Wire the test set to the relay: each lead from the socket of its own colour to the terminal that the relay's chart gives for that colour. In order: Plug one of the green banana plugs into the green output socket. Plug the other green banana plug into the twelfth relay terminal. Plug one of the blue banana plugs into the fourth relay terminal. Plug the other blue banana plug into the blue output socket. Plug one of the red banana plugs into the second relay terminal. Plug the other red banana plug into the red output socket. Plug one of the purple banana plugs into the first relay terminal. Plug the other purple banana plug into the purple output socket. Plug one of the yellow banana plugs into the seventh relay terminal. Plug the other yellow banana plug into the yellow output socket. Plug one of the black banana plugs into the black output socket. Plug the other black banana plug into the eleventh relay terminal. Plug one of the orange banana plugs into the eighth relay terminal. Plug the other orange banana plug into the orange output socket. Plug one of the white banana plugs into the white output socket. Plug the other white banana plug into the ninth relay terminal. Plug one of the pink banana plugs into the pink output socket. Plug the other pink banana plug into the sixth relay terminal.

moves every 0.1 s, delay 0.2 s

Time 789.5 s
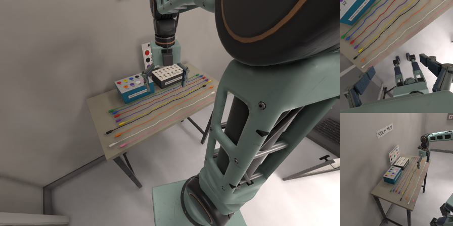C549 R499583357501600501598499520138e524498274

hold
B501499502
B503495506
B507489511
B511484517
B514480523
B516476528
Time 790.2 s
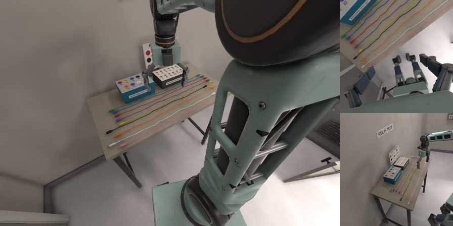C549 R499583357501600501598499520138e525498275

B519472532
B521469534
B523466537
B524465539
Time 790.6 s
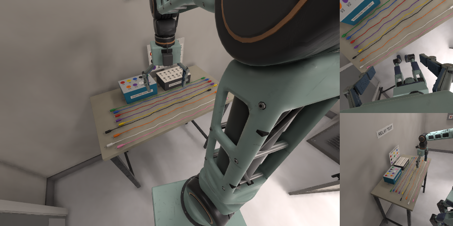C549 R499583357501600501598499520138e524498274

B524465540
B525465541
B524466539
B523468537
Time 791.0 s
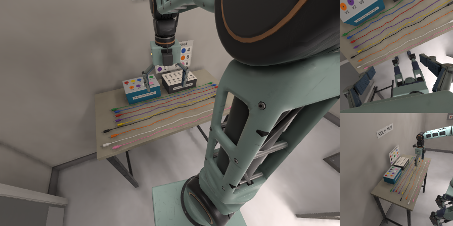C549 R499583357501600501598499520138e524498274

B521469535
B519472532
B517475528
B514480523
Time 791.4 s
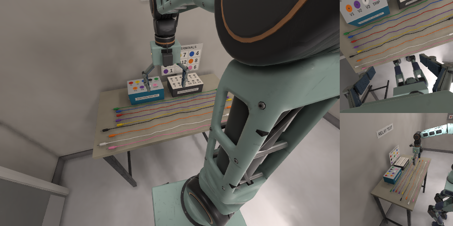C549 R499583357501600501598499520138e524498274

B510484518
B507489512
B504494507
hold
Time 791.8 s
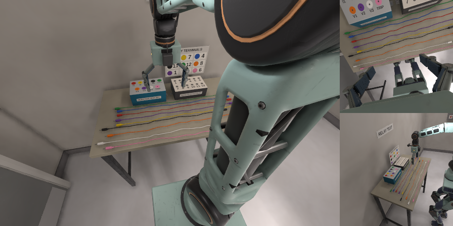C549 R499583357501600500598499520138e524498274

hold
hold
hold
R500501500
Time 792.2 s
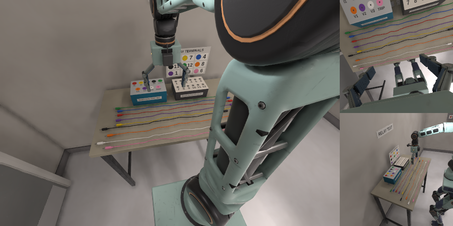C549 R499583357501600501598499520138e524498274

R500505500e500505500
R500513500e500514500
R500520500e500520500
R500521500e500521500
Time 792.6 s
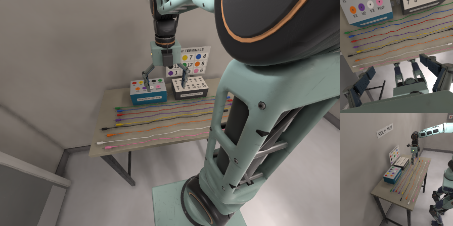C549 R499583357501600501598499520138e524497274

R500518500e500519500
R500511500e500513500
hold
hold
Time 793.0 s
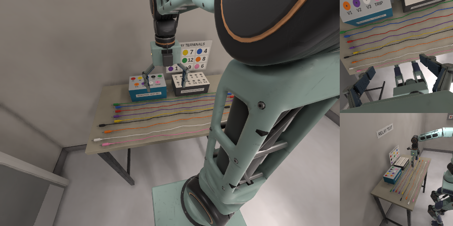C549 R499583357501600500598499520138e524497274

hold
hold
R492501504499505501460
R482502509498510502460
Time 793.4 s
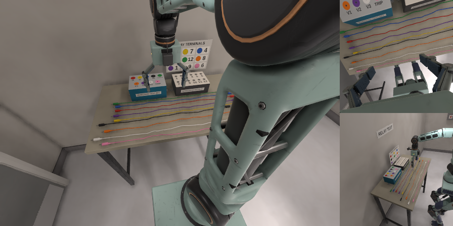C549 R499583357501600501598499520138e524498274

R475504513496514502460
R472504514496517503460
R470504515496519504460
R471504515496519504460
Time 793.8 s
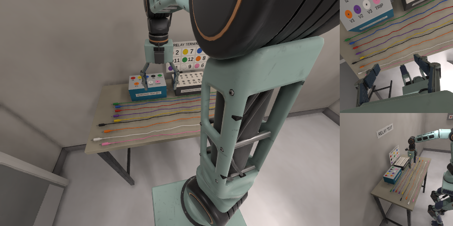C549 R491584361498600497600502504105e520500279

R471504515496518503460
R471504515496518504460
R471505515496519504470
R471505515497519504500
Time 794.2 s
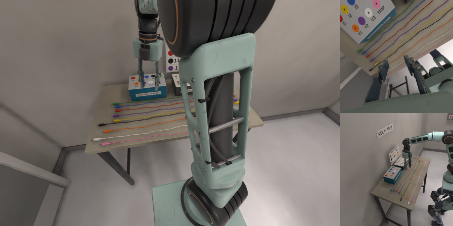C549 R477585368491599492597507475047e512504289

R471505514497518504500
R471505514496518504500
R471506514496519504500
R471507514496519504500
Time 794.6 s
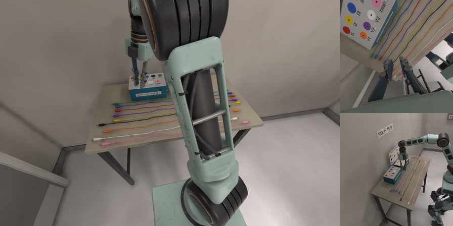C549 R465587374483598490585509448024e505508298

R471506514497519504500
R472507514497519504500
R472509513496518504500
R471510513496518504500
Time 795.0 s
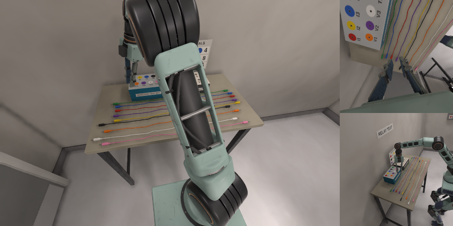C549 R450591381474596490563509423024e499515305

R471512513496519504500
R473513511496519504500
R476517510497519503500
R478522507497519503500
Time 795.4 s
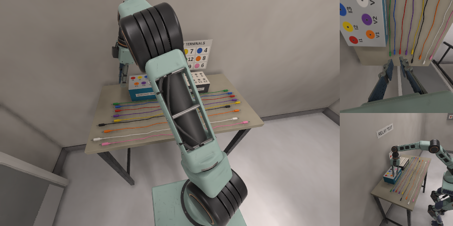C549 R439595386467594492542507409024e495520309

R483526503496518504500
R489530501496518504500
R490531500497516503500
R489531499498512502500
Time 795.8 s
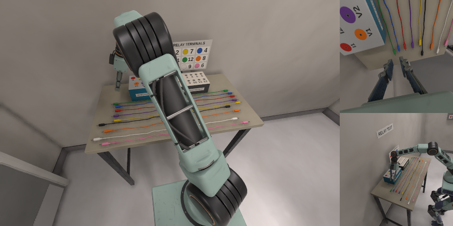C549 R431605388461592496515502401024e490523311

R490527500499507501500
R492522500
R495511500
R498504499
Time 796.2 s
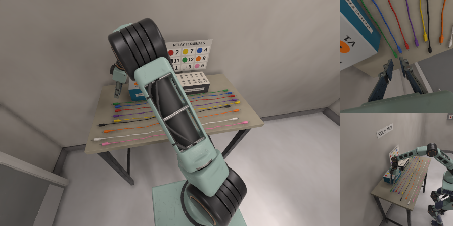C549 R426618388458591500499499400024e487525311

R500500500
hold
hold
R496508502
R491516504500499500500
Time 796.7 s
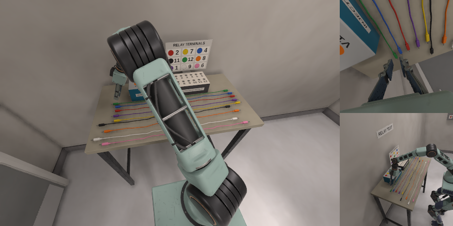C549 R425620388458591500500500400024e486527312

R488520505
R489519504
R491518503e491513505
R491518502501499501500e491512504
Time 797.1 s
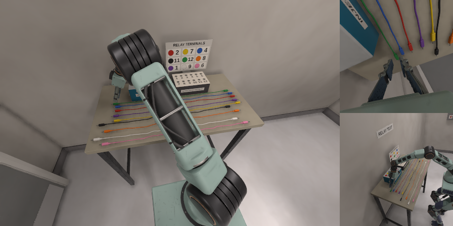C549 R421627389458591499501499400024e484531314

R493516501e494509504
R495511501500500500500
R498506500
hold
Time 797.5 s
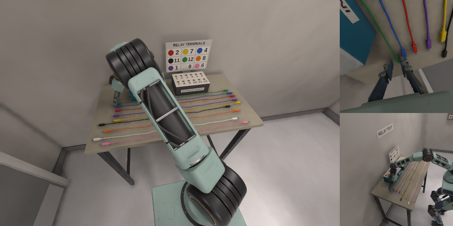C549 R418634390458591499502500400024e481536317

R500501500
hold
R500500500500501500490
R500500500500506501500
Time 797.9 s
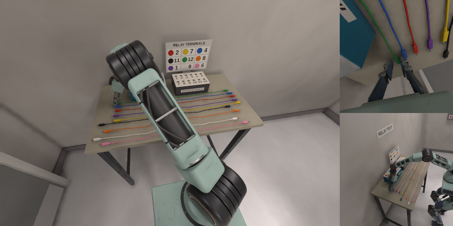C549 R417635390458591499501500400024e480537317

R501500500500512502500
R501499500501514503500
R502499500501514505500
R502500500502512508500
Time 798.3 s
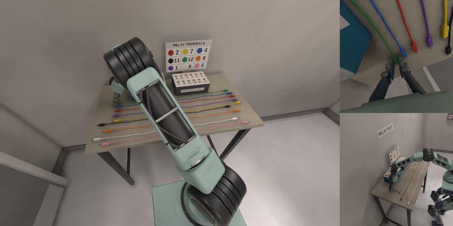C549 R418635390456590504489500401014e480535315

R502500500502511509500
R503500499503509511500
R503501499504508513500
R504501499505506515500
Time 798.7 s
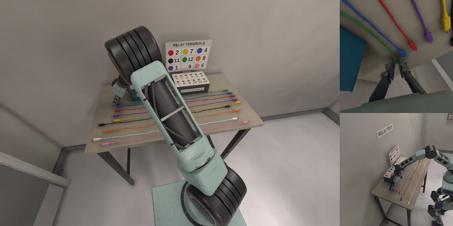C549 R418635390445582517471500404014e487527313

R504502498505504515500
R503504499504503509500
R501507500
R500507500
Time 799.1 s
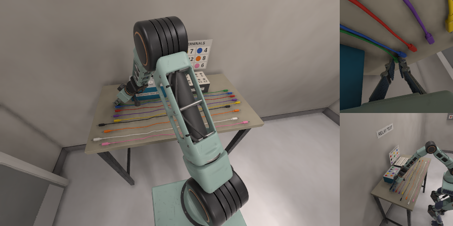C549 R420635389432569526464500407014e497525317

R500507500
R500507500499499499500
hold
hold
hold
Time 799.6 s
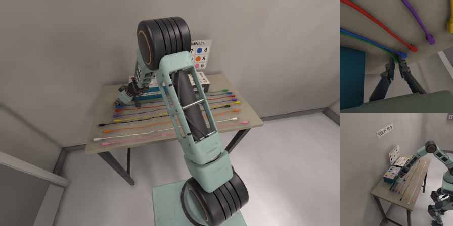C549 R420635390431567527463500407014e499525319

R500503499
R501499499
R502498499
R502499499
R501504500
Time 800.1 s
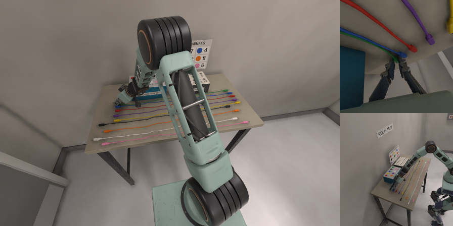C549 R420635389432568527464500407014e499524318

R500508500
hold
R500507500
hold
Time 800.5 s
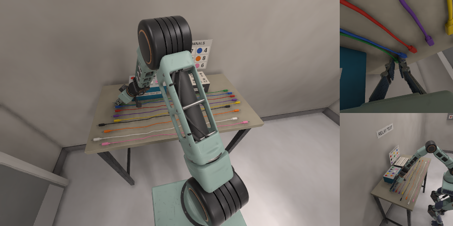C549 R420635389431568527464500407014e499524318

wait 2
R500507500499500499493
R500507500499500499493
R500507500499500499493
R500507499499500499494
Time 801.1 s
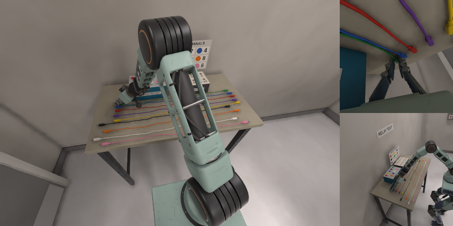C549 R420635389431568527464500407014e499524319

R500507499499500499494
R500507499499500499494
hold
hold
R502501498
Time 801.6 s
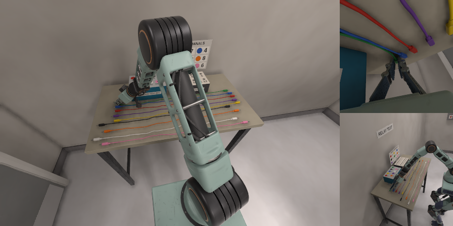C549 R421635390431567527463500407011e499525319

R506493497500499499500
R510483498502497497500
R511475500504494494500
R511474501506490491500
R512474503508488490500
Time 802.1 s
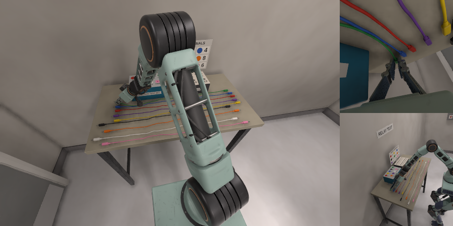C549 R423632389432569527465502406011e501521316

R512473504509488490500
R512473505509488489500
R512474506508488489500
R513475507508487489500
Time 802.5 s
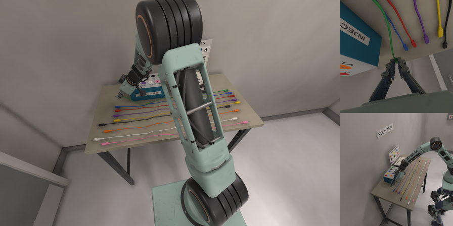C549 R429620390438575524482517403011e501516308

R513476509509487489500
R514477511509488489500
R513478512509488490500
R513479513509488490500
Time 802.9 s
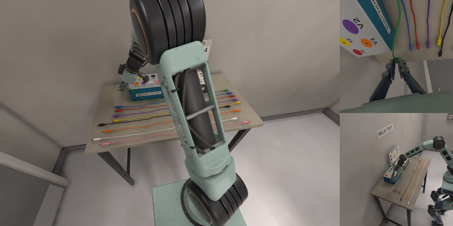C549 R434609393447581524505531405011e501513303

R513481514509488489500
R513482515509488489500
R514483516508488489500
R515484516509488490500
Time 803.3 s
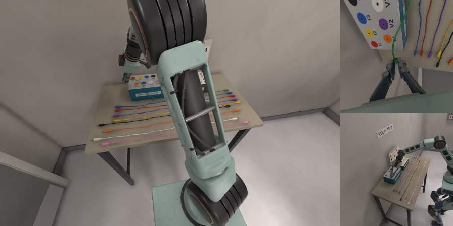C549 R440599398456586526527541413011e501512302

R516486516509488490500
R517487515509488489500
R517488515509488489500
R517490514509488489500
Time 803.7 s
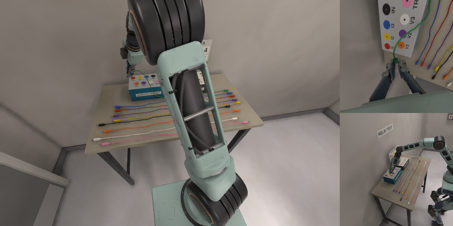C549 R447592405465588531549545426011e501513303

R519491514509488489500
R519492513509488489500
R519493513509488490500
R519495512509488489500
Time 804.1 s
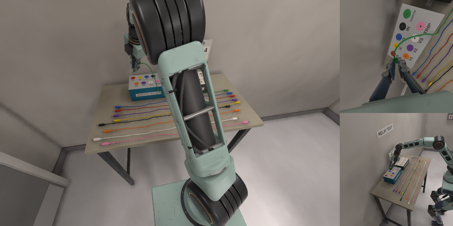C549 R456587412475589538571544445011e502513303

R519497511509488489500
R520497511509488489500
R521498511509488489500
R521499511509488489500
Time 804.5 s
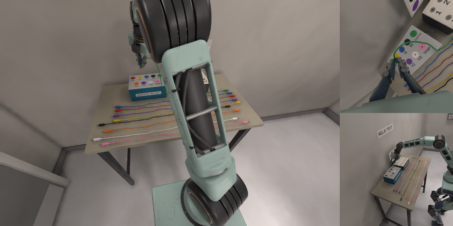C549 R463585417480587545585538463011e503512303

R521500510509488489500
R521500510508488489500
R521501510508488490500
R521503510509488490500
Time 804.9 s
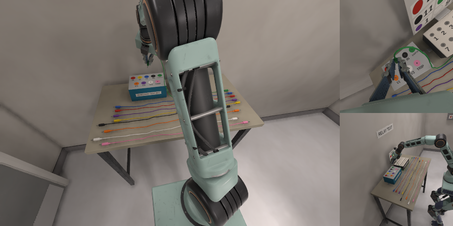C549 R472585422485583553595526485011e506510301

R521504509509488489500
R520506508509488489500
R516513506507490491500
R511519504505493493500
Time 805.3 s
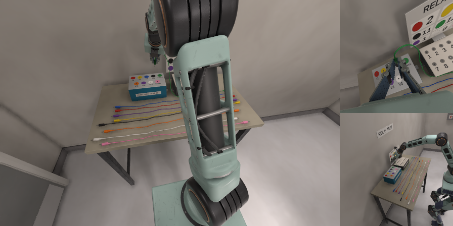C549 R483586427488577562599509508011e511508301

R505523502503496496500
R501524500
R501522500
R500516500
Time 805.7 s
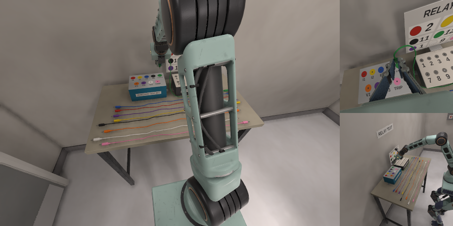C549 R486593428488574566598500518011e512509302

R500509499
hold
hold
hold
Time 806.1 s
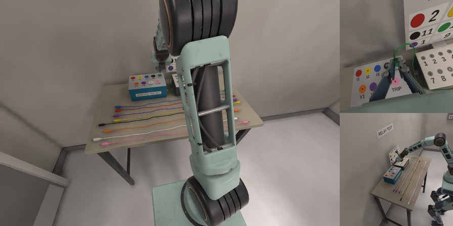C549 R487600428488574566598500518011e511510304

R498502502
R497503504
R497505503
R499506501
R500507500
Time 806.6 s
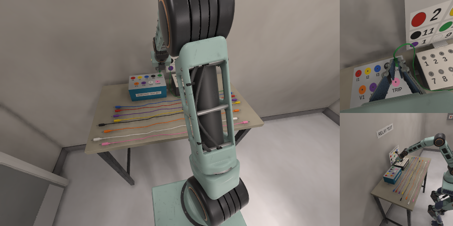C549 R486601429488574566598500518011e510511305

R501508500
R500509500
R500509500
R500507499
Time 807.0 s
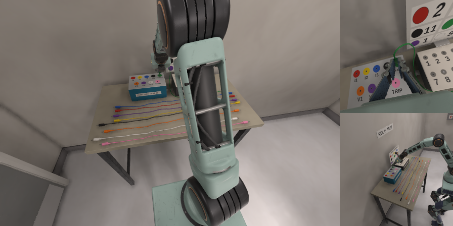C549 R486605429488574566598500518011e510512307

hold
R500503500
hold
R500504500
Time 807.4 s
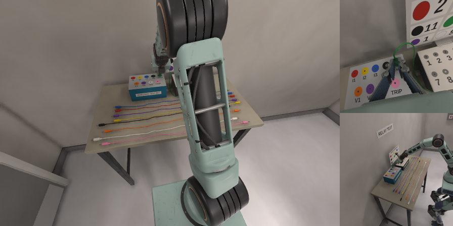C549 R486606429488573567598500518011e510512307

R500508500
R500513500
R500517500
R500518500
R500518500
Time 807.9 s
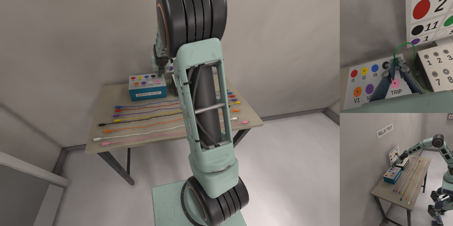C549 R485608430488573567598500518011e509513309

hold
hold
R500519500
R500521500
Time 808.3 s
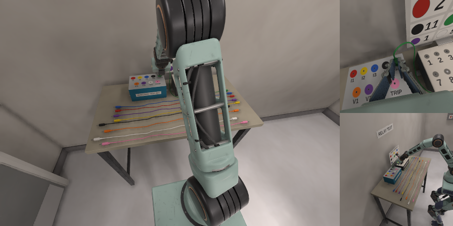C549 R485608430487572569598500518011e509513309

R500523500
R500524500
R500525500
hold
hold
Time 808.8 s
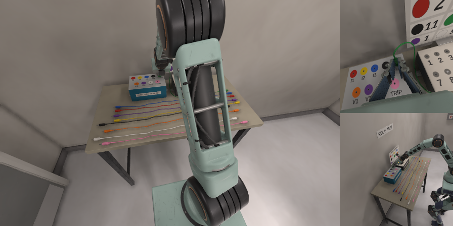C549 R485608430487571570598501517011e509513310

R500515500
R500506500
R500502500
R500499500
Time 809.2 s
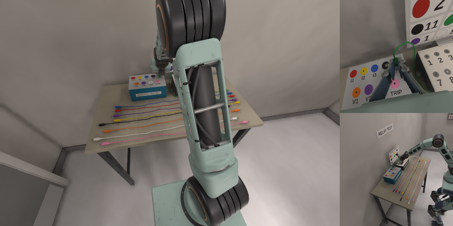C549 R485608430488572569598500518011e509513308

hold
R500499499
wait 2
R500499499500500500513
hold
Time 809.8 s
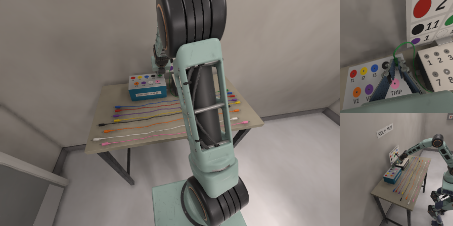C549 R486608429488574567598500518011e510513308

hold
hold
R501497498
R502492493
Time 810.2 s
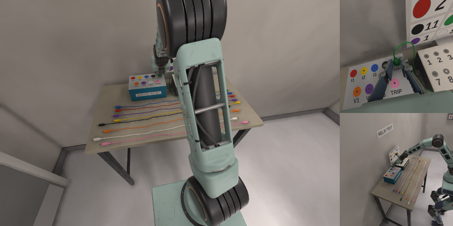C549 R486607429488574567598500518024e510513308

R504485488499498498500
R506479484497495495500
R511474481495492493500e511488482
R516472479493489490500
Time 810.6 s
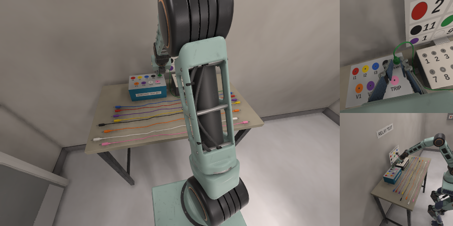C549 R486604426488574566598499519024e511510304

R521472480493487489500
R527474483493486488500
R532478485492486488500
R535482488492487488500
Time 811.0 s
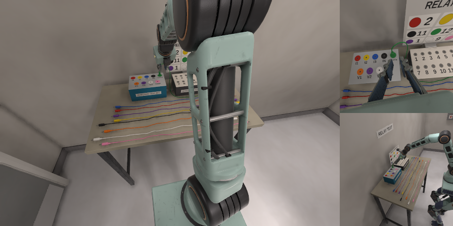C549 R493592418489581558593488534024e517505296

R537485492493487488500
R539488495493487488500
R540492497492487488500
R542494499492487488500
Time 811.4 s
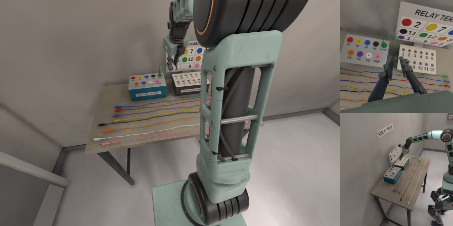C549 R508583412494588547581476554024e523504294

R542496501493487488500
R541498502493487488500
R542500503493487488500
R542501503493487488500
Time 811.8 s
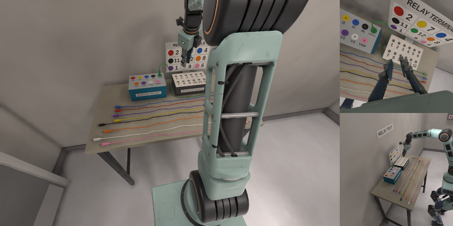C549 R526580411502593536563470572024e526505299

R541502503493487487500
R540503504493487488500
R540505504493487488500
R541506503494487488500
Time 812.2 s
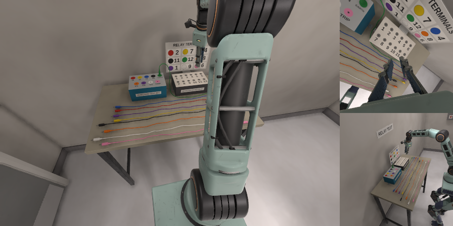C549 R547581413515595526539470587024e530510308

R539508503494487488500
R539511503493487488500
R538516504493487487500
R535521504494488487500
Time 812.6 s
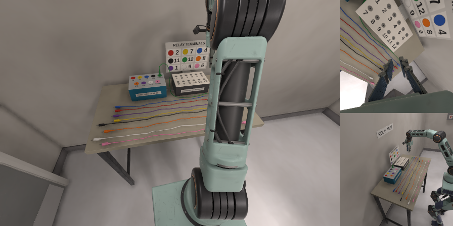C549 R564584414527594521515475596024e533514314

R530527504494487488500
R523534504493487488500
R516538503493487488500
R510540503494487488500
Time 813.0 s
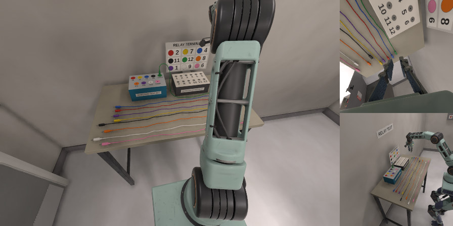C549 R578592416539591518495483598024e534517318

R510540503494488489500
R511539504495490491500
R511534504497494494500
R512526503
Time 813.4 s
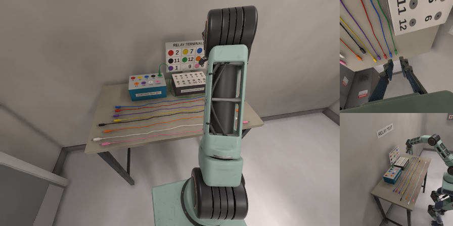C549 R584609417551584517474496596024e532522324

R509516502
hold
hold
R499499500
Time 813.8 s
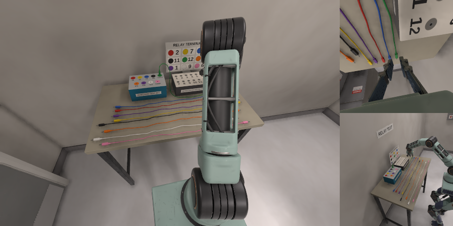C549 R588622419554582517469500595024e533528329

hold
hold
R506505503500499500500
R512511505
R515515506
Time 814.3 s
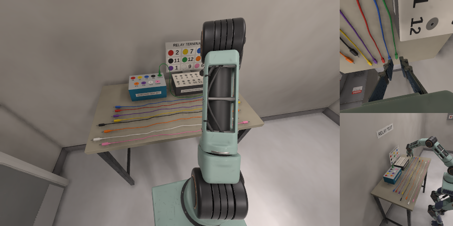C549 R588621419554582518469500595024e533528329

R514514506500499500500
R513514505
R511515504
R509514503
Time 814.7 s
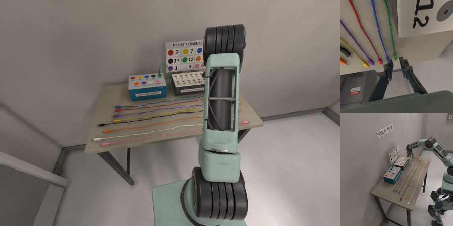C549 R594627421554582518468501595024e536532332

R506511501
R503506501
hold
R500500500
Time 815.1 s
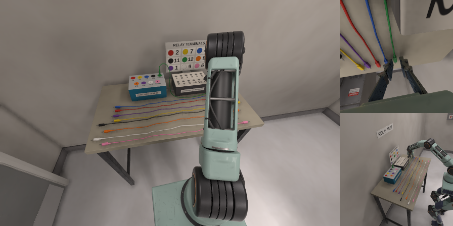C549 R598633423554582518467500595024e538536335

hold
R500500500500498500491
R500500500501493499500
R500500499501488498500
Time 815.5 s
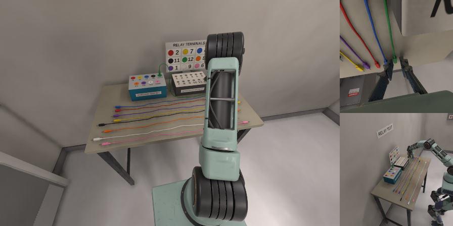C549 R598633423554582519467500594024e538536335

R499500499501487497500
R500500499502488496500e491490493
R499500499504489494500
R499501498505490493500
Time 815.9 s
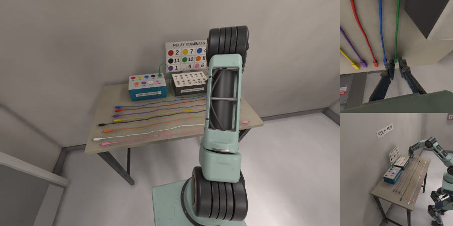C549 R598633423553579531450500586015e536531331

R499501498505493492500
R499501498505496492500
R498503500504498494500
R499505500
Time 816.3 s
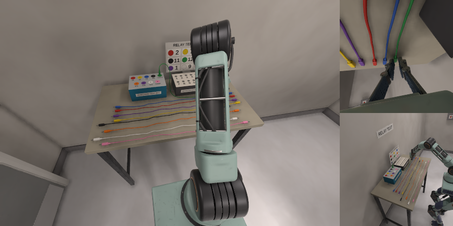C549 R598634422557570543440500580015e524531331

R501504500
R501503500
hold
hold
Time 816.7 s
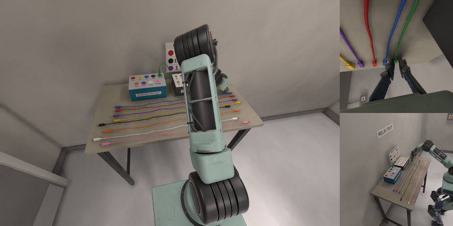C549 R597635422558568544440500580015e519533333

hold
R500503500
R500505500
hold
hold
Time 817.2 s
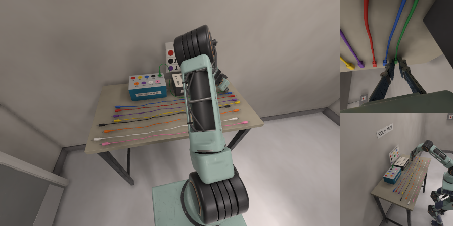C549 R597635422559568544440500580015e519534333

hold
R500505500499500501492
R500505500499500501492
R500505500500500501492
R500505500500500500494
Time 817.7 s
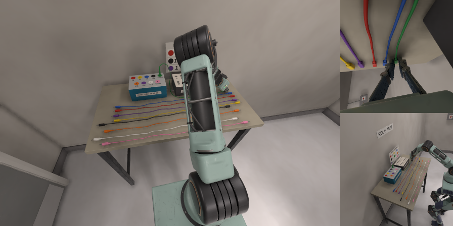C549 R597635422559568544440500580013e519534333

R500505500499499500494
R500505501499499501494
hold
hold
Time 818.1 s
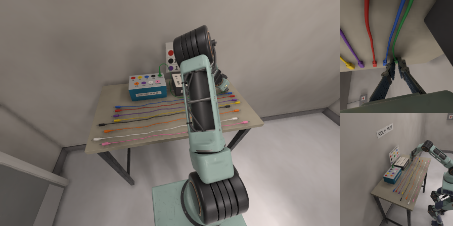C549 R598635422558568545439500579011e518534333

R497498499
R494491497500501501500
R493483496501504503500
R492480496503507507500
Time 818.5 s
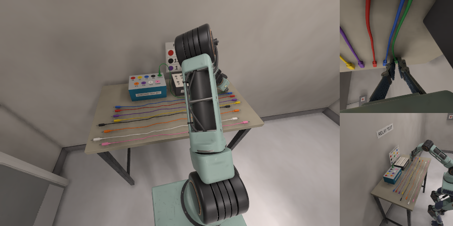C549 R597635421558568544439500579011e519533332

R493479498504509511500
R492478499504511513500
R492478499505512514500
R492478500505512514500
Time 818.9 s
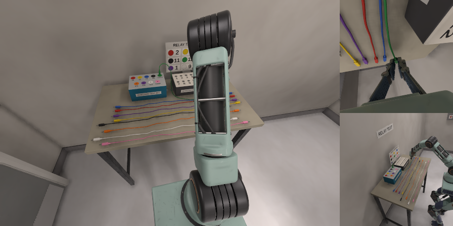C549 R593626420554573541449489586011e525525326

R493478500505512514500
R493478501505513514500
R493477501506513514500
R493478502505512513500
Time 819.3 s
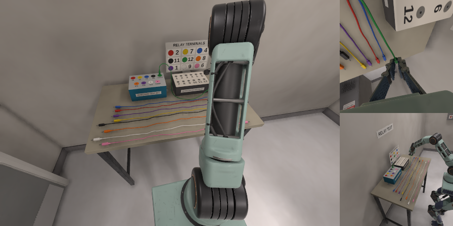C549 R590616420546581538470474592011e534519320

R494478503505512513500
R493479503505513514500
R493479504505513514500
R494478505506512514500
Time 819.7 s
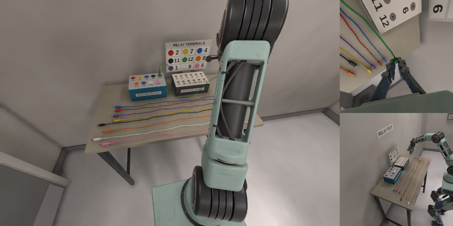C549 R587605421534587536498462592011e539516315

R494479506506512514500
R493481506505512513500
R491482507505512513500
R490483507505513514500
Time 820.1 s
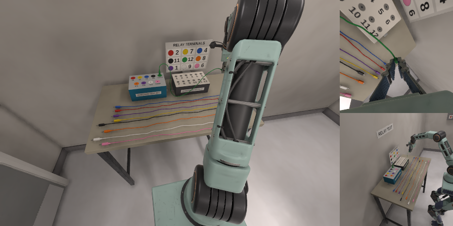C549 R584596423524589538521457588011e542515314

R489484505505513514500
R488487505506512513500
R486489504506512513500
R485491503505512514500
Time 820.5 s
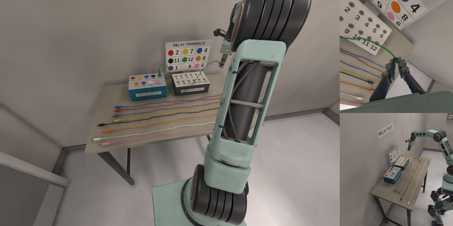C549 R579589425513590542546457578011e544515313

R485493502505512514500
R484495501505513514500
R483497500505513514500
R483499500505512513500
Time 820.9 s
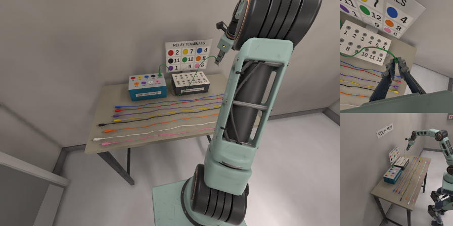C549 R573586426503588547568463564011e544513311

R484502499505512513500
R484504499506512513500
R485507498506512514500
R487510498505512514500
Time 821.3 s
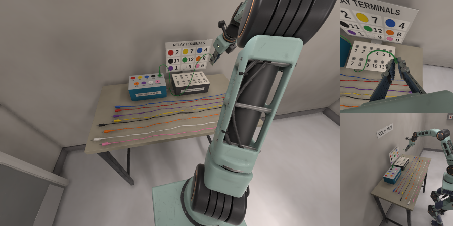C549 R565586426495583556587476544011e543510305

R493515498505513514500
R497519498505512513500
R500521498504510511500
R502522498503508509500
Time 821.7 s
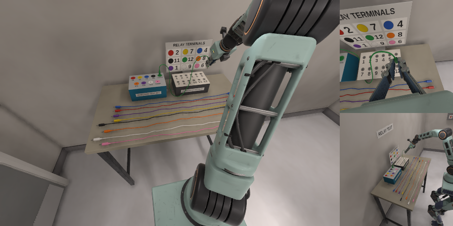C549 R561591426490577563596491527011e544508303

R501521499502504505500
R501521499
R500519500
R500516500
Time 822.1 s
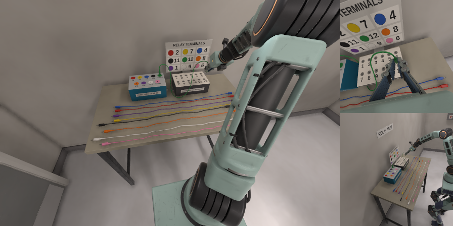C549 R561600425488573567598500518011e548509303

R500509500
R500503500
R500500500500501500500
hold
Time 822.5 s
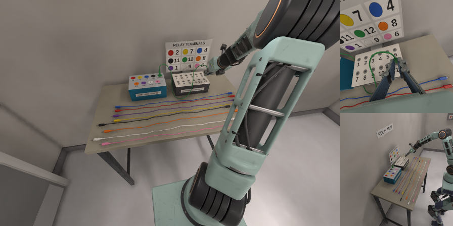C549 R561606425487573567598500518011e551511305

hold
hold
R499502501
R498506503
R498508503
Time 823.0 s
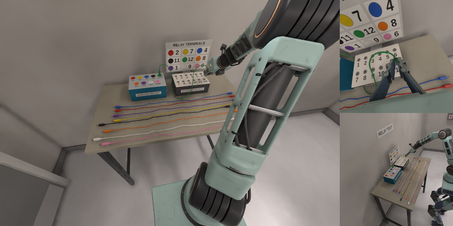C549 R561606425488573567598500517011e550511305

R499508501
R500509500
R500509500
R500506500
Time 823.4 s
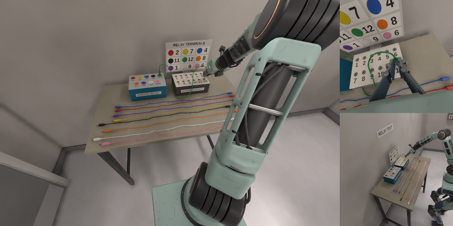C549 R561609426488573567598500518011e551512306

hold
hold
hold
R500506500
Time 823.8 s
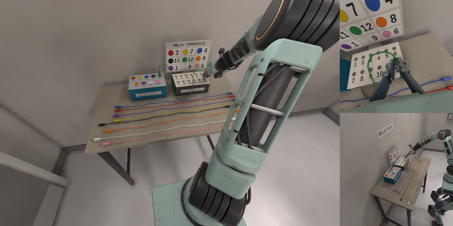C549 R561611426488573568598500517011e553513307

R500508500
R500507500
hold
hold
hold
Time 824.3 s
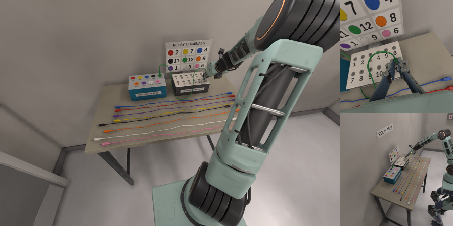C549 R561612426488573568598500518011e553513307

R500509500
R500513500
R500517500
R500519500
R500516500
R500516500
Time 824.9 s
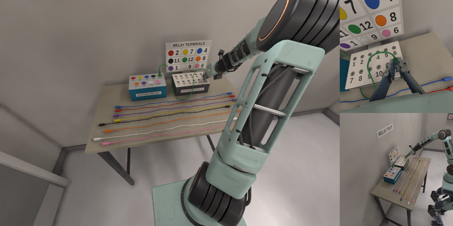C549 R561613427488572569598500517011e555514308

hold
hold
R500510500
R500504500
R500501500
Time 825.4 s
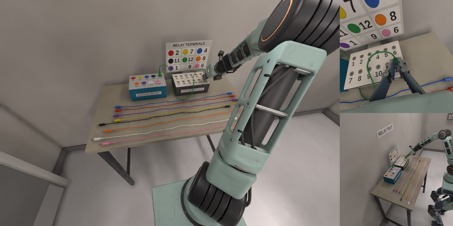C549 R561613427488571569598499518011e556514308

R500498500
Re492498502
hold
hold
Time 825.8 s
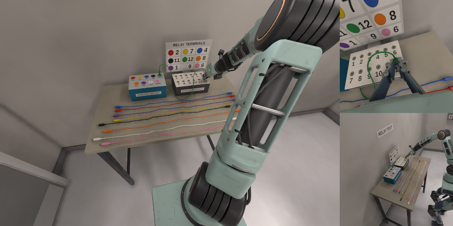C549 R561613426488573567598500518011e554513307

hold
R500498499500500500513
hold
hold
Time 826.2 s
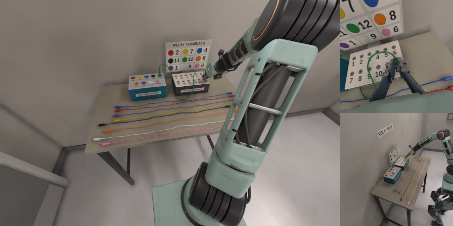C549 R561613426488573567598500518011e552513308

R500500500
hold
hold
R501497498
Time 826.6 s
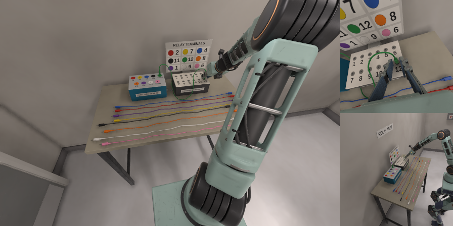C549 R561612426488573567598500518024e552513307

R501492494
R502486490499498498500
R502482488497496495500
R502481488494493493500
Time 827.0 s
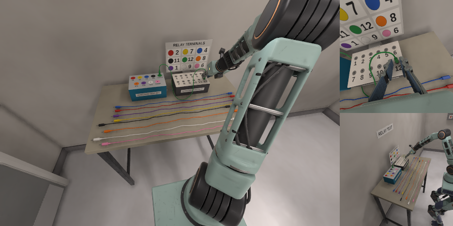C549 R561610424488573567598500518024e551512306

R502481488493490490500
R503481489492489488500
R502480489491489487500
R502480489492490487500
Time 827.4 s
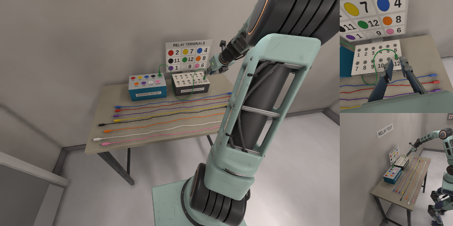C549 R562600418491581558594487532024e543508302

R503481488492490488500
R504481488492489488500
R504481489491489488500
R504482490491489487500
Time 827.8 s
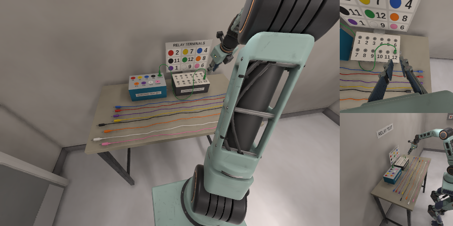C549 R563593414498588548585477547024e540506300

R506482490492489487500
R508483490492489488500
R511484490492490488500
R514490494492490488500
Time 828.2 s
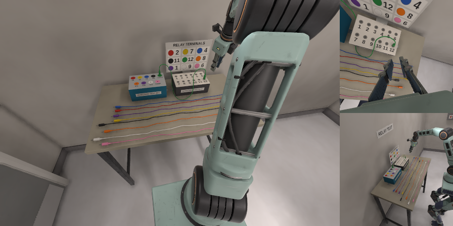C549 R566585409508593537571468563024e537506299

R517499499492489487500
R518509502491489488500
R515515503491489488500
R512518503492489487500
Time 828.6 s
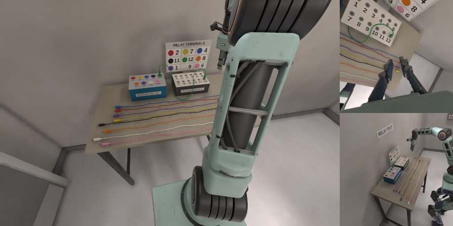C549 R572582407521594528553465577024e536507302

R509520502493489487500
R508521502492489488500
R508522502492489488500
R507523502492490487500
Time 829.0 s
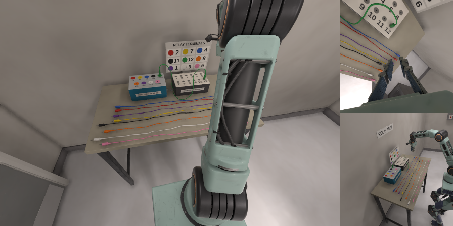C549 R578591408536591520530469590024e534511310

R505523502492490487500
R504522502493489488500
R505523501493489488500
R506523501492489487500
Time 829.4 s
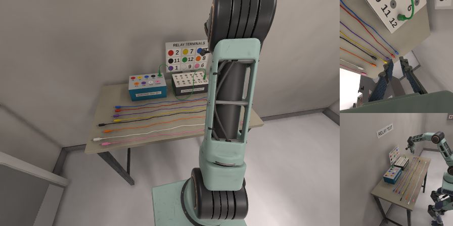C549 R580600409548586516512475596024e532514314

R506523502492489487500
R506523502492490488500
R507522501492490488500
R508522502493490489500
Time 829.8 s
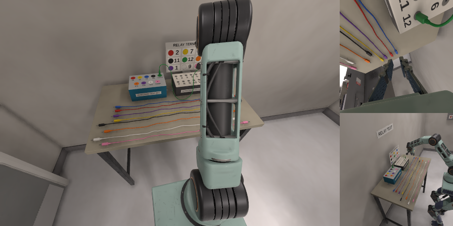C549 R583610410561578516492487599024e527518319

R509522502494492491500
R510521502496495494500
R512519502499498497500
R510513502
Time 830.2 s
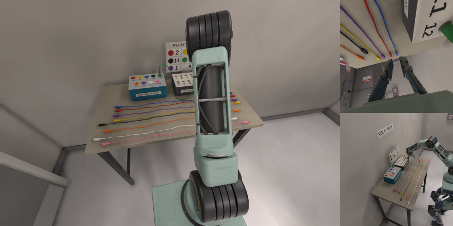C549 R587621411571569516477500597024e523526327

R506506501
hold
hold
R508505503500499500500
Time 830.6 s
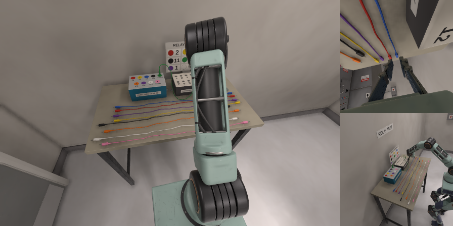C549 R590624412571568517477500597024e523528329

R516510506
R520513506500498500500
R518514506
R516515505500498500500
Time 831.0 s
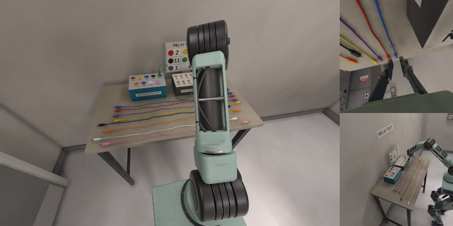C549 R594627413571568518476500597024e525530330

R513515505500498500500
R509513503
R505511501
R503507500
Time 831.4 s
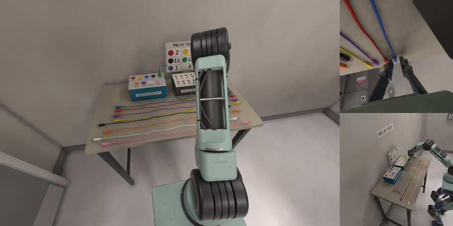C549 R601634415570568519473500596024e528534334

hold
hold
R501504500500500500490
R501504500500500500490
R501504500500500501490
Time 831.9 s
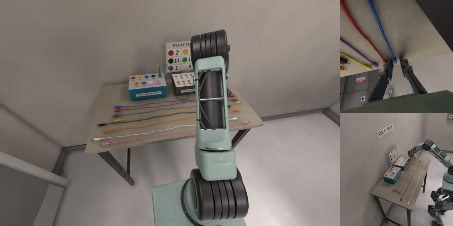C549 R602635416571568520473500596024e529536335

R500504501500500501484
hold
hold
hold
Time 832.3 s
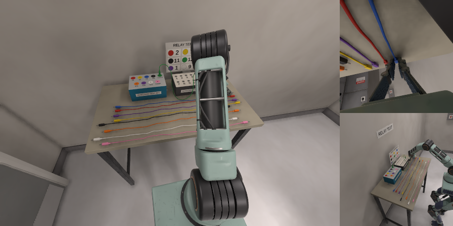C549 R602635416571568520473500596012e529536335

R499503501
R498500501
R495493500
R491483499501501502500
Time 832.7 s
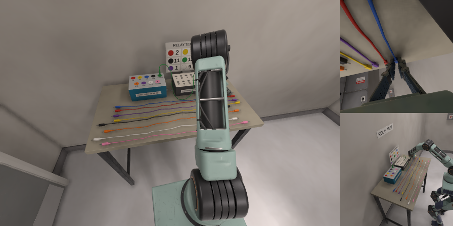C549 R602635416571568520473500596011e529536335

R488474499503504505500
R487469500505507508500
R486467502506510511500
R486467503507511512500
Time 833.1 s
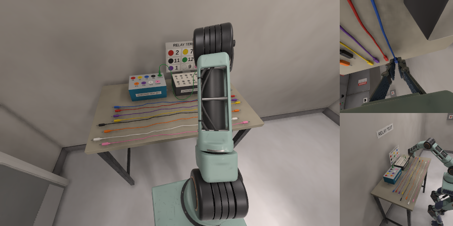C549 R598627415568571519477495597011e529531332

R486468505508511513500
R486469505508511513500
R486469506507511513500
R486469508508511512500
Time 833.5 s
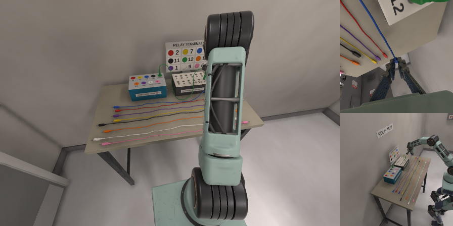C549 R592612417557580518495482598011e533524325

R485470509508511512500
R485471510508511513500
R485472512508511513500
R485473512508511513500
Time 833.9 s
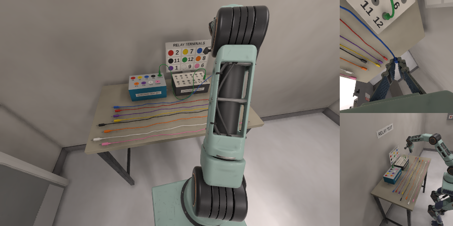C549 R585599420544588519516471594011e537521322

R483475513508511513500
R482477513508511512500
R481480512508511512500
R479482512508511513500
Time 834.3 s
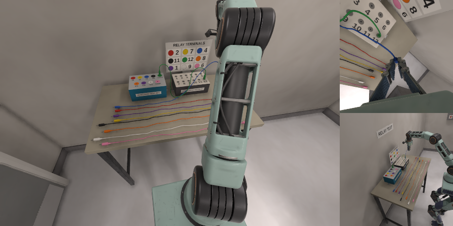C549 R578587425530592524538466586011e540521322

R478484511508511513500
R477488511508510512500
R475490511508510512500
R475492511508511513500
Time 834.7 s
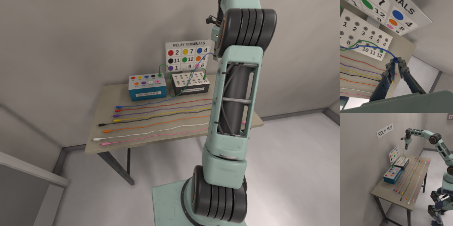C549 R569580430517594531558465573011e541522322

R474495510508511513500
R474498509508511512500
R474499508508511512500
R474502508508511513500
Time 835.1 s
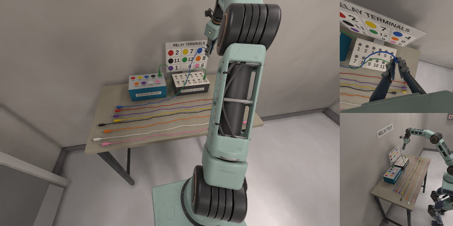C549 R557577435505591541575470558011e540520320

R474505507508511513500
R475509507508511513500
R477513506508511512500
R483520504508510512500
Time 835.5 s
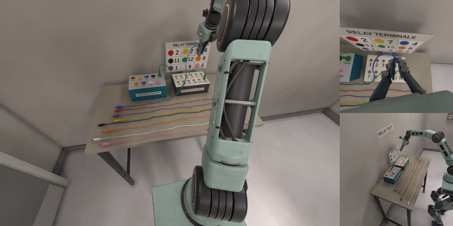C549 R546579438495586552589480541011e538516315

R490527501508510513500
R498532499507510512500
R502533498506508509500
R503531498504506506500
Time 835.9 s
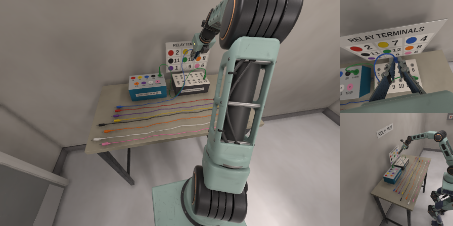C549 R539589439489577563597494525011e537513311

R502528498
R500524499
R499519500
R500512500
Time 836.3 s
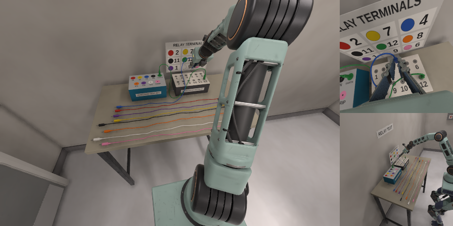C549 R540602439488573567598500518011e542513312

R500505500
hold
hold
R500504500
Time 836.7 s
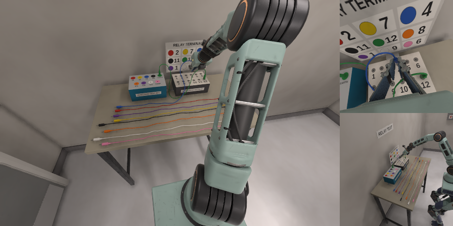C549 R540606439488573567598500518011e543515314

R500507500
R500509500
R500508500
R500509500
R500510500
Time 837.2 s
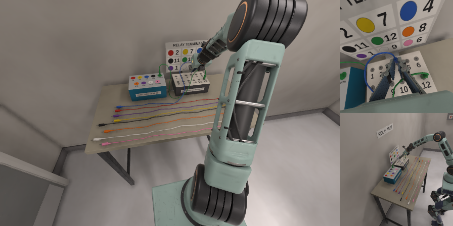C549 R540609439488573567598500518011e544516315

R500507500
hold
hold
R500509500
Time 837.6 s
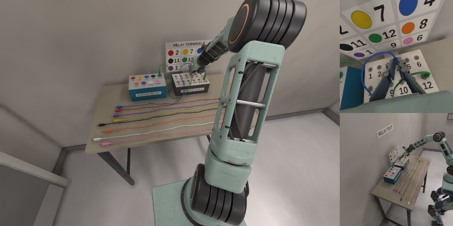C549 R540611439488573568598500518011e545517316

R500514499
R500517499
R500520500
R500518500
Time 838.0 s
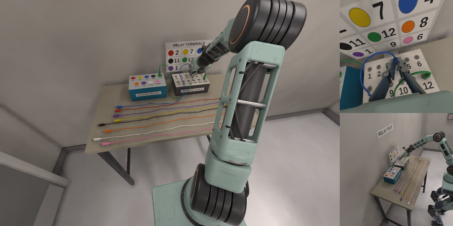C549 R540612439488572568598500518011e546517316

hold
hold
R500510500
R500505500
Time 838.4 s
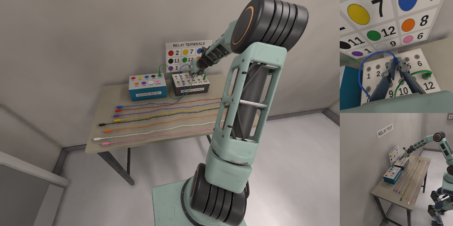C549 R540614440488571569598499518011e547518317

R500501500
R500499500
R500498499
hold
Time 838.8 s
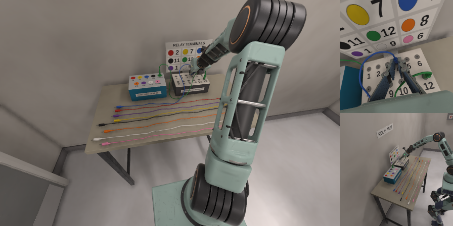C549 R540613439488573568598500518011e546518316

hold
R500498499499500500513
hold
hold
hold
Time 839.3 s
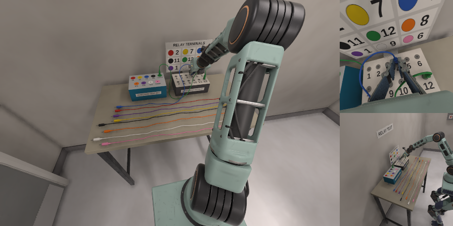C549 R540613439488573567598500518014e545518316

R501497498
R501491494
R501484489499501502500
R500479485496504504500
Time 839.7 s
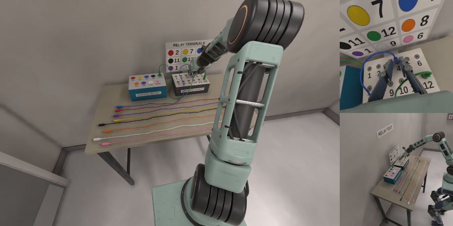C549 R540613438488574567598500518024e545517316

R498473480492508506500
R492468476490510509500
R488467474488511510500
R485471473488511510500
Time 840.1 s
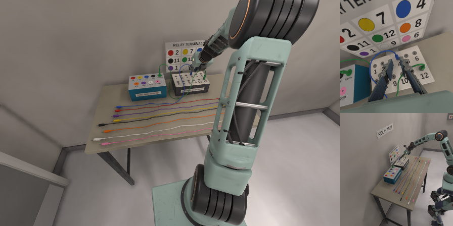C549 R540604432488577563599506511024e540512309

R479474473488512511500
R475476473487512511500
R471480475487511510500
R468484477488511510500
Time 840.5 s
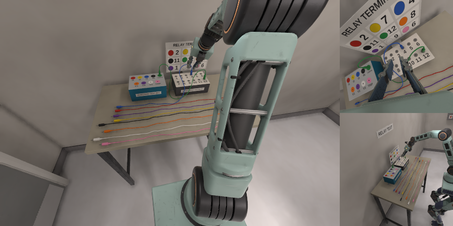C549 R533590420485584552597522492024e534506300

R465488477488512510500
R463490478487512511500
R463493480488511511500
R462496481488511511500
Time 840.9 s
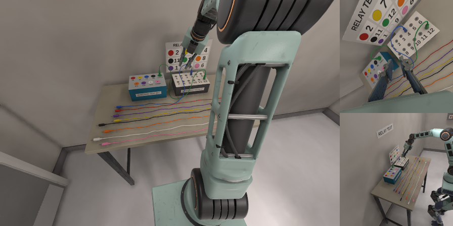C549 R520583409480590539589533470024e529504296

R460498482488511511500
R460499483488511510500
R461501483488511510500
R461502484488511511500
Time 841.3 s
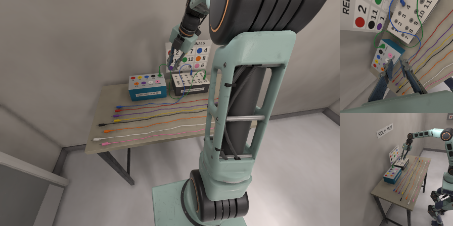C549 R501581400470592526574540446024e526504295

R461503484488512511500
R461504484488512511500
R460506483488511511500
R462508484488511510500
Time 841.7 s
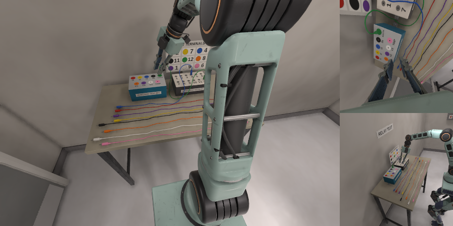C549 R486581394461590517559539429024e524504296

R462511485488511510500
R463514486489511511500
R464520487489512511500
R466525489488512511500
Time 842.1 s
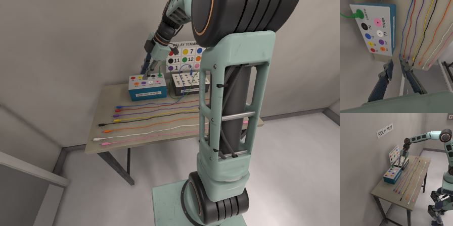C549 R467586386447585508537531413024e521505297

R472531492488512510500
R480536496489512510500
R484540498489512511500
R487542501489511511500
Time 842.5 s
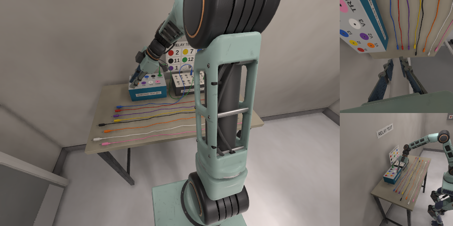C549 R454596382437578504519520404024e520507301

R486542502490510509500
R485539502492509507500
R484532500494506505500
R485524501
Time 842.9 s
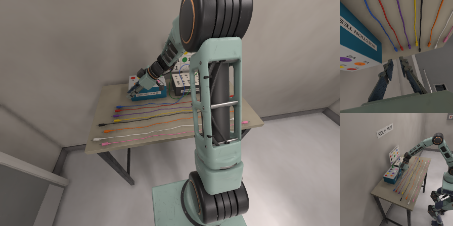C549 R447614381426568503500505400024e519514312

R489514501e492507507
R495506499
hold
hold
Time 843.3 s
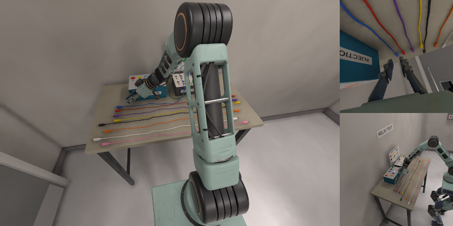C549 R441625382424564504495500400024e517520319

hold
R491504502
R482509503
R478512503
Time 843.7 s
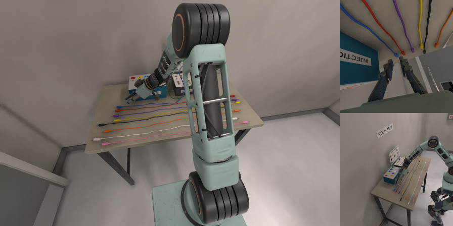C549 R441625381424565504495500400024e517519319

R480513502
R484514502500499500500
R487514502
R490514501
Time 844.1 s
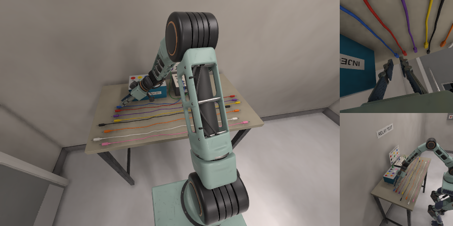C549 R432630383424565503495500400024e513524323

R494511500
R498506500
hold
hold
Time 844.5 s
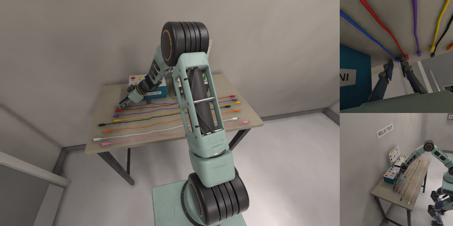C549 R428635383424564503496500400024e510528326

R500503500500500500476
hold
hold
hold
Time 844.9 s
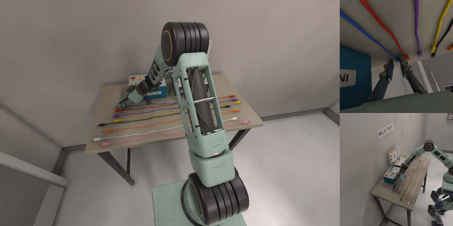C549 R428635384423564503496501400018e510528327

R500502499
hold
R502499499
R505492499
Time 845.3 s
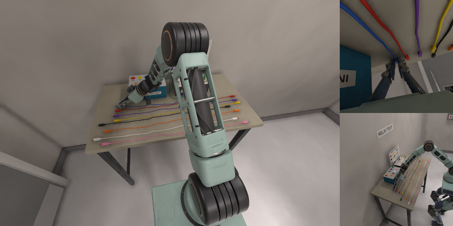C549 R428635383423564503496500400011e510528327

R509482501501499499500
R512474502504496496500
R512470503507492493500
R511468505510490491500
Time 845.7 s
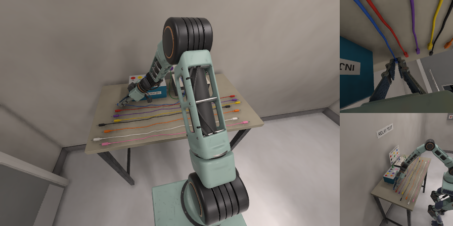C549 R431629384425566503499503400011e511524322

R510468507511488490500
R509468508511488490500
R509468509511488490500
R508469509511488491500
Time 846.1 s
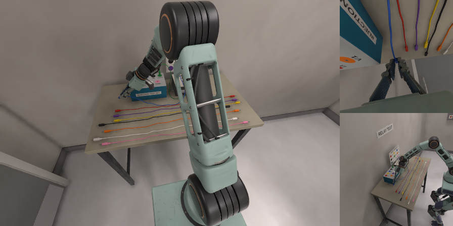C549 R435616386433575502515516402011e510518316

R507469510511488491500
R506468512511488490500
R505470513511489490500
R504470514512488490500
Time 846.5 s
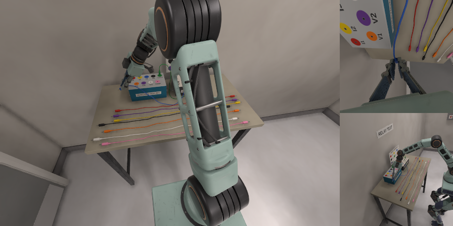C549 R439601391446584505537530412011e508515310

R504471514512488490500
R505471516511488490500
R505474516511489491500
R506476517511489491500
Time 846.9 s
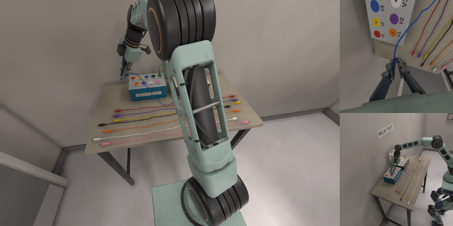C549 R441589397457589511555536425011e506514309

R508477518512488490500
R510479519512488490500
R511482519512488490500
R514485520511488490500
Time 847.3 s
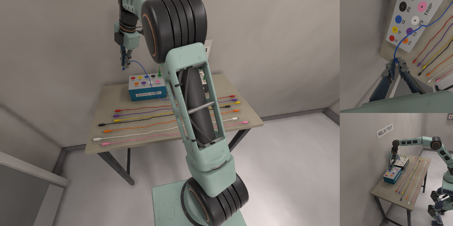C549 R444578404467592520572538443011e504516310

R515489520511489490500
R517492520512489490500
R518495519512488490500
R518498518512488491500
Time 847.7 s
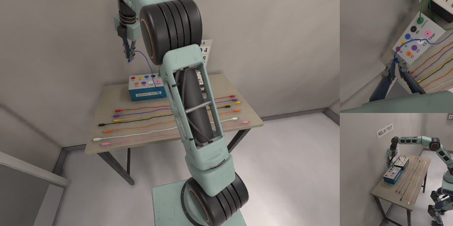C549 R452572414478592533588533466011e502518311

R518502519512489490500
R518504518511489490500
R517509516511488490500
R516515514512488490500
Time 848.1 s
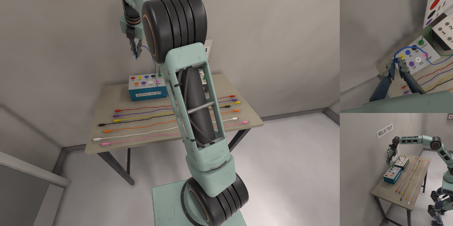C549 R458572421484589543596525485011e504516310

R511522509512489490500
R505528503512489490500
R501530499510490491500
R500531497508491493500
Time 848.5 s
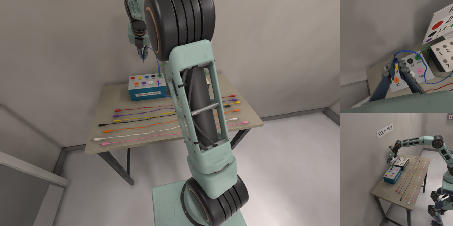C549 R464580426488582556599511506011e505514307

R499531497505494495500
R500528499
R499523500
R500519500
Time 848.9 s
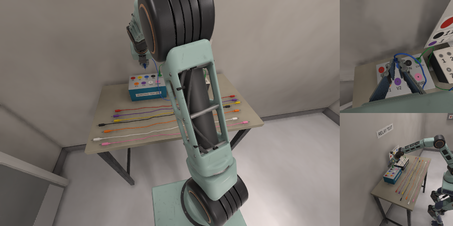C549 R464593425488577563598500518011e504512304

R501513499
R501505500501500500500
R500501500
R499500500500500500500
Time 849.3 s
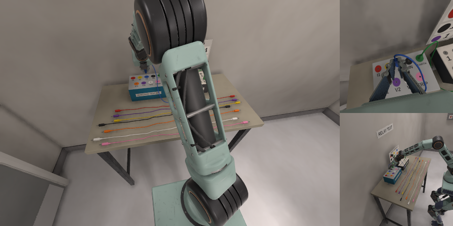C549 R464600425489577563598500518011e502514305

hold
hold
R500502499
R500505499
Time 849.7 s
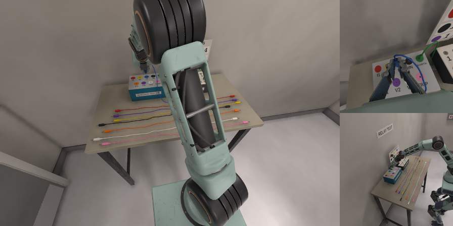C549 R464600426489577563598500518011e502514305

R500506500
R500507500
R500508500
R500509500
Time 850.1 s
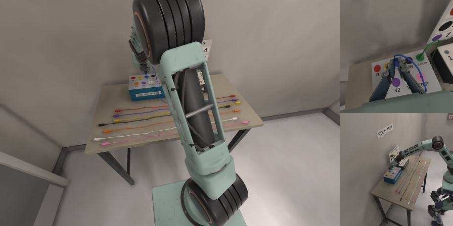C549 R464603425489577563598500518011e501514306

R500506500
hold
hold
R500509500
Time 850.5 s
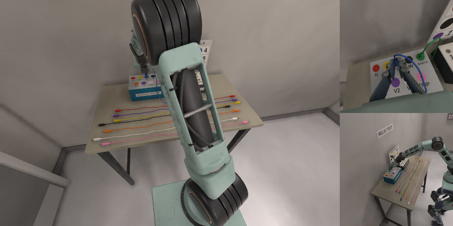C549 R464604426489576564598500518011e501515306

R500514500
R500518500
R500520500
hold
R500518501
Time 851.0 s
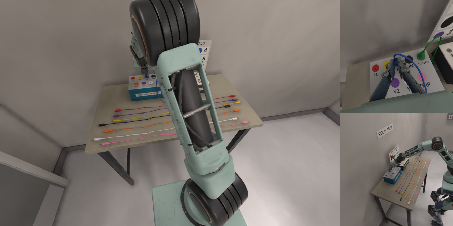C549 R464606426488575565598500518011e500515307

hold
hold
R500509500
R500504500
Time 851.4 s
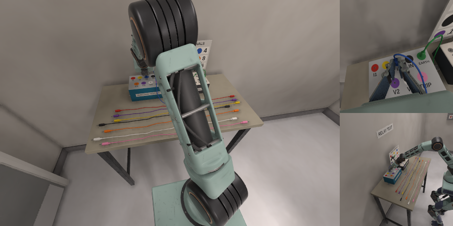C549 R464607426488575565598500518011e499516308

R500501500
R500498500
hold
R500498500
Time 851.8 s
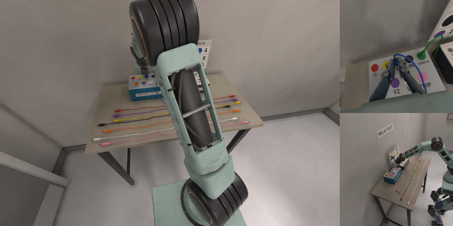C549 R464607425488576564598500518011e500515307

hold
hold
R500498500500500500513
hold
hold
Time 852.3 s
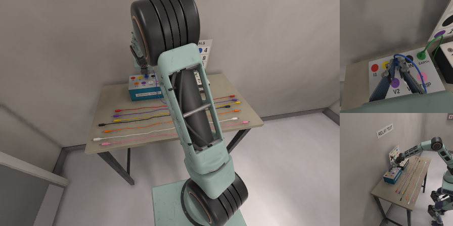C549 R464607425489577563598500518011e500516307

hold
hold
hold
R501498497
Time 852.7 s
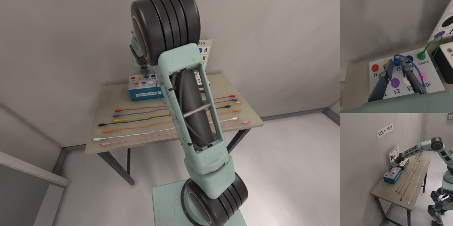C549 R464606426489577563598500518024e500515307

R502492493
R504485488499499498500
R507480484496496495500
R512476481494493492500
R519472479492490490500
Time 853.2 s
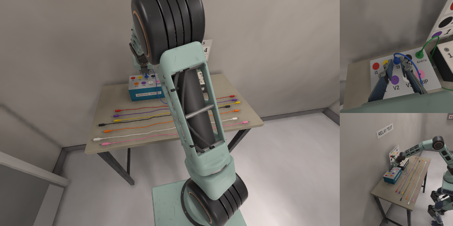C549 R465603423489577563598499518024e502513304

R527471479491489488500
R534474480490489487500
R539478483490489487500
R544482485490489487500
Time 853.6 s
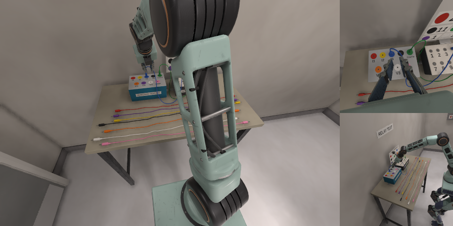C549 R473591414493584553594487532024e510508299

R547487488490489487500
R547490491490489487500
R548492494490489487500
R550495495490489487500
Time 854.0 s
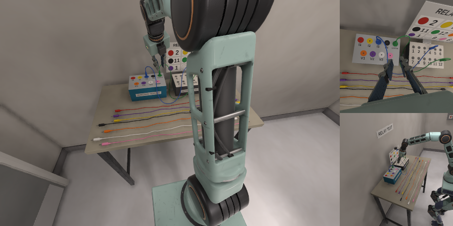C549 R492583407503591540583476549024e516505296

R550497497491489487500
R549498498491489487500
R549500498491489487500
R549502499491489487500
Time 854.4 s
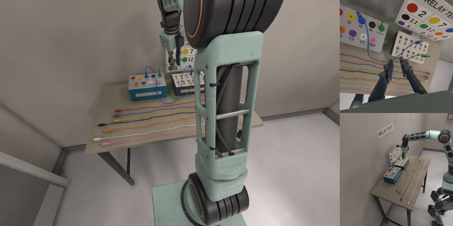C549 R513580405515595529568469566024e520506299

R550503498491489486500
R549503499491490486500
R548505499491490487500
R549508499491489487500
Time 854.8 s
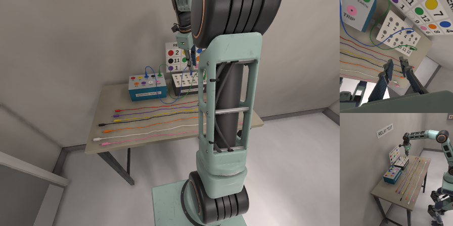C549 R535581404530594519549468581024e523508303

R549510498491489487500
R548512498491489487500
R546517499491489487500
R545523499491489487500
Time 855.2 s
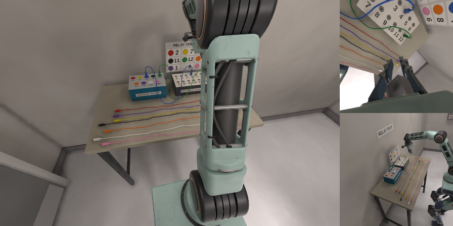C549 R559584403547588512527473593024e526511309

R538530500491489487500
R530537500492489487500e493512516
R523544501492489487500e489515519
R517547502492489486500e489518522
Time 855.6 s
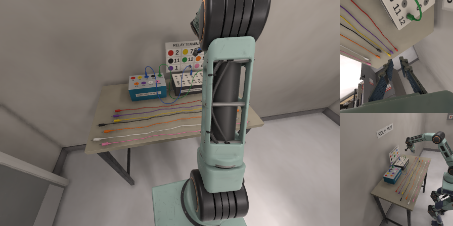C549 R575594403559580509509482598024e527513313

R516546502492490488500e490520523
R515542502493492490500
R516534502496494494500
R514524503499497498500
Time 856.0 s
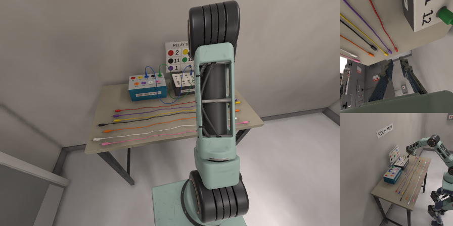C549 R584613404572568510490496599024e523521322

R511514501
R504506501
hold
hold
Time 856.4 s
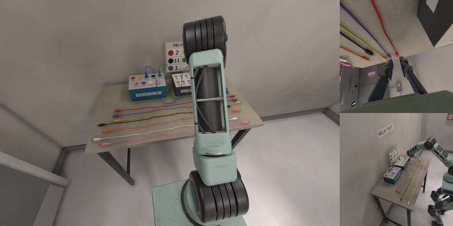C549 R591625405576565511485500599024e522527328

hold
R509504502
R517508503500499500500
R521512504500498500500
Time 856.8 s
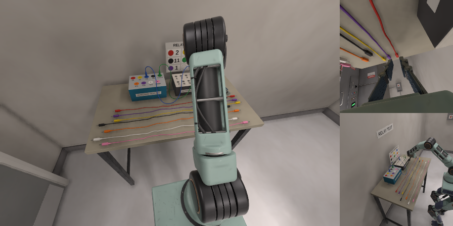C549 R591625405575565512485500599024e522527328

R518513504
R516513503500498500500
R514514502
R510514501
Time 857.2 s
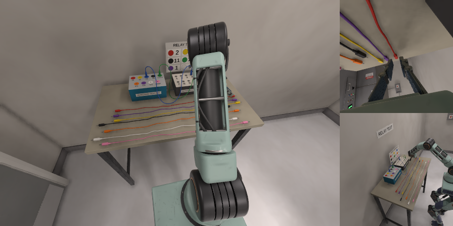C549 R599630407575565513483500599024e525531331

R506512501
hold
hold
R500503500500499500490
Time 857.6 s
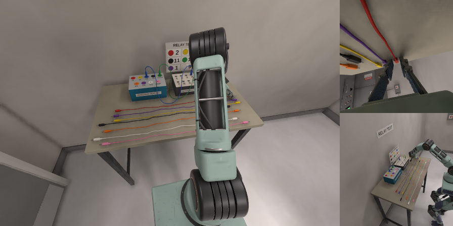C549 R603635408575565514482500598024e527534334

R500503500500500500490
R500503501500500500490
R500503501500500500486
hold
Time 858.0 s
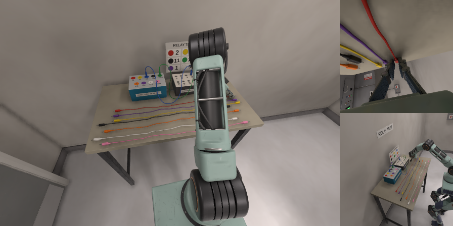C549 R603635407575564514482500598014e527534334

hold
hold
hold
R499501500
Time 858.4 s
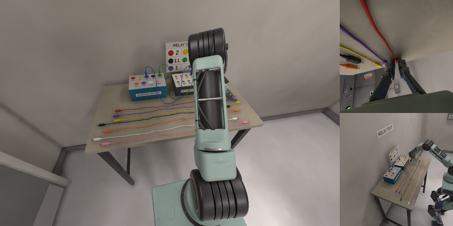C549 R603635407576564514482500598011e527535335

R496496500
R492488500500500501500
R488477500502503504500
R485470500504506507500
R483465502507509510500
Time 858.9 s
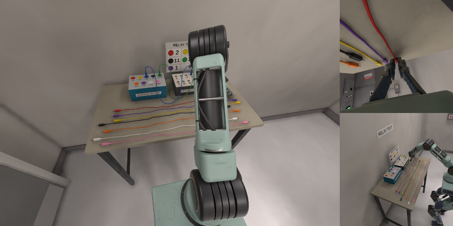C549 R601632407575565514482499598011e526533333

R481463505508510512500
R480463506508511513500
R480463508509511513500
R479464509509511513500
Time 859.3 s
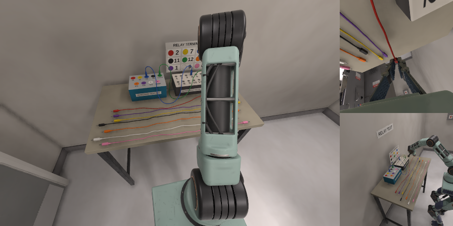C549 R593616409565575512497487599011e530524325

R478466510509511513500
R478467513509512513500
R477468514509512513500
R477471514509511513500
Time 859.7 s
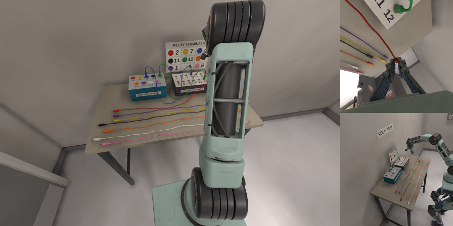C549 R584601412552585513517475595011e533519320

R476472515509511513500
R474475515509511513500
R472478515509511513500
R471481514509511513500
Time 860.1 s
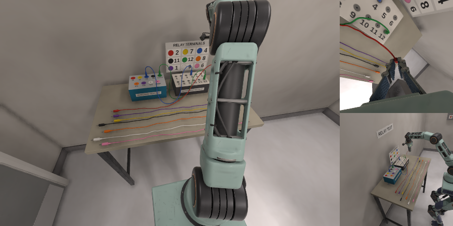C549 R572586419535592518542468585011e535519320

R470484514509511513500
R469487513509511513500
R468489512509511513500
R468492512509511513500
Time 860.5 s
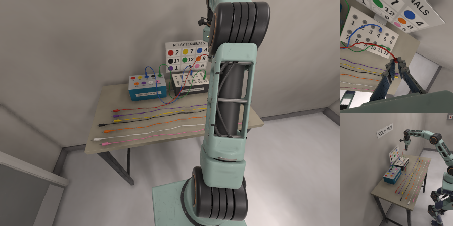C549 R560580425522594525559467573011e535519320

R468495512509511513500
R467497511509511513500
R466498510509511513500
R467501509509511513500
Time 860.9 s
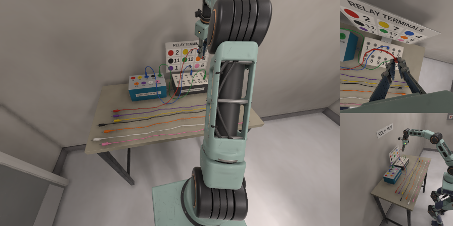C549 R546577430509593535577471557011e533517318

R468504510509511513500
R467508509510511514500
R469513508510511513500
R476522505509511513500
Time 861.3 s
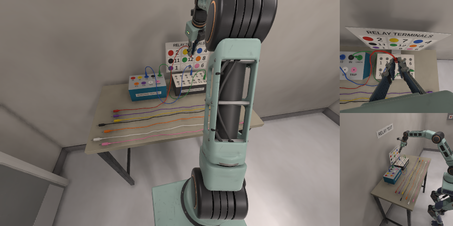C549 R530578435496587549591483538011e530513312

R484530503508511513500
R493537501507509511500
R500538498506507508500
R502534498504504504500
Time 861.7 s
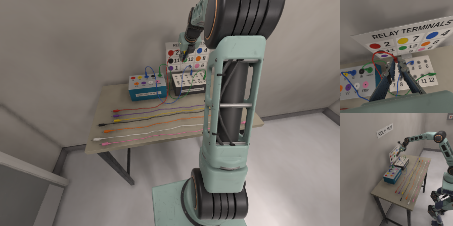C549 R522589436490580560597496523011e529511310

R502527499
R500521500
R500517500499500500500
R500509500
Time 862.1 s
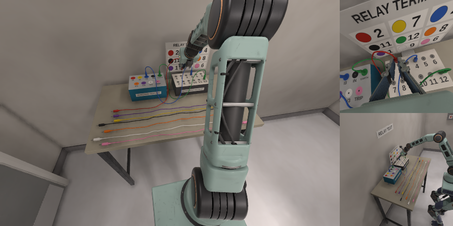C549 R522603436489576564598500518011e532513312

hold
R500500499
hold
hold
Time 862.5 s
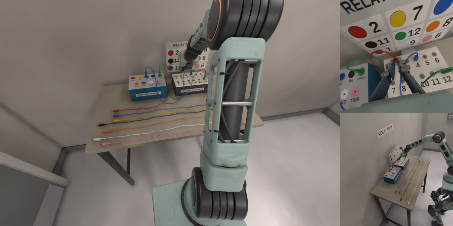C549 R522606436489576564598500518011e532513313

R500503501
R500506501
R500507500
R500507500
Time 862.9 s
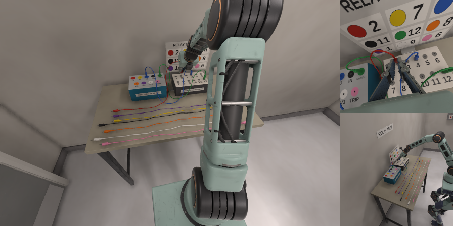C549 R522607436489576563598500518011e532513313

R500508500
R500510500
hold
R501504500
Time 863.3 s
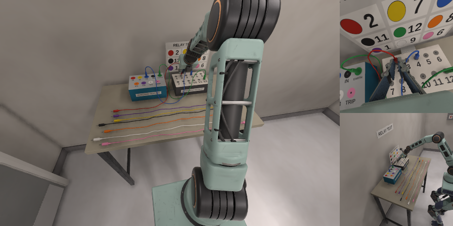C549 R522610436488576564598500518011e532514314

hold
hold
R501509500
R501514500
R501518500
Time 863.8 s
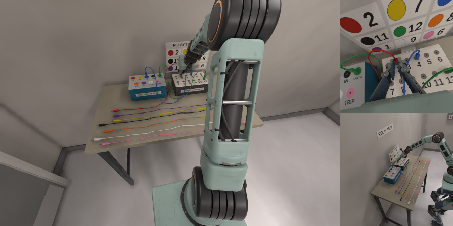C549 R522610436488576564598500518011e533515315

R501520500
R500520500
hold
hold
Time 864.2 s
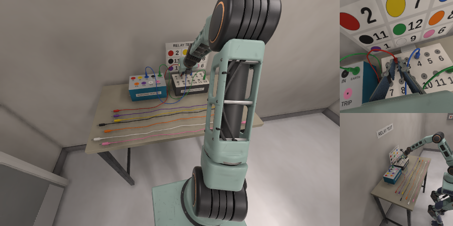C549 R522613437488575566598500518011e534515317

R501510500
R501505500
R500501500
R500499500
R500498500
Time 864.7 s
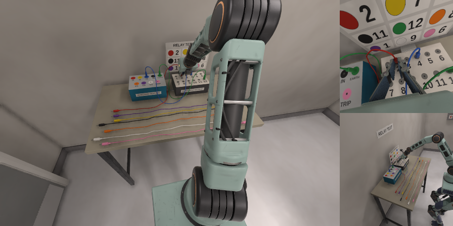C549 R522613436488575565598500518011e533515315

hold
hold
R501498499500500500513
hold
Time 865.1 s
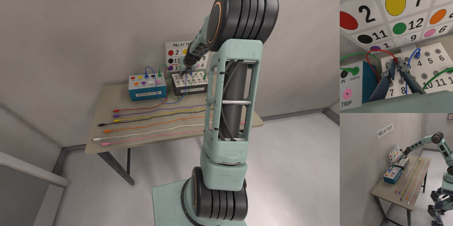C549 R522613436489576564598500518011e533515315

hold
R500501500
hold
hold
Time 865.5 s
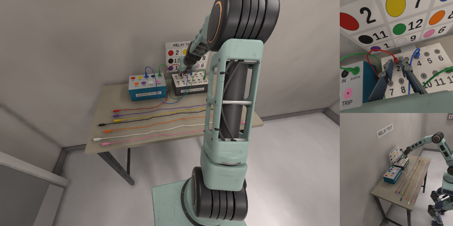C549 R522612436489576564598500518024e533515315

R500497498
R501491494
R501484489498501502500
R500477485495504504500
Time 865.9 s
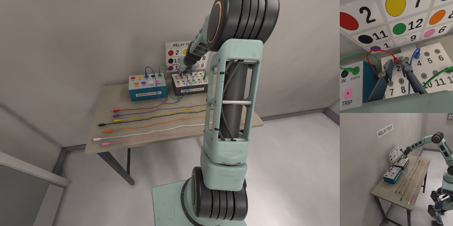C549 R522612436489576564598500518024e533515315

R498473481492507505500
R494469477489509507500
R490468475487511509500
R487470474486511509500
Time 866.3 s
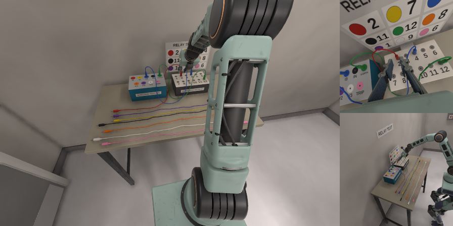C549 R522603429488580559599506512024e531510308

R481473474486510509500
R477476474486510509500
R473480474486511509500
R469484475486511509500
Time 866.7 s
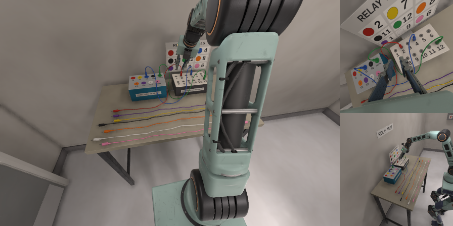C549 R517590418485588545598520493024e527507301

R467488476486511509500
R465491478486510509500
R464494480486510509500
R463497481486511509500
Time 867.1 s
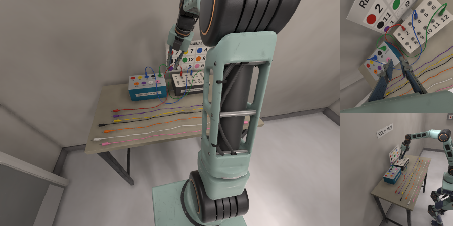C549 R502582406479594527591530470024e524506300

R463500481487511509500
R463501482487510509500
R463502482487510509500
R462504482486511509500
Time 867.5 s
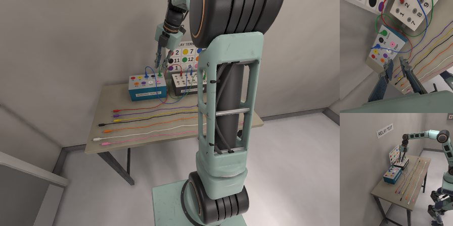C549 R488580398470594514581533451024e521507301

R462506482486511509500
R463508483487510509500
R465512484487510509500
R466516484487511509500
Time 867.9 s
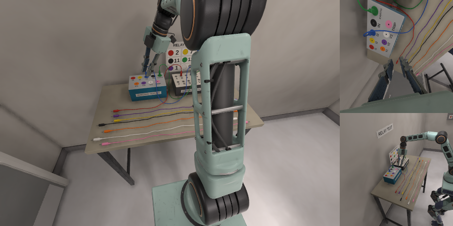C549 R472582390459591501567531432024e519509304

R467520485487511509500
R470525487488511509500
R475532490487511509500
R481537494487511509500
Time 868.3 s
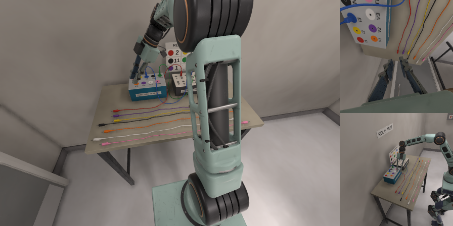C549 R456589383447584491551523417024e516511307

R486540497487511509500
R488542497487511509500
R487541497489510508500
R485539497491508507500
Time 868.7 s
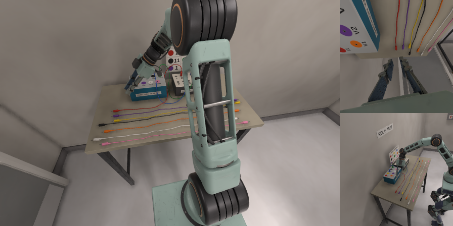C549 R447605380434574485534511407024e516516314

R485532497494505504500
R486524497
R489514497500501500500
R495505498
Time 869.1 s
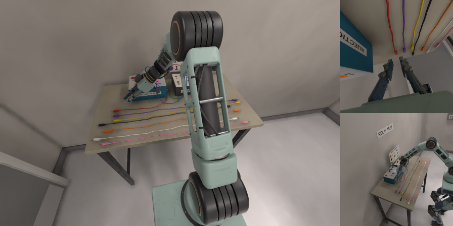C549 R440623378425564483522500402024e514525324

hold
R500500500
hold
R495503499
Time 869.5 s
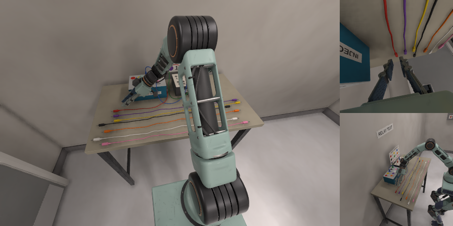C549 R438625378425564484521500402024e514525324

R487506497
R481510496500499500500
R479513496
R481514497
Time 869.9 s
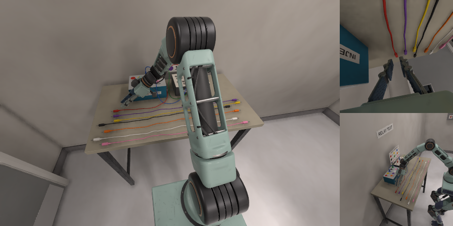C549 R435626377425564484521500402024e513526325

R485514497
R489514497
R493513498
R496509499
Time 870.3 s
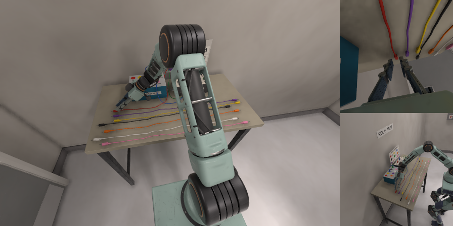C549 R426633375425564483522500403024e508531328

R499504500
hold
hold
R499503500500499500490
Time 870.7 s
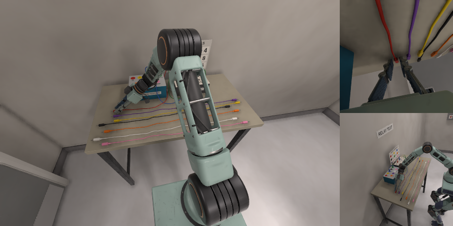C549 R425635375425564483522500402024e507532329

R499503500500499500490
R499503500499500500490
R500503500500501499483
R500502499500500499500
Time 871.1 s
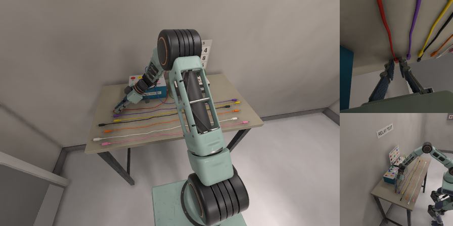C549 R425636375425564483523500403014e507532329

hold
hold
hold
R502499500
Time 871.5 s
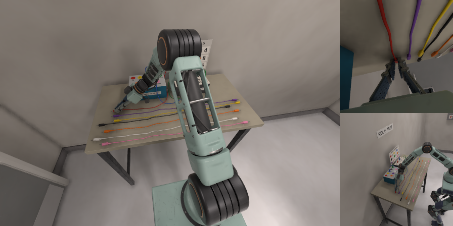C549 R425636375425564483523500403011e507532329

R505493500
R508482503502499499500
R511473505505496497500e499484485
R511468506508493494500
R508466507511490492500
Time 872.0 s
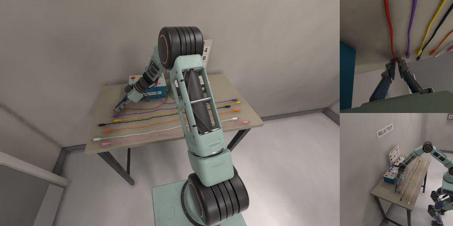C549 R427632375426565483523501403011e508530327

R508466508512489491500
R507466510513489491500
R505467511513489492500
R503466511513489492500
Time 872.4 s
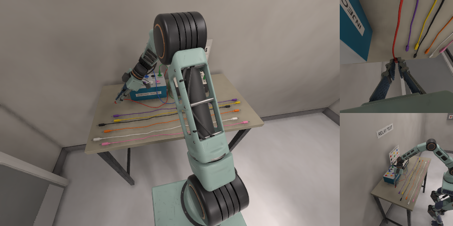C549 R431616379437576485538514409011e506521317

R503467511513489491500
R502467512513489491500
R500469514513489492500
R498469515513489492500
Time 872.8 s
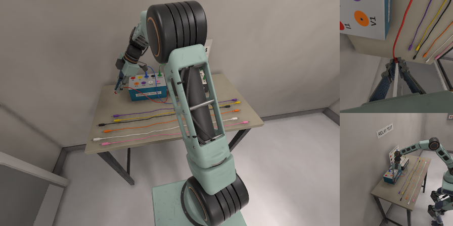C549 R433602383448585491554524419011e504518313

R498469515513489491500
R498471515513490491500
R498473517513490492500
R500475519513489492500
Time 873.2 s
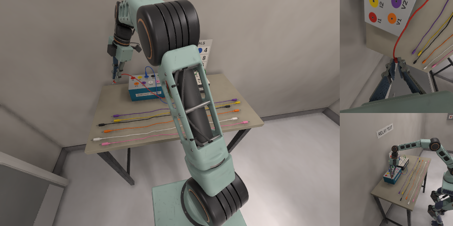C549 R433588390461592501570530435011e500518311

R502478521513489492500
R504480522513489492500
R505484523513489491500
R507488524514489491500
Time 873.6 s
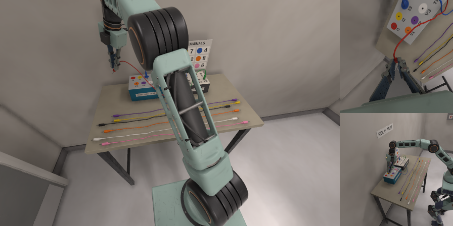C549 R433577398471595514583532453011e496521312

R509492525514489492500
R511495524513490492500
R511500524513490492500
R510504524514489491500
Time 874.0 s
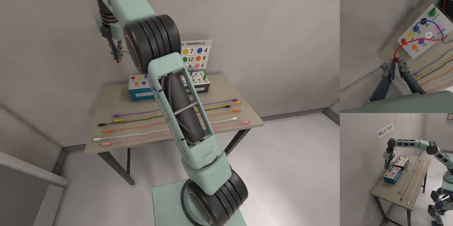C549 R436571408480594529593527475011e494524314

R511508522514489491500
R510514519514490492500
R507522513513490492500
R504528506513490491500
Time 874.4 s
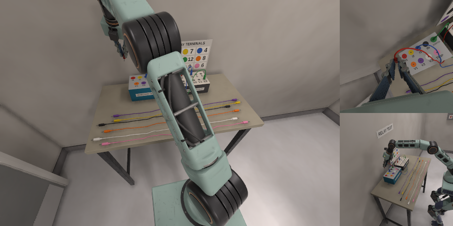C549 R441573419486589544598518495011e494522312

R501532500512490492500
R499533496510492494500
R499532496507495496500
R500529498
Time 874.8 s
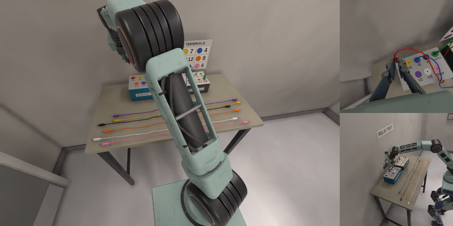C549 R442586422488579560599503515011e493517304

R500524500
R501519500
R500512500
R500506500
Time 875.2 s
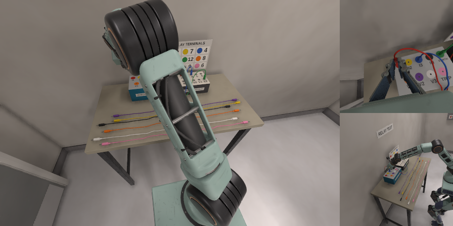C549 R442598422488577563598500518011e491518304

hold
hold
hold
R500503500
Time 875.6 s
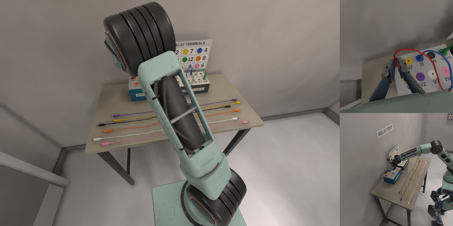C549 R442600422489577563598500517011e490519304

R500506500
R500508500
R500508500
R500509499
R500510500
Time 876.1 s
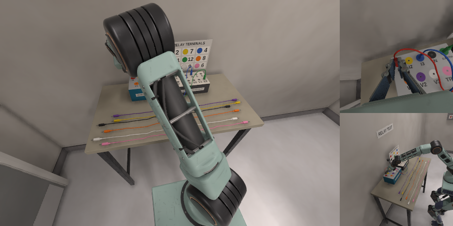C549 R442602422488577563598500517011e490519305

R500507500
hold
hold
hold
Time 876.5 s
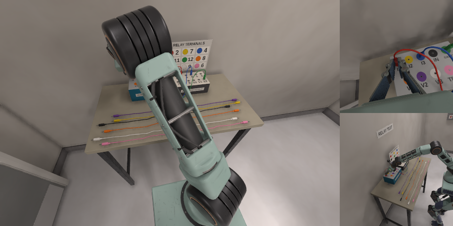C549 R442605422488576564598500517011e489520305

R500509500
R500514500
R500518501
R500520501
R500520501
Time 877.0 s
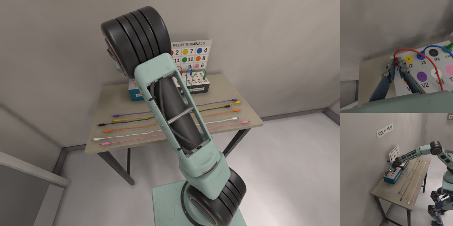C549 R442606422488576564598501518011e488520306

hold
hold
R500510501
R500504501
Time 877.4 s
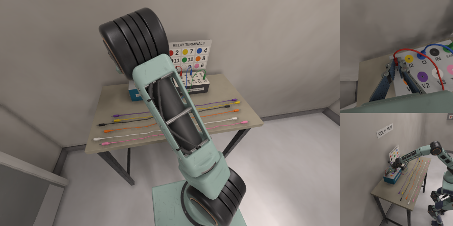C549 R442608422488575565598501518011e487521306

R500501501
R500498500
hold
R500498500
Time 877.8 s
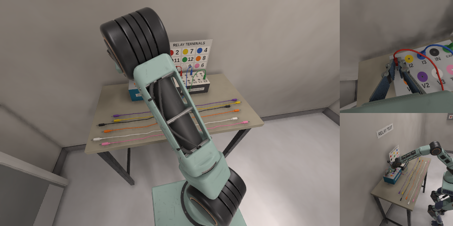C549 R442607422489576564598500517011e488521305

hold
hold
R500498500500500500513
hold
hold
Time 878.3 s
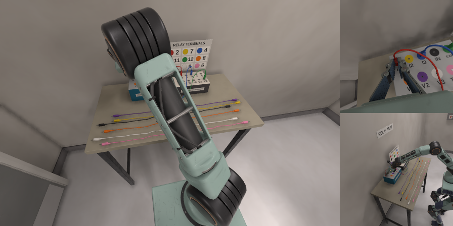C549 R442607422489577563598500517011e488521305

hold
hold
hold
R501497497
R502492493
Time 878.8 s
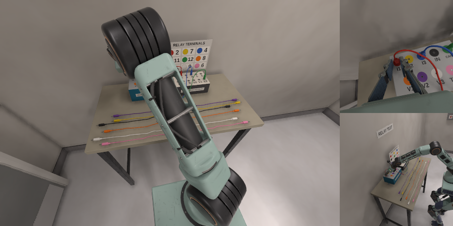C549 R442607422489577563598500517024e488521305

R504485488499498498500
R508480484497496495500
R514476482494494493500
R520473479492491490500
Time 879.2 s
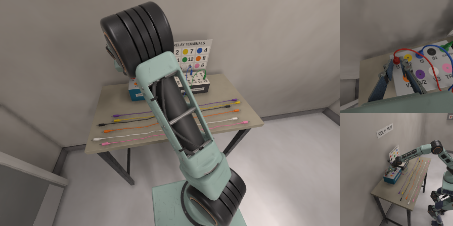C549 R444602418489578562598498520024e492516302

R529472479491490488500
R537474479491490488500
R543478481491490488500
R547482483491489488500
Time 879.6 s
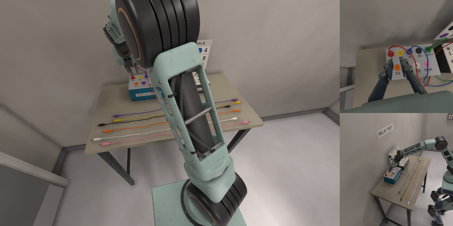C549 R452592410493584554594488531024e499511299

R549486487490489488500
R551489489490490488500
R552491491491490488500
R553494492491490487500
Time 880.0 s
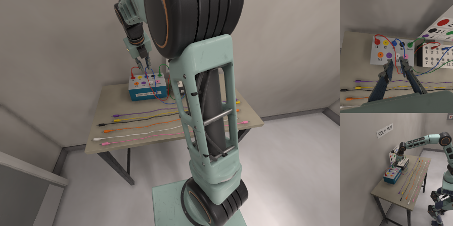C549 R475583402503591540583476550024e511506295

R554496493491490487500
R552497495491490488500
R554498496491490488500
R553500496491490487500
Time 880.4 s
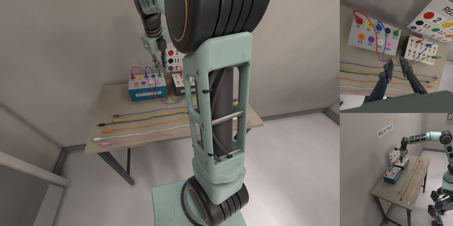C549 R495581399513594531571470563024e515505295

R553502497491490487500
R552502497492490488500
R552502497492490488500
R553503496491490488500
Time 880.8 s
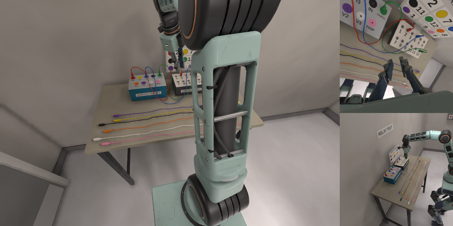C549 R518580397526594521554467578024e518505297

R552506496491490488500
R552507497492490487500
R552509497492490487500
R551512497492490488500
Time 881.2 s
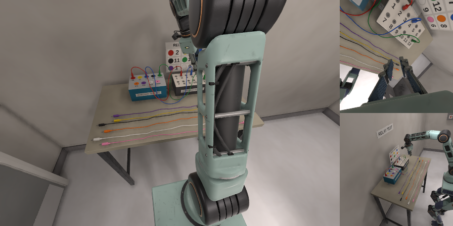C549 R541582396540591514536471589024e521506299

R551516497492490488500
R550519497492490488500
R543527498492489488500e498506513
R536536499492489488500e495510517
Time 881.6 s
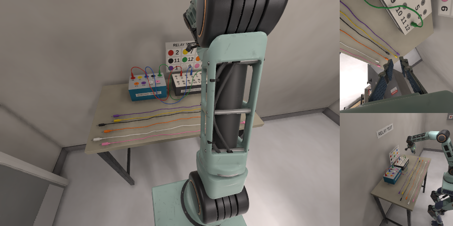C549 R564587395554583510516477596024e524507302

R527544501492490487500
R522550501492490487500
R517549503493490489500
R515542502494492491500
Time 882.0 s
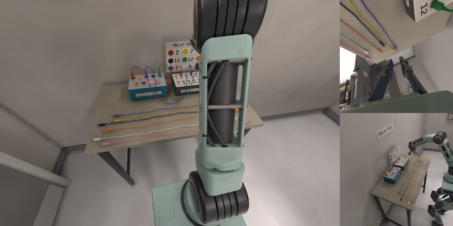C549 R581602394567573509498489599024e523512310

R515534502496495494500
R514524503
R511514502
R505506501
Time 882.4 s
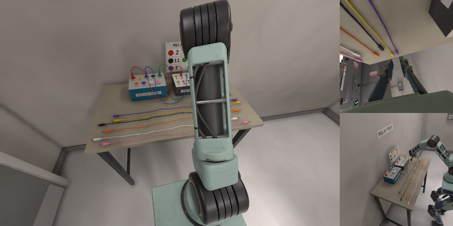C549 R589622395576564511485501599024e519522322

hold
hold
hold
R508504502500499500500
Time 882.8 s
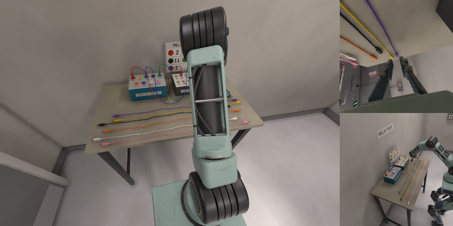C549 R591624396576564511485500599024e520523323

R516509505
R520512506500498500500
R518513506500497500500
R516514504
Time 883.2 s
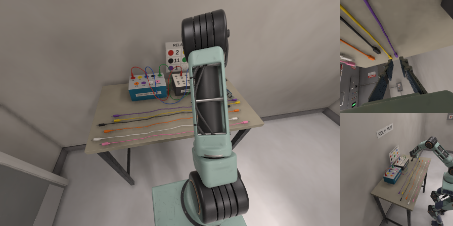C549 R596627397576564512484500599024e521524325

R513515503500498500500
R509514503
R506511501
R502506501
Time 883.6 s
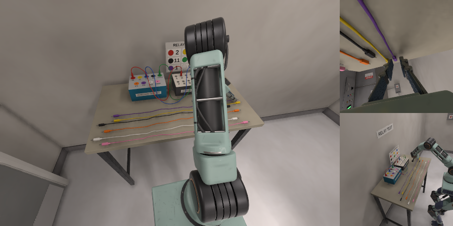C549 R602633399575564514481500598024e524528329

hold
hold
R500503500500500500490
R501503500500500500490
R501503500500500500490
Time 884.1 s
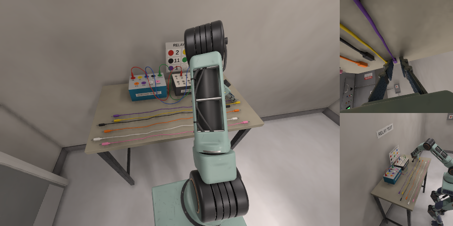C549 R603635400575564515481500598024e524530331

R500503501500500501482
hold
R499502501
hold
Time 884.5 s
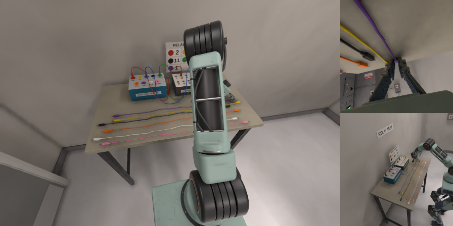C549 R604635399575564515481500598012e524530331

hold
R497499501
R494493500
R490482500501502502500
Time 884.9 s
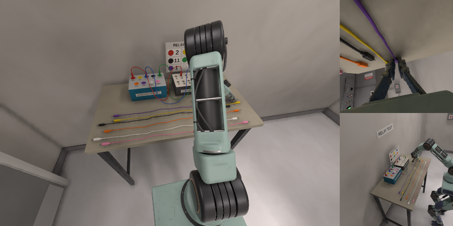C549 R604635399575564515481500598011e524530331

R486473500503505505500
R483467502505507508500
R480462504507509511500
R478461506509511513500
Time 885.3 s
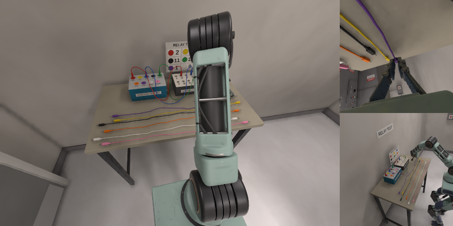C549 R599626399572568514485496599011e525525326

R477461509509512513500
R476462511508512513500
R475464513509511513500
R475466514509511513500
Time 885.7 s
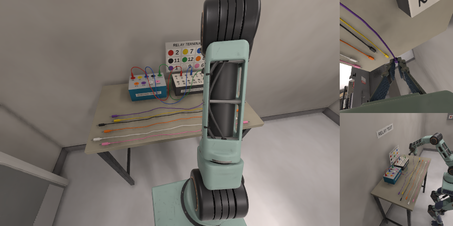C549 R589609402561578512504482598011e529517317

R474468515509511513500
R473470517509511513500
R472472518509511513500
R471474518509511513500
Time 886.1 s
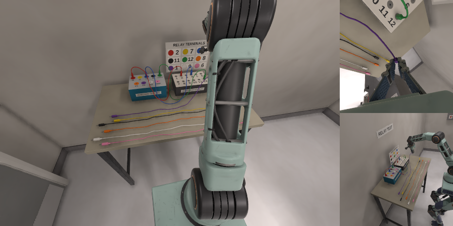C549 R577594408546587515525471593011e531514314

R470477518509511513500
R469480517509511513500
R468483516509511513500
R467487515509511513500
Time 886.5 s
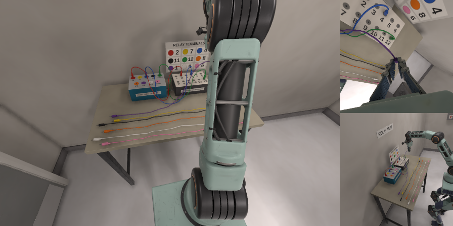C549 R564583416531593520546466582011e532515315

R466489515509511513500
R465491515509511514500
R465494514509511513500
R464495514509511513500
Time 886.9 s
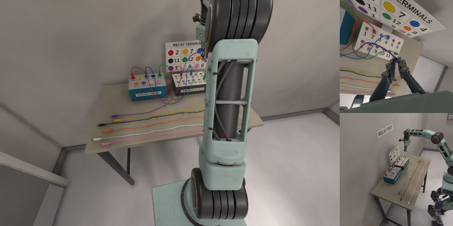C549 R550577423517594529566467568011e531515315

R464498513509511513500
R465500512509512514500
R464502512509511513500
R464505512509511513500
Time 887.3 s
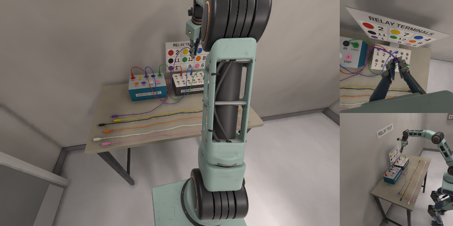C549 R534576429504592539582474551011e529514314

R465509511509511513500
R470516509509511513500
R476527507509511513500
R486535503509510512500
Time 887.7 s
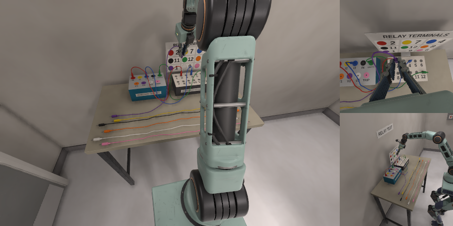C549 R518579434494585552593486533011e526512310

R496539499507508510500
R502536498504506506500
R502531499502503503500
R500525499
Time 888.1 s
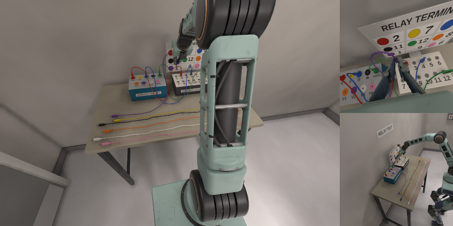C549 R513594435489577562598499519011e525510308

R501519499
R501513500
R500506500
hold
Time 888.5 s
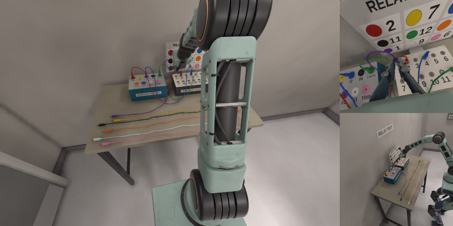C549 R513604435488576564598500518011e526512311

hold
hold
R500504500
R500507499
R501509499
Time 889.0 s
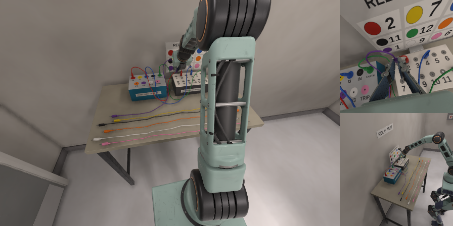C549 R513605435488576563598500518011e526513312

R501509500
R500510500
R499510500
R500507500
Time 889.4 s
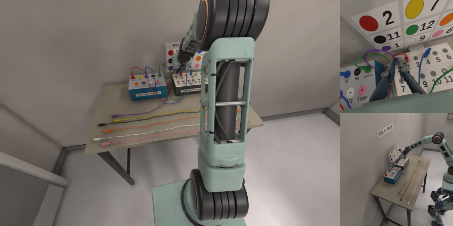C549 R513608434488576563598500518011e527513313

hold
hold
R500509500
R500515500
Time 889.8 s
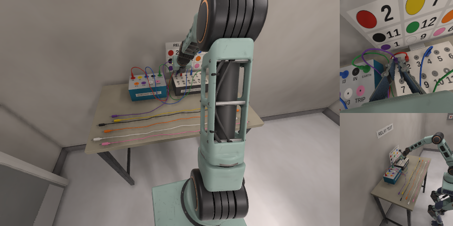C549 R513610435488576564598500518011e527514314

R500518500
R500520500
R500520500
hold
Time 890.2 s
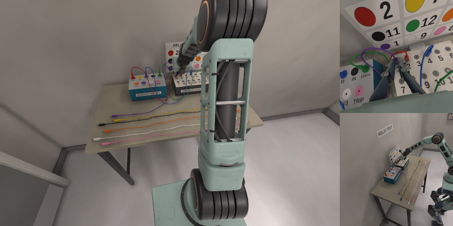C549 R513612435488575565598500518011e528515316

hold
R500510500
R500505500
R500501500
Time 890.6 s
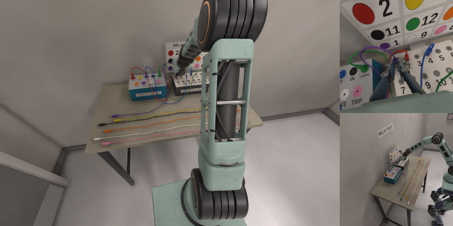C549 R513613435488574566598500518011e528515315

R500498500
hold
hold
R501498500499500500513
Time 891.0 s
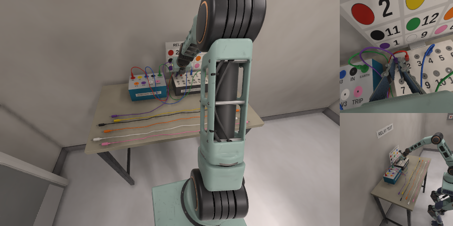C549 R513612434489576564598500518011e527514314

hold
R501498499500500500500
R500500500
R499500500
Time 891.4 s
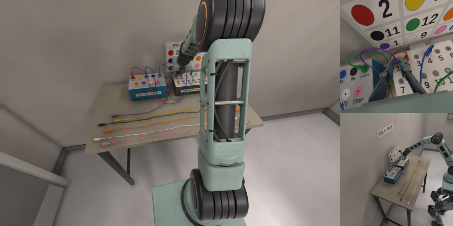C549 R513612434489577563598500518024e527515314

R500495496
R501488491
R501480486497503502500
R499476483493506505500
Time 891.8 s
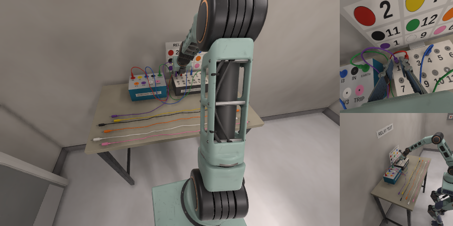C549 R513610433489577563598500518024e527514313

R497470479490508507500
R495468475488510509500
R491469473487511509500
R487472472486511509500
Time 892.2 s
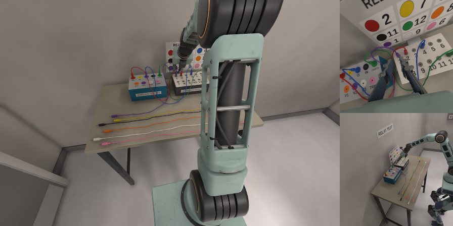C549 R513599425488582556599510508024e525509306

R483476471486511509500
R480478470486512509500
R476482471486512509500
R474486472487511509500
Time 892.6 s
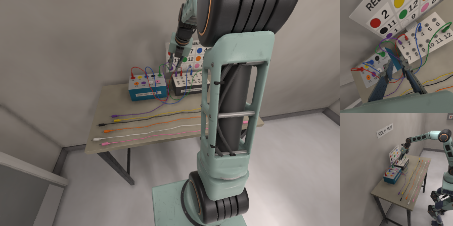C549 R507587412484590541597523487024e523505299

R472490473487511510500
R470492473486511510500
R468496474486511509500
R467498474487511509500
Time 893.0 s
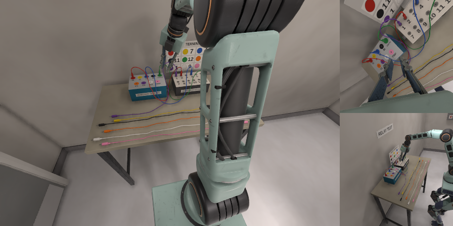C549 R496581400477594526588531465024e522504295

R467499475487511510500
R467501476487511510500
R466504476486511509500
R467505476487510509500
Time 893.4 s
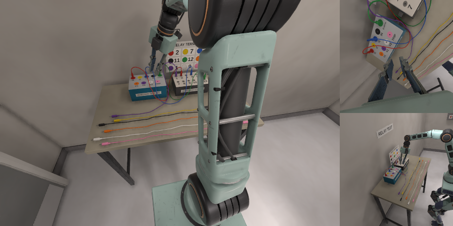C549 R481580389467594512576534444024e520504294

R467507477487511510500
R468510478487511510500
R468514478487511509500
R469518479487511509500
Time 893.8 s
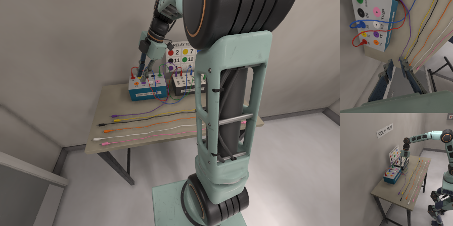C549 R465584377454589499558530424024e519504294

R472523482487511509500
R475529486487511510500
R480535491487512510500
R485539495487512509500
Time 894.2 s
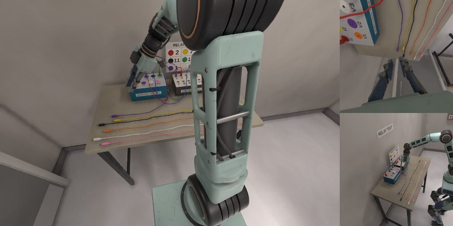C549 R454592370443582492543522412024e517505295

R487540497488511509500
R487541498488511509500
R487540498490510508500e493517527
R485537497492507506500
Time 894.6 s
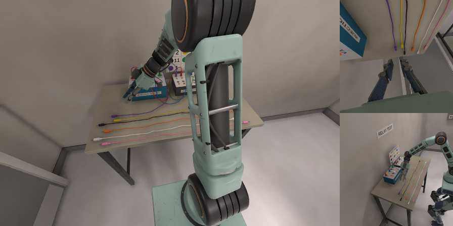C549 R446609367430571488525508403024e516509304

R484529497496504503500
R487519498
R493509499
R497503499
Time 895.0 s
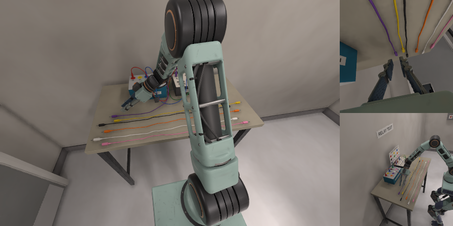C549 R440624366424564488516500401024e513517314

hold
hold
hold
hold
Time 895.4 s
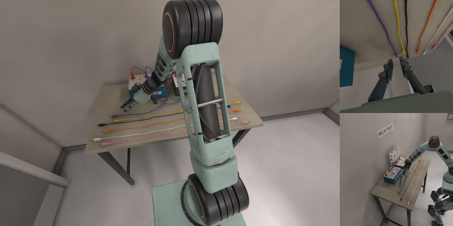C549 R438625366424564488516500401024e512518316

R491504499
R482509498
R478512497500499500500
R480513497
R483514498500499500500
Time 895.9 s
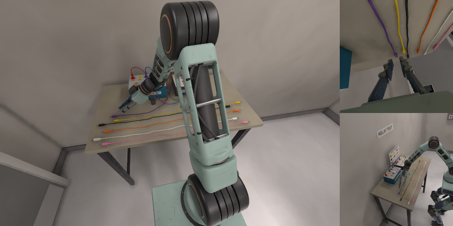C549 R433628365424564488516500401024e509520317

R486515498
R491513499
R495511499
R498507500
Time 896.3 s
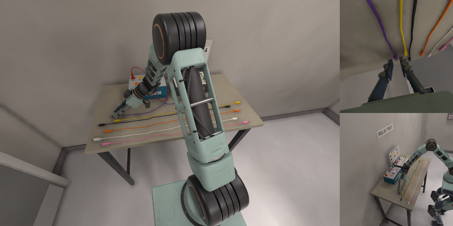C549 R427633364425564487517500402024e506523320

hold
hold
R499503500500500499490
R499503500500500499490
R499503500500500500490
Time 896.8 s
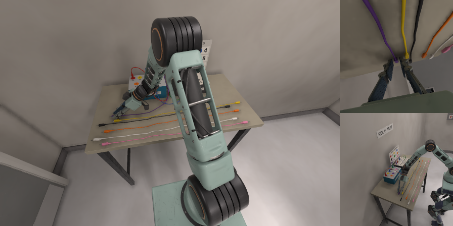C549 R425635364424564487517500402024e505525322

R500502500499500500482
hold
hold
hold
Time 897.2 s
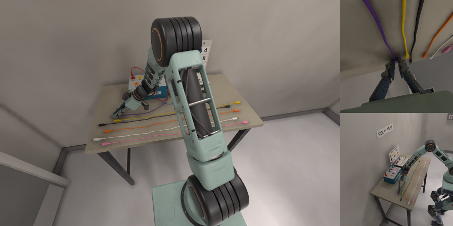C549 R425636364424564487517500402012e505525322

hold
R502498500
R505492500
R509482502502499499500
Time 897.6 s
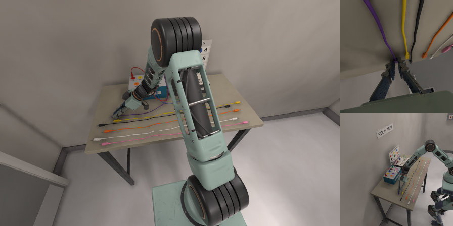C549 R425636364424564487517500402011e505525322

R512473504505496497500
R512468506508493494500
R511465507511490492500
R510465508512489491500
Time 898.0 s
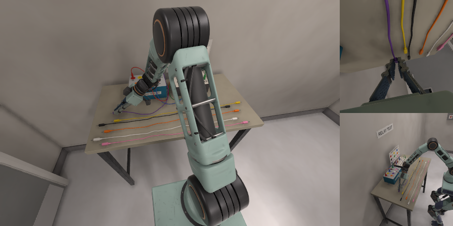C549 R430627365427567487521504402011e507521317

R509465509513488491500
R508466511513488491500
R508467511513489491500
R507467512513489491500
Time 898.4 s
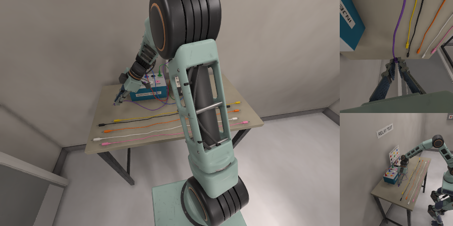C549 R434611369439579490539518410011e507513307

R506467513513489491500
R505468513512489491500
R504468514513489491500
R504468516513488491500
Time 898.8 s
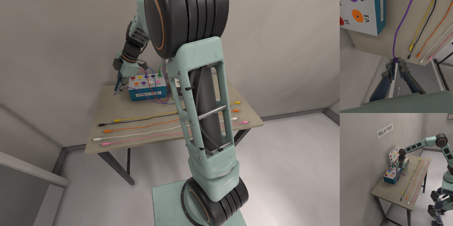C549 R437595375453588498558529424011e507509300

R505471517513488491500
R507474518513489491500
R509475518513489491500
R511478519513489491500
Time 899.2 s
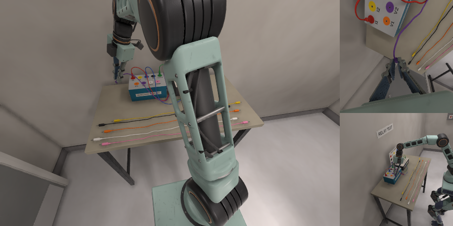C549 R440583382464593508573533440011e505509299

R513482521513489491500
R514486521513489491500
R516489522513489491500
R518493522513489491500
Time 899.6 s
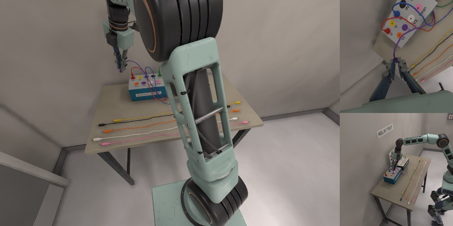C549 R445574390474594521586532460011e504509298

R519497521513489491500
R519500521513489491500
R519503520513489491500
R519508519514489491500
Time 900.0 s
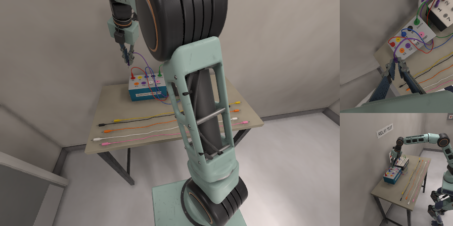C549 R452572400482592535595526481011e505509297

R518514517514489491500
R514521513513489491500
R508528507513489491500
R503532500512490492500
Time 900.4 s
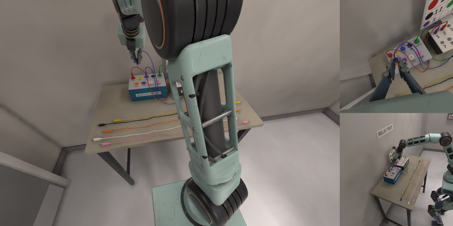C549 R460576408487585551599514502011e507507294

R501534497510492493500
R500532497506495495500
R499529499
R500523500
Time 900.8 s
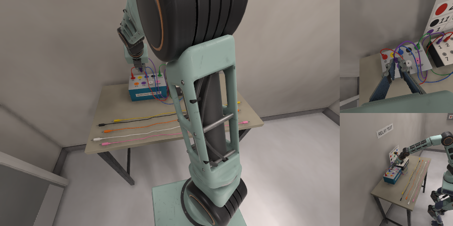C549 R462590408488577562599501517011e507505291

R500519500
R500513500
hold
hold
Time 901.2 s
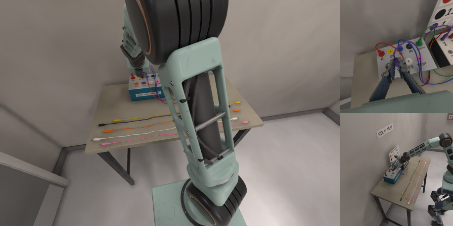C549 R461600408489577563598500518011e503507293

hold
hold
R500503500
R501507500
R501509500
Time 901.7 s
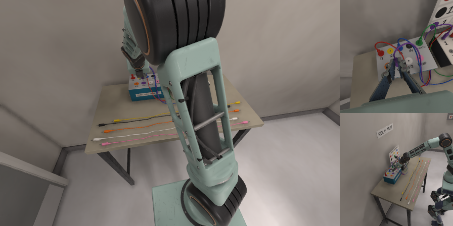C549 R461601408489577563598500518011e503507293

R500508500
R500508500
R500509500
R500507500
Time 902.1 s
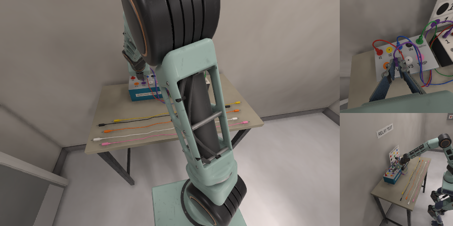C549 R462604408489577563598500518011e502508294

hold
hold
R500509500
R500514500
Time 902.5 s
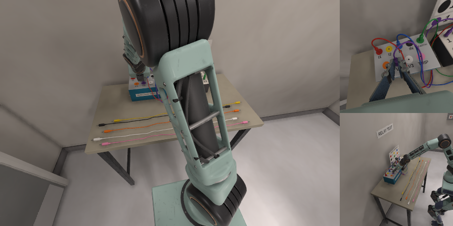C549 R461606408488576563598500518011e501509295

R500517500
R501520500
R500519500498500499500
hold
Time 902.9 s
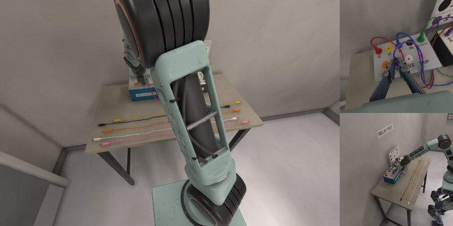C549 R461608409488575564598500518011e499509295

R501515500
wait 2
R501510500
R500504500
R500501500
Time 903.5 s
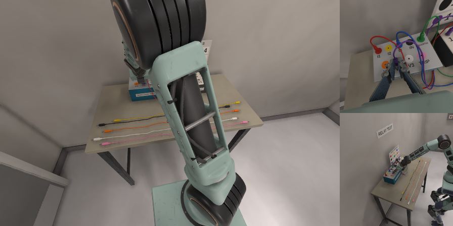C549 R461608409488575565598500518011e498510295

R501498500
hold
hold
R501498500500500500513
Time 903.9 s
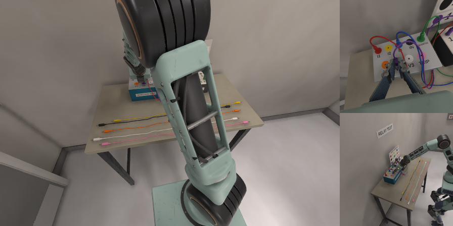C549 R461608408488577563598500518011e500509295

hold
hold
hold
hold
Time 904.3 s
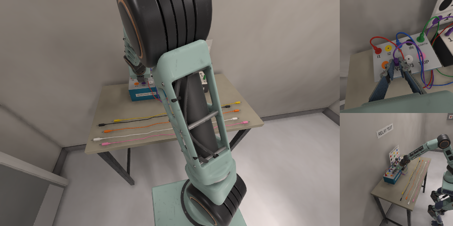C549 R462607408488577563598500518022e500509295

hold
R500497497
R501492493
R504485488499499498500
R507480484496496495500
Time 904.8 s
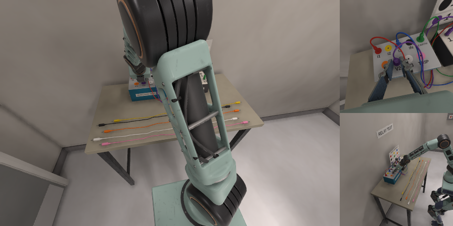C549 R462606407489577563598500518024e501508293

R512476481494493492500
R520473480492490489500
R528473479491488487500
R535477480491488487500
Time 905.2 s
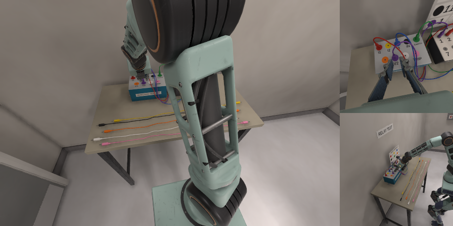C549 R466597400491581558596492526024e510503288

R540482482491489487500
R543486485490489487500
R546491489490488486500
R548495491490488486500
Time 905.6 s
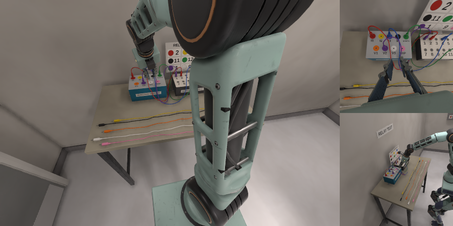C549 R482588392499589546587479543024e518500283

R549497493491489486500
R549499495491489487500
R548502496491489487500
R548504497491489486500
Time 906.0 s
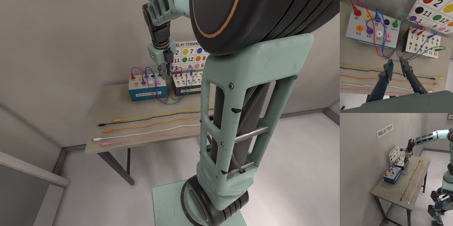C549 R503585388511593534573469562024e521500283

R548504498491489486500
R548505499491489487500
R548506499491489487500
R548508498491489486500
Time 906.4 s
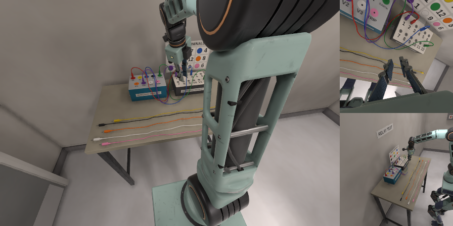C549 R522586387523594525557466575024e522501285

R547508499492489486500
R548509499492488487500
R547510499492488487500e498504509
R547511498492489486500
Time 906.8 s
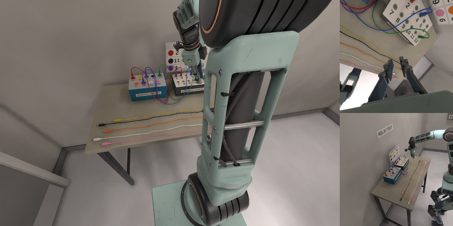C549 R543589386538591518536468588024e523502290

R546513498491489486500
R546515499491489487500
R545519500492489487500
R543523500492488486500
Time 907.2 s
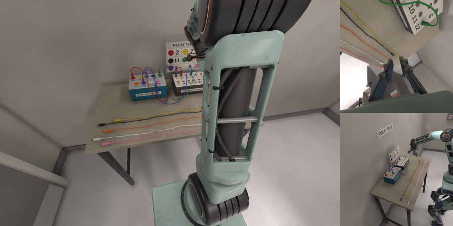C549 R564594386553584514514476596024e523504295

R537530501492488486500
R528538503492489487500
R522541504492490488500
R520539504494491490500
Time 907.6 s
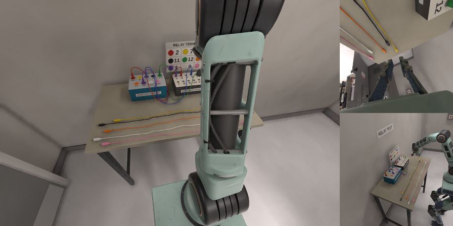C549 R582604386566574514493488599024e522507303

R518531503497494493500
R516523503
R511514503
R505506501
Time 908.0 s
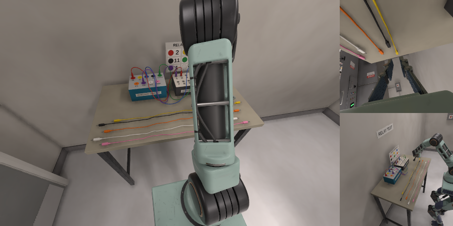C549 R592622388575564516479500598024e518518317

hold
hold
hold
hold
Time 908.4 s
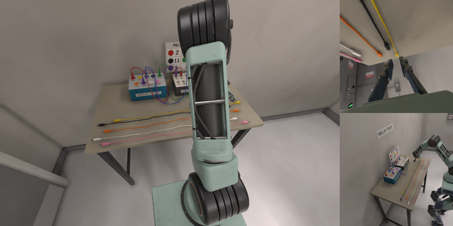C549 R595625388575564516479500598024e519519319

R508504503
R516509505
R520512506
R519513505
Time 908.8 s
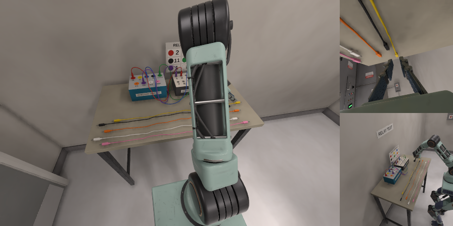C549 R597626389575564516479500598024e519519319

R516513505500500500500
R513515503
R509514502
R505511501
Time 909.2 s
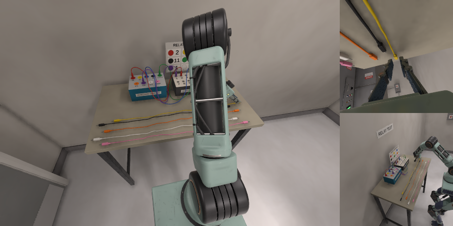C549 R604632391575564516479500598024e522524325

R502506500
hold
hold
R501502500500500500490
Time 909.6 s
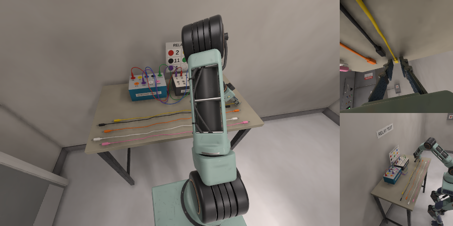C549 R607635392575564516479500598024e522527328

R501502500500500500490
R501502500500500500490
R500502501500499501483
hold
hold
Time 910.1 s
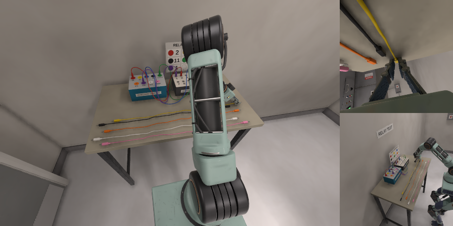C549 R607635392575564516480500598013e522528329

R499502501500500500500
hold
R497498501
R494492501
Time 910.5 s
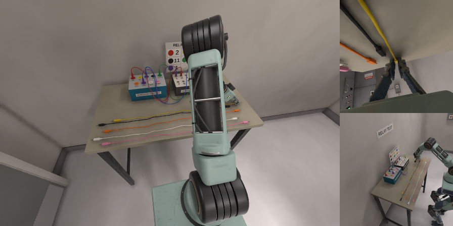C549 R607635392575564516480500598011e522528329

R490482500501502502500
R486474499503504505500
R483467501505507509500
R480463503507510511500
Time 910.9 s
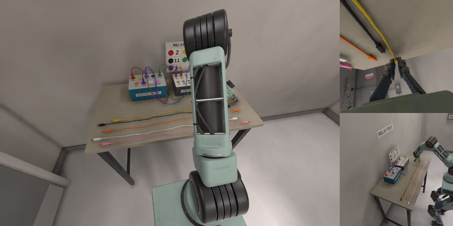C549 R604630392574566516481498598011e523524325

R478461505509512513500
R477461507509512514500
R476462509509511514500
R476464510509511513500
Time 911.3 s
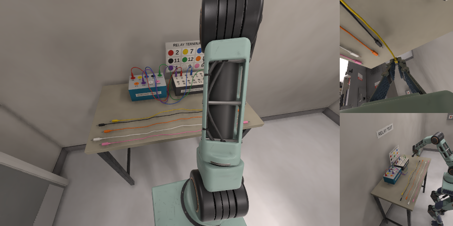C549 R595614393564576514497484599011e528514314

R475466511508511513500
R474468513508511513500
R473470514509512513500
R472471514509512513500
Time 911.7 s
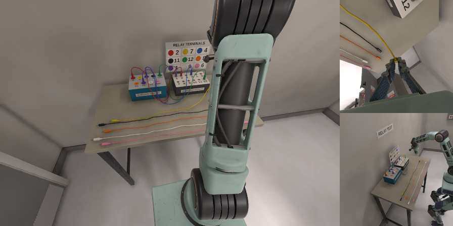C549 R584598397550585515518473595011e531509307

R471474514508511513500
R470477514508511513500
R468480513509511513500
R467483513509511513500
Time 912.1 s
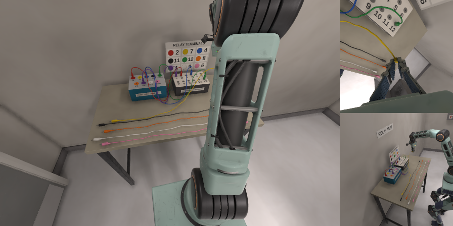C549 R571586403535592519540467586011e531508305

R465486513509511514500
R465488512509512514500
R465491511509512513500
R464493510509511513500
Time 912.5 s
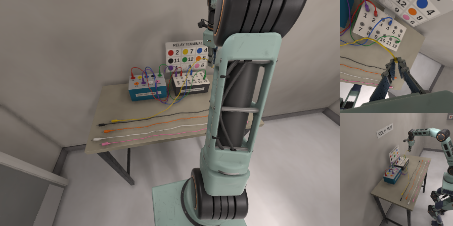C549 R556579409520594526561467572011e531508304

R464496510509511513500
R464498509509511513500
R464501509509511513500
R464502509509511513500
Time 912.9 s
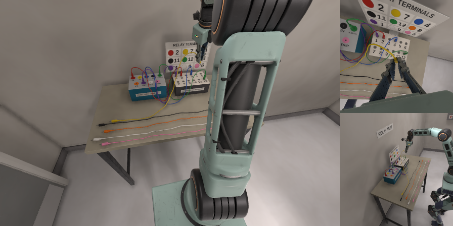C549 R541576413507593537578472556011e529506301

R465505508509511513500
R465510508509511514500
R470517506509511513500
R477527504509511513500
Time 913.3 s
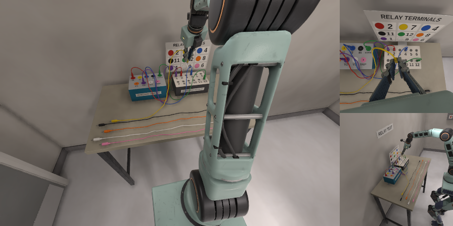C549 R525578417496587549591482538011e527504296

R486535501508510512500
R496538499506508510500
R502536498504506507500
R502531499
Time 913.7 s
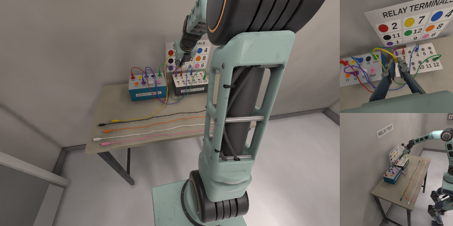C549 R516590419489579561598497522011e526503294

R501525499
R501519500
R500513499
hold
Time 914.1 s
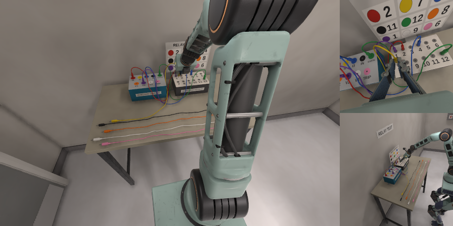C549 R516604418488577563598501518011e528505299

hold
hold
hold
R500503500
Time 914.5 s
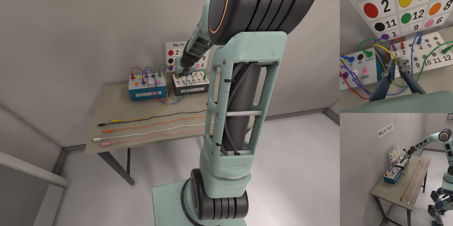C549 R516605418488577563598500518011e528506299

R500507500
R500509500
R500508500
R500509500
R500510500
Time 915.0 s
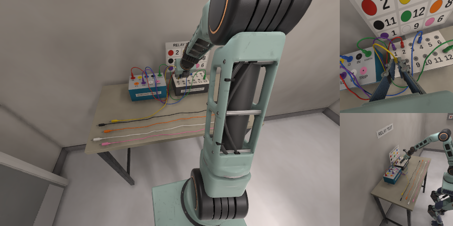C549 R516608418488577563598500518011e529506300

R500507500
hold
hold
hold
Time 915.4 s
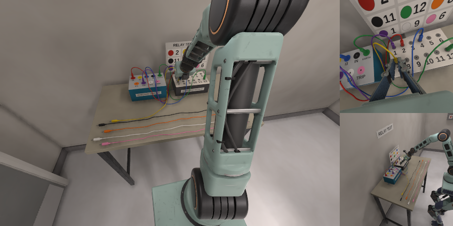C549 R516610418488576563598500518011e530507302

R500508500
R500514500
R500517500
R500519500
R500518500
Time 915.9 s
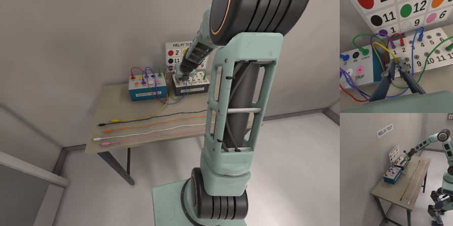C549 R516612419488575565598500518011e530507304

R500515500
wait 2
R500510500
R500504500
R500501500
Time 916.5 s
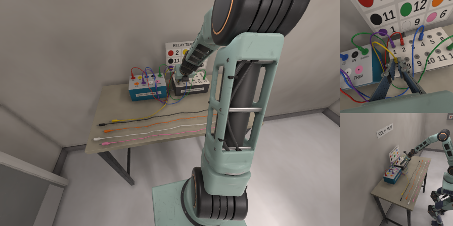C549 R516613419488575565598500518011e531508304

R500498500
hold
R500498500500500500500
hold
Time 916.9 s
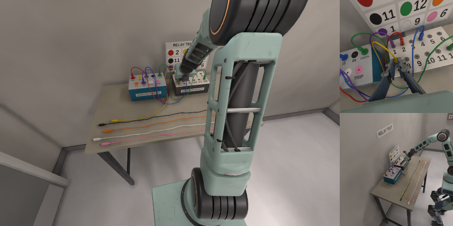C549 R516613418488577563598500518011e530507303

hold
R500498500500500500513
hold
hold
hold
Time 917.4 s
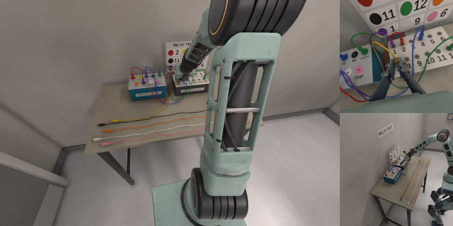C549 R516613418488577563598500518011e529507303

hold
hold
R501497497
R501492494
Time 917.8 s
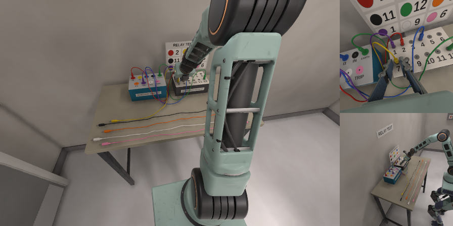C549 R516612418488577563598500518024e529507303

R501484489499502501500
R500478484495504503500
R498474481491507506500
R496472479489510508500
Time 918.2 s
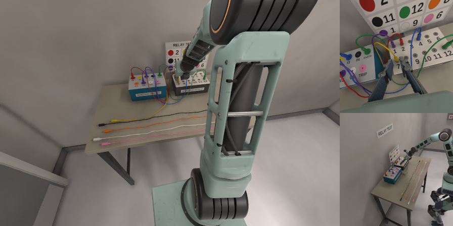C549 R516607415489578562599502516024e529505299

R493472477488511509500
R490473475487511510500
R487477475486511509500
R483481474486511509500
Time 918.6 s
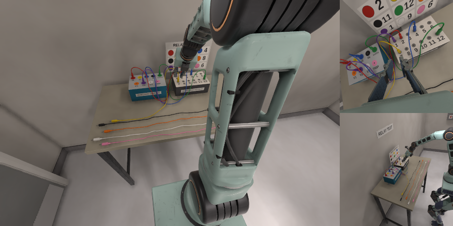C549 R514594404486586549598517498024e526501288

R479485474486511509500
R477488474487512510500
R474492476487511510500
R472496477487511509500
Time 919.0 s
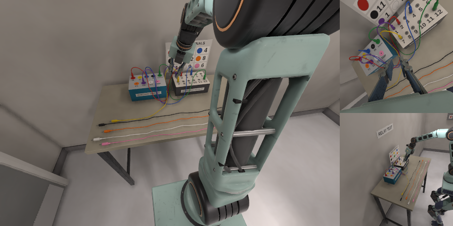C549 R507587393482592535594527479024e525500284

R470499478486511509500
R469501479486511510500
R470504480487511510500
R470506480487511509500
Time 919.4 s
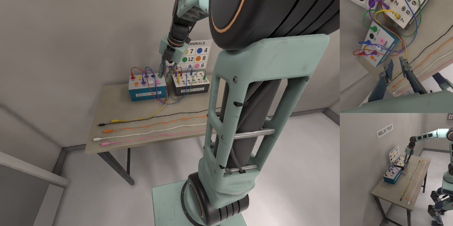C549 R495585383474594521584533457024e524500284

R469507480487511509500
R470508482487511510500
R470509482487511510500
R470510482487511510500
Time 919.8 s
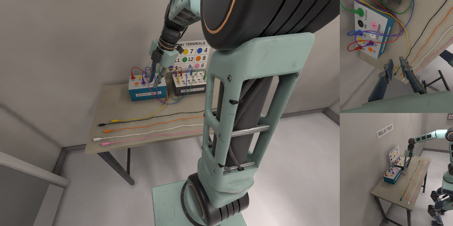C549 R481588375463593508570533437024e523501285

R469511482487511510500
R470513482487511509500
R471515483487511509500
R472518484487511510500
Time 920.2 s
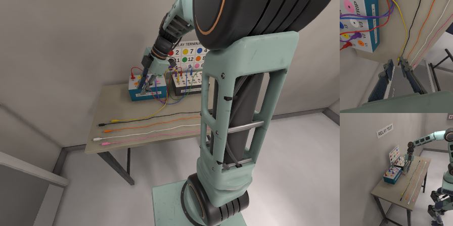C549 R468593367450587498553528420024e521501288

R474522487488511510500
R477526490488512509500
R480530492487512509500
R482533495487511509500
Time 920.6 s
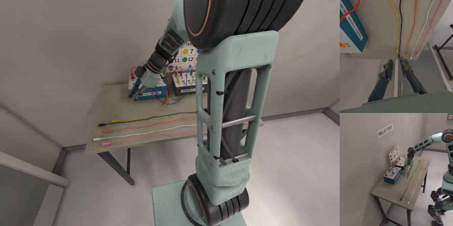C549 R456602360438578491535518408024e519503292

R484534498489510509500e490514528
R483534498491509507500
R482530497494506504500
R483522498
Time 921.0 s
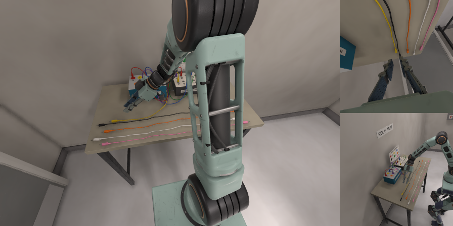C549 R447616358426567488518503402024e516508303

R488513498
R495505499500500500500
hold
hold
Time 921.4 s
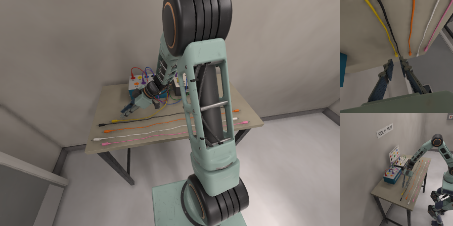C549 R441625357424564489515500401024e512513310

R490505498
R481510497500501500500
R478513497
R480513498
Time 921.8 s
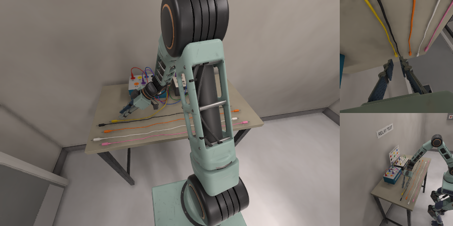C549 R438626356424564488515500401024e511514311

R483514498500501500500
R486515498
R491513498
R495511499
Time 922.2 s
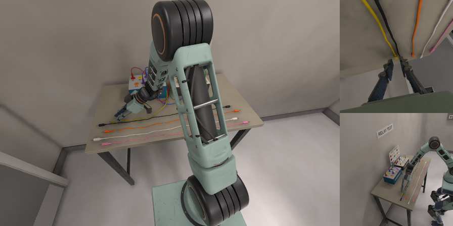C549 R430632355424564489514499401024e507518314

R497506500
hold
R499505500
hold
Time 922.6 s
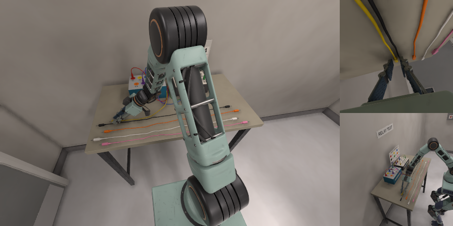C549 R428635355424564489514500401024e505520316

R499505501501500499476
hold
hold
R499505502
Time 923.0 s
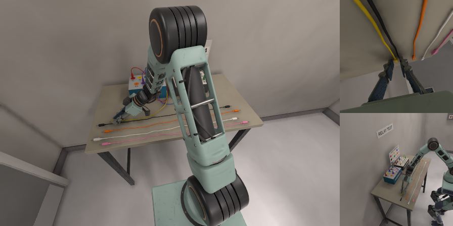C549 R428635355424564489514500401019e505520316

hold
hold
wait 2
R503498503
R506490504
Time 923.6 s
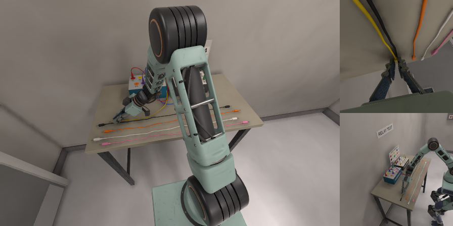C549 R428635355424564489514500401011e505520316

R510478504503498498500
R512469505506495496500
R512465508509492493500
R510465510511489492500
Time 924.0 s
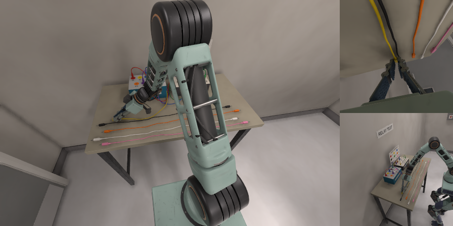C549 R430630356425565490515502401011e507517312

R509465512512489491500
R508466513512489491500
R507465515512489491500
R505467517511490491500
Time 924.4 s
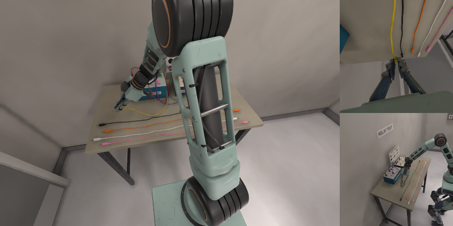C549 R435615360434575491529515406011e509510302

R503467518511489492500
R502469519512489492500
R501470520512489492500
R500470522512489491500
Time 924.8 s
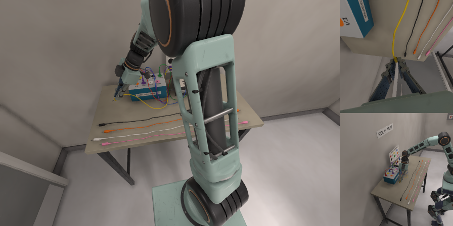C549 R438600367446584496547525415011e509507297

R501472523512489491500
R501475524512490491500
R502476525512490492500
R503478526512489492500
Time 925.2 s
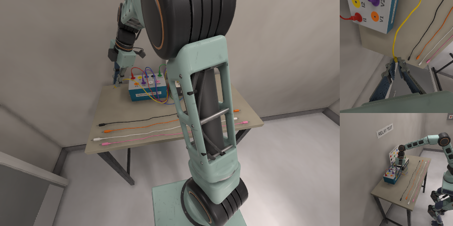C549 R438587377458591504564532430011e506508297

R505481527512489492500
R506483528513489491500
R507487527512489491500
R508489528512490492500
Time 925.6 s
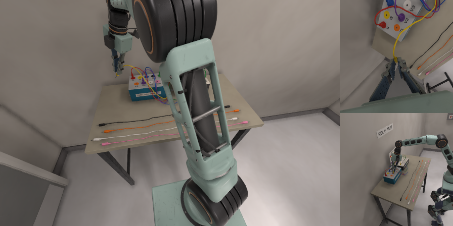C549 R440577388469594514578534448011e503511300

R510493529512490492500
R511495529513489492500
R511498529513489491500
R511499528512490491500
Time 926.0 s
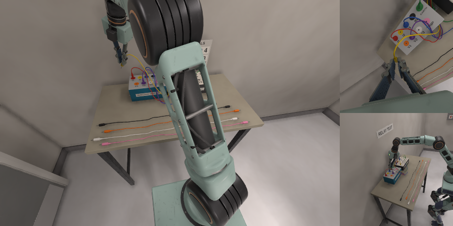C549 R444572402479593529591530470011e500514305

R512502527512490491500
R513506527513489492500
R512511526513489492500
R511515523512490492500
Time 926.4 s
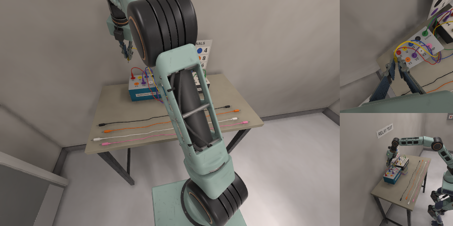C549 R449572413485590541597522487011e499516306

R508524516512490491500
R505531508512490491500
R501535501511491493500
R499535497508493495500
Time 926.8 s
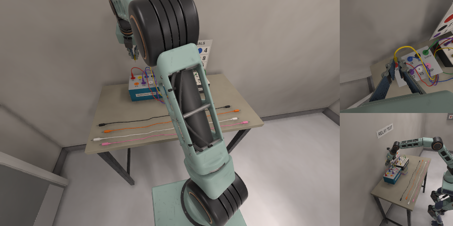C549 R453581423488582556599508509011e499514305

R499531497504497497500
R500527499
R500522500
R501517500
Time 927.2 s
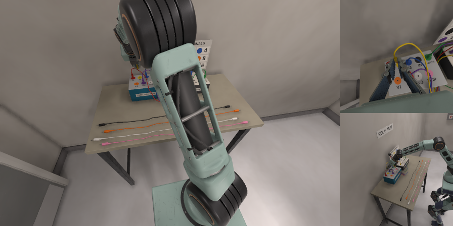C549 R453593423488577563598500517011e497514303

R500509500
hold
hold
R500503500
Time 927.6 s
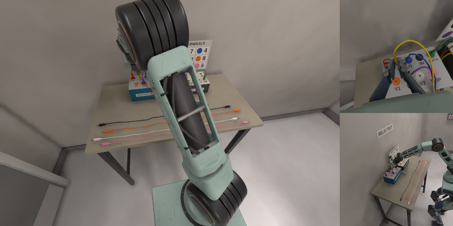C549 R453601423489577563598500517011e495516304

R500507500
R500509500
R500508500
R500509500
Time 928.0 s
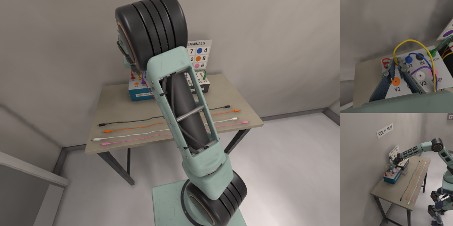C549 R453603423489577563598500517011e495516305

R500510500
R500508500
hold
hold
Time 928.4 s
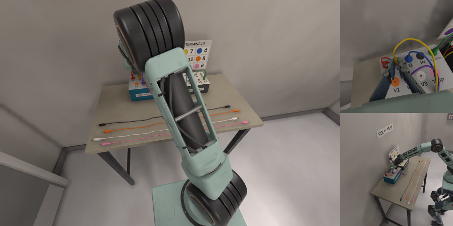C549 R453606423489577563598500517011e494517305

hold
R500507500
R500513500
R499517500
R499519500
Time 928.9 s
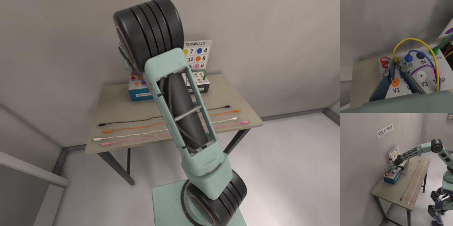C549 R453607423488576564598500517011e494517306

R500517500
hold
hold
R500510501
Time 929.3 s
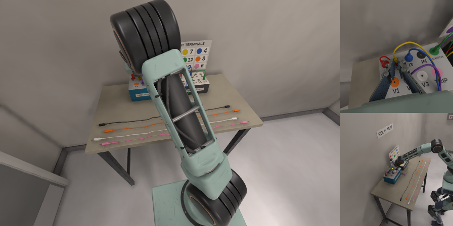C549 R453608424488575565598501517011e492518306

R500504501
R500501501
R500498500
R500498500
hold
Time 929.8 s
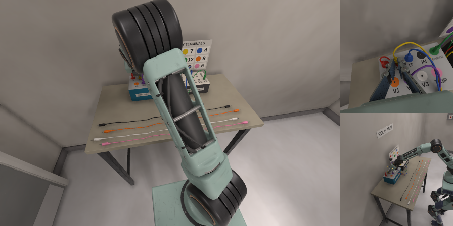C549 R453608423489576563598500517011e493518306

hold
R500498500500500500513
hold
hold
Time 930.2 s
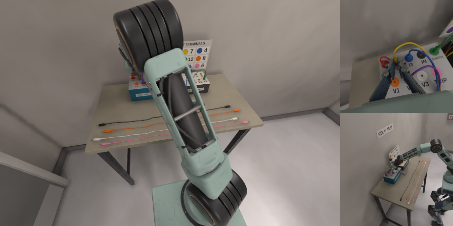C549 R453608423489577563598500517011e494518306

hold
hold
hold
R500497497
R501492493
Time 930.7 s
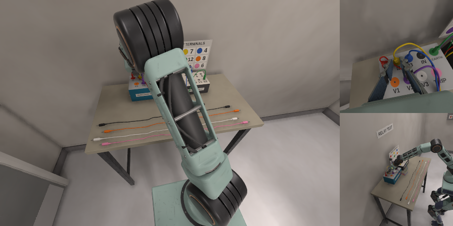C549 R453607423489577563598500517024e494518306

R502485488498501501500
R502480483495504503500
R502477480492507506500
R500477477489509508500
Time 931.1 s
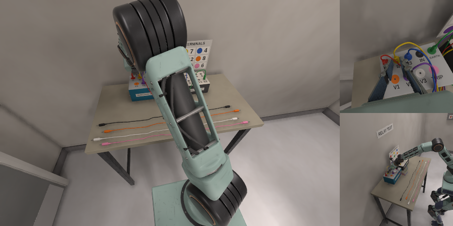C549 R454604420489578562599501517024e495515303

R500479477487510508500
R500481477486511508500
R499483475486511509500
R498485474487511509500
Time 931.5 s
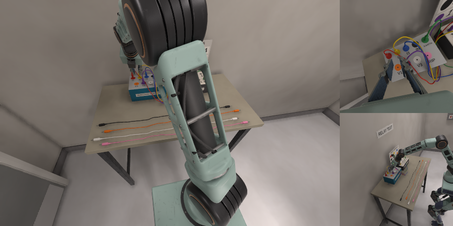C549 R454593409487586549599515500024e502510298

R497487474487511509500
R495491472486511509500
R495494471487511509500
R494496471487511509500
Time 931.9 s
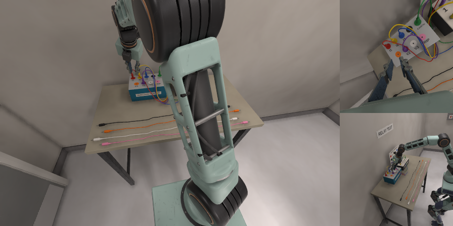C549 R453587399483592536595525482024e504508296

R493499471486511509500
R492502473486511508500
R492504472487511508500
R491506472487510509500
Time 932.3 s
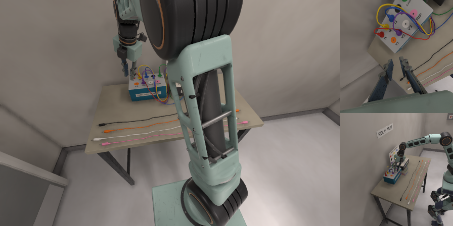C549 R451585386475594521586532461024e507506294

R491508473487510509500
R491510473486511509500
R491511473487511509500
R490511474487511509500
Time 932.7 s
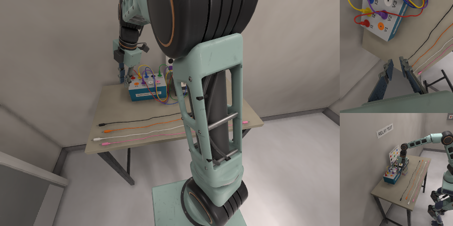C549 R447588374465593508574533442024e510505292

R489513475487511509500
R489516477487511509500e499500499
R489519479487511509500
R488522482487510509500
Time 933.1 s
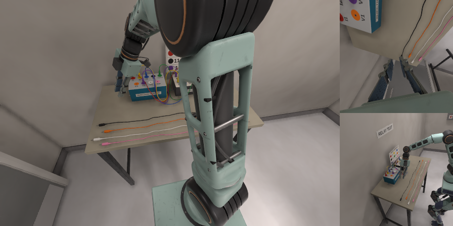C549 R443593363453588497558529424024e512504290

R489525486487511509500
R489528491487511509500
R488529494487511509500
R487530497487511508500
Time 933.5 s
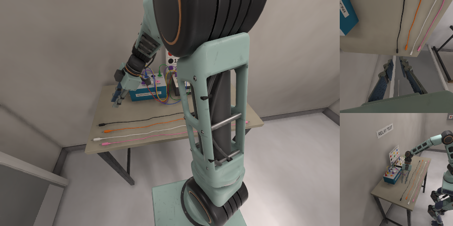C549 R437603354440579489541519411024e511505292

R487529498488510508500
R485528497490508507500
R485525497494505504500
R485520496
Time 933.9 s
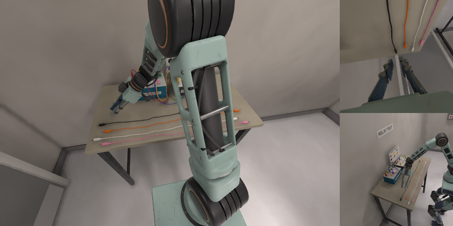C549 R432616352428568485524505403024e508510302

R488513497500501500500
hold
hold
hold
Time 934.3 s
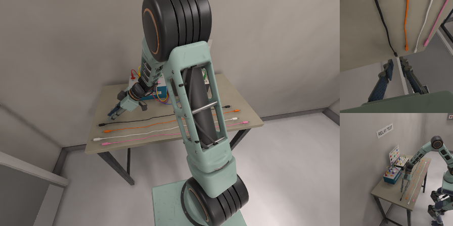C549 R425625351425564485520500402024e504515308

hold
R491505499500499500500
R482510498500498500500
R479513498500497500500
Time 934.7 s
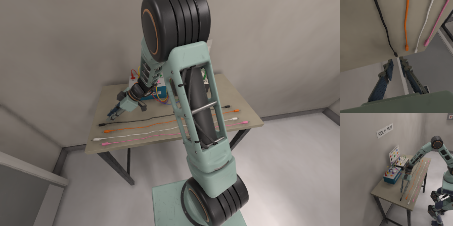C549 R425625351425564485520500402024e504515308

R480513498500496500500
R483514498500497500500
R487515498500498500500
R492514498
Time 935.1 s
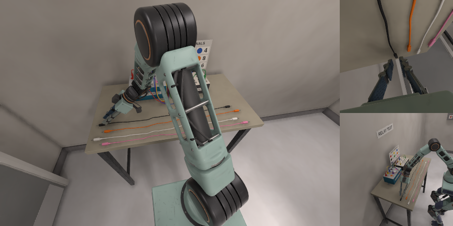C549 R417630350426564482524500403024e499520312

R495512499
R497506500
hold
hold
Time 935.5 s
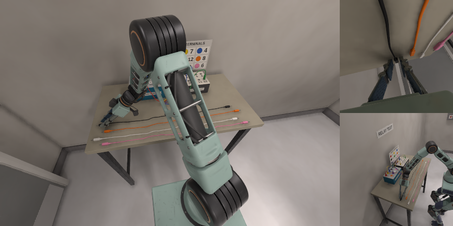C549 R413636350426564480526500403024e496524316

R499503499500500500490
R499503499500499500490
R499503499500500500490
R499503500500500500484
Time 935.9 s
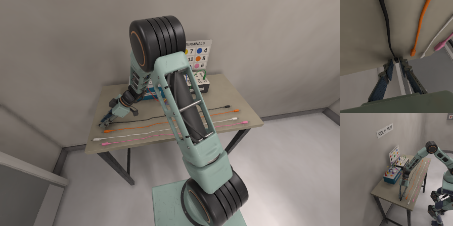C549 R413636350426564481526500403023e496524316

hold
hold
hold
hold
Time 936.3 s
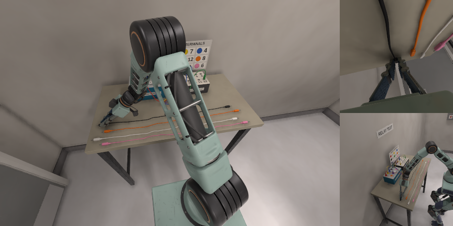C549 R412636349426564480526501404011e496524316

R502499501
R505493502
R509482504501499498500
R512472506505496497500
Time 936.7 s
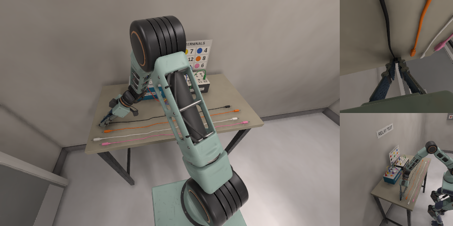C549 R413635349426564480526500403011e496524316

R513466509509493495500
R516461513511491493500
R517458516512489491500
R516458518513489491500
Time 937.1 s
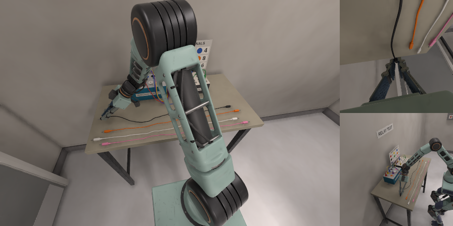C549 R418623353431570482533508406011e499517309

R516460521513489492500
R516461523513490492500
R515462525513490491500
R514464526513489491500e496499495
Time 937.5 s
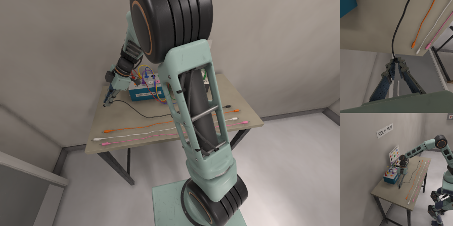C549 R427602363445583488551522417011e503510300

R514467527513489492500e495502499
R515469528513489492500
R517471530513490492500
R517474531513490492500
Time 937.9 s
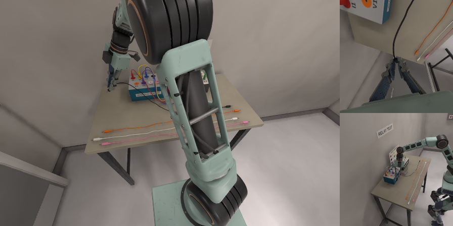C549 R434587375458591497567529432011e501510299

R519477531513489492500
R521480531513489492500
R522484532514490492500
R522486532514490492500
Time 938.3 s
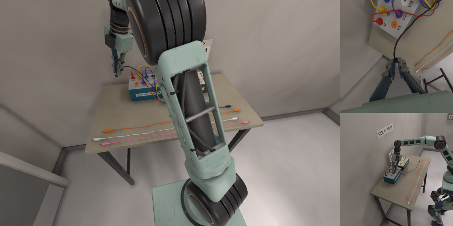C549 R441577387468594508579531448011e501512301

R524489531514490491500
R525493531514490491500
R525495532514490492500
R526497531513490492500
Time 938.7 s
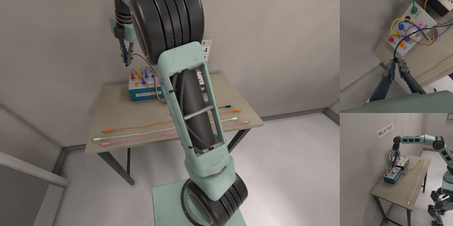C549 R451572400478595523590529467011e501513304

R527500531513489491500
R526503530514490492500
R526506529514490492500
R527509528514490491500
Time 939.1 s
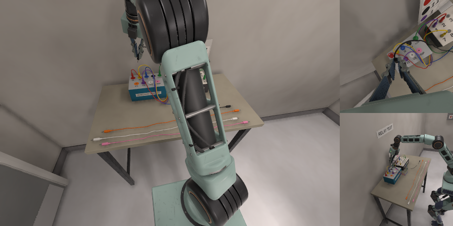C549 R464571416485590540597521490011e504513305

R524517526514490491500
R518528519513490492500
R511536510512490493500
R504539502510492494500
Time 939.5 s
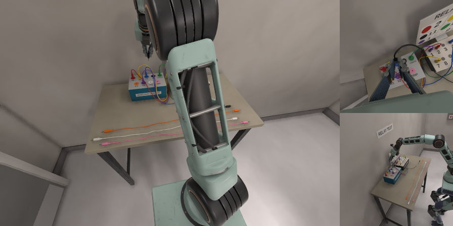C549 R473577426488583554599510507011e506512304

R500537498507495495500
R499531497
R500524499
R500519500
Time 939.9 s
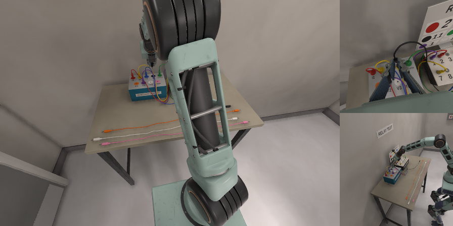C549 R475593427489577563598500518011e506511303

R499514500
hold
hold
hold
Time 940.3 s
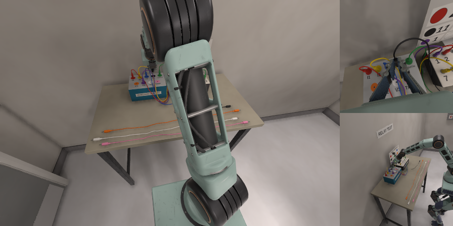C549 R475600427489577563598500518011e504513305

hold
R501503500
R501507500
R500509500
R500508500
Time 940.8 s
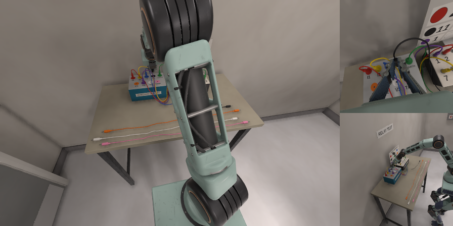C549 R475600427489577563598500518011e504513305

R500509500
R500510500
R500507500
R500504500500500500500
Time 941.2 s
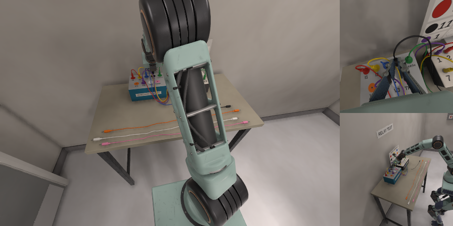C549 R475604427489577563598500518011e504514306

hold
hold
hold
hold
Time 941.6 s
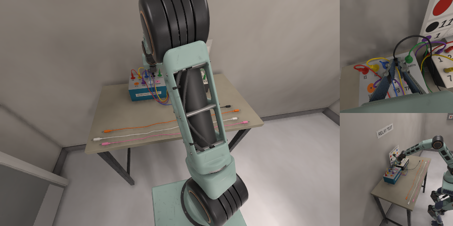C549 R475605428488576564598500518011e503514307

R500509500
R500514500
R500517500
R500519500
R500519501
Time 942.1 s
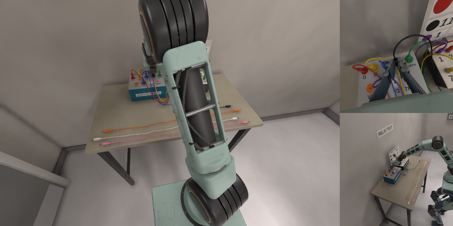C549 R475606428488575565598500518011e503514307

R500518501
R500515500
hold
R500514500
R500510500
R500504500
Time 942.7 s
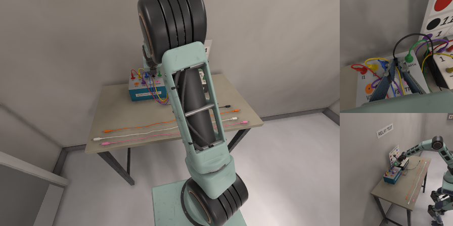C549 R475608428488575565598501518011e503515308

R500501500
R500498500
hold
hold
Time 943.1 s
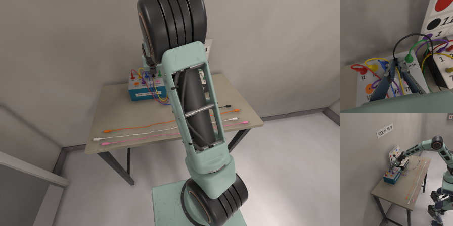C549 R475607427489576564598500518011e503514307

hold
R500498499500500500513
hold
hold
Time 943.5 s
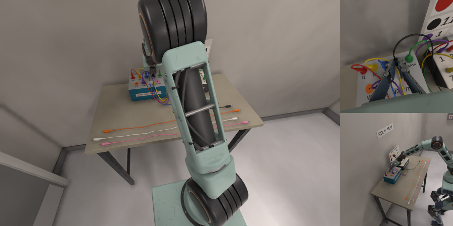C549 R475607427489576563598500518014e503514307

hold
R501497498
R502492494
R503485488499499498500
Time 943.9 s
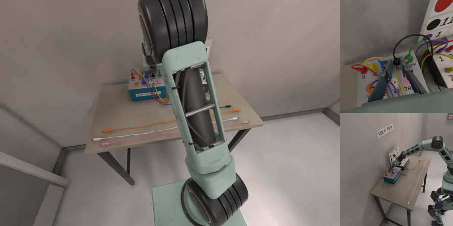C549 R475607427489577563598500518024e503514307

R505480483496496495500
R510477479494493492500
R515475477492490489500
R519475475491489488500
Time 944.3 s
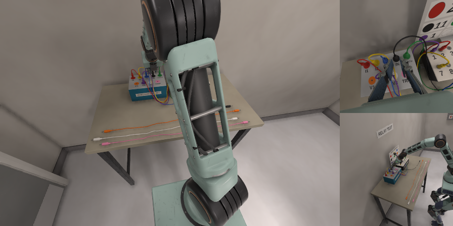C549 R477600421490579560598496522024e505511302

R522478475490489487500
R526482475490489487500
R530487477490489487500
R532490479490488487500
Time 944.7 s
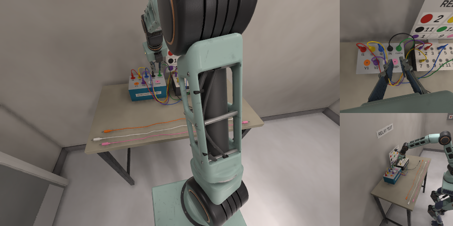C549 R486589410497587548591482538024e511506296

R534493480490488487500
R535496481491489487500
R536499482491489487500
R536502483490489487500
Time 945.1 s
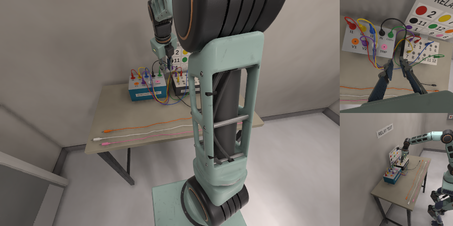C549 R502585400509593535576471558024e517503292

R537503485490489486500
R537504485491489486500
R538506486491489487500
R538507486491489487500
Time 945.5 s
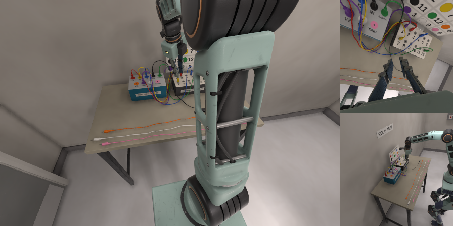C549 R516586394521595525561467573024e518503291

R536508487491489487500
R536509487491489487500
R537510486491490487500
R536511487491490487500
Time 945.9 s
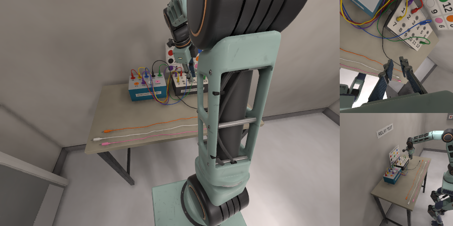C549 R535589387537591517538469587024e520503291

R536512487491489487500
R536515488491489486500
R536517489491489486500e495502505
R533520491491489487500
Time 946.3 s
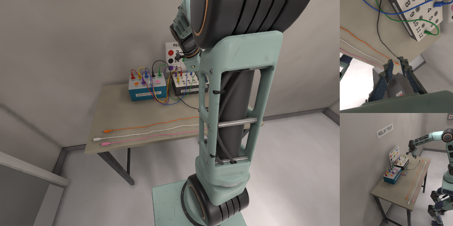C549 R549594382551585513520474595024e520503292

R530524492491489488500
R527531495491489487500
R522536499491489487500
R518537502492490488500
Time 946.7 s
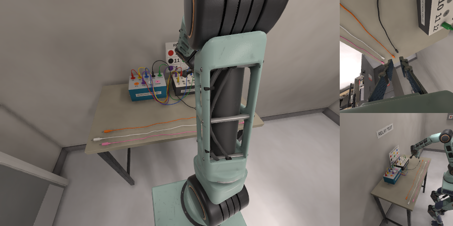C549 R564606379566574511497488599024e517506298

R518535503494492490500
R518530503496494494500
R517523503498497497500
R512514502
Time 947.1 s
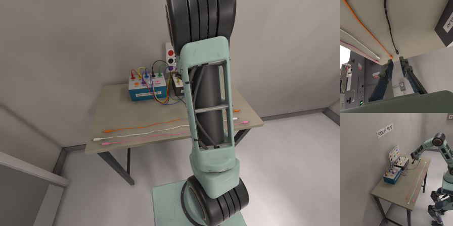C549 R572620379575565512484499599024e513511307

R505505501
R501500500
hold
hold
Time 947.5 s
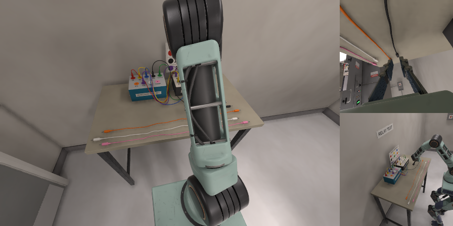C549 R576625380576564513483500599024e512515313

R510504502
R519509505500499500500
R523513506
R521513505500498500500
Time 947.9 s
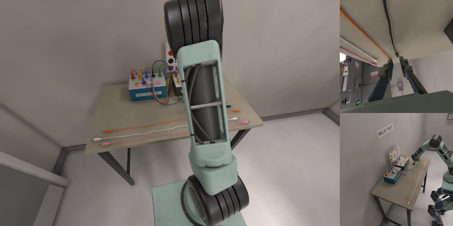C549 R579626381576564513483500599024e512516313

R517514504
R514514503
R510513502501499500500
R506511501
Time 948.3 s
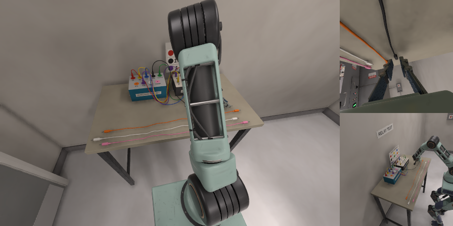C549 R588633383575564514481500598024e514521320

R502506500
hold
hold
R500503501500500501476
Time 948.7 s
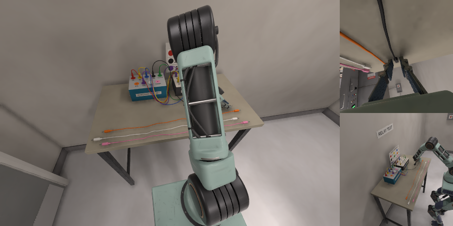C549 R589635384575564515480500598024e514523322

hold
R500503501
hold
hold
hold
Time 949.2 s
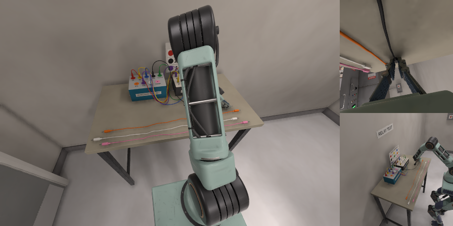C549 R590635383575564515481500598011e514523322

R497499501
R494493501
R491482500501501502500
R488473500503504505500
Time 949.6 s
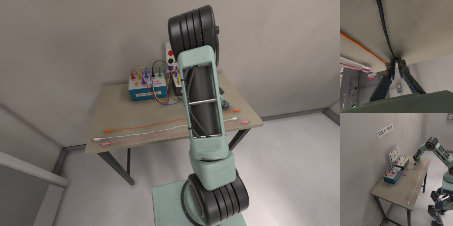C549 R589635383575564515480500598011e514522322

R488469502505508508500
R488468504507510511500
R489467506508511513500
R489467507509511513500
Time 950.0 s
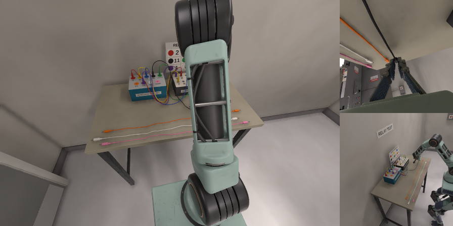C549 R584625384571569514486494599011e518515314

R489468509509511513500
R490468511509512513500
R492468513509512513500
R493469514509511513500
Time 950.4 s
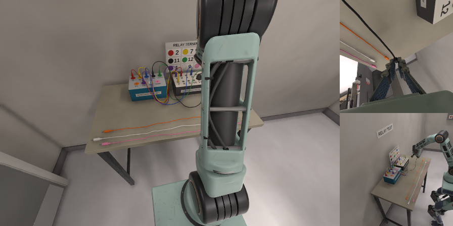C549 R579609387557581513508478597011e526507303

R493470516509511513500
R494472517509511513500
R494473519509511513500
R493474520509511513500
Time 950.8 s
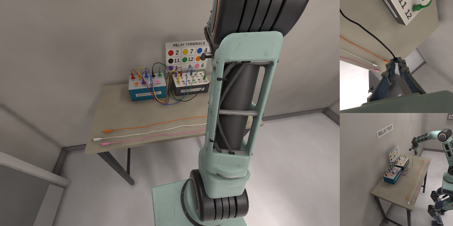C549 R576596393544588516528470591011e529506300

R491477520509511513500
R489480521509511513500
R488482521509511513500
R486484521509511513500
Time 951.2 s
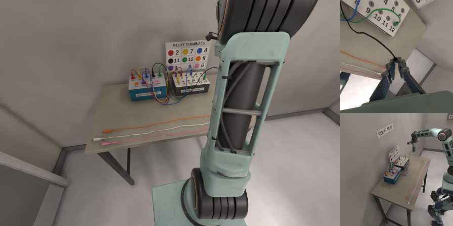C549 R572584402527594522551466579011e533507302

R484488521509511513500
R483492520509512513500
R482495520509512513500
R481497519509511513500
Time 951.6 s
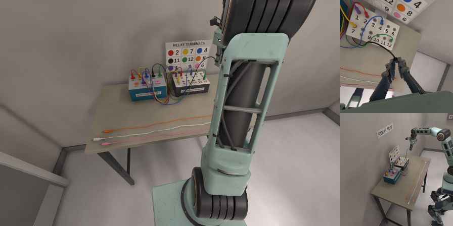C549 R567578410515594530568468566011e534508304

R481500519509511513500
R482504518509511513500
R483510517510511513500
R484516514510511513500
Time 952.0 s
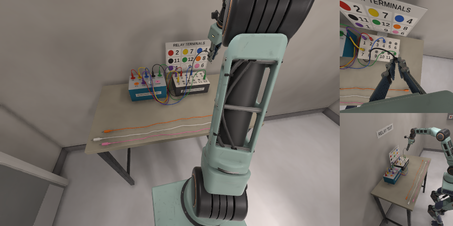C549 R557577420501591542586477547011e535509305

R488522510509511513500
R494527505509511513500
R499532500508511512500
R502533497507509510500
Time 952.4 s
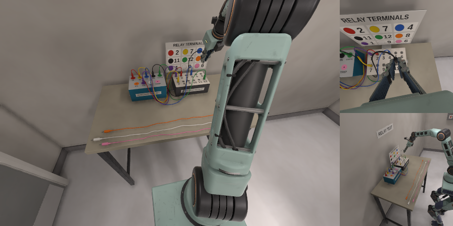C549 R552584425493584554594488531011e535508304

R502532497504506506500
R502529499
R500523500500500501500
R500519500
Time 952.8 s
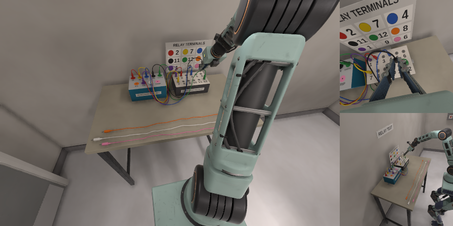C549 R551598425489577563598500518011e539508303

R500513499
hold
hold
hold
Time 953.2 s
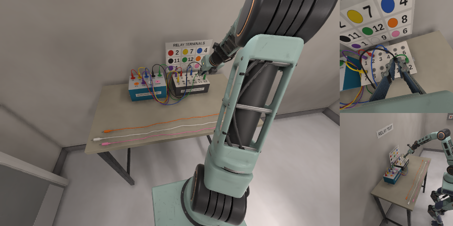C549 R552606425488577563598501518011e542510306

hold
hold
R500500500
hold
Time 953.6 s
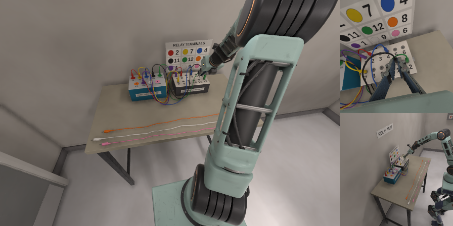C549 R552606425488577563598501518011e542510306

R500501500
R500503500
R501506500
R501507500
R500508500
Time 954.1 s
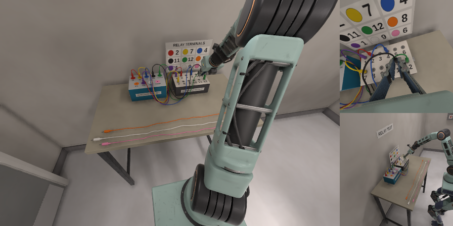C549 R552607425488577563598501518011e542510306

R500509500
R500510500
R500506500
R500504500
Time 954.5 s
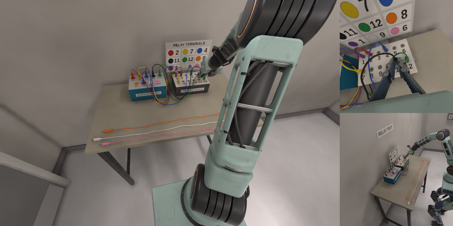C549 R552610425488577563598501518011e544511307

hold
hold
R500509500
R500514500
R500517500
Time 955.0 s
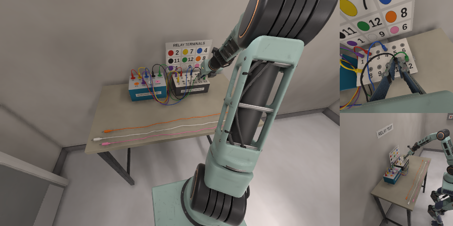C549 R552611425488576564598501518011e544511308

R500519500
R500518500
hold
hold
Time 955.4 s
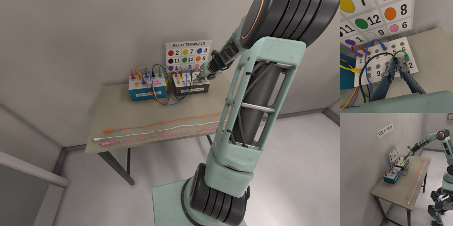C549 R552614425488575565598500518011e547512309

R500510500
R500505500e490500504
R500501500e489500503
R500499500e493500501
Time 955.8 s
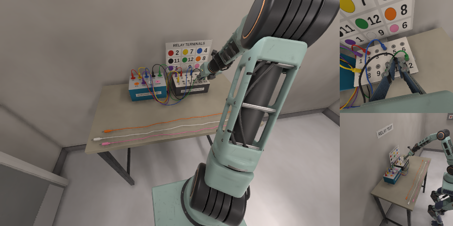C549 R552613425488575565598500518011e546512308

R500498500e497499500
hold
hold
hold
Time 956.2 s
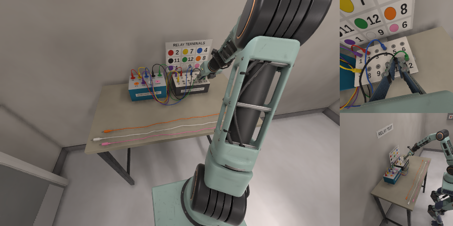C549 R552613424488577563598501518011e544512308

R500498500500500500513
hold
hold
R500501499
hold
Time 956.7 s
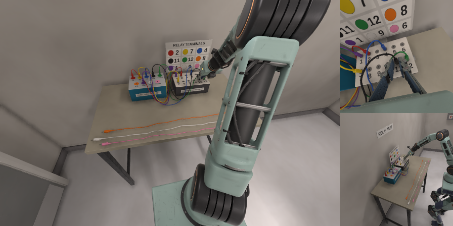C549 R552613425488577563598501518023e544512309

hold
R500498498
R501492494
R502484490499498498500
R503478486497496495500
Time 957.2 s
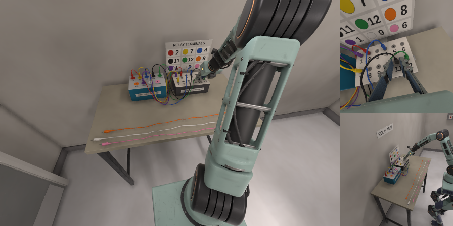C549 R552612424488577563598501518024e543511307

R502476484494493492500
R503477484492490489500
R504478483491489487500
R504478483491489487500
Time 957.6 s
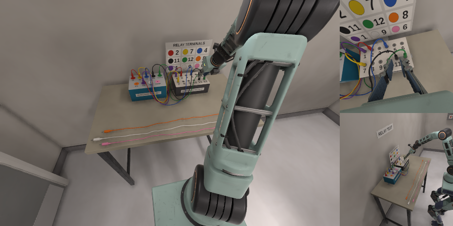C549 R553604418490580559597495524024e539507302

R504479481491489487500
R505481480490489487500
R506483479490489487500
R507484478491489487500
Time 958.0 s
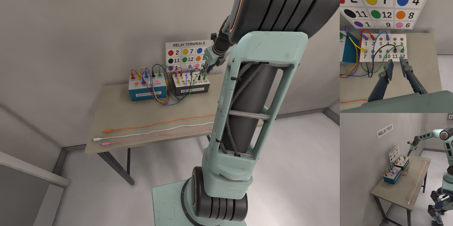C549 R555594410498588547589480541024e534505297

R507487477491489487500
R507491476490489487500
R508495475490489487500
R509498474491489488500
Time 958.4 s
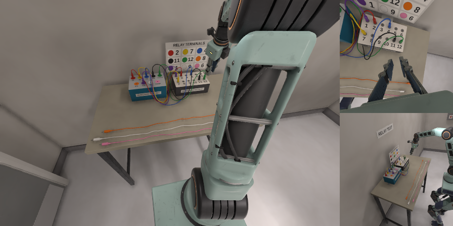C549 R558587401509593535576471558024e532503293

R510502474491489487500
R510506475490489487500
R510509476490489487500
R510510477491489487500
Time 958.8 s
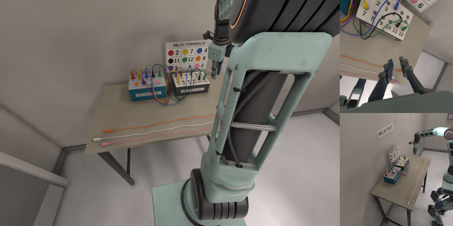C549 R562586390523594525558466574024e530501288

R511512477491489487500
R511514478490489487500
R512517480490489487500
R513519482491489487500
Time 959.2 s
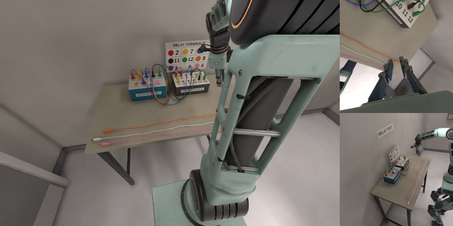C549 R567590379538591517538468587024e529500284

R513521485491489488500
R512523489491489488500
R512526493490489487500
R511528497491489487500
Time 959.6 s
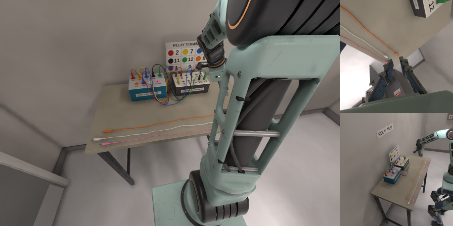C549 R572598372552584513517475595024e528500285

R511528500491489487500
R511527502491489487500
R513526502492490488500
R514526502494492490500
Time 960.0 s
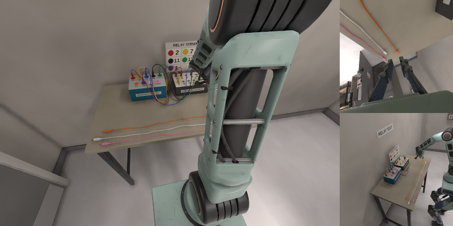C549 R578612370568573511494490599024e524505297

R515523502496495494500
R515519502
R512513501500499500500
R505506501
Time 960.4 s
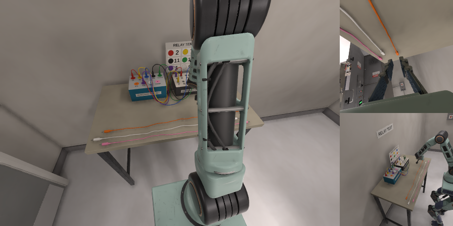C549 R584623371575565513483500599024e521510308

hold
hold
hold
hold
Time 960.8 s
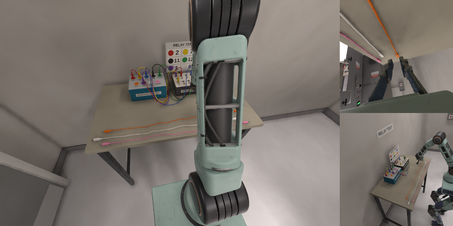C549 R586625372575565513483500598024e522511309

R509504502
R518508504500499500500
R521512505
R519513505500498500500
R516514504
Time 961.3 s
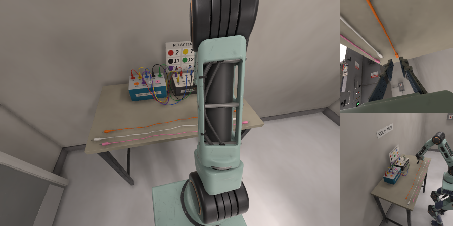C549 R590627372575565514482500598024e522512311

R513514503
R509513502500499500500
R505511502
R502506500
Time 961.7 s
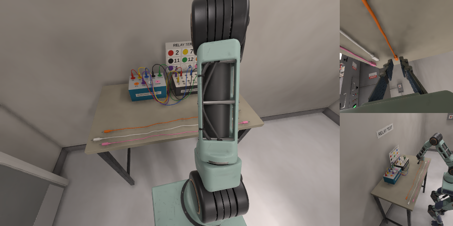C549 R597633374575565515481500598024e524516317

R501503500
R501503500500500500500
hold
hold
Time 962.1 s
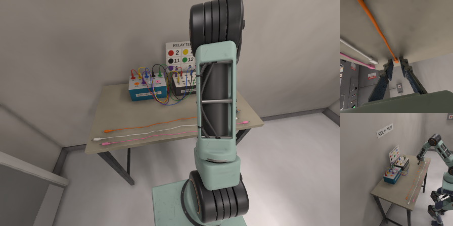C549 R599635375575565516480500598024e524518319

R501503500500500500490
R501503500500500500490
R501503500500500501490
R501503501500500501491
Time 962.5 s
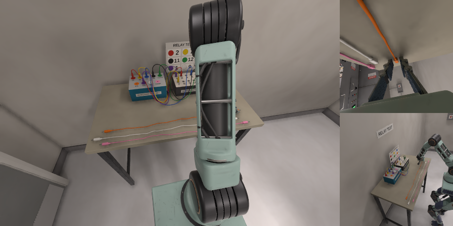C549 R599635375575564516480500598022e524518319

R500502501500500501493
R500502502500500500494
R500502501500499500494
R499502501500499500494
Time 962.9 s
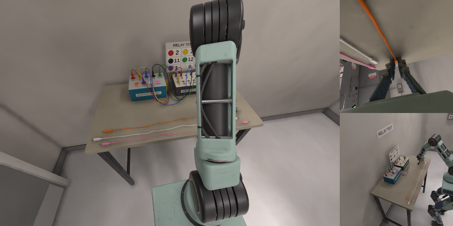C549 R599635375575565515480500598011e524518319

R499501501
R496496501500500501500
R492488500
R489477499502503503500
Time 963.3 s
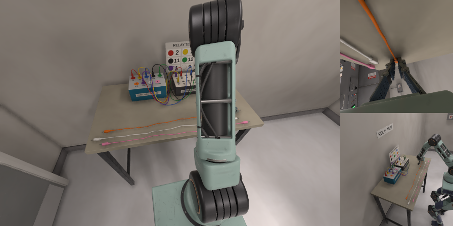C549 R599635375575564516480500598011e524518319

R485470501505506507500
R483465504507509510500
R482462507508511512500
R481462509508512513500
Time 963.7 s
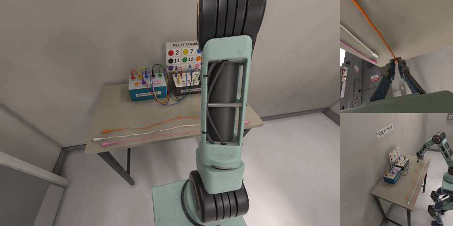C549 R593625375571569515486493599011e525512311

R480463511508512514500
R480465513509511514500
R480466516509511513500
R481466518509511513500
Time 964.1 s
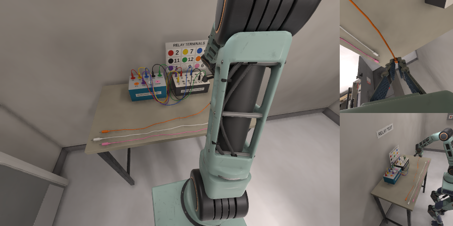C549 R585608379558580513506480598011e529505298

R480469520509511513500
R480471521509511513500
R479473522509512513500
R478475521509512513500
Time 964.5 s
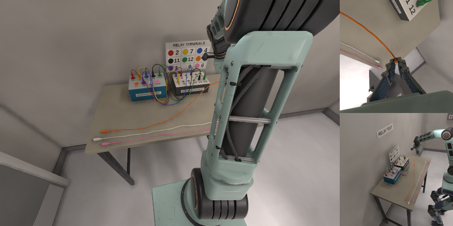C549 R575592388542589517530469590011e531503294

R477478521509511513500
R475481521509511513500
R473484521509511513500
R472487520509511513500
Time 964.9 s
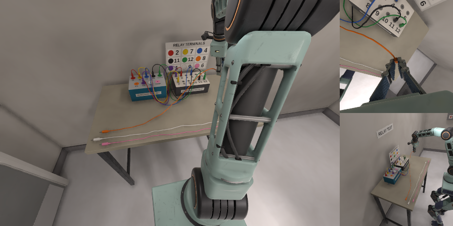C549 R564582397527594523551466579011e532504295

R472489520509511513500
R471492519509511513500
R470494519509511513500
R470497517509511513500
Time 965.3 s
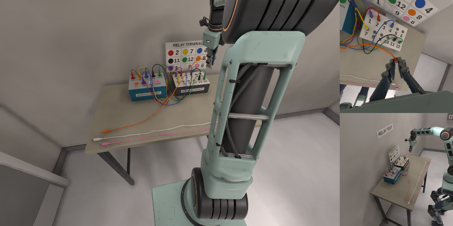C549 R554577405515594531568468566011e532504296

R470499517509511514500
R470501517509511514500
R470503516509511513500
R470508516509512513500
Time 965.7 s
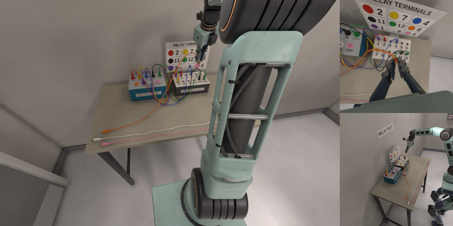C549 R540576412502591541584476549011e531504296

R472513514509512513500
R479523511509511513500
R485531507509511513500
R494537502508509511500
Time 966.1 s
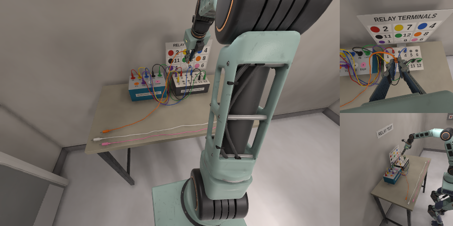C549 R527581419493584554594488531011e529504296

R501539498506507508500
R503534497503504504500
R501528499
R500522500500500500500
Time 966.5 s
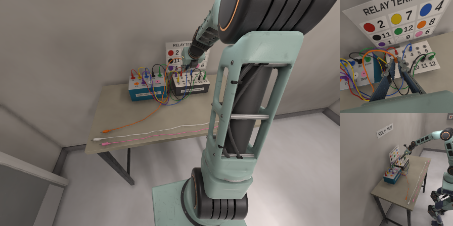C549 R525598420489576564598500518011e531505297

R500517500
R500509499
hold
hold
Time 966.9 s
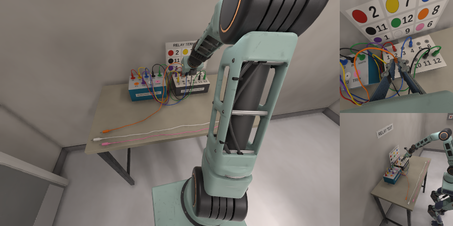C549 R525605420489576564598500517011e533506300

hold
R500503500
R500506500
R500508500
R501508499
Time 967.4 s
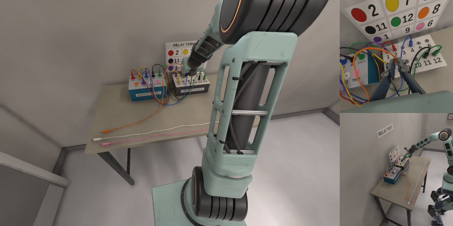C549 R525606420488576564598500518011e533506301

R501509499
R500510500
hold
hold
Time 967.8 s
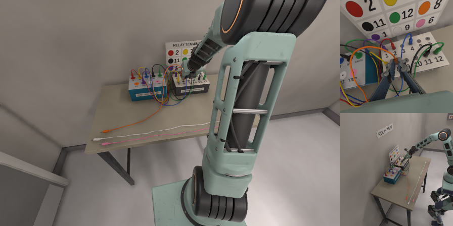C549 R525610420488576564598500518011e534507302

hold
R500507500
R500512499
R500515500
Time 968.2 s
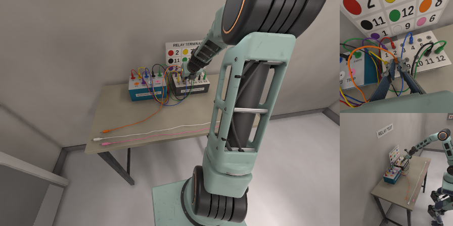C549 R525611420488576564598500518011e535508304

R500517500
R501516500
hold
hold
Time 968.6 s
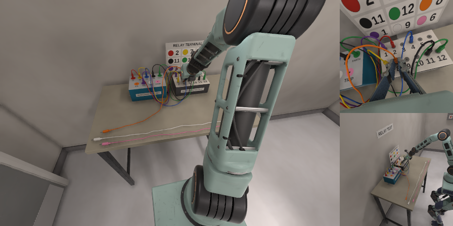C549 R525613421488575565598500518011e537508305

R500510500
R500504500
R500500500
R501498500
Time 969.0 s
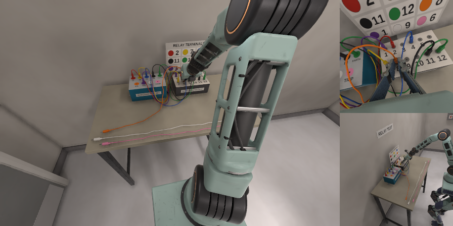C549 R525613420488575566598500518011e537508305

R501498499
hold
hold
R501498499500500500513
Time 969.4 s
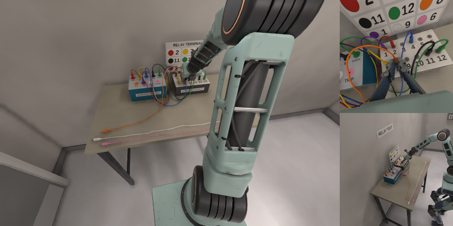C549 R525613420488576564598500518011e535508304

hold
hold
hold
hold
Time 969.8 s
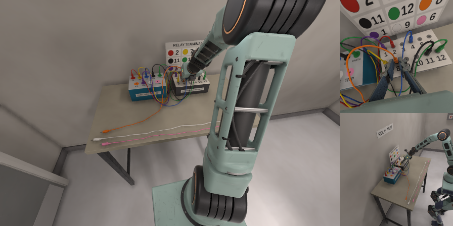C549 R525612420488576564598500518023e536508304

hold
R500497498
R500491494
R500484489498501501500
R500478484494504503500
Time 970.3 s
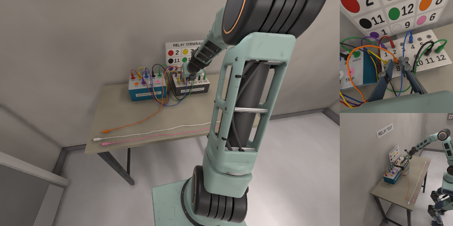C549 R525611419488576564598500518024e535507302

R497474480491507505500
R493469475489509507500
R489469471487510508500
R485472469486510508500
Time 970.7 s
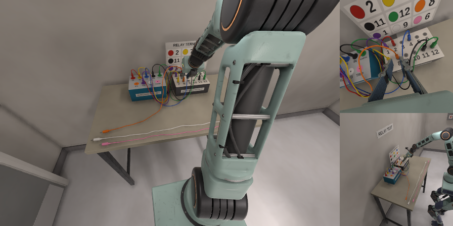C549 R525603413488580559599506512024e531504295

R480477469485510508500
R475482470486510508500
R472486470486510508500
R469489470486510508500
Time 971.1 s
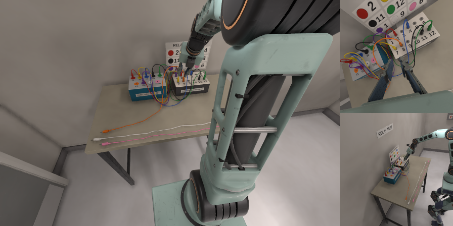C549 R519591399486589544598518495024e528500286

R467493472486509508500
R465497473486509509500
R465500474485510509500
R464502475486510508500
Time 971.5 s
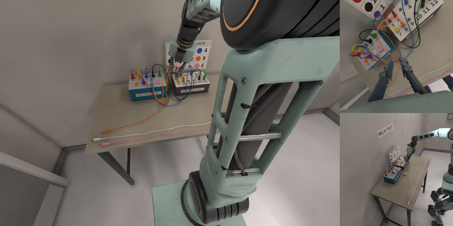C549 R506585386481594528593526475024e527500282

R463504476486510508500
R463505476486509508500
R465506477486509508500
R464507477486510509500
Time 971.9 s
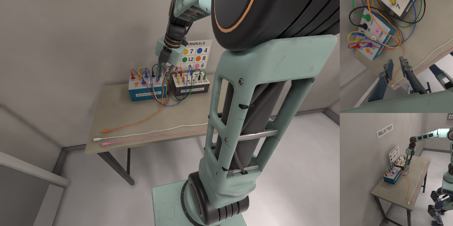C549 R490586375472595512584530455024e525500283

R464508477487510509500
R465509477487510508500
R465510477486510508500
R464511478486510508500
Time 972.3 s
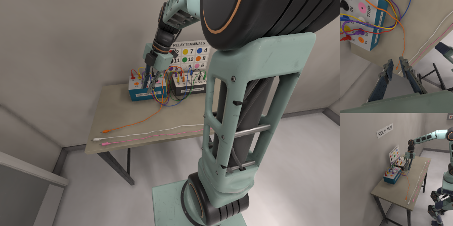C549 R474589365461592497572529437024e523501285

R465514478486510509500
R466516479487510509500
R467519480487510508500
R469524481487510508500
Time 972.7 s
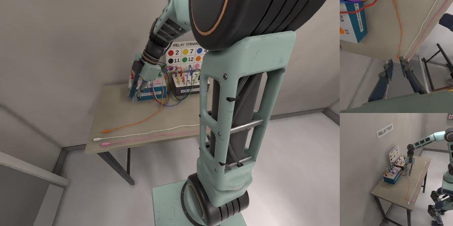C549 R459594355449585485558522422024e520502288

R473530486487510508500
R478537491487510508500
R482540494488509508500
R482537494490507506500
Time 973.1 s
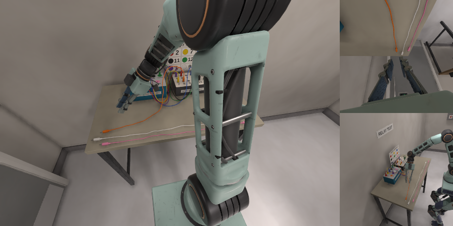C549 R445605347437574478544511411024e517504295

R483531494494505504500
R484523495
R489514496500501500500
R495506498
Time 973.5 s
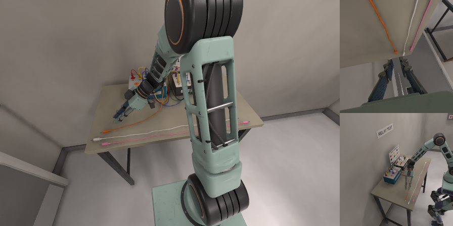C549 R436622344427564475533500406024e513513309

hold
hold
hold
R491504497
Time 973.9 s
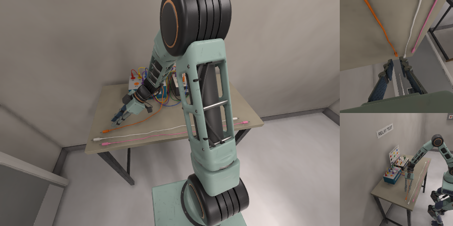C549 R434625343427564475532500405024e512513309

R483509494500501500500
R480513493
R482514494500501500500
R485515495e488508506
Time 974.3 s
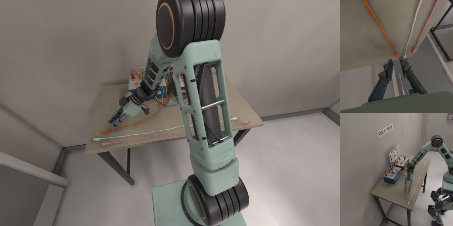C549 R429627341427564476532500405024e510514310

R487515495
R491514497
R494511499
R497506500
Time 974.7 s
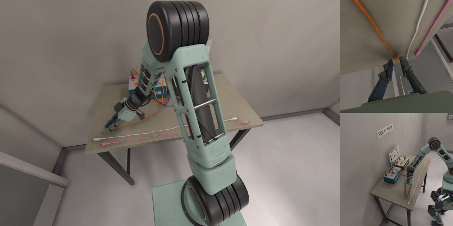C549 R422634339427564476531500405024e505519314

hold
R500502499
hold
R500502499500501500490
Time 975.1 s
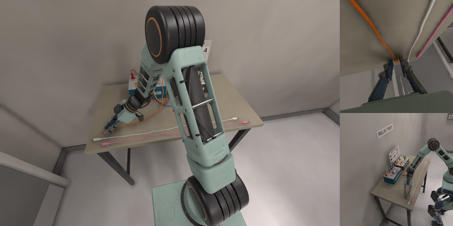C549 R421635339427564476531500405024e504520315

R499502500500500500490
R500502500500500499478
R500502500
hold
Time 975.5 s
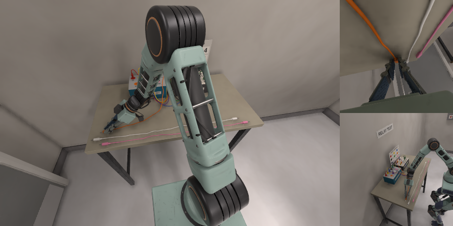C549 R421636339426564477531501405012e504520315

hold
R501501500
R504495501
R507487502
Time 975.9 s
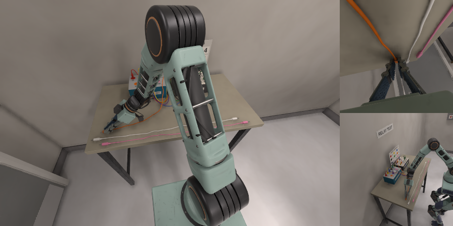C549 R421636339427564477530501405011e504520315

R510477505503497498500
R511470507507494496500
R511464510510492494500
R511462512512490493500
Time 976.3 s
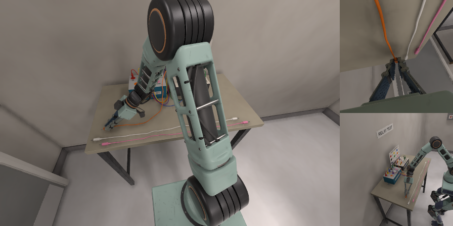C549 R425629340429566477533503406011e506516311

R510462514513489492500
R508463516513490492500
R507463517513490492500
R506464517513490492500
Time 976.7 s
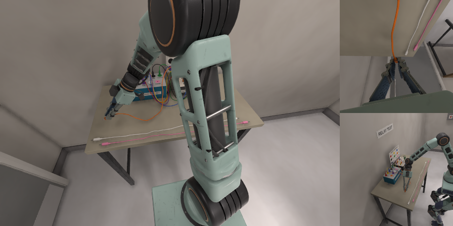C549 R430610347441579482549517415011e509507297

R505465520513490492500
R503466521513490492500
R503468522513490492500
R502470523513490492500
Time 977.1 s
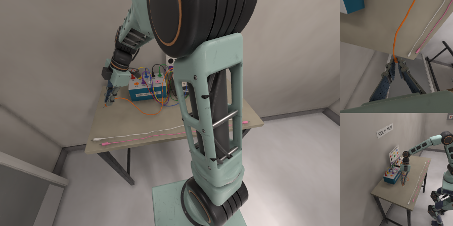C549 R432596355452587490562525426011e510505292

R503471524513490492500
R504473526514490492500
R506476527514489492500
R507479528513489492500
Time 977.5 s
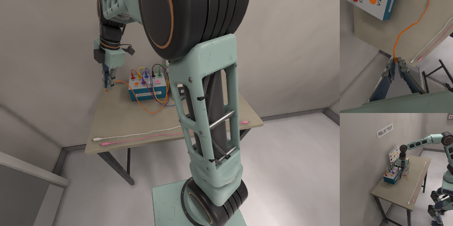C549 R434583365464593501576530442011e508505292

R508483529513490493500
R510486530514490492500
R512489529514490492500
R512492530514490492500
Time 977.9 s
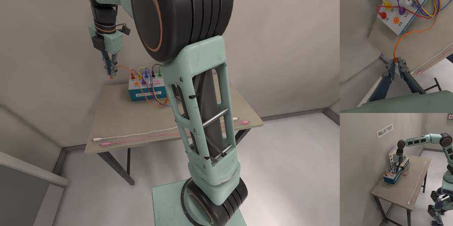C549 R437574377474595515587530461011e505507294

R514496530514490492500
R514499530514490492500
R514502529513490492500
R514504529514490492500
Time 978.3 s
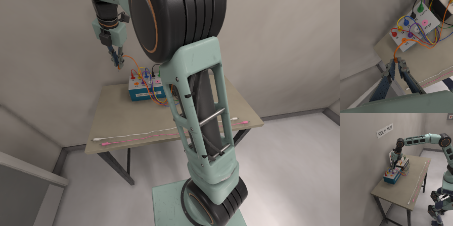C549 R443571390482593532595524481011e504508295

R515509528514490492500
R514514525514490492500
R511524518514490492500
R506532510513491493500
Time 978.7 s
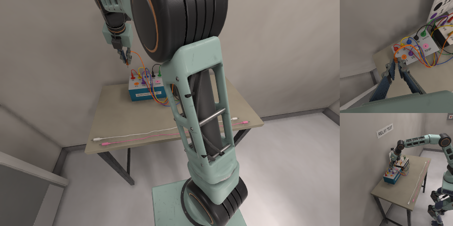C549 R449574403487587548599514500011e504508296

R502537503511492494500
R500538499509494495500
R499534497505496497500
R499527497
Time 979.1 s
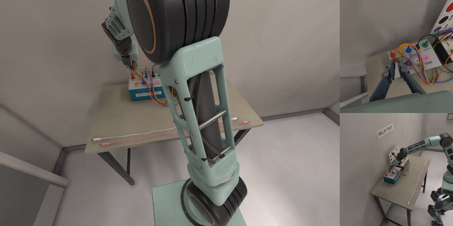C549 R451590407489577562599501516011e503507293

R501521499
R501517500
R500509500
hold
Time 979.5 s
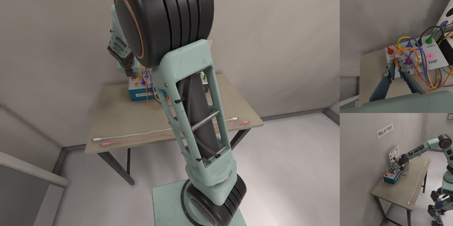C549 R451599406488577563598500518011e500508293

hold
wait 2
R500503500
R500506500
R500508500
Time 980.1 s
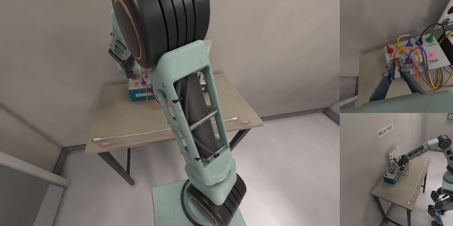C549 R451601406488577563598501518011e499509294

R499508500
R500509500
R500509500
R500506500
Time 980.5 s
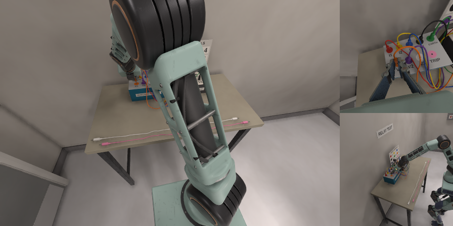C549 R450604406488577563598501518011e498510295

hold
hold
R500509500
R500514500
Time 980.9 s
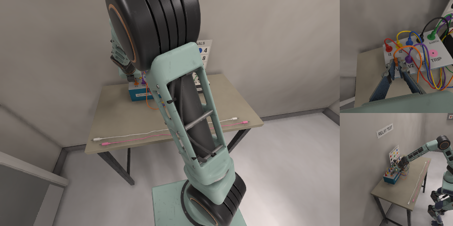C549 R450605406488577563598501518011e497510295

R500516500
R500519501
R500518501
hold
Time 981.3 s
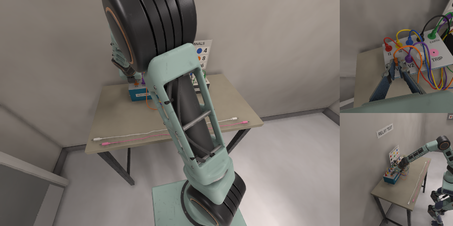C549 R450608407488576564598501518011e495511296

hold
R500509501
R500504501
R500501501
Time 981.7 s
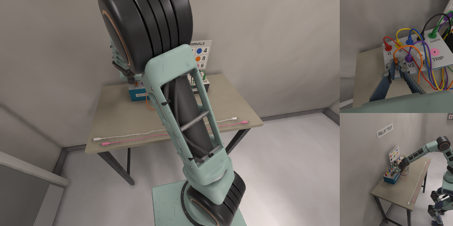C549 R450608407488575565598501518011e495511295

R500498501
hold
R500498500
hold
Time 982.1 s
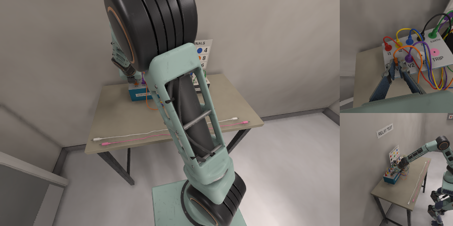C549 R451608406488577563598501518011e497511295

hold
R500498500500500500513
hold
hold
hold
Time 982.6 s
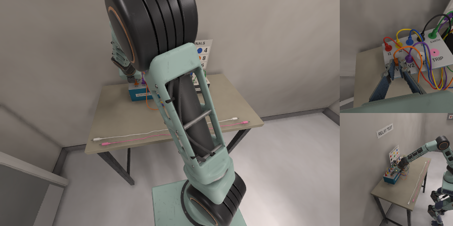C549 R450607406488577563598501518023e497511296

R501498497
R502492493
R502485488499502501500
R502480482495504503500
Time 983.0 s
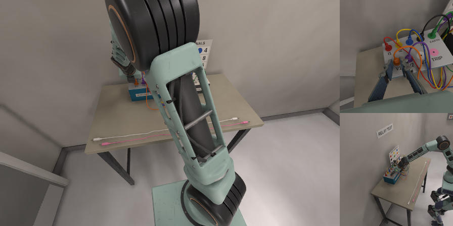C549 R451605405488577563598501518024e498510294

R501477479492507506500
R502477478489510508500
R501479475487511509500
R500481474486511509500
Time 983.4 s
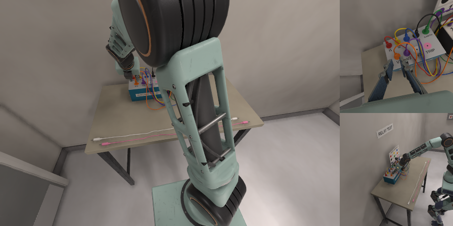C549 R452596397488582556599510507024e504505289

R499482473486511509500
R499485472486511509500
R498488471487511509500
R497491470487511509500
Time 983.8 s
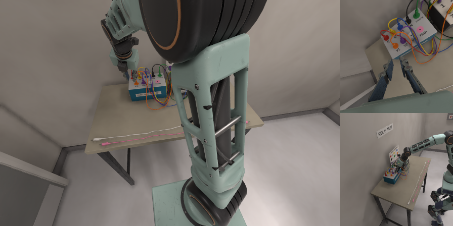C549 R452589386485589542597522489024e509503286

R497493469486511509500
R496496469486511509500
R495499469487511509500
R495502469487511509500
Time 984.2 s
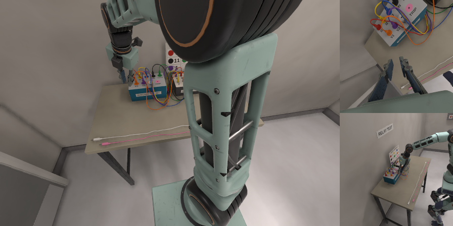C549 R451585373478594527590531468024e513501283

R494504469487512509500
R494506470487511509500
R494507471487511509500
R494509471486511509500
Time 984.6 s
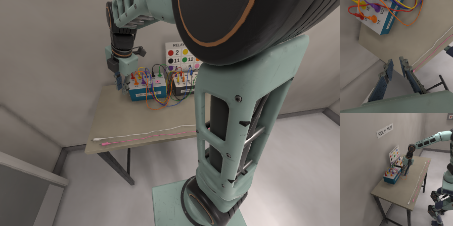C549 R448586359468594514578534447024e517500278

R493510471487511510500
R492511471487511510500
R492513472487511509500
R491515473486511509500
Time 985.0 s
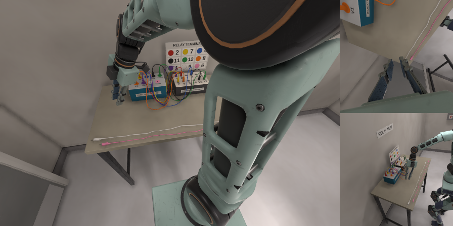C549 R445590346456590502562532429024e520499275

R491518475487511509500
R490521478487511509500
R489524482487511509500
R488528488487511509500
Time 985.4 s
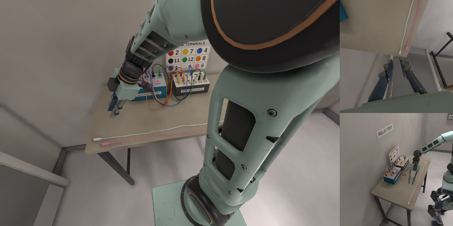C549 R441598335444582494545524414024e522498273

R488530494487511509500
R487531497487511509500
R486530498489510508500
R485529498491508507500
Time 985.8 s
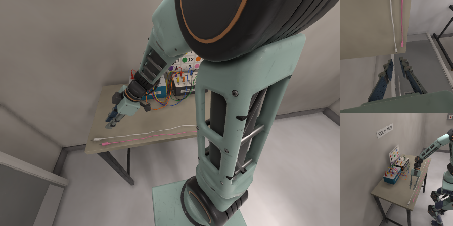C549 R435612330430570488525508403024e516501284

R484526498494506505500
R484521498e483511516
R488513498
R494505499
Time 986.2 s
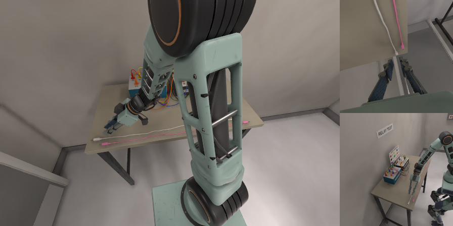C549 R429622329424564488516500401024e510505293

hold
hold
R500500499
R495503499
R486507497
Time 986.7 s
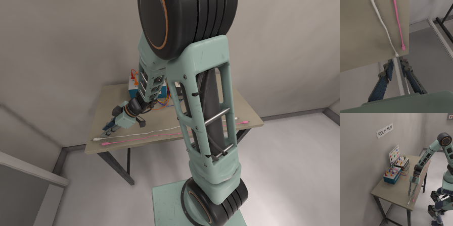C549 R427624329424564488516500401024e507507295

R481511496
R480513497500499500500
R482514497
R484515497
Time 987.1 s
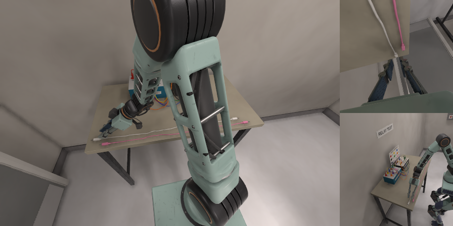C549 R422627327424564488516500401024e504509297

R489514498
R494513499
R496509500
R498504500
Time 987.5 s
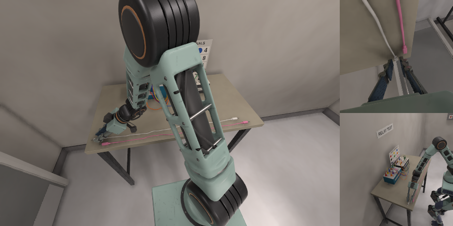C549 R415634326424564487517500401024e498513302

hold
hold
R499503500500500499490
R499503500500500499490
R499503499500500500490
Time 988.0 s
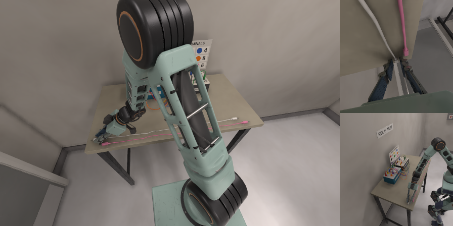C549 R414635326424564487517500401024e496515303

R500503499500500500486
hold
hold
R500502500
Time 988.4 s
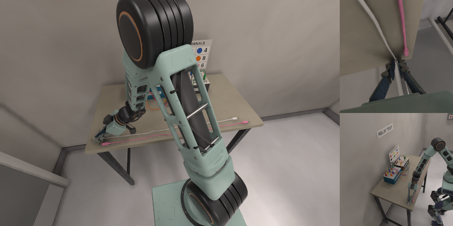C549 R414635326424563487517501401012e496515303

hold
R502499500
R505493501
R509482503502498498500
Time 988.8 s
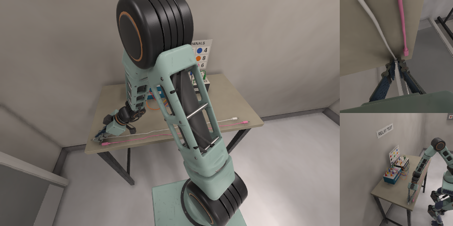C549 R414635326424564487517500401011e497515303

R512472506505496496500
R514465509508493494500
R516461513510490493500
R516458516512489491500
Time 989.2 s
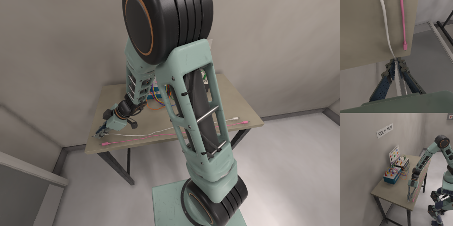C549 R419624329428569488523507403011e504508294

R517458520513488491500
R516459522513488491500
R515461525512489491500
R514463527513489491500
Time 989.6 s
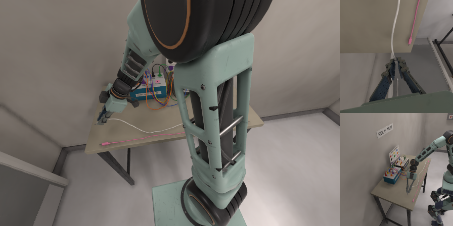C549 R426608336438578490539519410011e510503286

R513465529513489491500
R513466531513489490500
R513469531513489491500
R514472532513489491500
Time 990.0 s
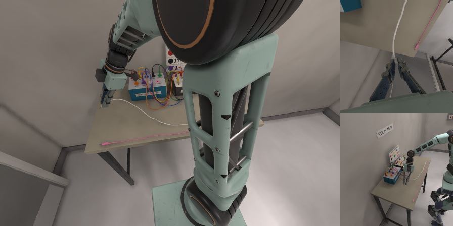C549 R433590350453588498558529424011e513501282

R516474533513489491500
R517477534513489491500
R519481534513489491500
R520484534513489491500
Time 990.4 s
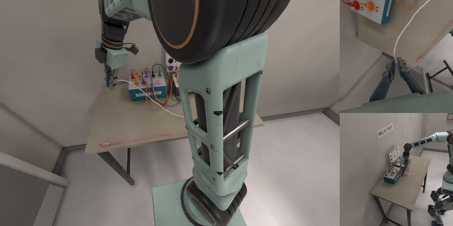C549 R439579362464593508572533439011e512502283

R520486535513489491500
R521490534513489491500
R523493534513489491500
R524495534513489491500
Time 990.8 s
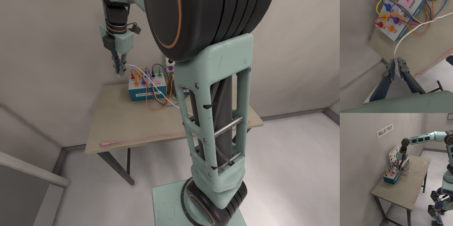C549 R447572377474594520586532459011e510503287

R524498534513489491500
R524500533514489491500
R525502532514489491500
R525505531513489491500
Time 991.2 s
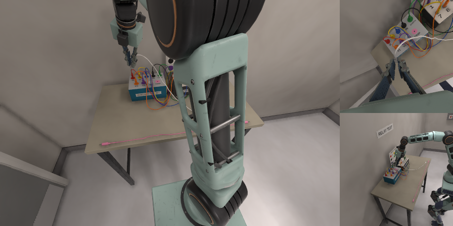C549 R458571392482592535595525481011e510504289

R525510532513489491500
R521518528513489491500
R517529521514490491500e498499498
R510536511513491492500e495499496
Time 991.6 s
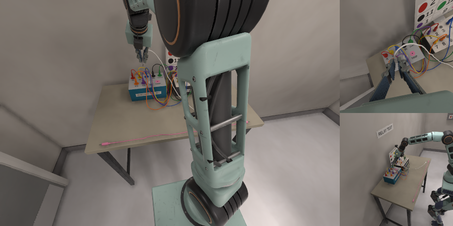C549 R469574406487586550599514501011e511504291

R503540502510492493500
R499537498506494496500
R499531498
R500524499
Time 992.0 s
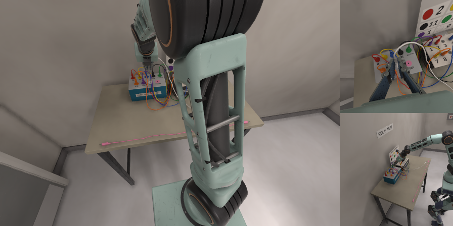C549 R472590411489578562599501516011e510504290

R500519499
R500513499
hold
R500501500
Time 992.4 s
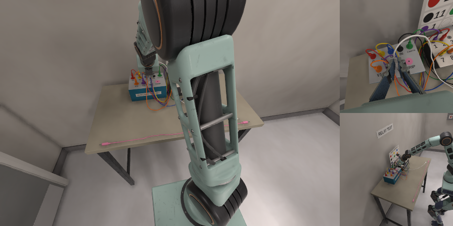C549 R472600410488577563598501518011e507506293

hold
hold
R500489500
R501478500
R500473497
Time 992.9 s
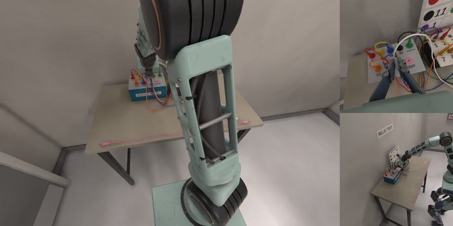C549 R472601410488577562598501518011e507506293

R499477494
R496491488
R495507484
R496522489
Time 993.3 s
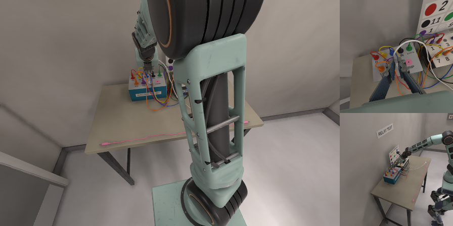C549 R472591409488577562598501518011e510504289

R499529496
R500527500
R500518501
R502508506
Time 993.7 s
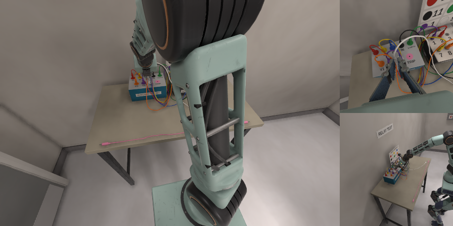C549 R471598404488577563598501518011e508504288

R505503512
R504500514
R503499511
R502500506
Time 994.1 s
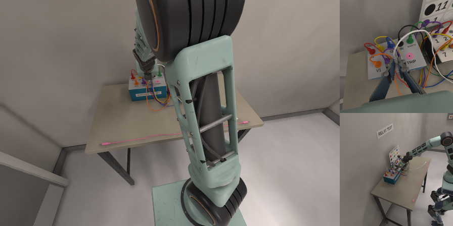C549 R472603407488577562598501518011e506506292

hold
hold
hold
R501501502
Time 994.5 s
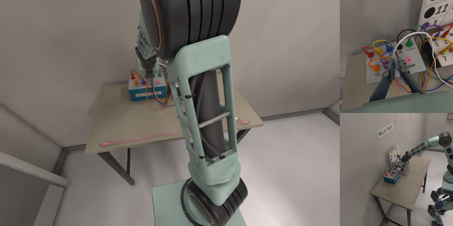C549 R472603410488577562598501518011e507507294

R501502502
R500502502
R500503501
R500506500
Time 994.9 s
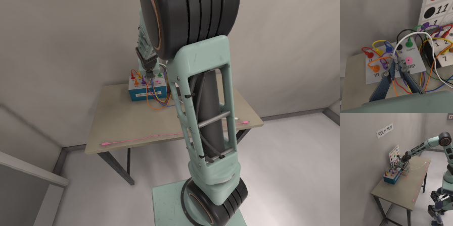C549 R473604411488577562598501518011e507507295

R501509500
R501508500500500499500
hold
hold
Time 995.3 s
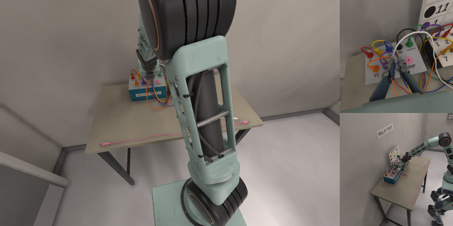C549 R472605411488576564598501518011e506507296

R500503500
R500498500
R500497499
R500497498
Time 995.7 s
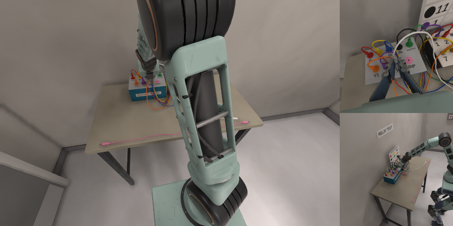C549 R472605411488577563598500518011e506507295

R499500498
R499504499
R500507500
R500508500
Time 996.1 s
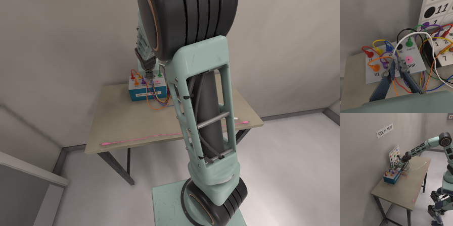C549 R472604410489577563598500518011e506507294

R500506500
hold
hold
hold
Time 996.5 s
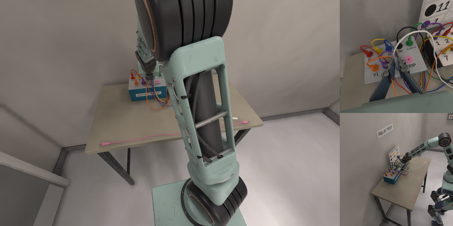C549 R472606410489577563598500518011e505507295

R500509500
R500514500
R500516500
R500519500
R500516500
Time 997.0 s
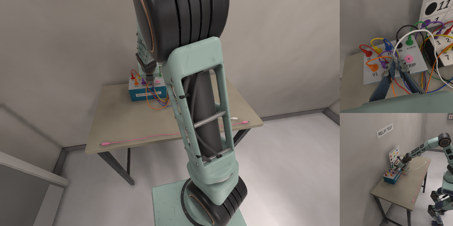C549 R472607411488576564598500518011e504508296

hold
hold
hold
R500509500
R500504500
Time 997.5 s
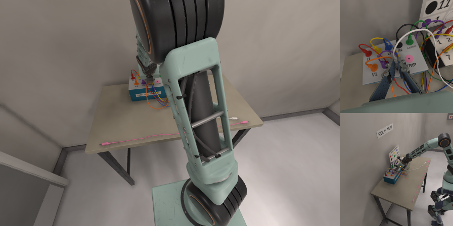C549 R472608411488575565598500518011e503508296

R500500500
R500498500
hold
R501498499
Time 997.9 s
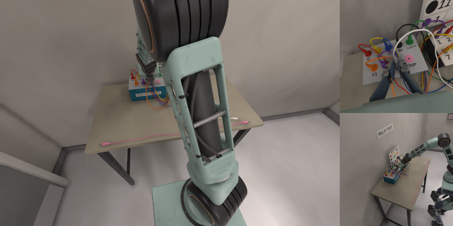C549 R472608410488577563598500518011e504508295

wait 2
R500498499500501500513
hold
R500498499500500500500
hold
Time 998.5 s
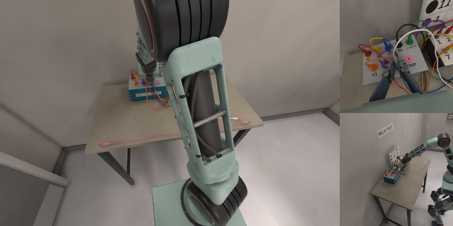C549 R472608410489577563598500517013e504508295

R501498498
R502492494
R504485488498499498500
R506480483496496496500
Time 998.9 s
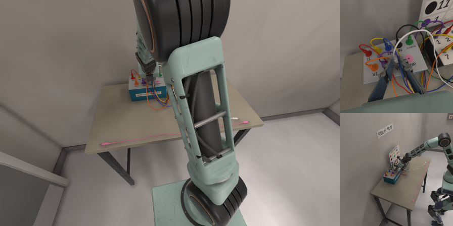C549 R472606409489577563598500517024e506507293

R509477480494493493500
R515474476491491490500
R520474475490491489500
R524477475489490489500
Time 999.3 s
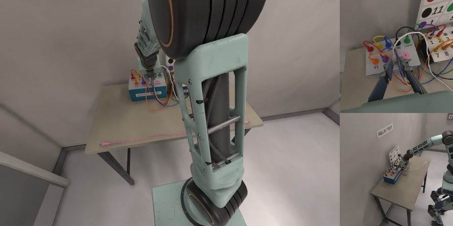C549 R475599403490581558597495523024e511503289

R528482475489490488500
R531486477489490488500
R534489478489490488500
R535493480490490488500
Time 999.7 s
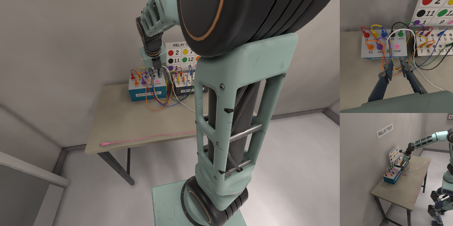C549 R486589392497589545591484538024e518500282

R537496481490491488500
R538499482489491488500
R539501484489490488500
R539503485489490488500
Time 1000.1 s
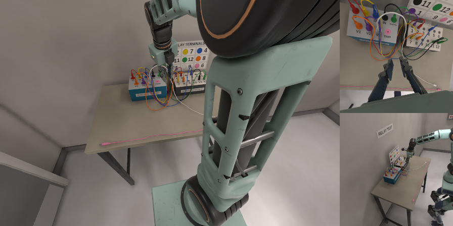C549 R501585383508595531580475554024e522499279

R539505485490490488500
R539507486490490488500
R539507486490491488500
R539507487490491488500
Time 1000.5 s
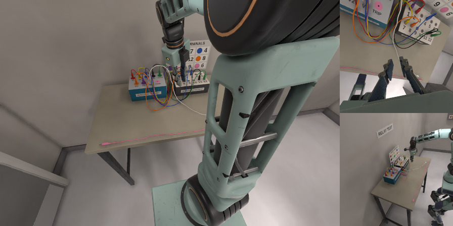C549 R520586375523596517564472571024e523499280

R538509486490490488500
R538510487490490488500
R538511487490491488500
R538512487490491488500
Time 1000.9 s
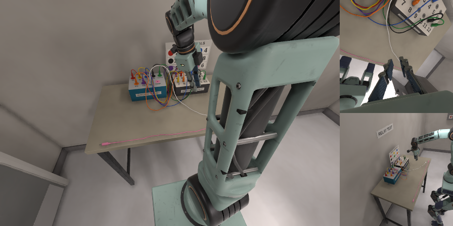C549 R537590369538592508547473584024e524500281

R538514487490490488500
R537516487490490488500
R535520489490490488500
R533525491490490488500
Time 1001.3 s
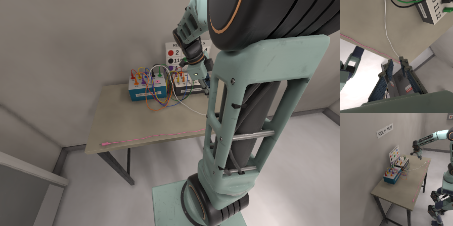C549 R552595364552586501532479592024e524500283

R528531493490491488500
R522536496490491488500
R519538498491491489500
R519537499493492491500
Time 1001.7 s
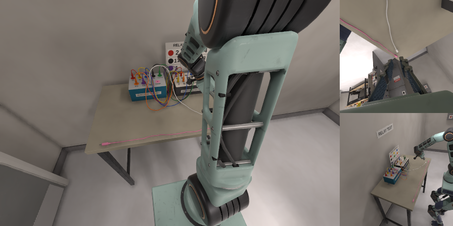C549 R568608360568573497514491599024e520504294

R519530499496495494500e488515526
R517522499498498498500e493511518
R511513500
R506506499
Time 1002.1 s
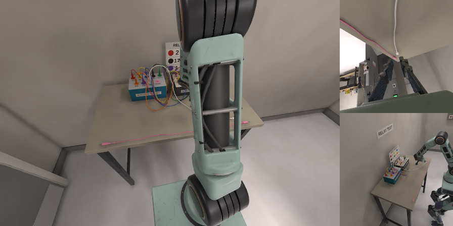C549 R575621359576565497504500600024e516509304

hold
hold
hold
R508504501
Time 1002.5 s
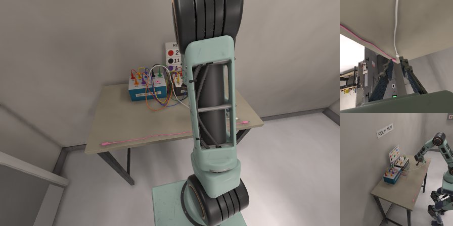C549 R578625359576565497503500600024e515511307

R517508501500501500500
R521511501500503500500
R519513501500503500500
R516514502500502500500
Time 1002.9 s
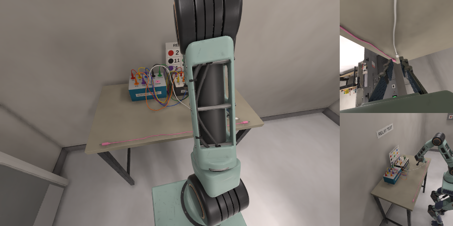C549 R582627360576565497504500600024e516512309

R513514501
R510513500501501500500
R506511500
R502507500
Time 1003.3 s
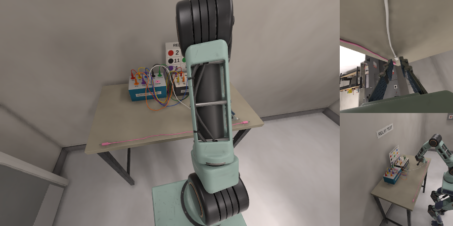C549 R589633360576565494508500600024e517517316

hold
hold
R501502500500500500490
R501502500500500500490
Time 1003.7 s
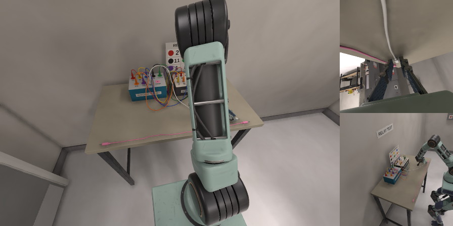C549 R591635360576564494508500600024e517519318

R501502500500500501490
R500502501500499501485
hold
R500502501500500500500
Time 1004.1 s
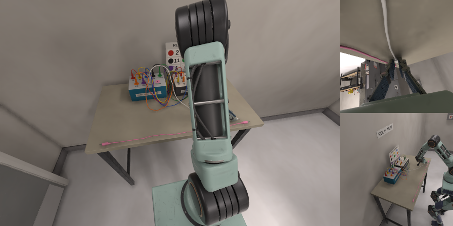C549 R591635360576565494508500600014e517519318

hold
hold
hold
hold
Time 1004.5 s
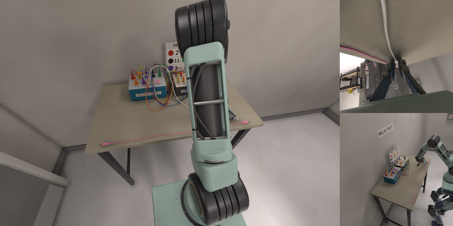C549 R591635360576564494508500600012e517519318

R498498500
R495492501
R491482502502501502500
R487473504504504505500
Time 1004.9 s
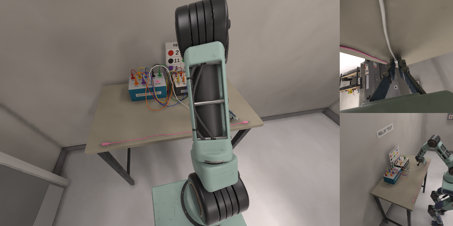C549 R590635360576565494508500600011e517518318

R485466506507507508500
R484462510509509510500
R484460513510510512500
R483460516511510512500
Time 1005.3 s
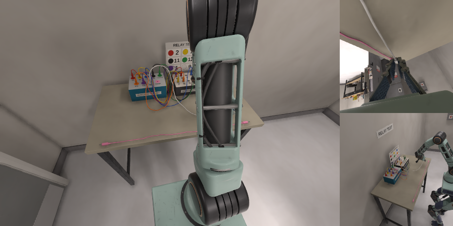C549 R585622362570572494516493599011e520511308

R484462517511510512500
R484463520511510512500
R485464523511510512500
R485466525511510512500
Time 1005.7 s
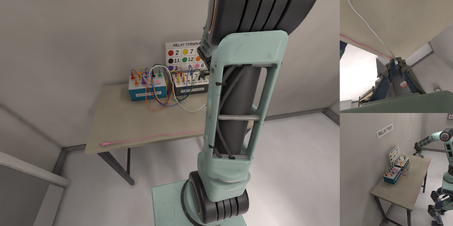C549 R577605369555584498533481593011e526504296

R485469527511510512500
R485471528511510512500
R483474528511510512500
R481478528512510512500
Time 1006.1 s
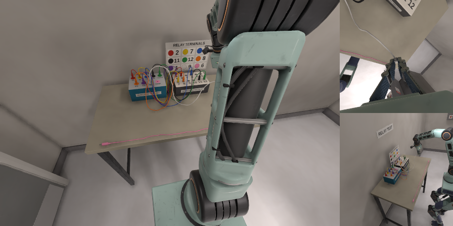C549 R570588382536593506553474581011e529503293

R480481529512510512500
R479484529512510513500
R477487528511510513500
R476490527511510512500
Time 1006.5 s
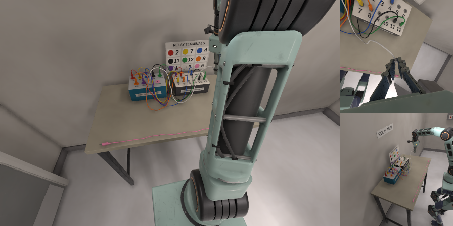C549 R561579394520596519570473566011e530504295

R475493528512510512500
R475496527512510512500
R475499526512510512500
R474502526512510512500
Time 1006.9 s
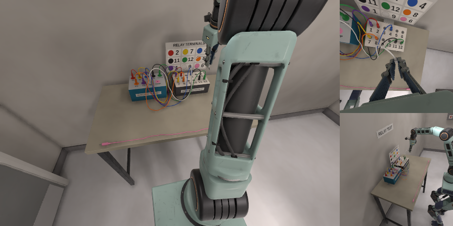C549 R551576405508595531582476552011e530504297

R473505526511510512500
R474510525511510513500
R478518521512510513500
R484528515512510512500
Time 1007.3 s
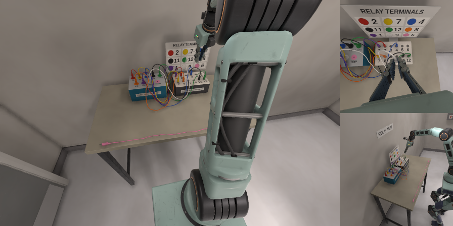C549 R538578418495588548593487533011e529505298

R491536508511509511500
R498540501509507509500
R503538497505505506500
R503532497
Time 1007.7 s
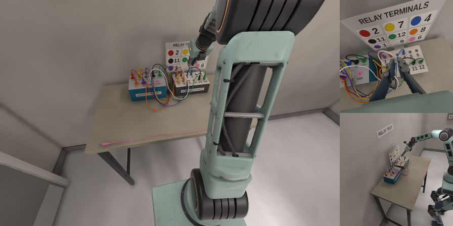C549 R533590422489579561598498521011e530505298

R500525499
R500519499500500500500
R501513499
hold
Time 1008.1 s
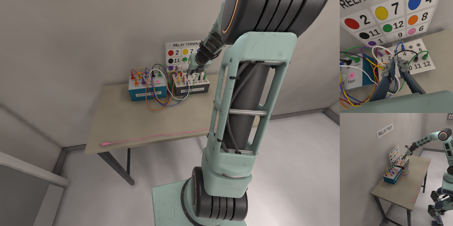C549 R534603422488576563598501518011e533506301

R500501500
hold
hold
hold
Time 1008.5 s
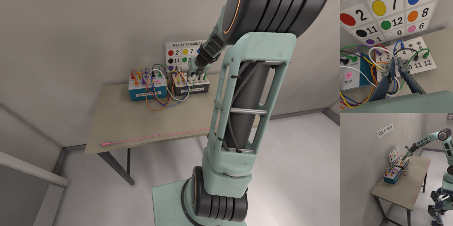C549 R534606421488576564598501517011e534507302

R500503500
R499506500
R499508500
R500509500
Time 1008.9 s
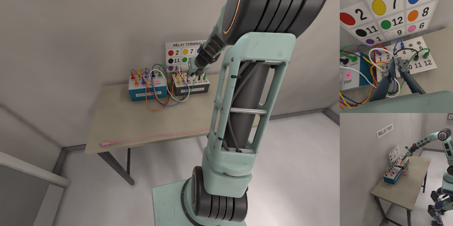C549 R534607421488576564598501518011e535507302

R500510500
R500510500
R500507500
hold
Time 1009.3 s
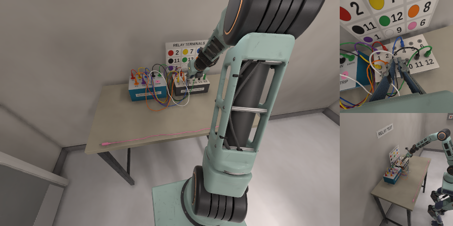C549 R534610422488576564598501518011e536508304

hold
R499507500
R499512500
R499515500
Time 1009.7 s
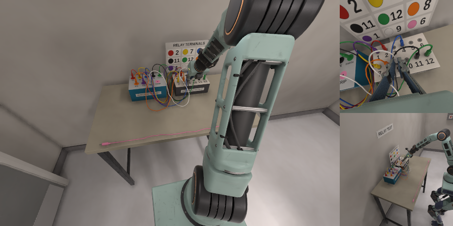C549 R534611422488576564598501517011e536508305

R499518501
hold
R499515501
hold
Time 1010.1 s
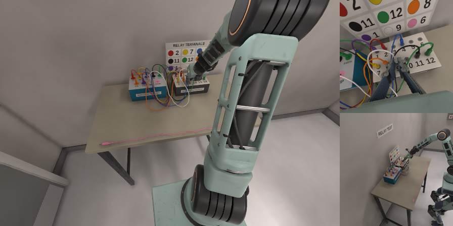C549 R534613422488575566598500517011e539509307

R499515501497500500500
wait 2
R499510501
R499504501
R499501501
R499498501
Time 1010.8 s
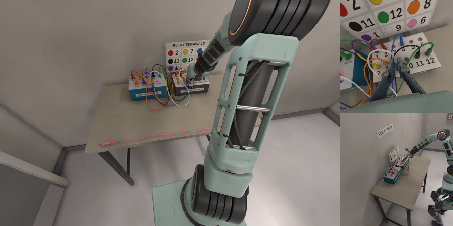C549 R534613422489575565598500517011e539509306

hold
hold
R500498500501500500513
hold
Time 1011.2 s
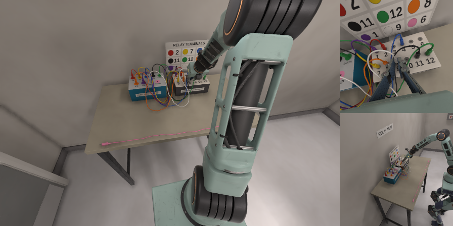C549 R534613421489577563598500517011e536509305

hold
R500501500
R500500499
R500495496
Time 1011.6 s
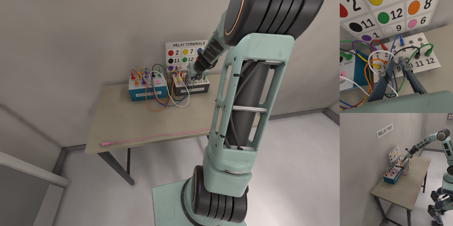C549 R534612422489576564598500517024e537509305

R501488492499500501500
R500481487496502503500
R498476482493505504500
R495472476490508506500
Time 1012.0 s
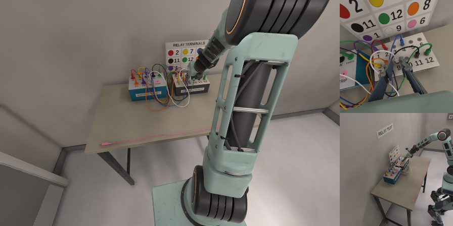C549 R534610420488576564599501517024e536507302

R493469471488510508500
R488471466487511509500
R482474463486511509500
R477478461486511509500
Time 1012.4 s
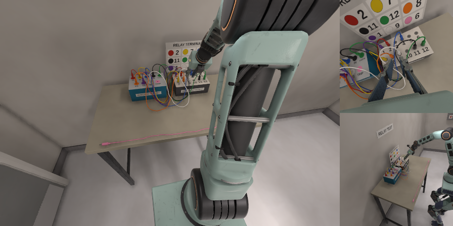C549 R532598410487583554599511506024e530503293

R474482461486511509500
R471488461486511509500
R469491462486511509500
R467495463486510509500
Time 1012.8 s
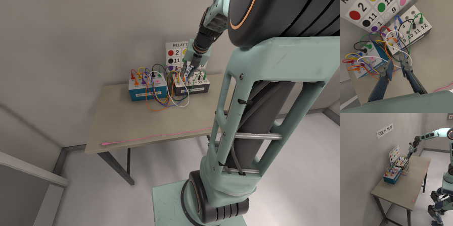C549 R522587391483591538595525483024e528499279

R465497463486510509500
R464500464485511510500
R464502465486511510500
R464504466486510509500
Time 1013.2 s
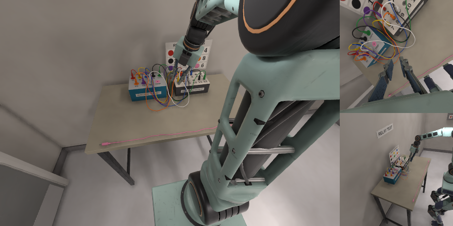C549 R509585376477594524588531464024e528498274

R463505466486510509500
R463507467486511509500
R463508467486511510500
R463508467487510510500
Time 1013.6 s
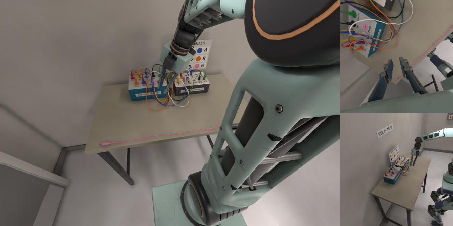C549 R493587361467594510576533444024e529498271

R464508467487510509500
R464510467487510509500
R464512469486511509500
R464514469486511509500
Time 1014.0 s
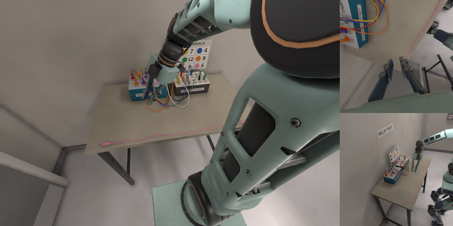C549 R477590346454589498561529427024e528497268

R464516470487511509500
R466521472487511509500
R467527476487510510500
R471536484487511510500
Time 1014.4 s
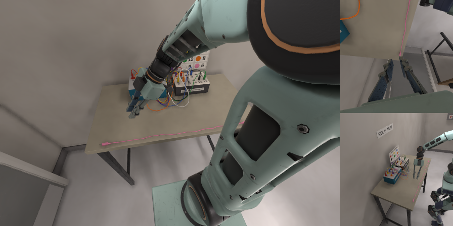C549 R461597333442581489544520412024e528497268

R476542491488511509500
R480541495490509507500
R481537496492507505500e477514538
R483528497496504503500
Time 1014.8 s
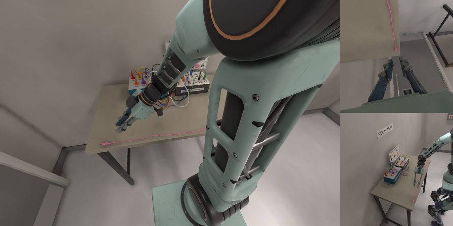C549 R448611325429569485527506404024e522499280

R485519497
R492509498
hold
hold
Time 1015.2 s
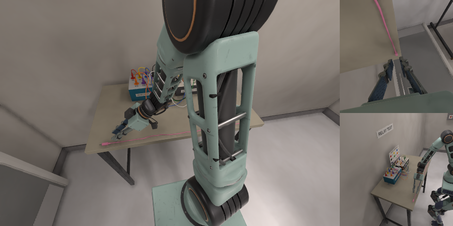C549 R440624323425564484521500402024e513504292

hold
hold
R491505498500501500500
R482510496
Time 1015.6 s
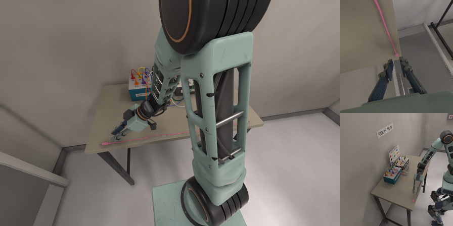C549 R440624323425564484521500402024e513504293

R479514496500502500500
R481514496500503500500
R484515496
R487515497500502500500
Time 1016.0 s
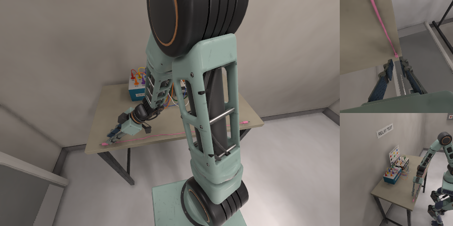C549 R432629321424564486518500402024e509506295

R491514499
R495511499
R498506499
hold
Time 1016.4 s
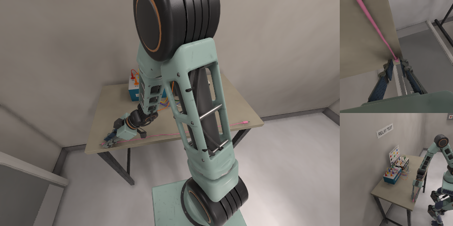C549 R427635320424564488516500401024e504510300

hold
R500503500500500499490
R500503500500500499490
R500503500500500500490
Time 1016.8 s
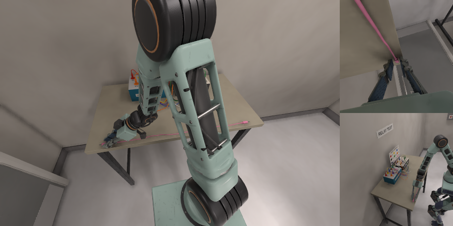C549 R427635320424564488516501401024e503511301

R500502501500500500484
R500502501
hold
R500502501
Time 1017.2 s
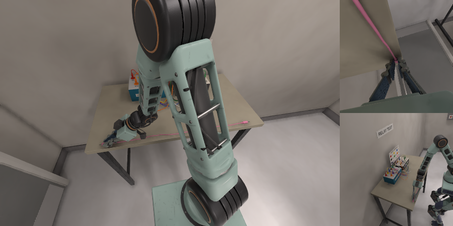C549 R427635320424563487517500401012e503511301

hold
R502499501
R505492502
R508482504502499498500
R512473505505496496500
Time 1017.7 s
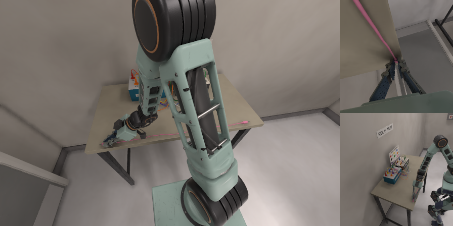C549 R427635320424564488516500401011e505510300

R514466509508492494500
R516460513510490493500
R516457518512489492500
R516457522513488491500
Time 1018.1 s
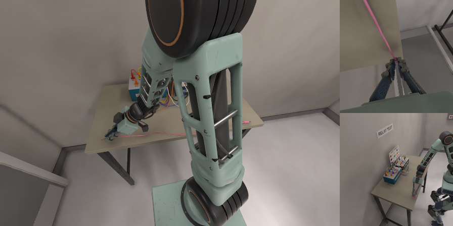C549 R433622323429570488524508403011e514502286

R516459525513488490500
R515461528512489490500
R514462530512489491500
R513464532513489491500
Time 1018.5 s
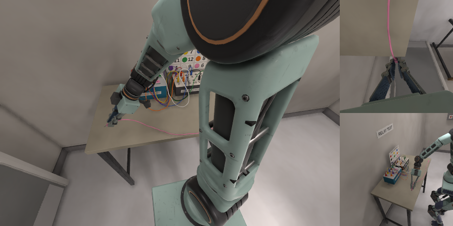C549 R439606332440580491540521411011e519499277

R512468533513489491500
R512469535513489491500
R513472536513489491500
R515475536513489491500
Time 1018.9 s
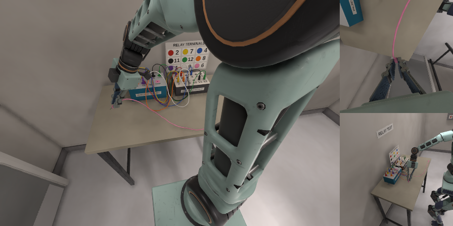C549 R445590346453588499558530424011e521499276

R516478537513489491500
R517481537513489491500
R519484537513488491500
R520487537513489491500
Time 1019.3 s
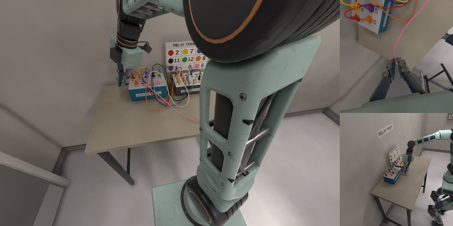C549 R453577364466594511575534444011e518500280

R521490537513489491500
R521493537514489491500
R522495537514489491500
R523498536513489491500
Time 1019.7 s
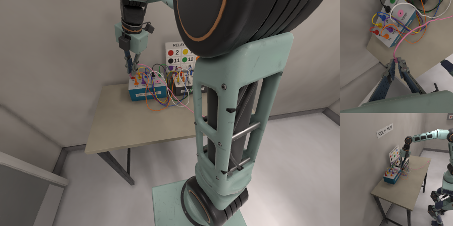C549 R461572378475594522587532462011e517501284

R524500536513489491500
R524502536514489491500
R523506535514489491500
R523510534513489491500
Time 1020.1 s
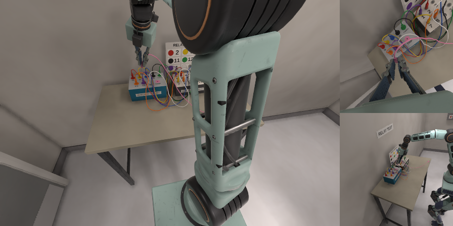C549 R471571394483591537595525483011e517502287

R522518530513489491500
R517528524514490491500
R511536514513491492500
R503540503510492493500
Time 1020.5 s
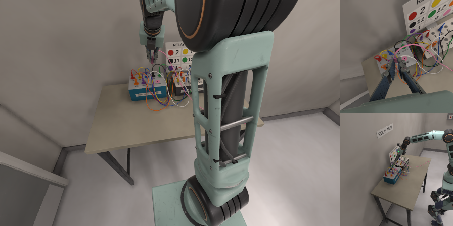C549 R481576409487585552599513504011e517503290

R500537498506494495500
R499532497
R499525499
R499520499
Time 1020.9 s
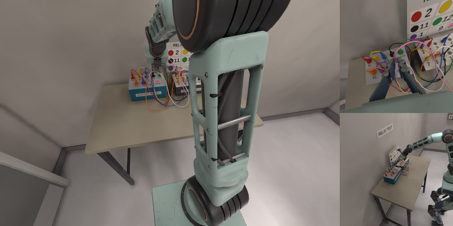C549 R483593412489577563598500518011e515504292

R500513499
hold
R500501500
hold
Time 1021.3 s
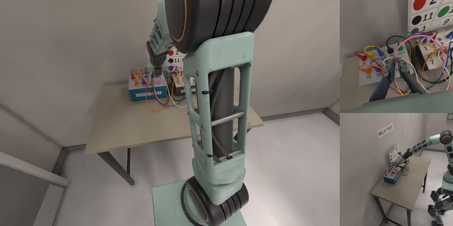C549 R483601412489577563598500518011e514505294

hold
R501503500
R501505500501500500500
R501507501
R500507500
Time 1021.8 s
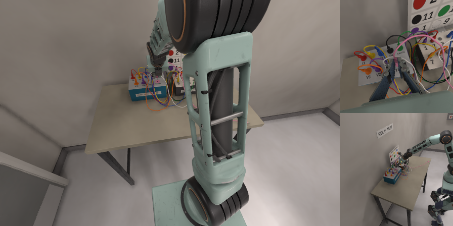C549 R483601412489577562598500517011e514505295

R500509500
R500509500
R500506500
hold
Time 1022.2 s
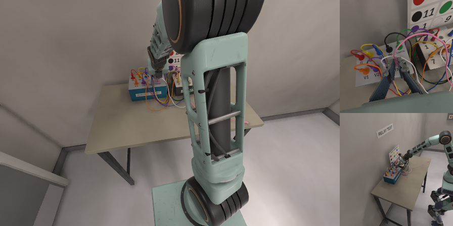C549 R483605412488577563598500518011e513506296

hold
R500508500
R500513500
R500516500
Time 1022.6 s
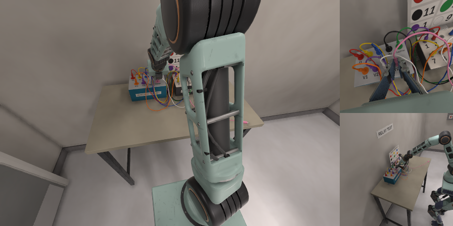C549 R483605412488576563598501518011e512506296

R500518501
R500518501
hold
hold
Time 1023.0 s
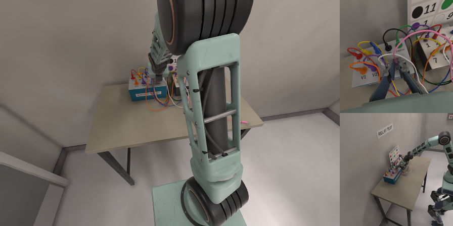C549 R483608413488575565598501518011e511507298

R500509501
R500504501
R500501501
R501498500
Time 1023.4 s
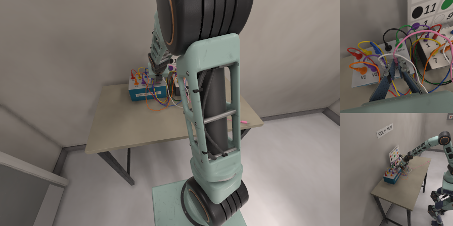C549 R483608413488575565598500518011e511507297

hold
hold
hold
R500498500500500500513
hold
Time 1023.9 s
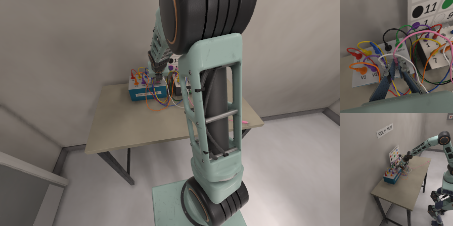C549 R483608412488577563598500518011e512506297

hold
hold
R500500499
R501495495
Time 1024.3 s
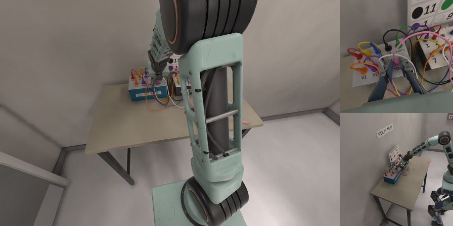C549 R483607412488577563598500518024e512506297

R503489491499500500500
R505482485497498497500
R508478482494495494500
R512474478491493492500
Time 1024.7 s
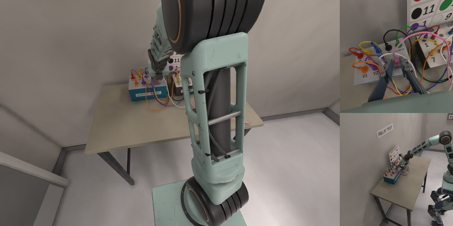C549 R484605410488577563598500518024e513505294

R518473474489492490500
R524474472488491489500
R529478472487490488500
R534483473487490488500
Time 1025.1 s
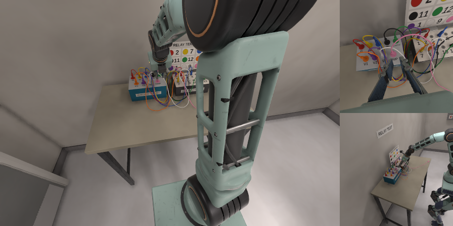C549 R489594401493585553596492527024e520501286

R536488475488491489500
R539493476488491488500
R541496477487490488500
R542499479487490488500
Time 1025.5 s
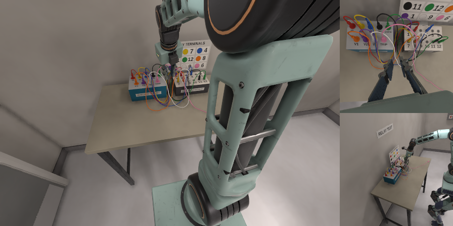C549 R503586389502593536589482543024e524500281

R543501481488491488500
R544504482488491488500
R544506483488491488500
R543507483488491488500
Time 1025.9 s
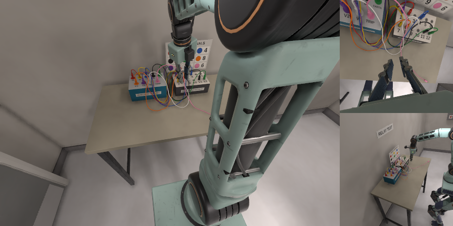C549 R521585380514597520577476559024e525499281

R543508483488491488500
R542509484488491488500
R542511484488491488500
R542512484488491489500
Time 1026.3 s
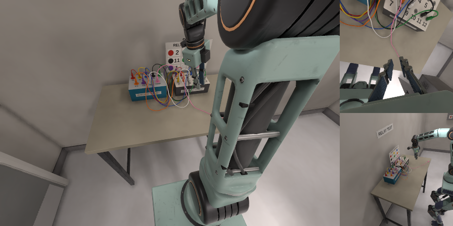C549 R541588372530595506564475573024e526500283

R542513483488491488500
R541515484488491488500
R540518485488491488500
R538523486489491489500e495505515
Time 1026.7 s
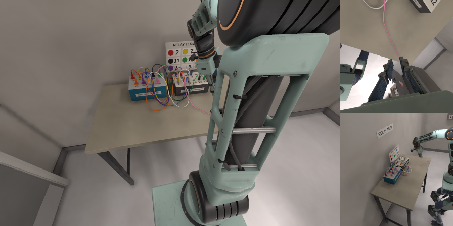C549 R561594364548587493547481586024e527501288

R536528487489490488500
R528535491489490488500
R522541494489491489500
R520541496490493490500
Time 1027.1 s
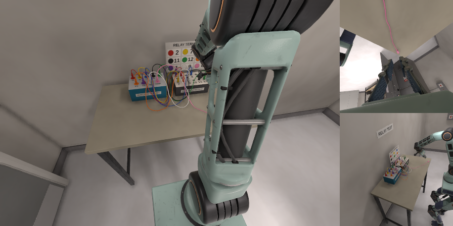C549 R576603359562578487533489594024e525503293

R519535496493494493500
R517526496497496496500
R514518496
R508509498
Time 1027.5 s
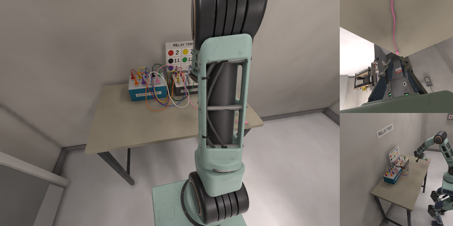C549 R586620357574566484522500598024e522511308

hold
hold
R499500500
hold
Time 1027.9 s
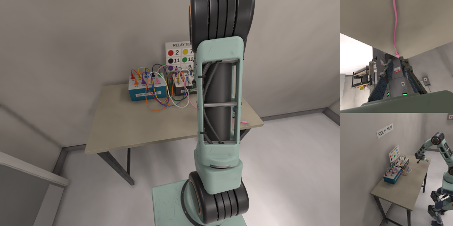C549 R590625356575564485520500598024e522513312

hold
R509504499
R518509499500501500500
R520512498
R518513499500501500500
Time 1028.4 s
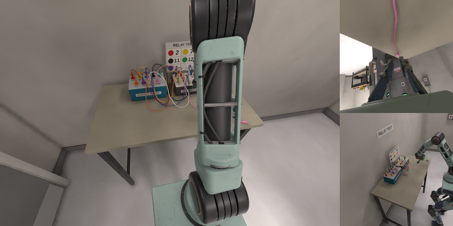C549 R591626356575565485520499598024e523513312

R516513498500501500500
R514514499500501500500
R510514498
R506512499
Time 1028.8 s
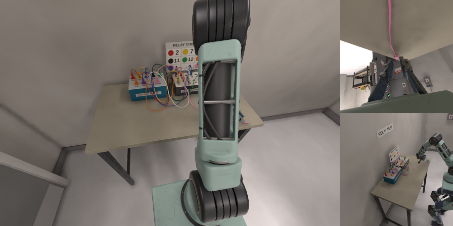C549 R599631355574565483522500598024e525517317

R502506499
hold
R501504500500500501500
hold
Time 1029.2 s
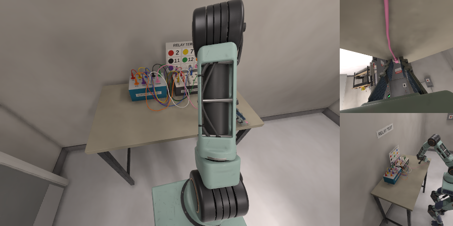C549 R602635355575564483523500597024e526520321

R501504500500500501490
R501504500500500501490
R501504500500500500490
R500503499500500500485
hold
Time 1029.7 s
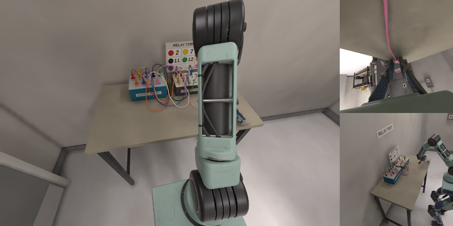C549 R602635355574565483523500597014e526520321

hold
hold
hold
hold
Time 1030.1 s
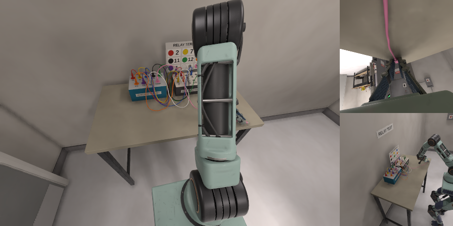C549 R602635355575564483523500597014e526520321

hold
R499502500
R497496501
R493489503501500501500
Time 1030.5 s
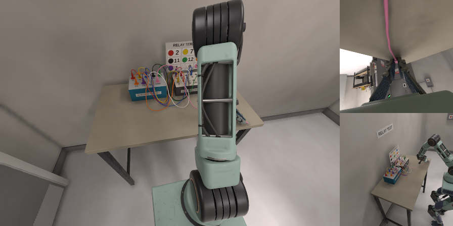C549 R602635355575564483523500597011e526520321

R490478505503503503500
R487469508506505506500
R486462513509507509500
R485457517511508511500
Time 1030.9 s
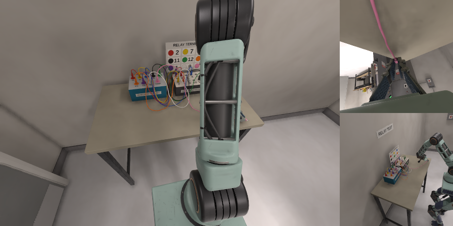C549 R598627357571569484526496596011e527514313

R485457521511509511500
R486457525511509511500
R486460529512509511500
R488462532512509511500
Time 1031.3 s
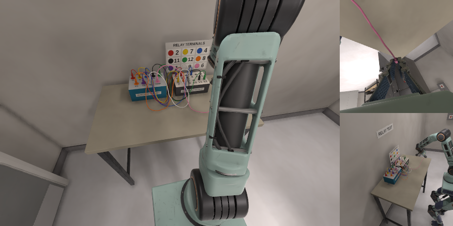C549 R592610364558580487538487591011e530507303

R490465534512509511500
R491468536512509511500
R490471536512509511500
R489474538512509511500
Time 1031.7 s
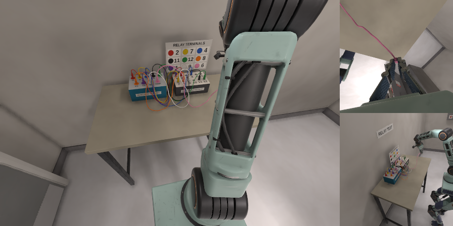C549 R587594378542590495553479582011e533506300

R487477539512509511500
R487480538512509511500
R485483539512509511500
R484487539512508511500
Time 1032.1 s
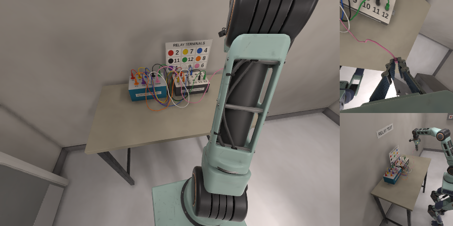C549 R582582395527596507568476569011e536509305

R483490539513508511500
R482492538513509511500
R481495538513509512500
R480498538512509512500
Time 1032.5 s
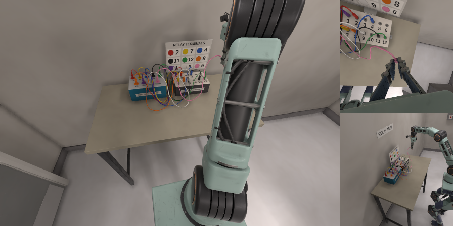C549 R575577411512597522580477555011e539513311

R481500537512509511500
R480503537513509511500
R480507536513509511500
R481513534512509511500
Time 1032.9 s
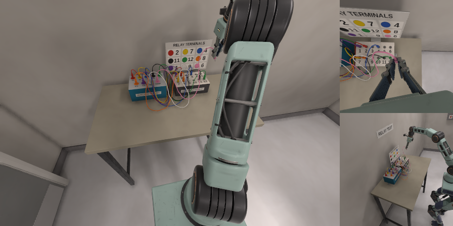C549 R565576430498591541591485538011e541518317

R484524528513509511500
R489534519512509511500
R495539508511508509500
R500540500508506507500
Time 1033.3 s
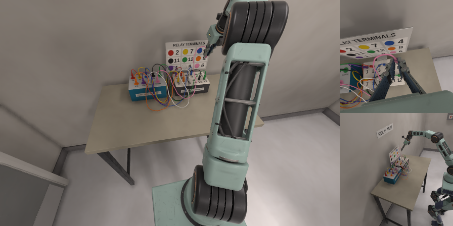C549 R558584441491583555597494525011e542519319

R501535497504503504500
R501529497501501501500
R500522499
R500517499
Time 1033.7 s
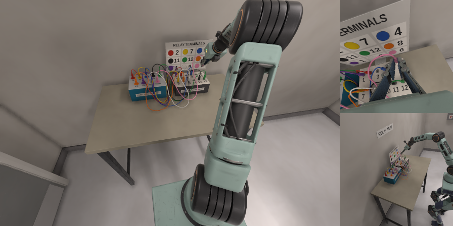C549 R557599443488576564598501518011e545518317

R500510499
hold
hold
hold
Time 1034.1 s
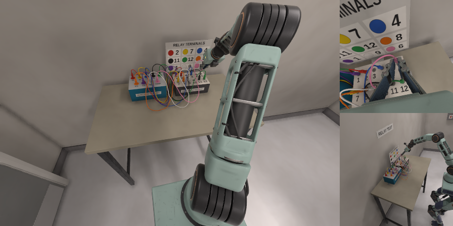C549 R557606442488576564598501518011e547520318

hold
R501503500
R502506500
R501508500
R500507500
R500509500
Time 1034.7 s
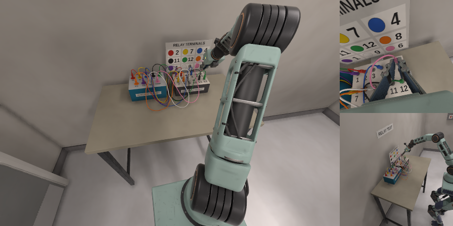C549 R558607442488576564598500518011e547520319

R500510500
hold
hold
R501502500
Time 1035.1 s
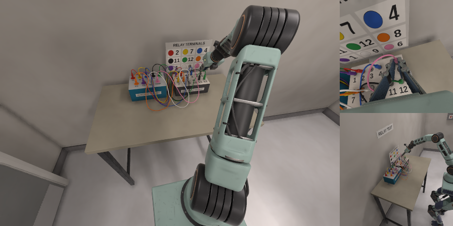C549 R558610443488576564598500518011e548521320

hold
R501503500
R501507500
R501512500
R501515500
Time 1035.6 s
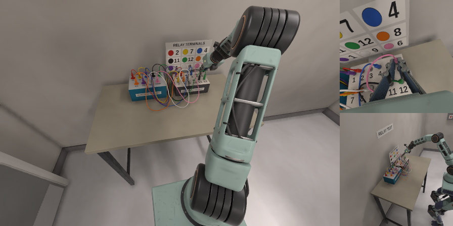C549 R558611442488576564598501518011e549521320

R501518500
R500515501
hold
hold
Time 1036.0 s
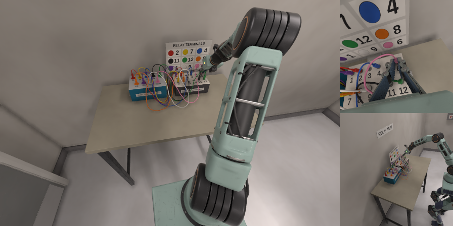C549 R558613443488575565598500518011e550522321

R501509501
R501504501
R501501501
R501498500
hold
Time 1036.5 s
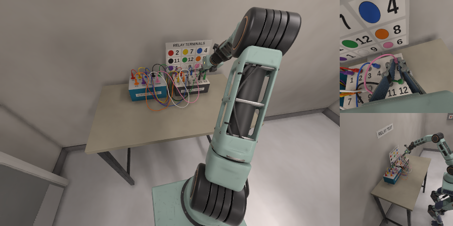C549 R558613443488575565598500518011e550522320

R501498500
hold
hold
R501498500500500500513
hold
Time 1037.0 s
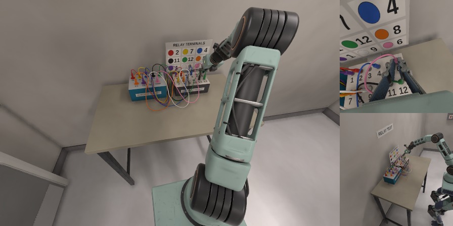C549 R558613442488576563598501518011e549522320

hold
hold
R499498497
R500492493
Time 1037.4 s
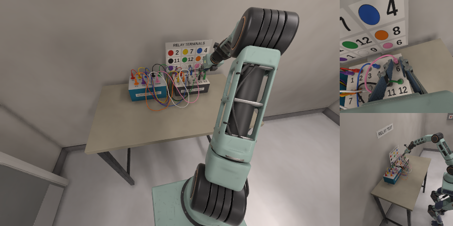C549 R558612442488576564598501518024e549522320

R502484488
R503479484
R503473481
R504468479
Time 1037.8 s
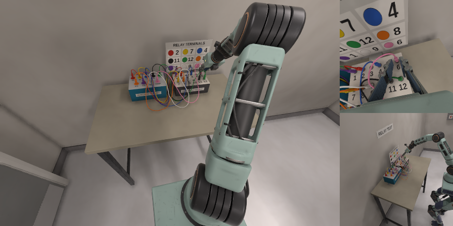C549 R558608440488576564598501518024e549519317

R505465478
R504465478
R503464479
R503464479
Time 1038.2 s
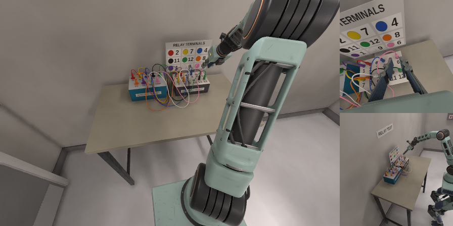C549 R560593429488576564598500518024e546509304

R503472484
R502487493
hold
hold
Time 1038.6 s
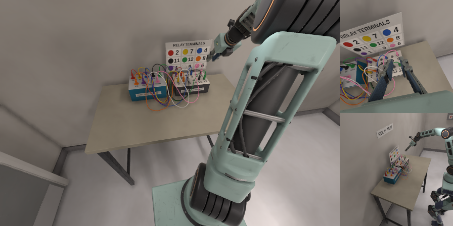C549 R562580422488576564598500518024e544505297

hold
R500494498500500500540
R500487497500500500540
R501484496500500500540
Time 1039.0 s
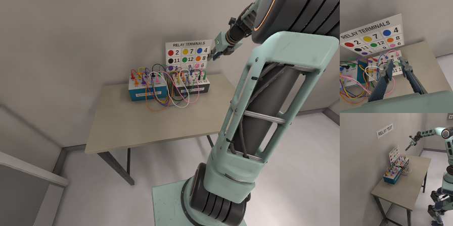C549 R562580422488576563598501518024e543505296

R501485496500500500540
R501485497500500500540
R500486497500500500540
R500491498500500500540
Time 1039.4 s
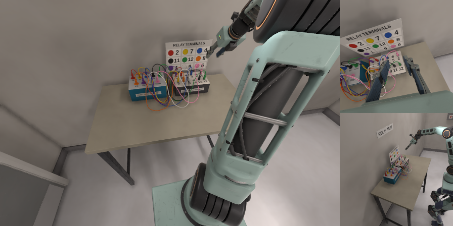C549 R562574420488576563598501518057e543504294

R500497499500500500540
R500500500500500500539
hold
hold
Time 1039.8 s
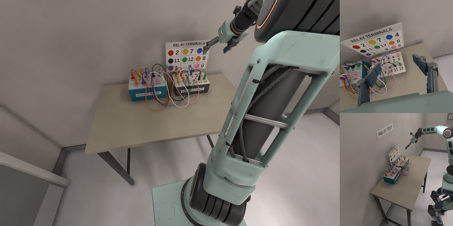C549 R562570419488576563598500518120e542504292

hold
hold
hold
hold
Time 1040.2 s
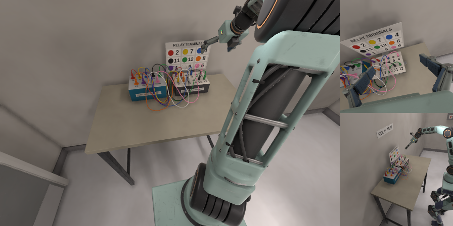C549 R562570419488576563598500518138e542504292

hold
hold
hold
hold
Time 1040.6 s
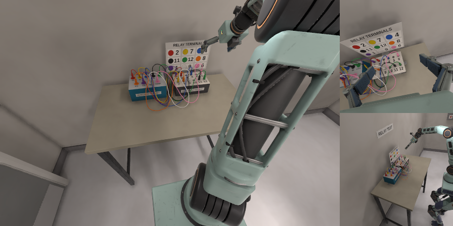C549 R562570419488576563598501518138e542504293

hold
hold
hold
hold
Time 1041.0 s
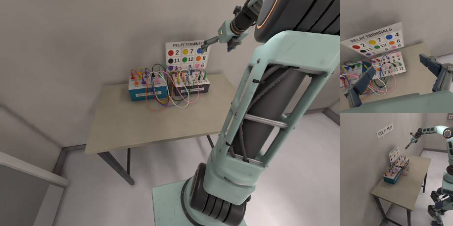C549 R562570419488576563598501518138e542504293

done
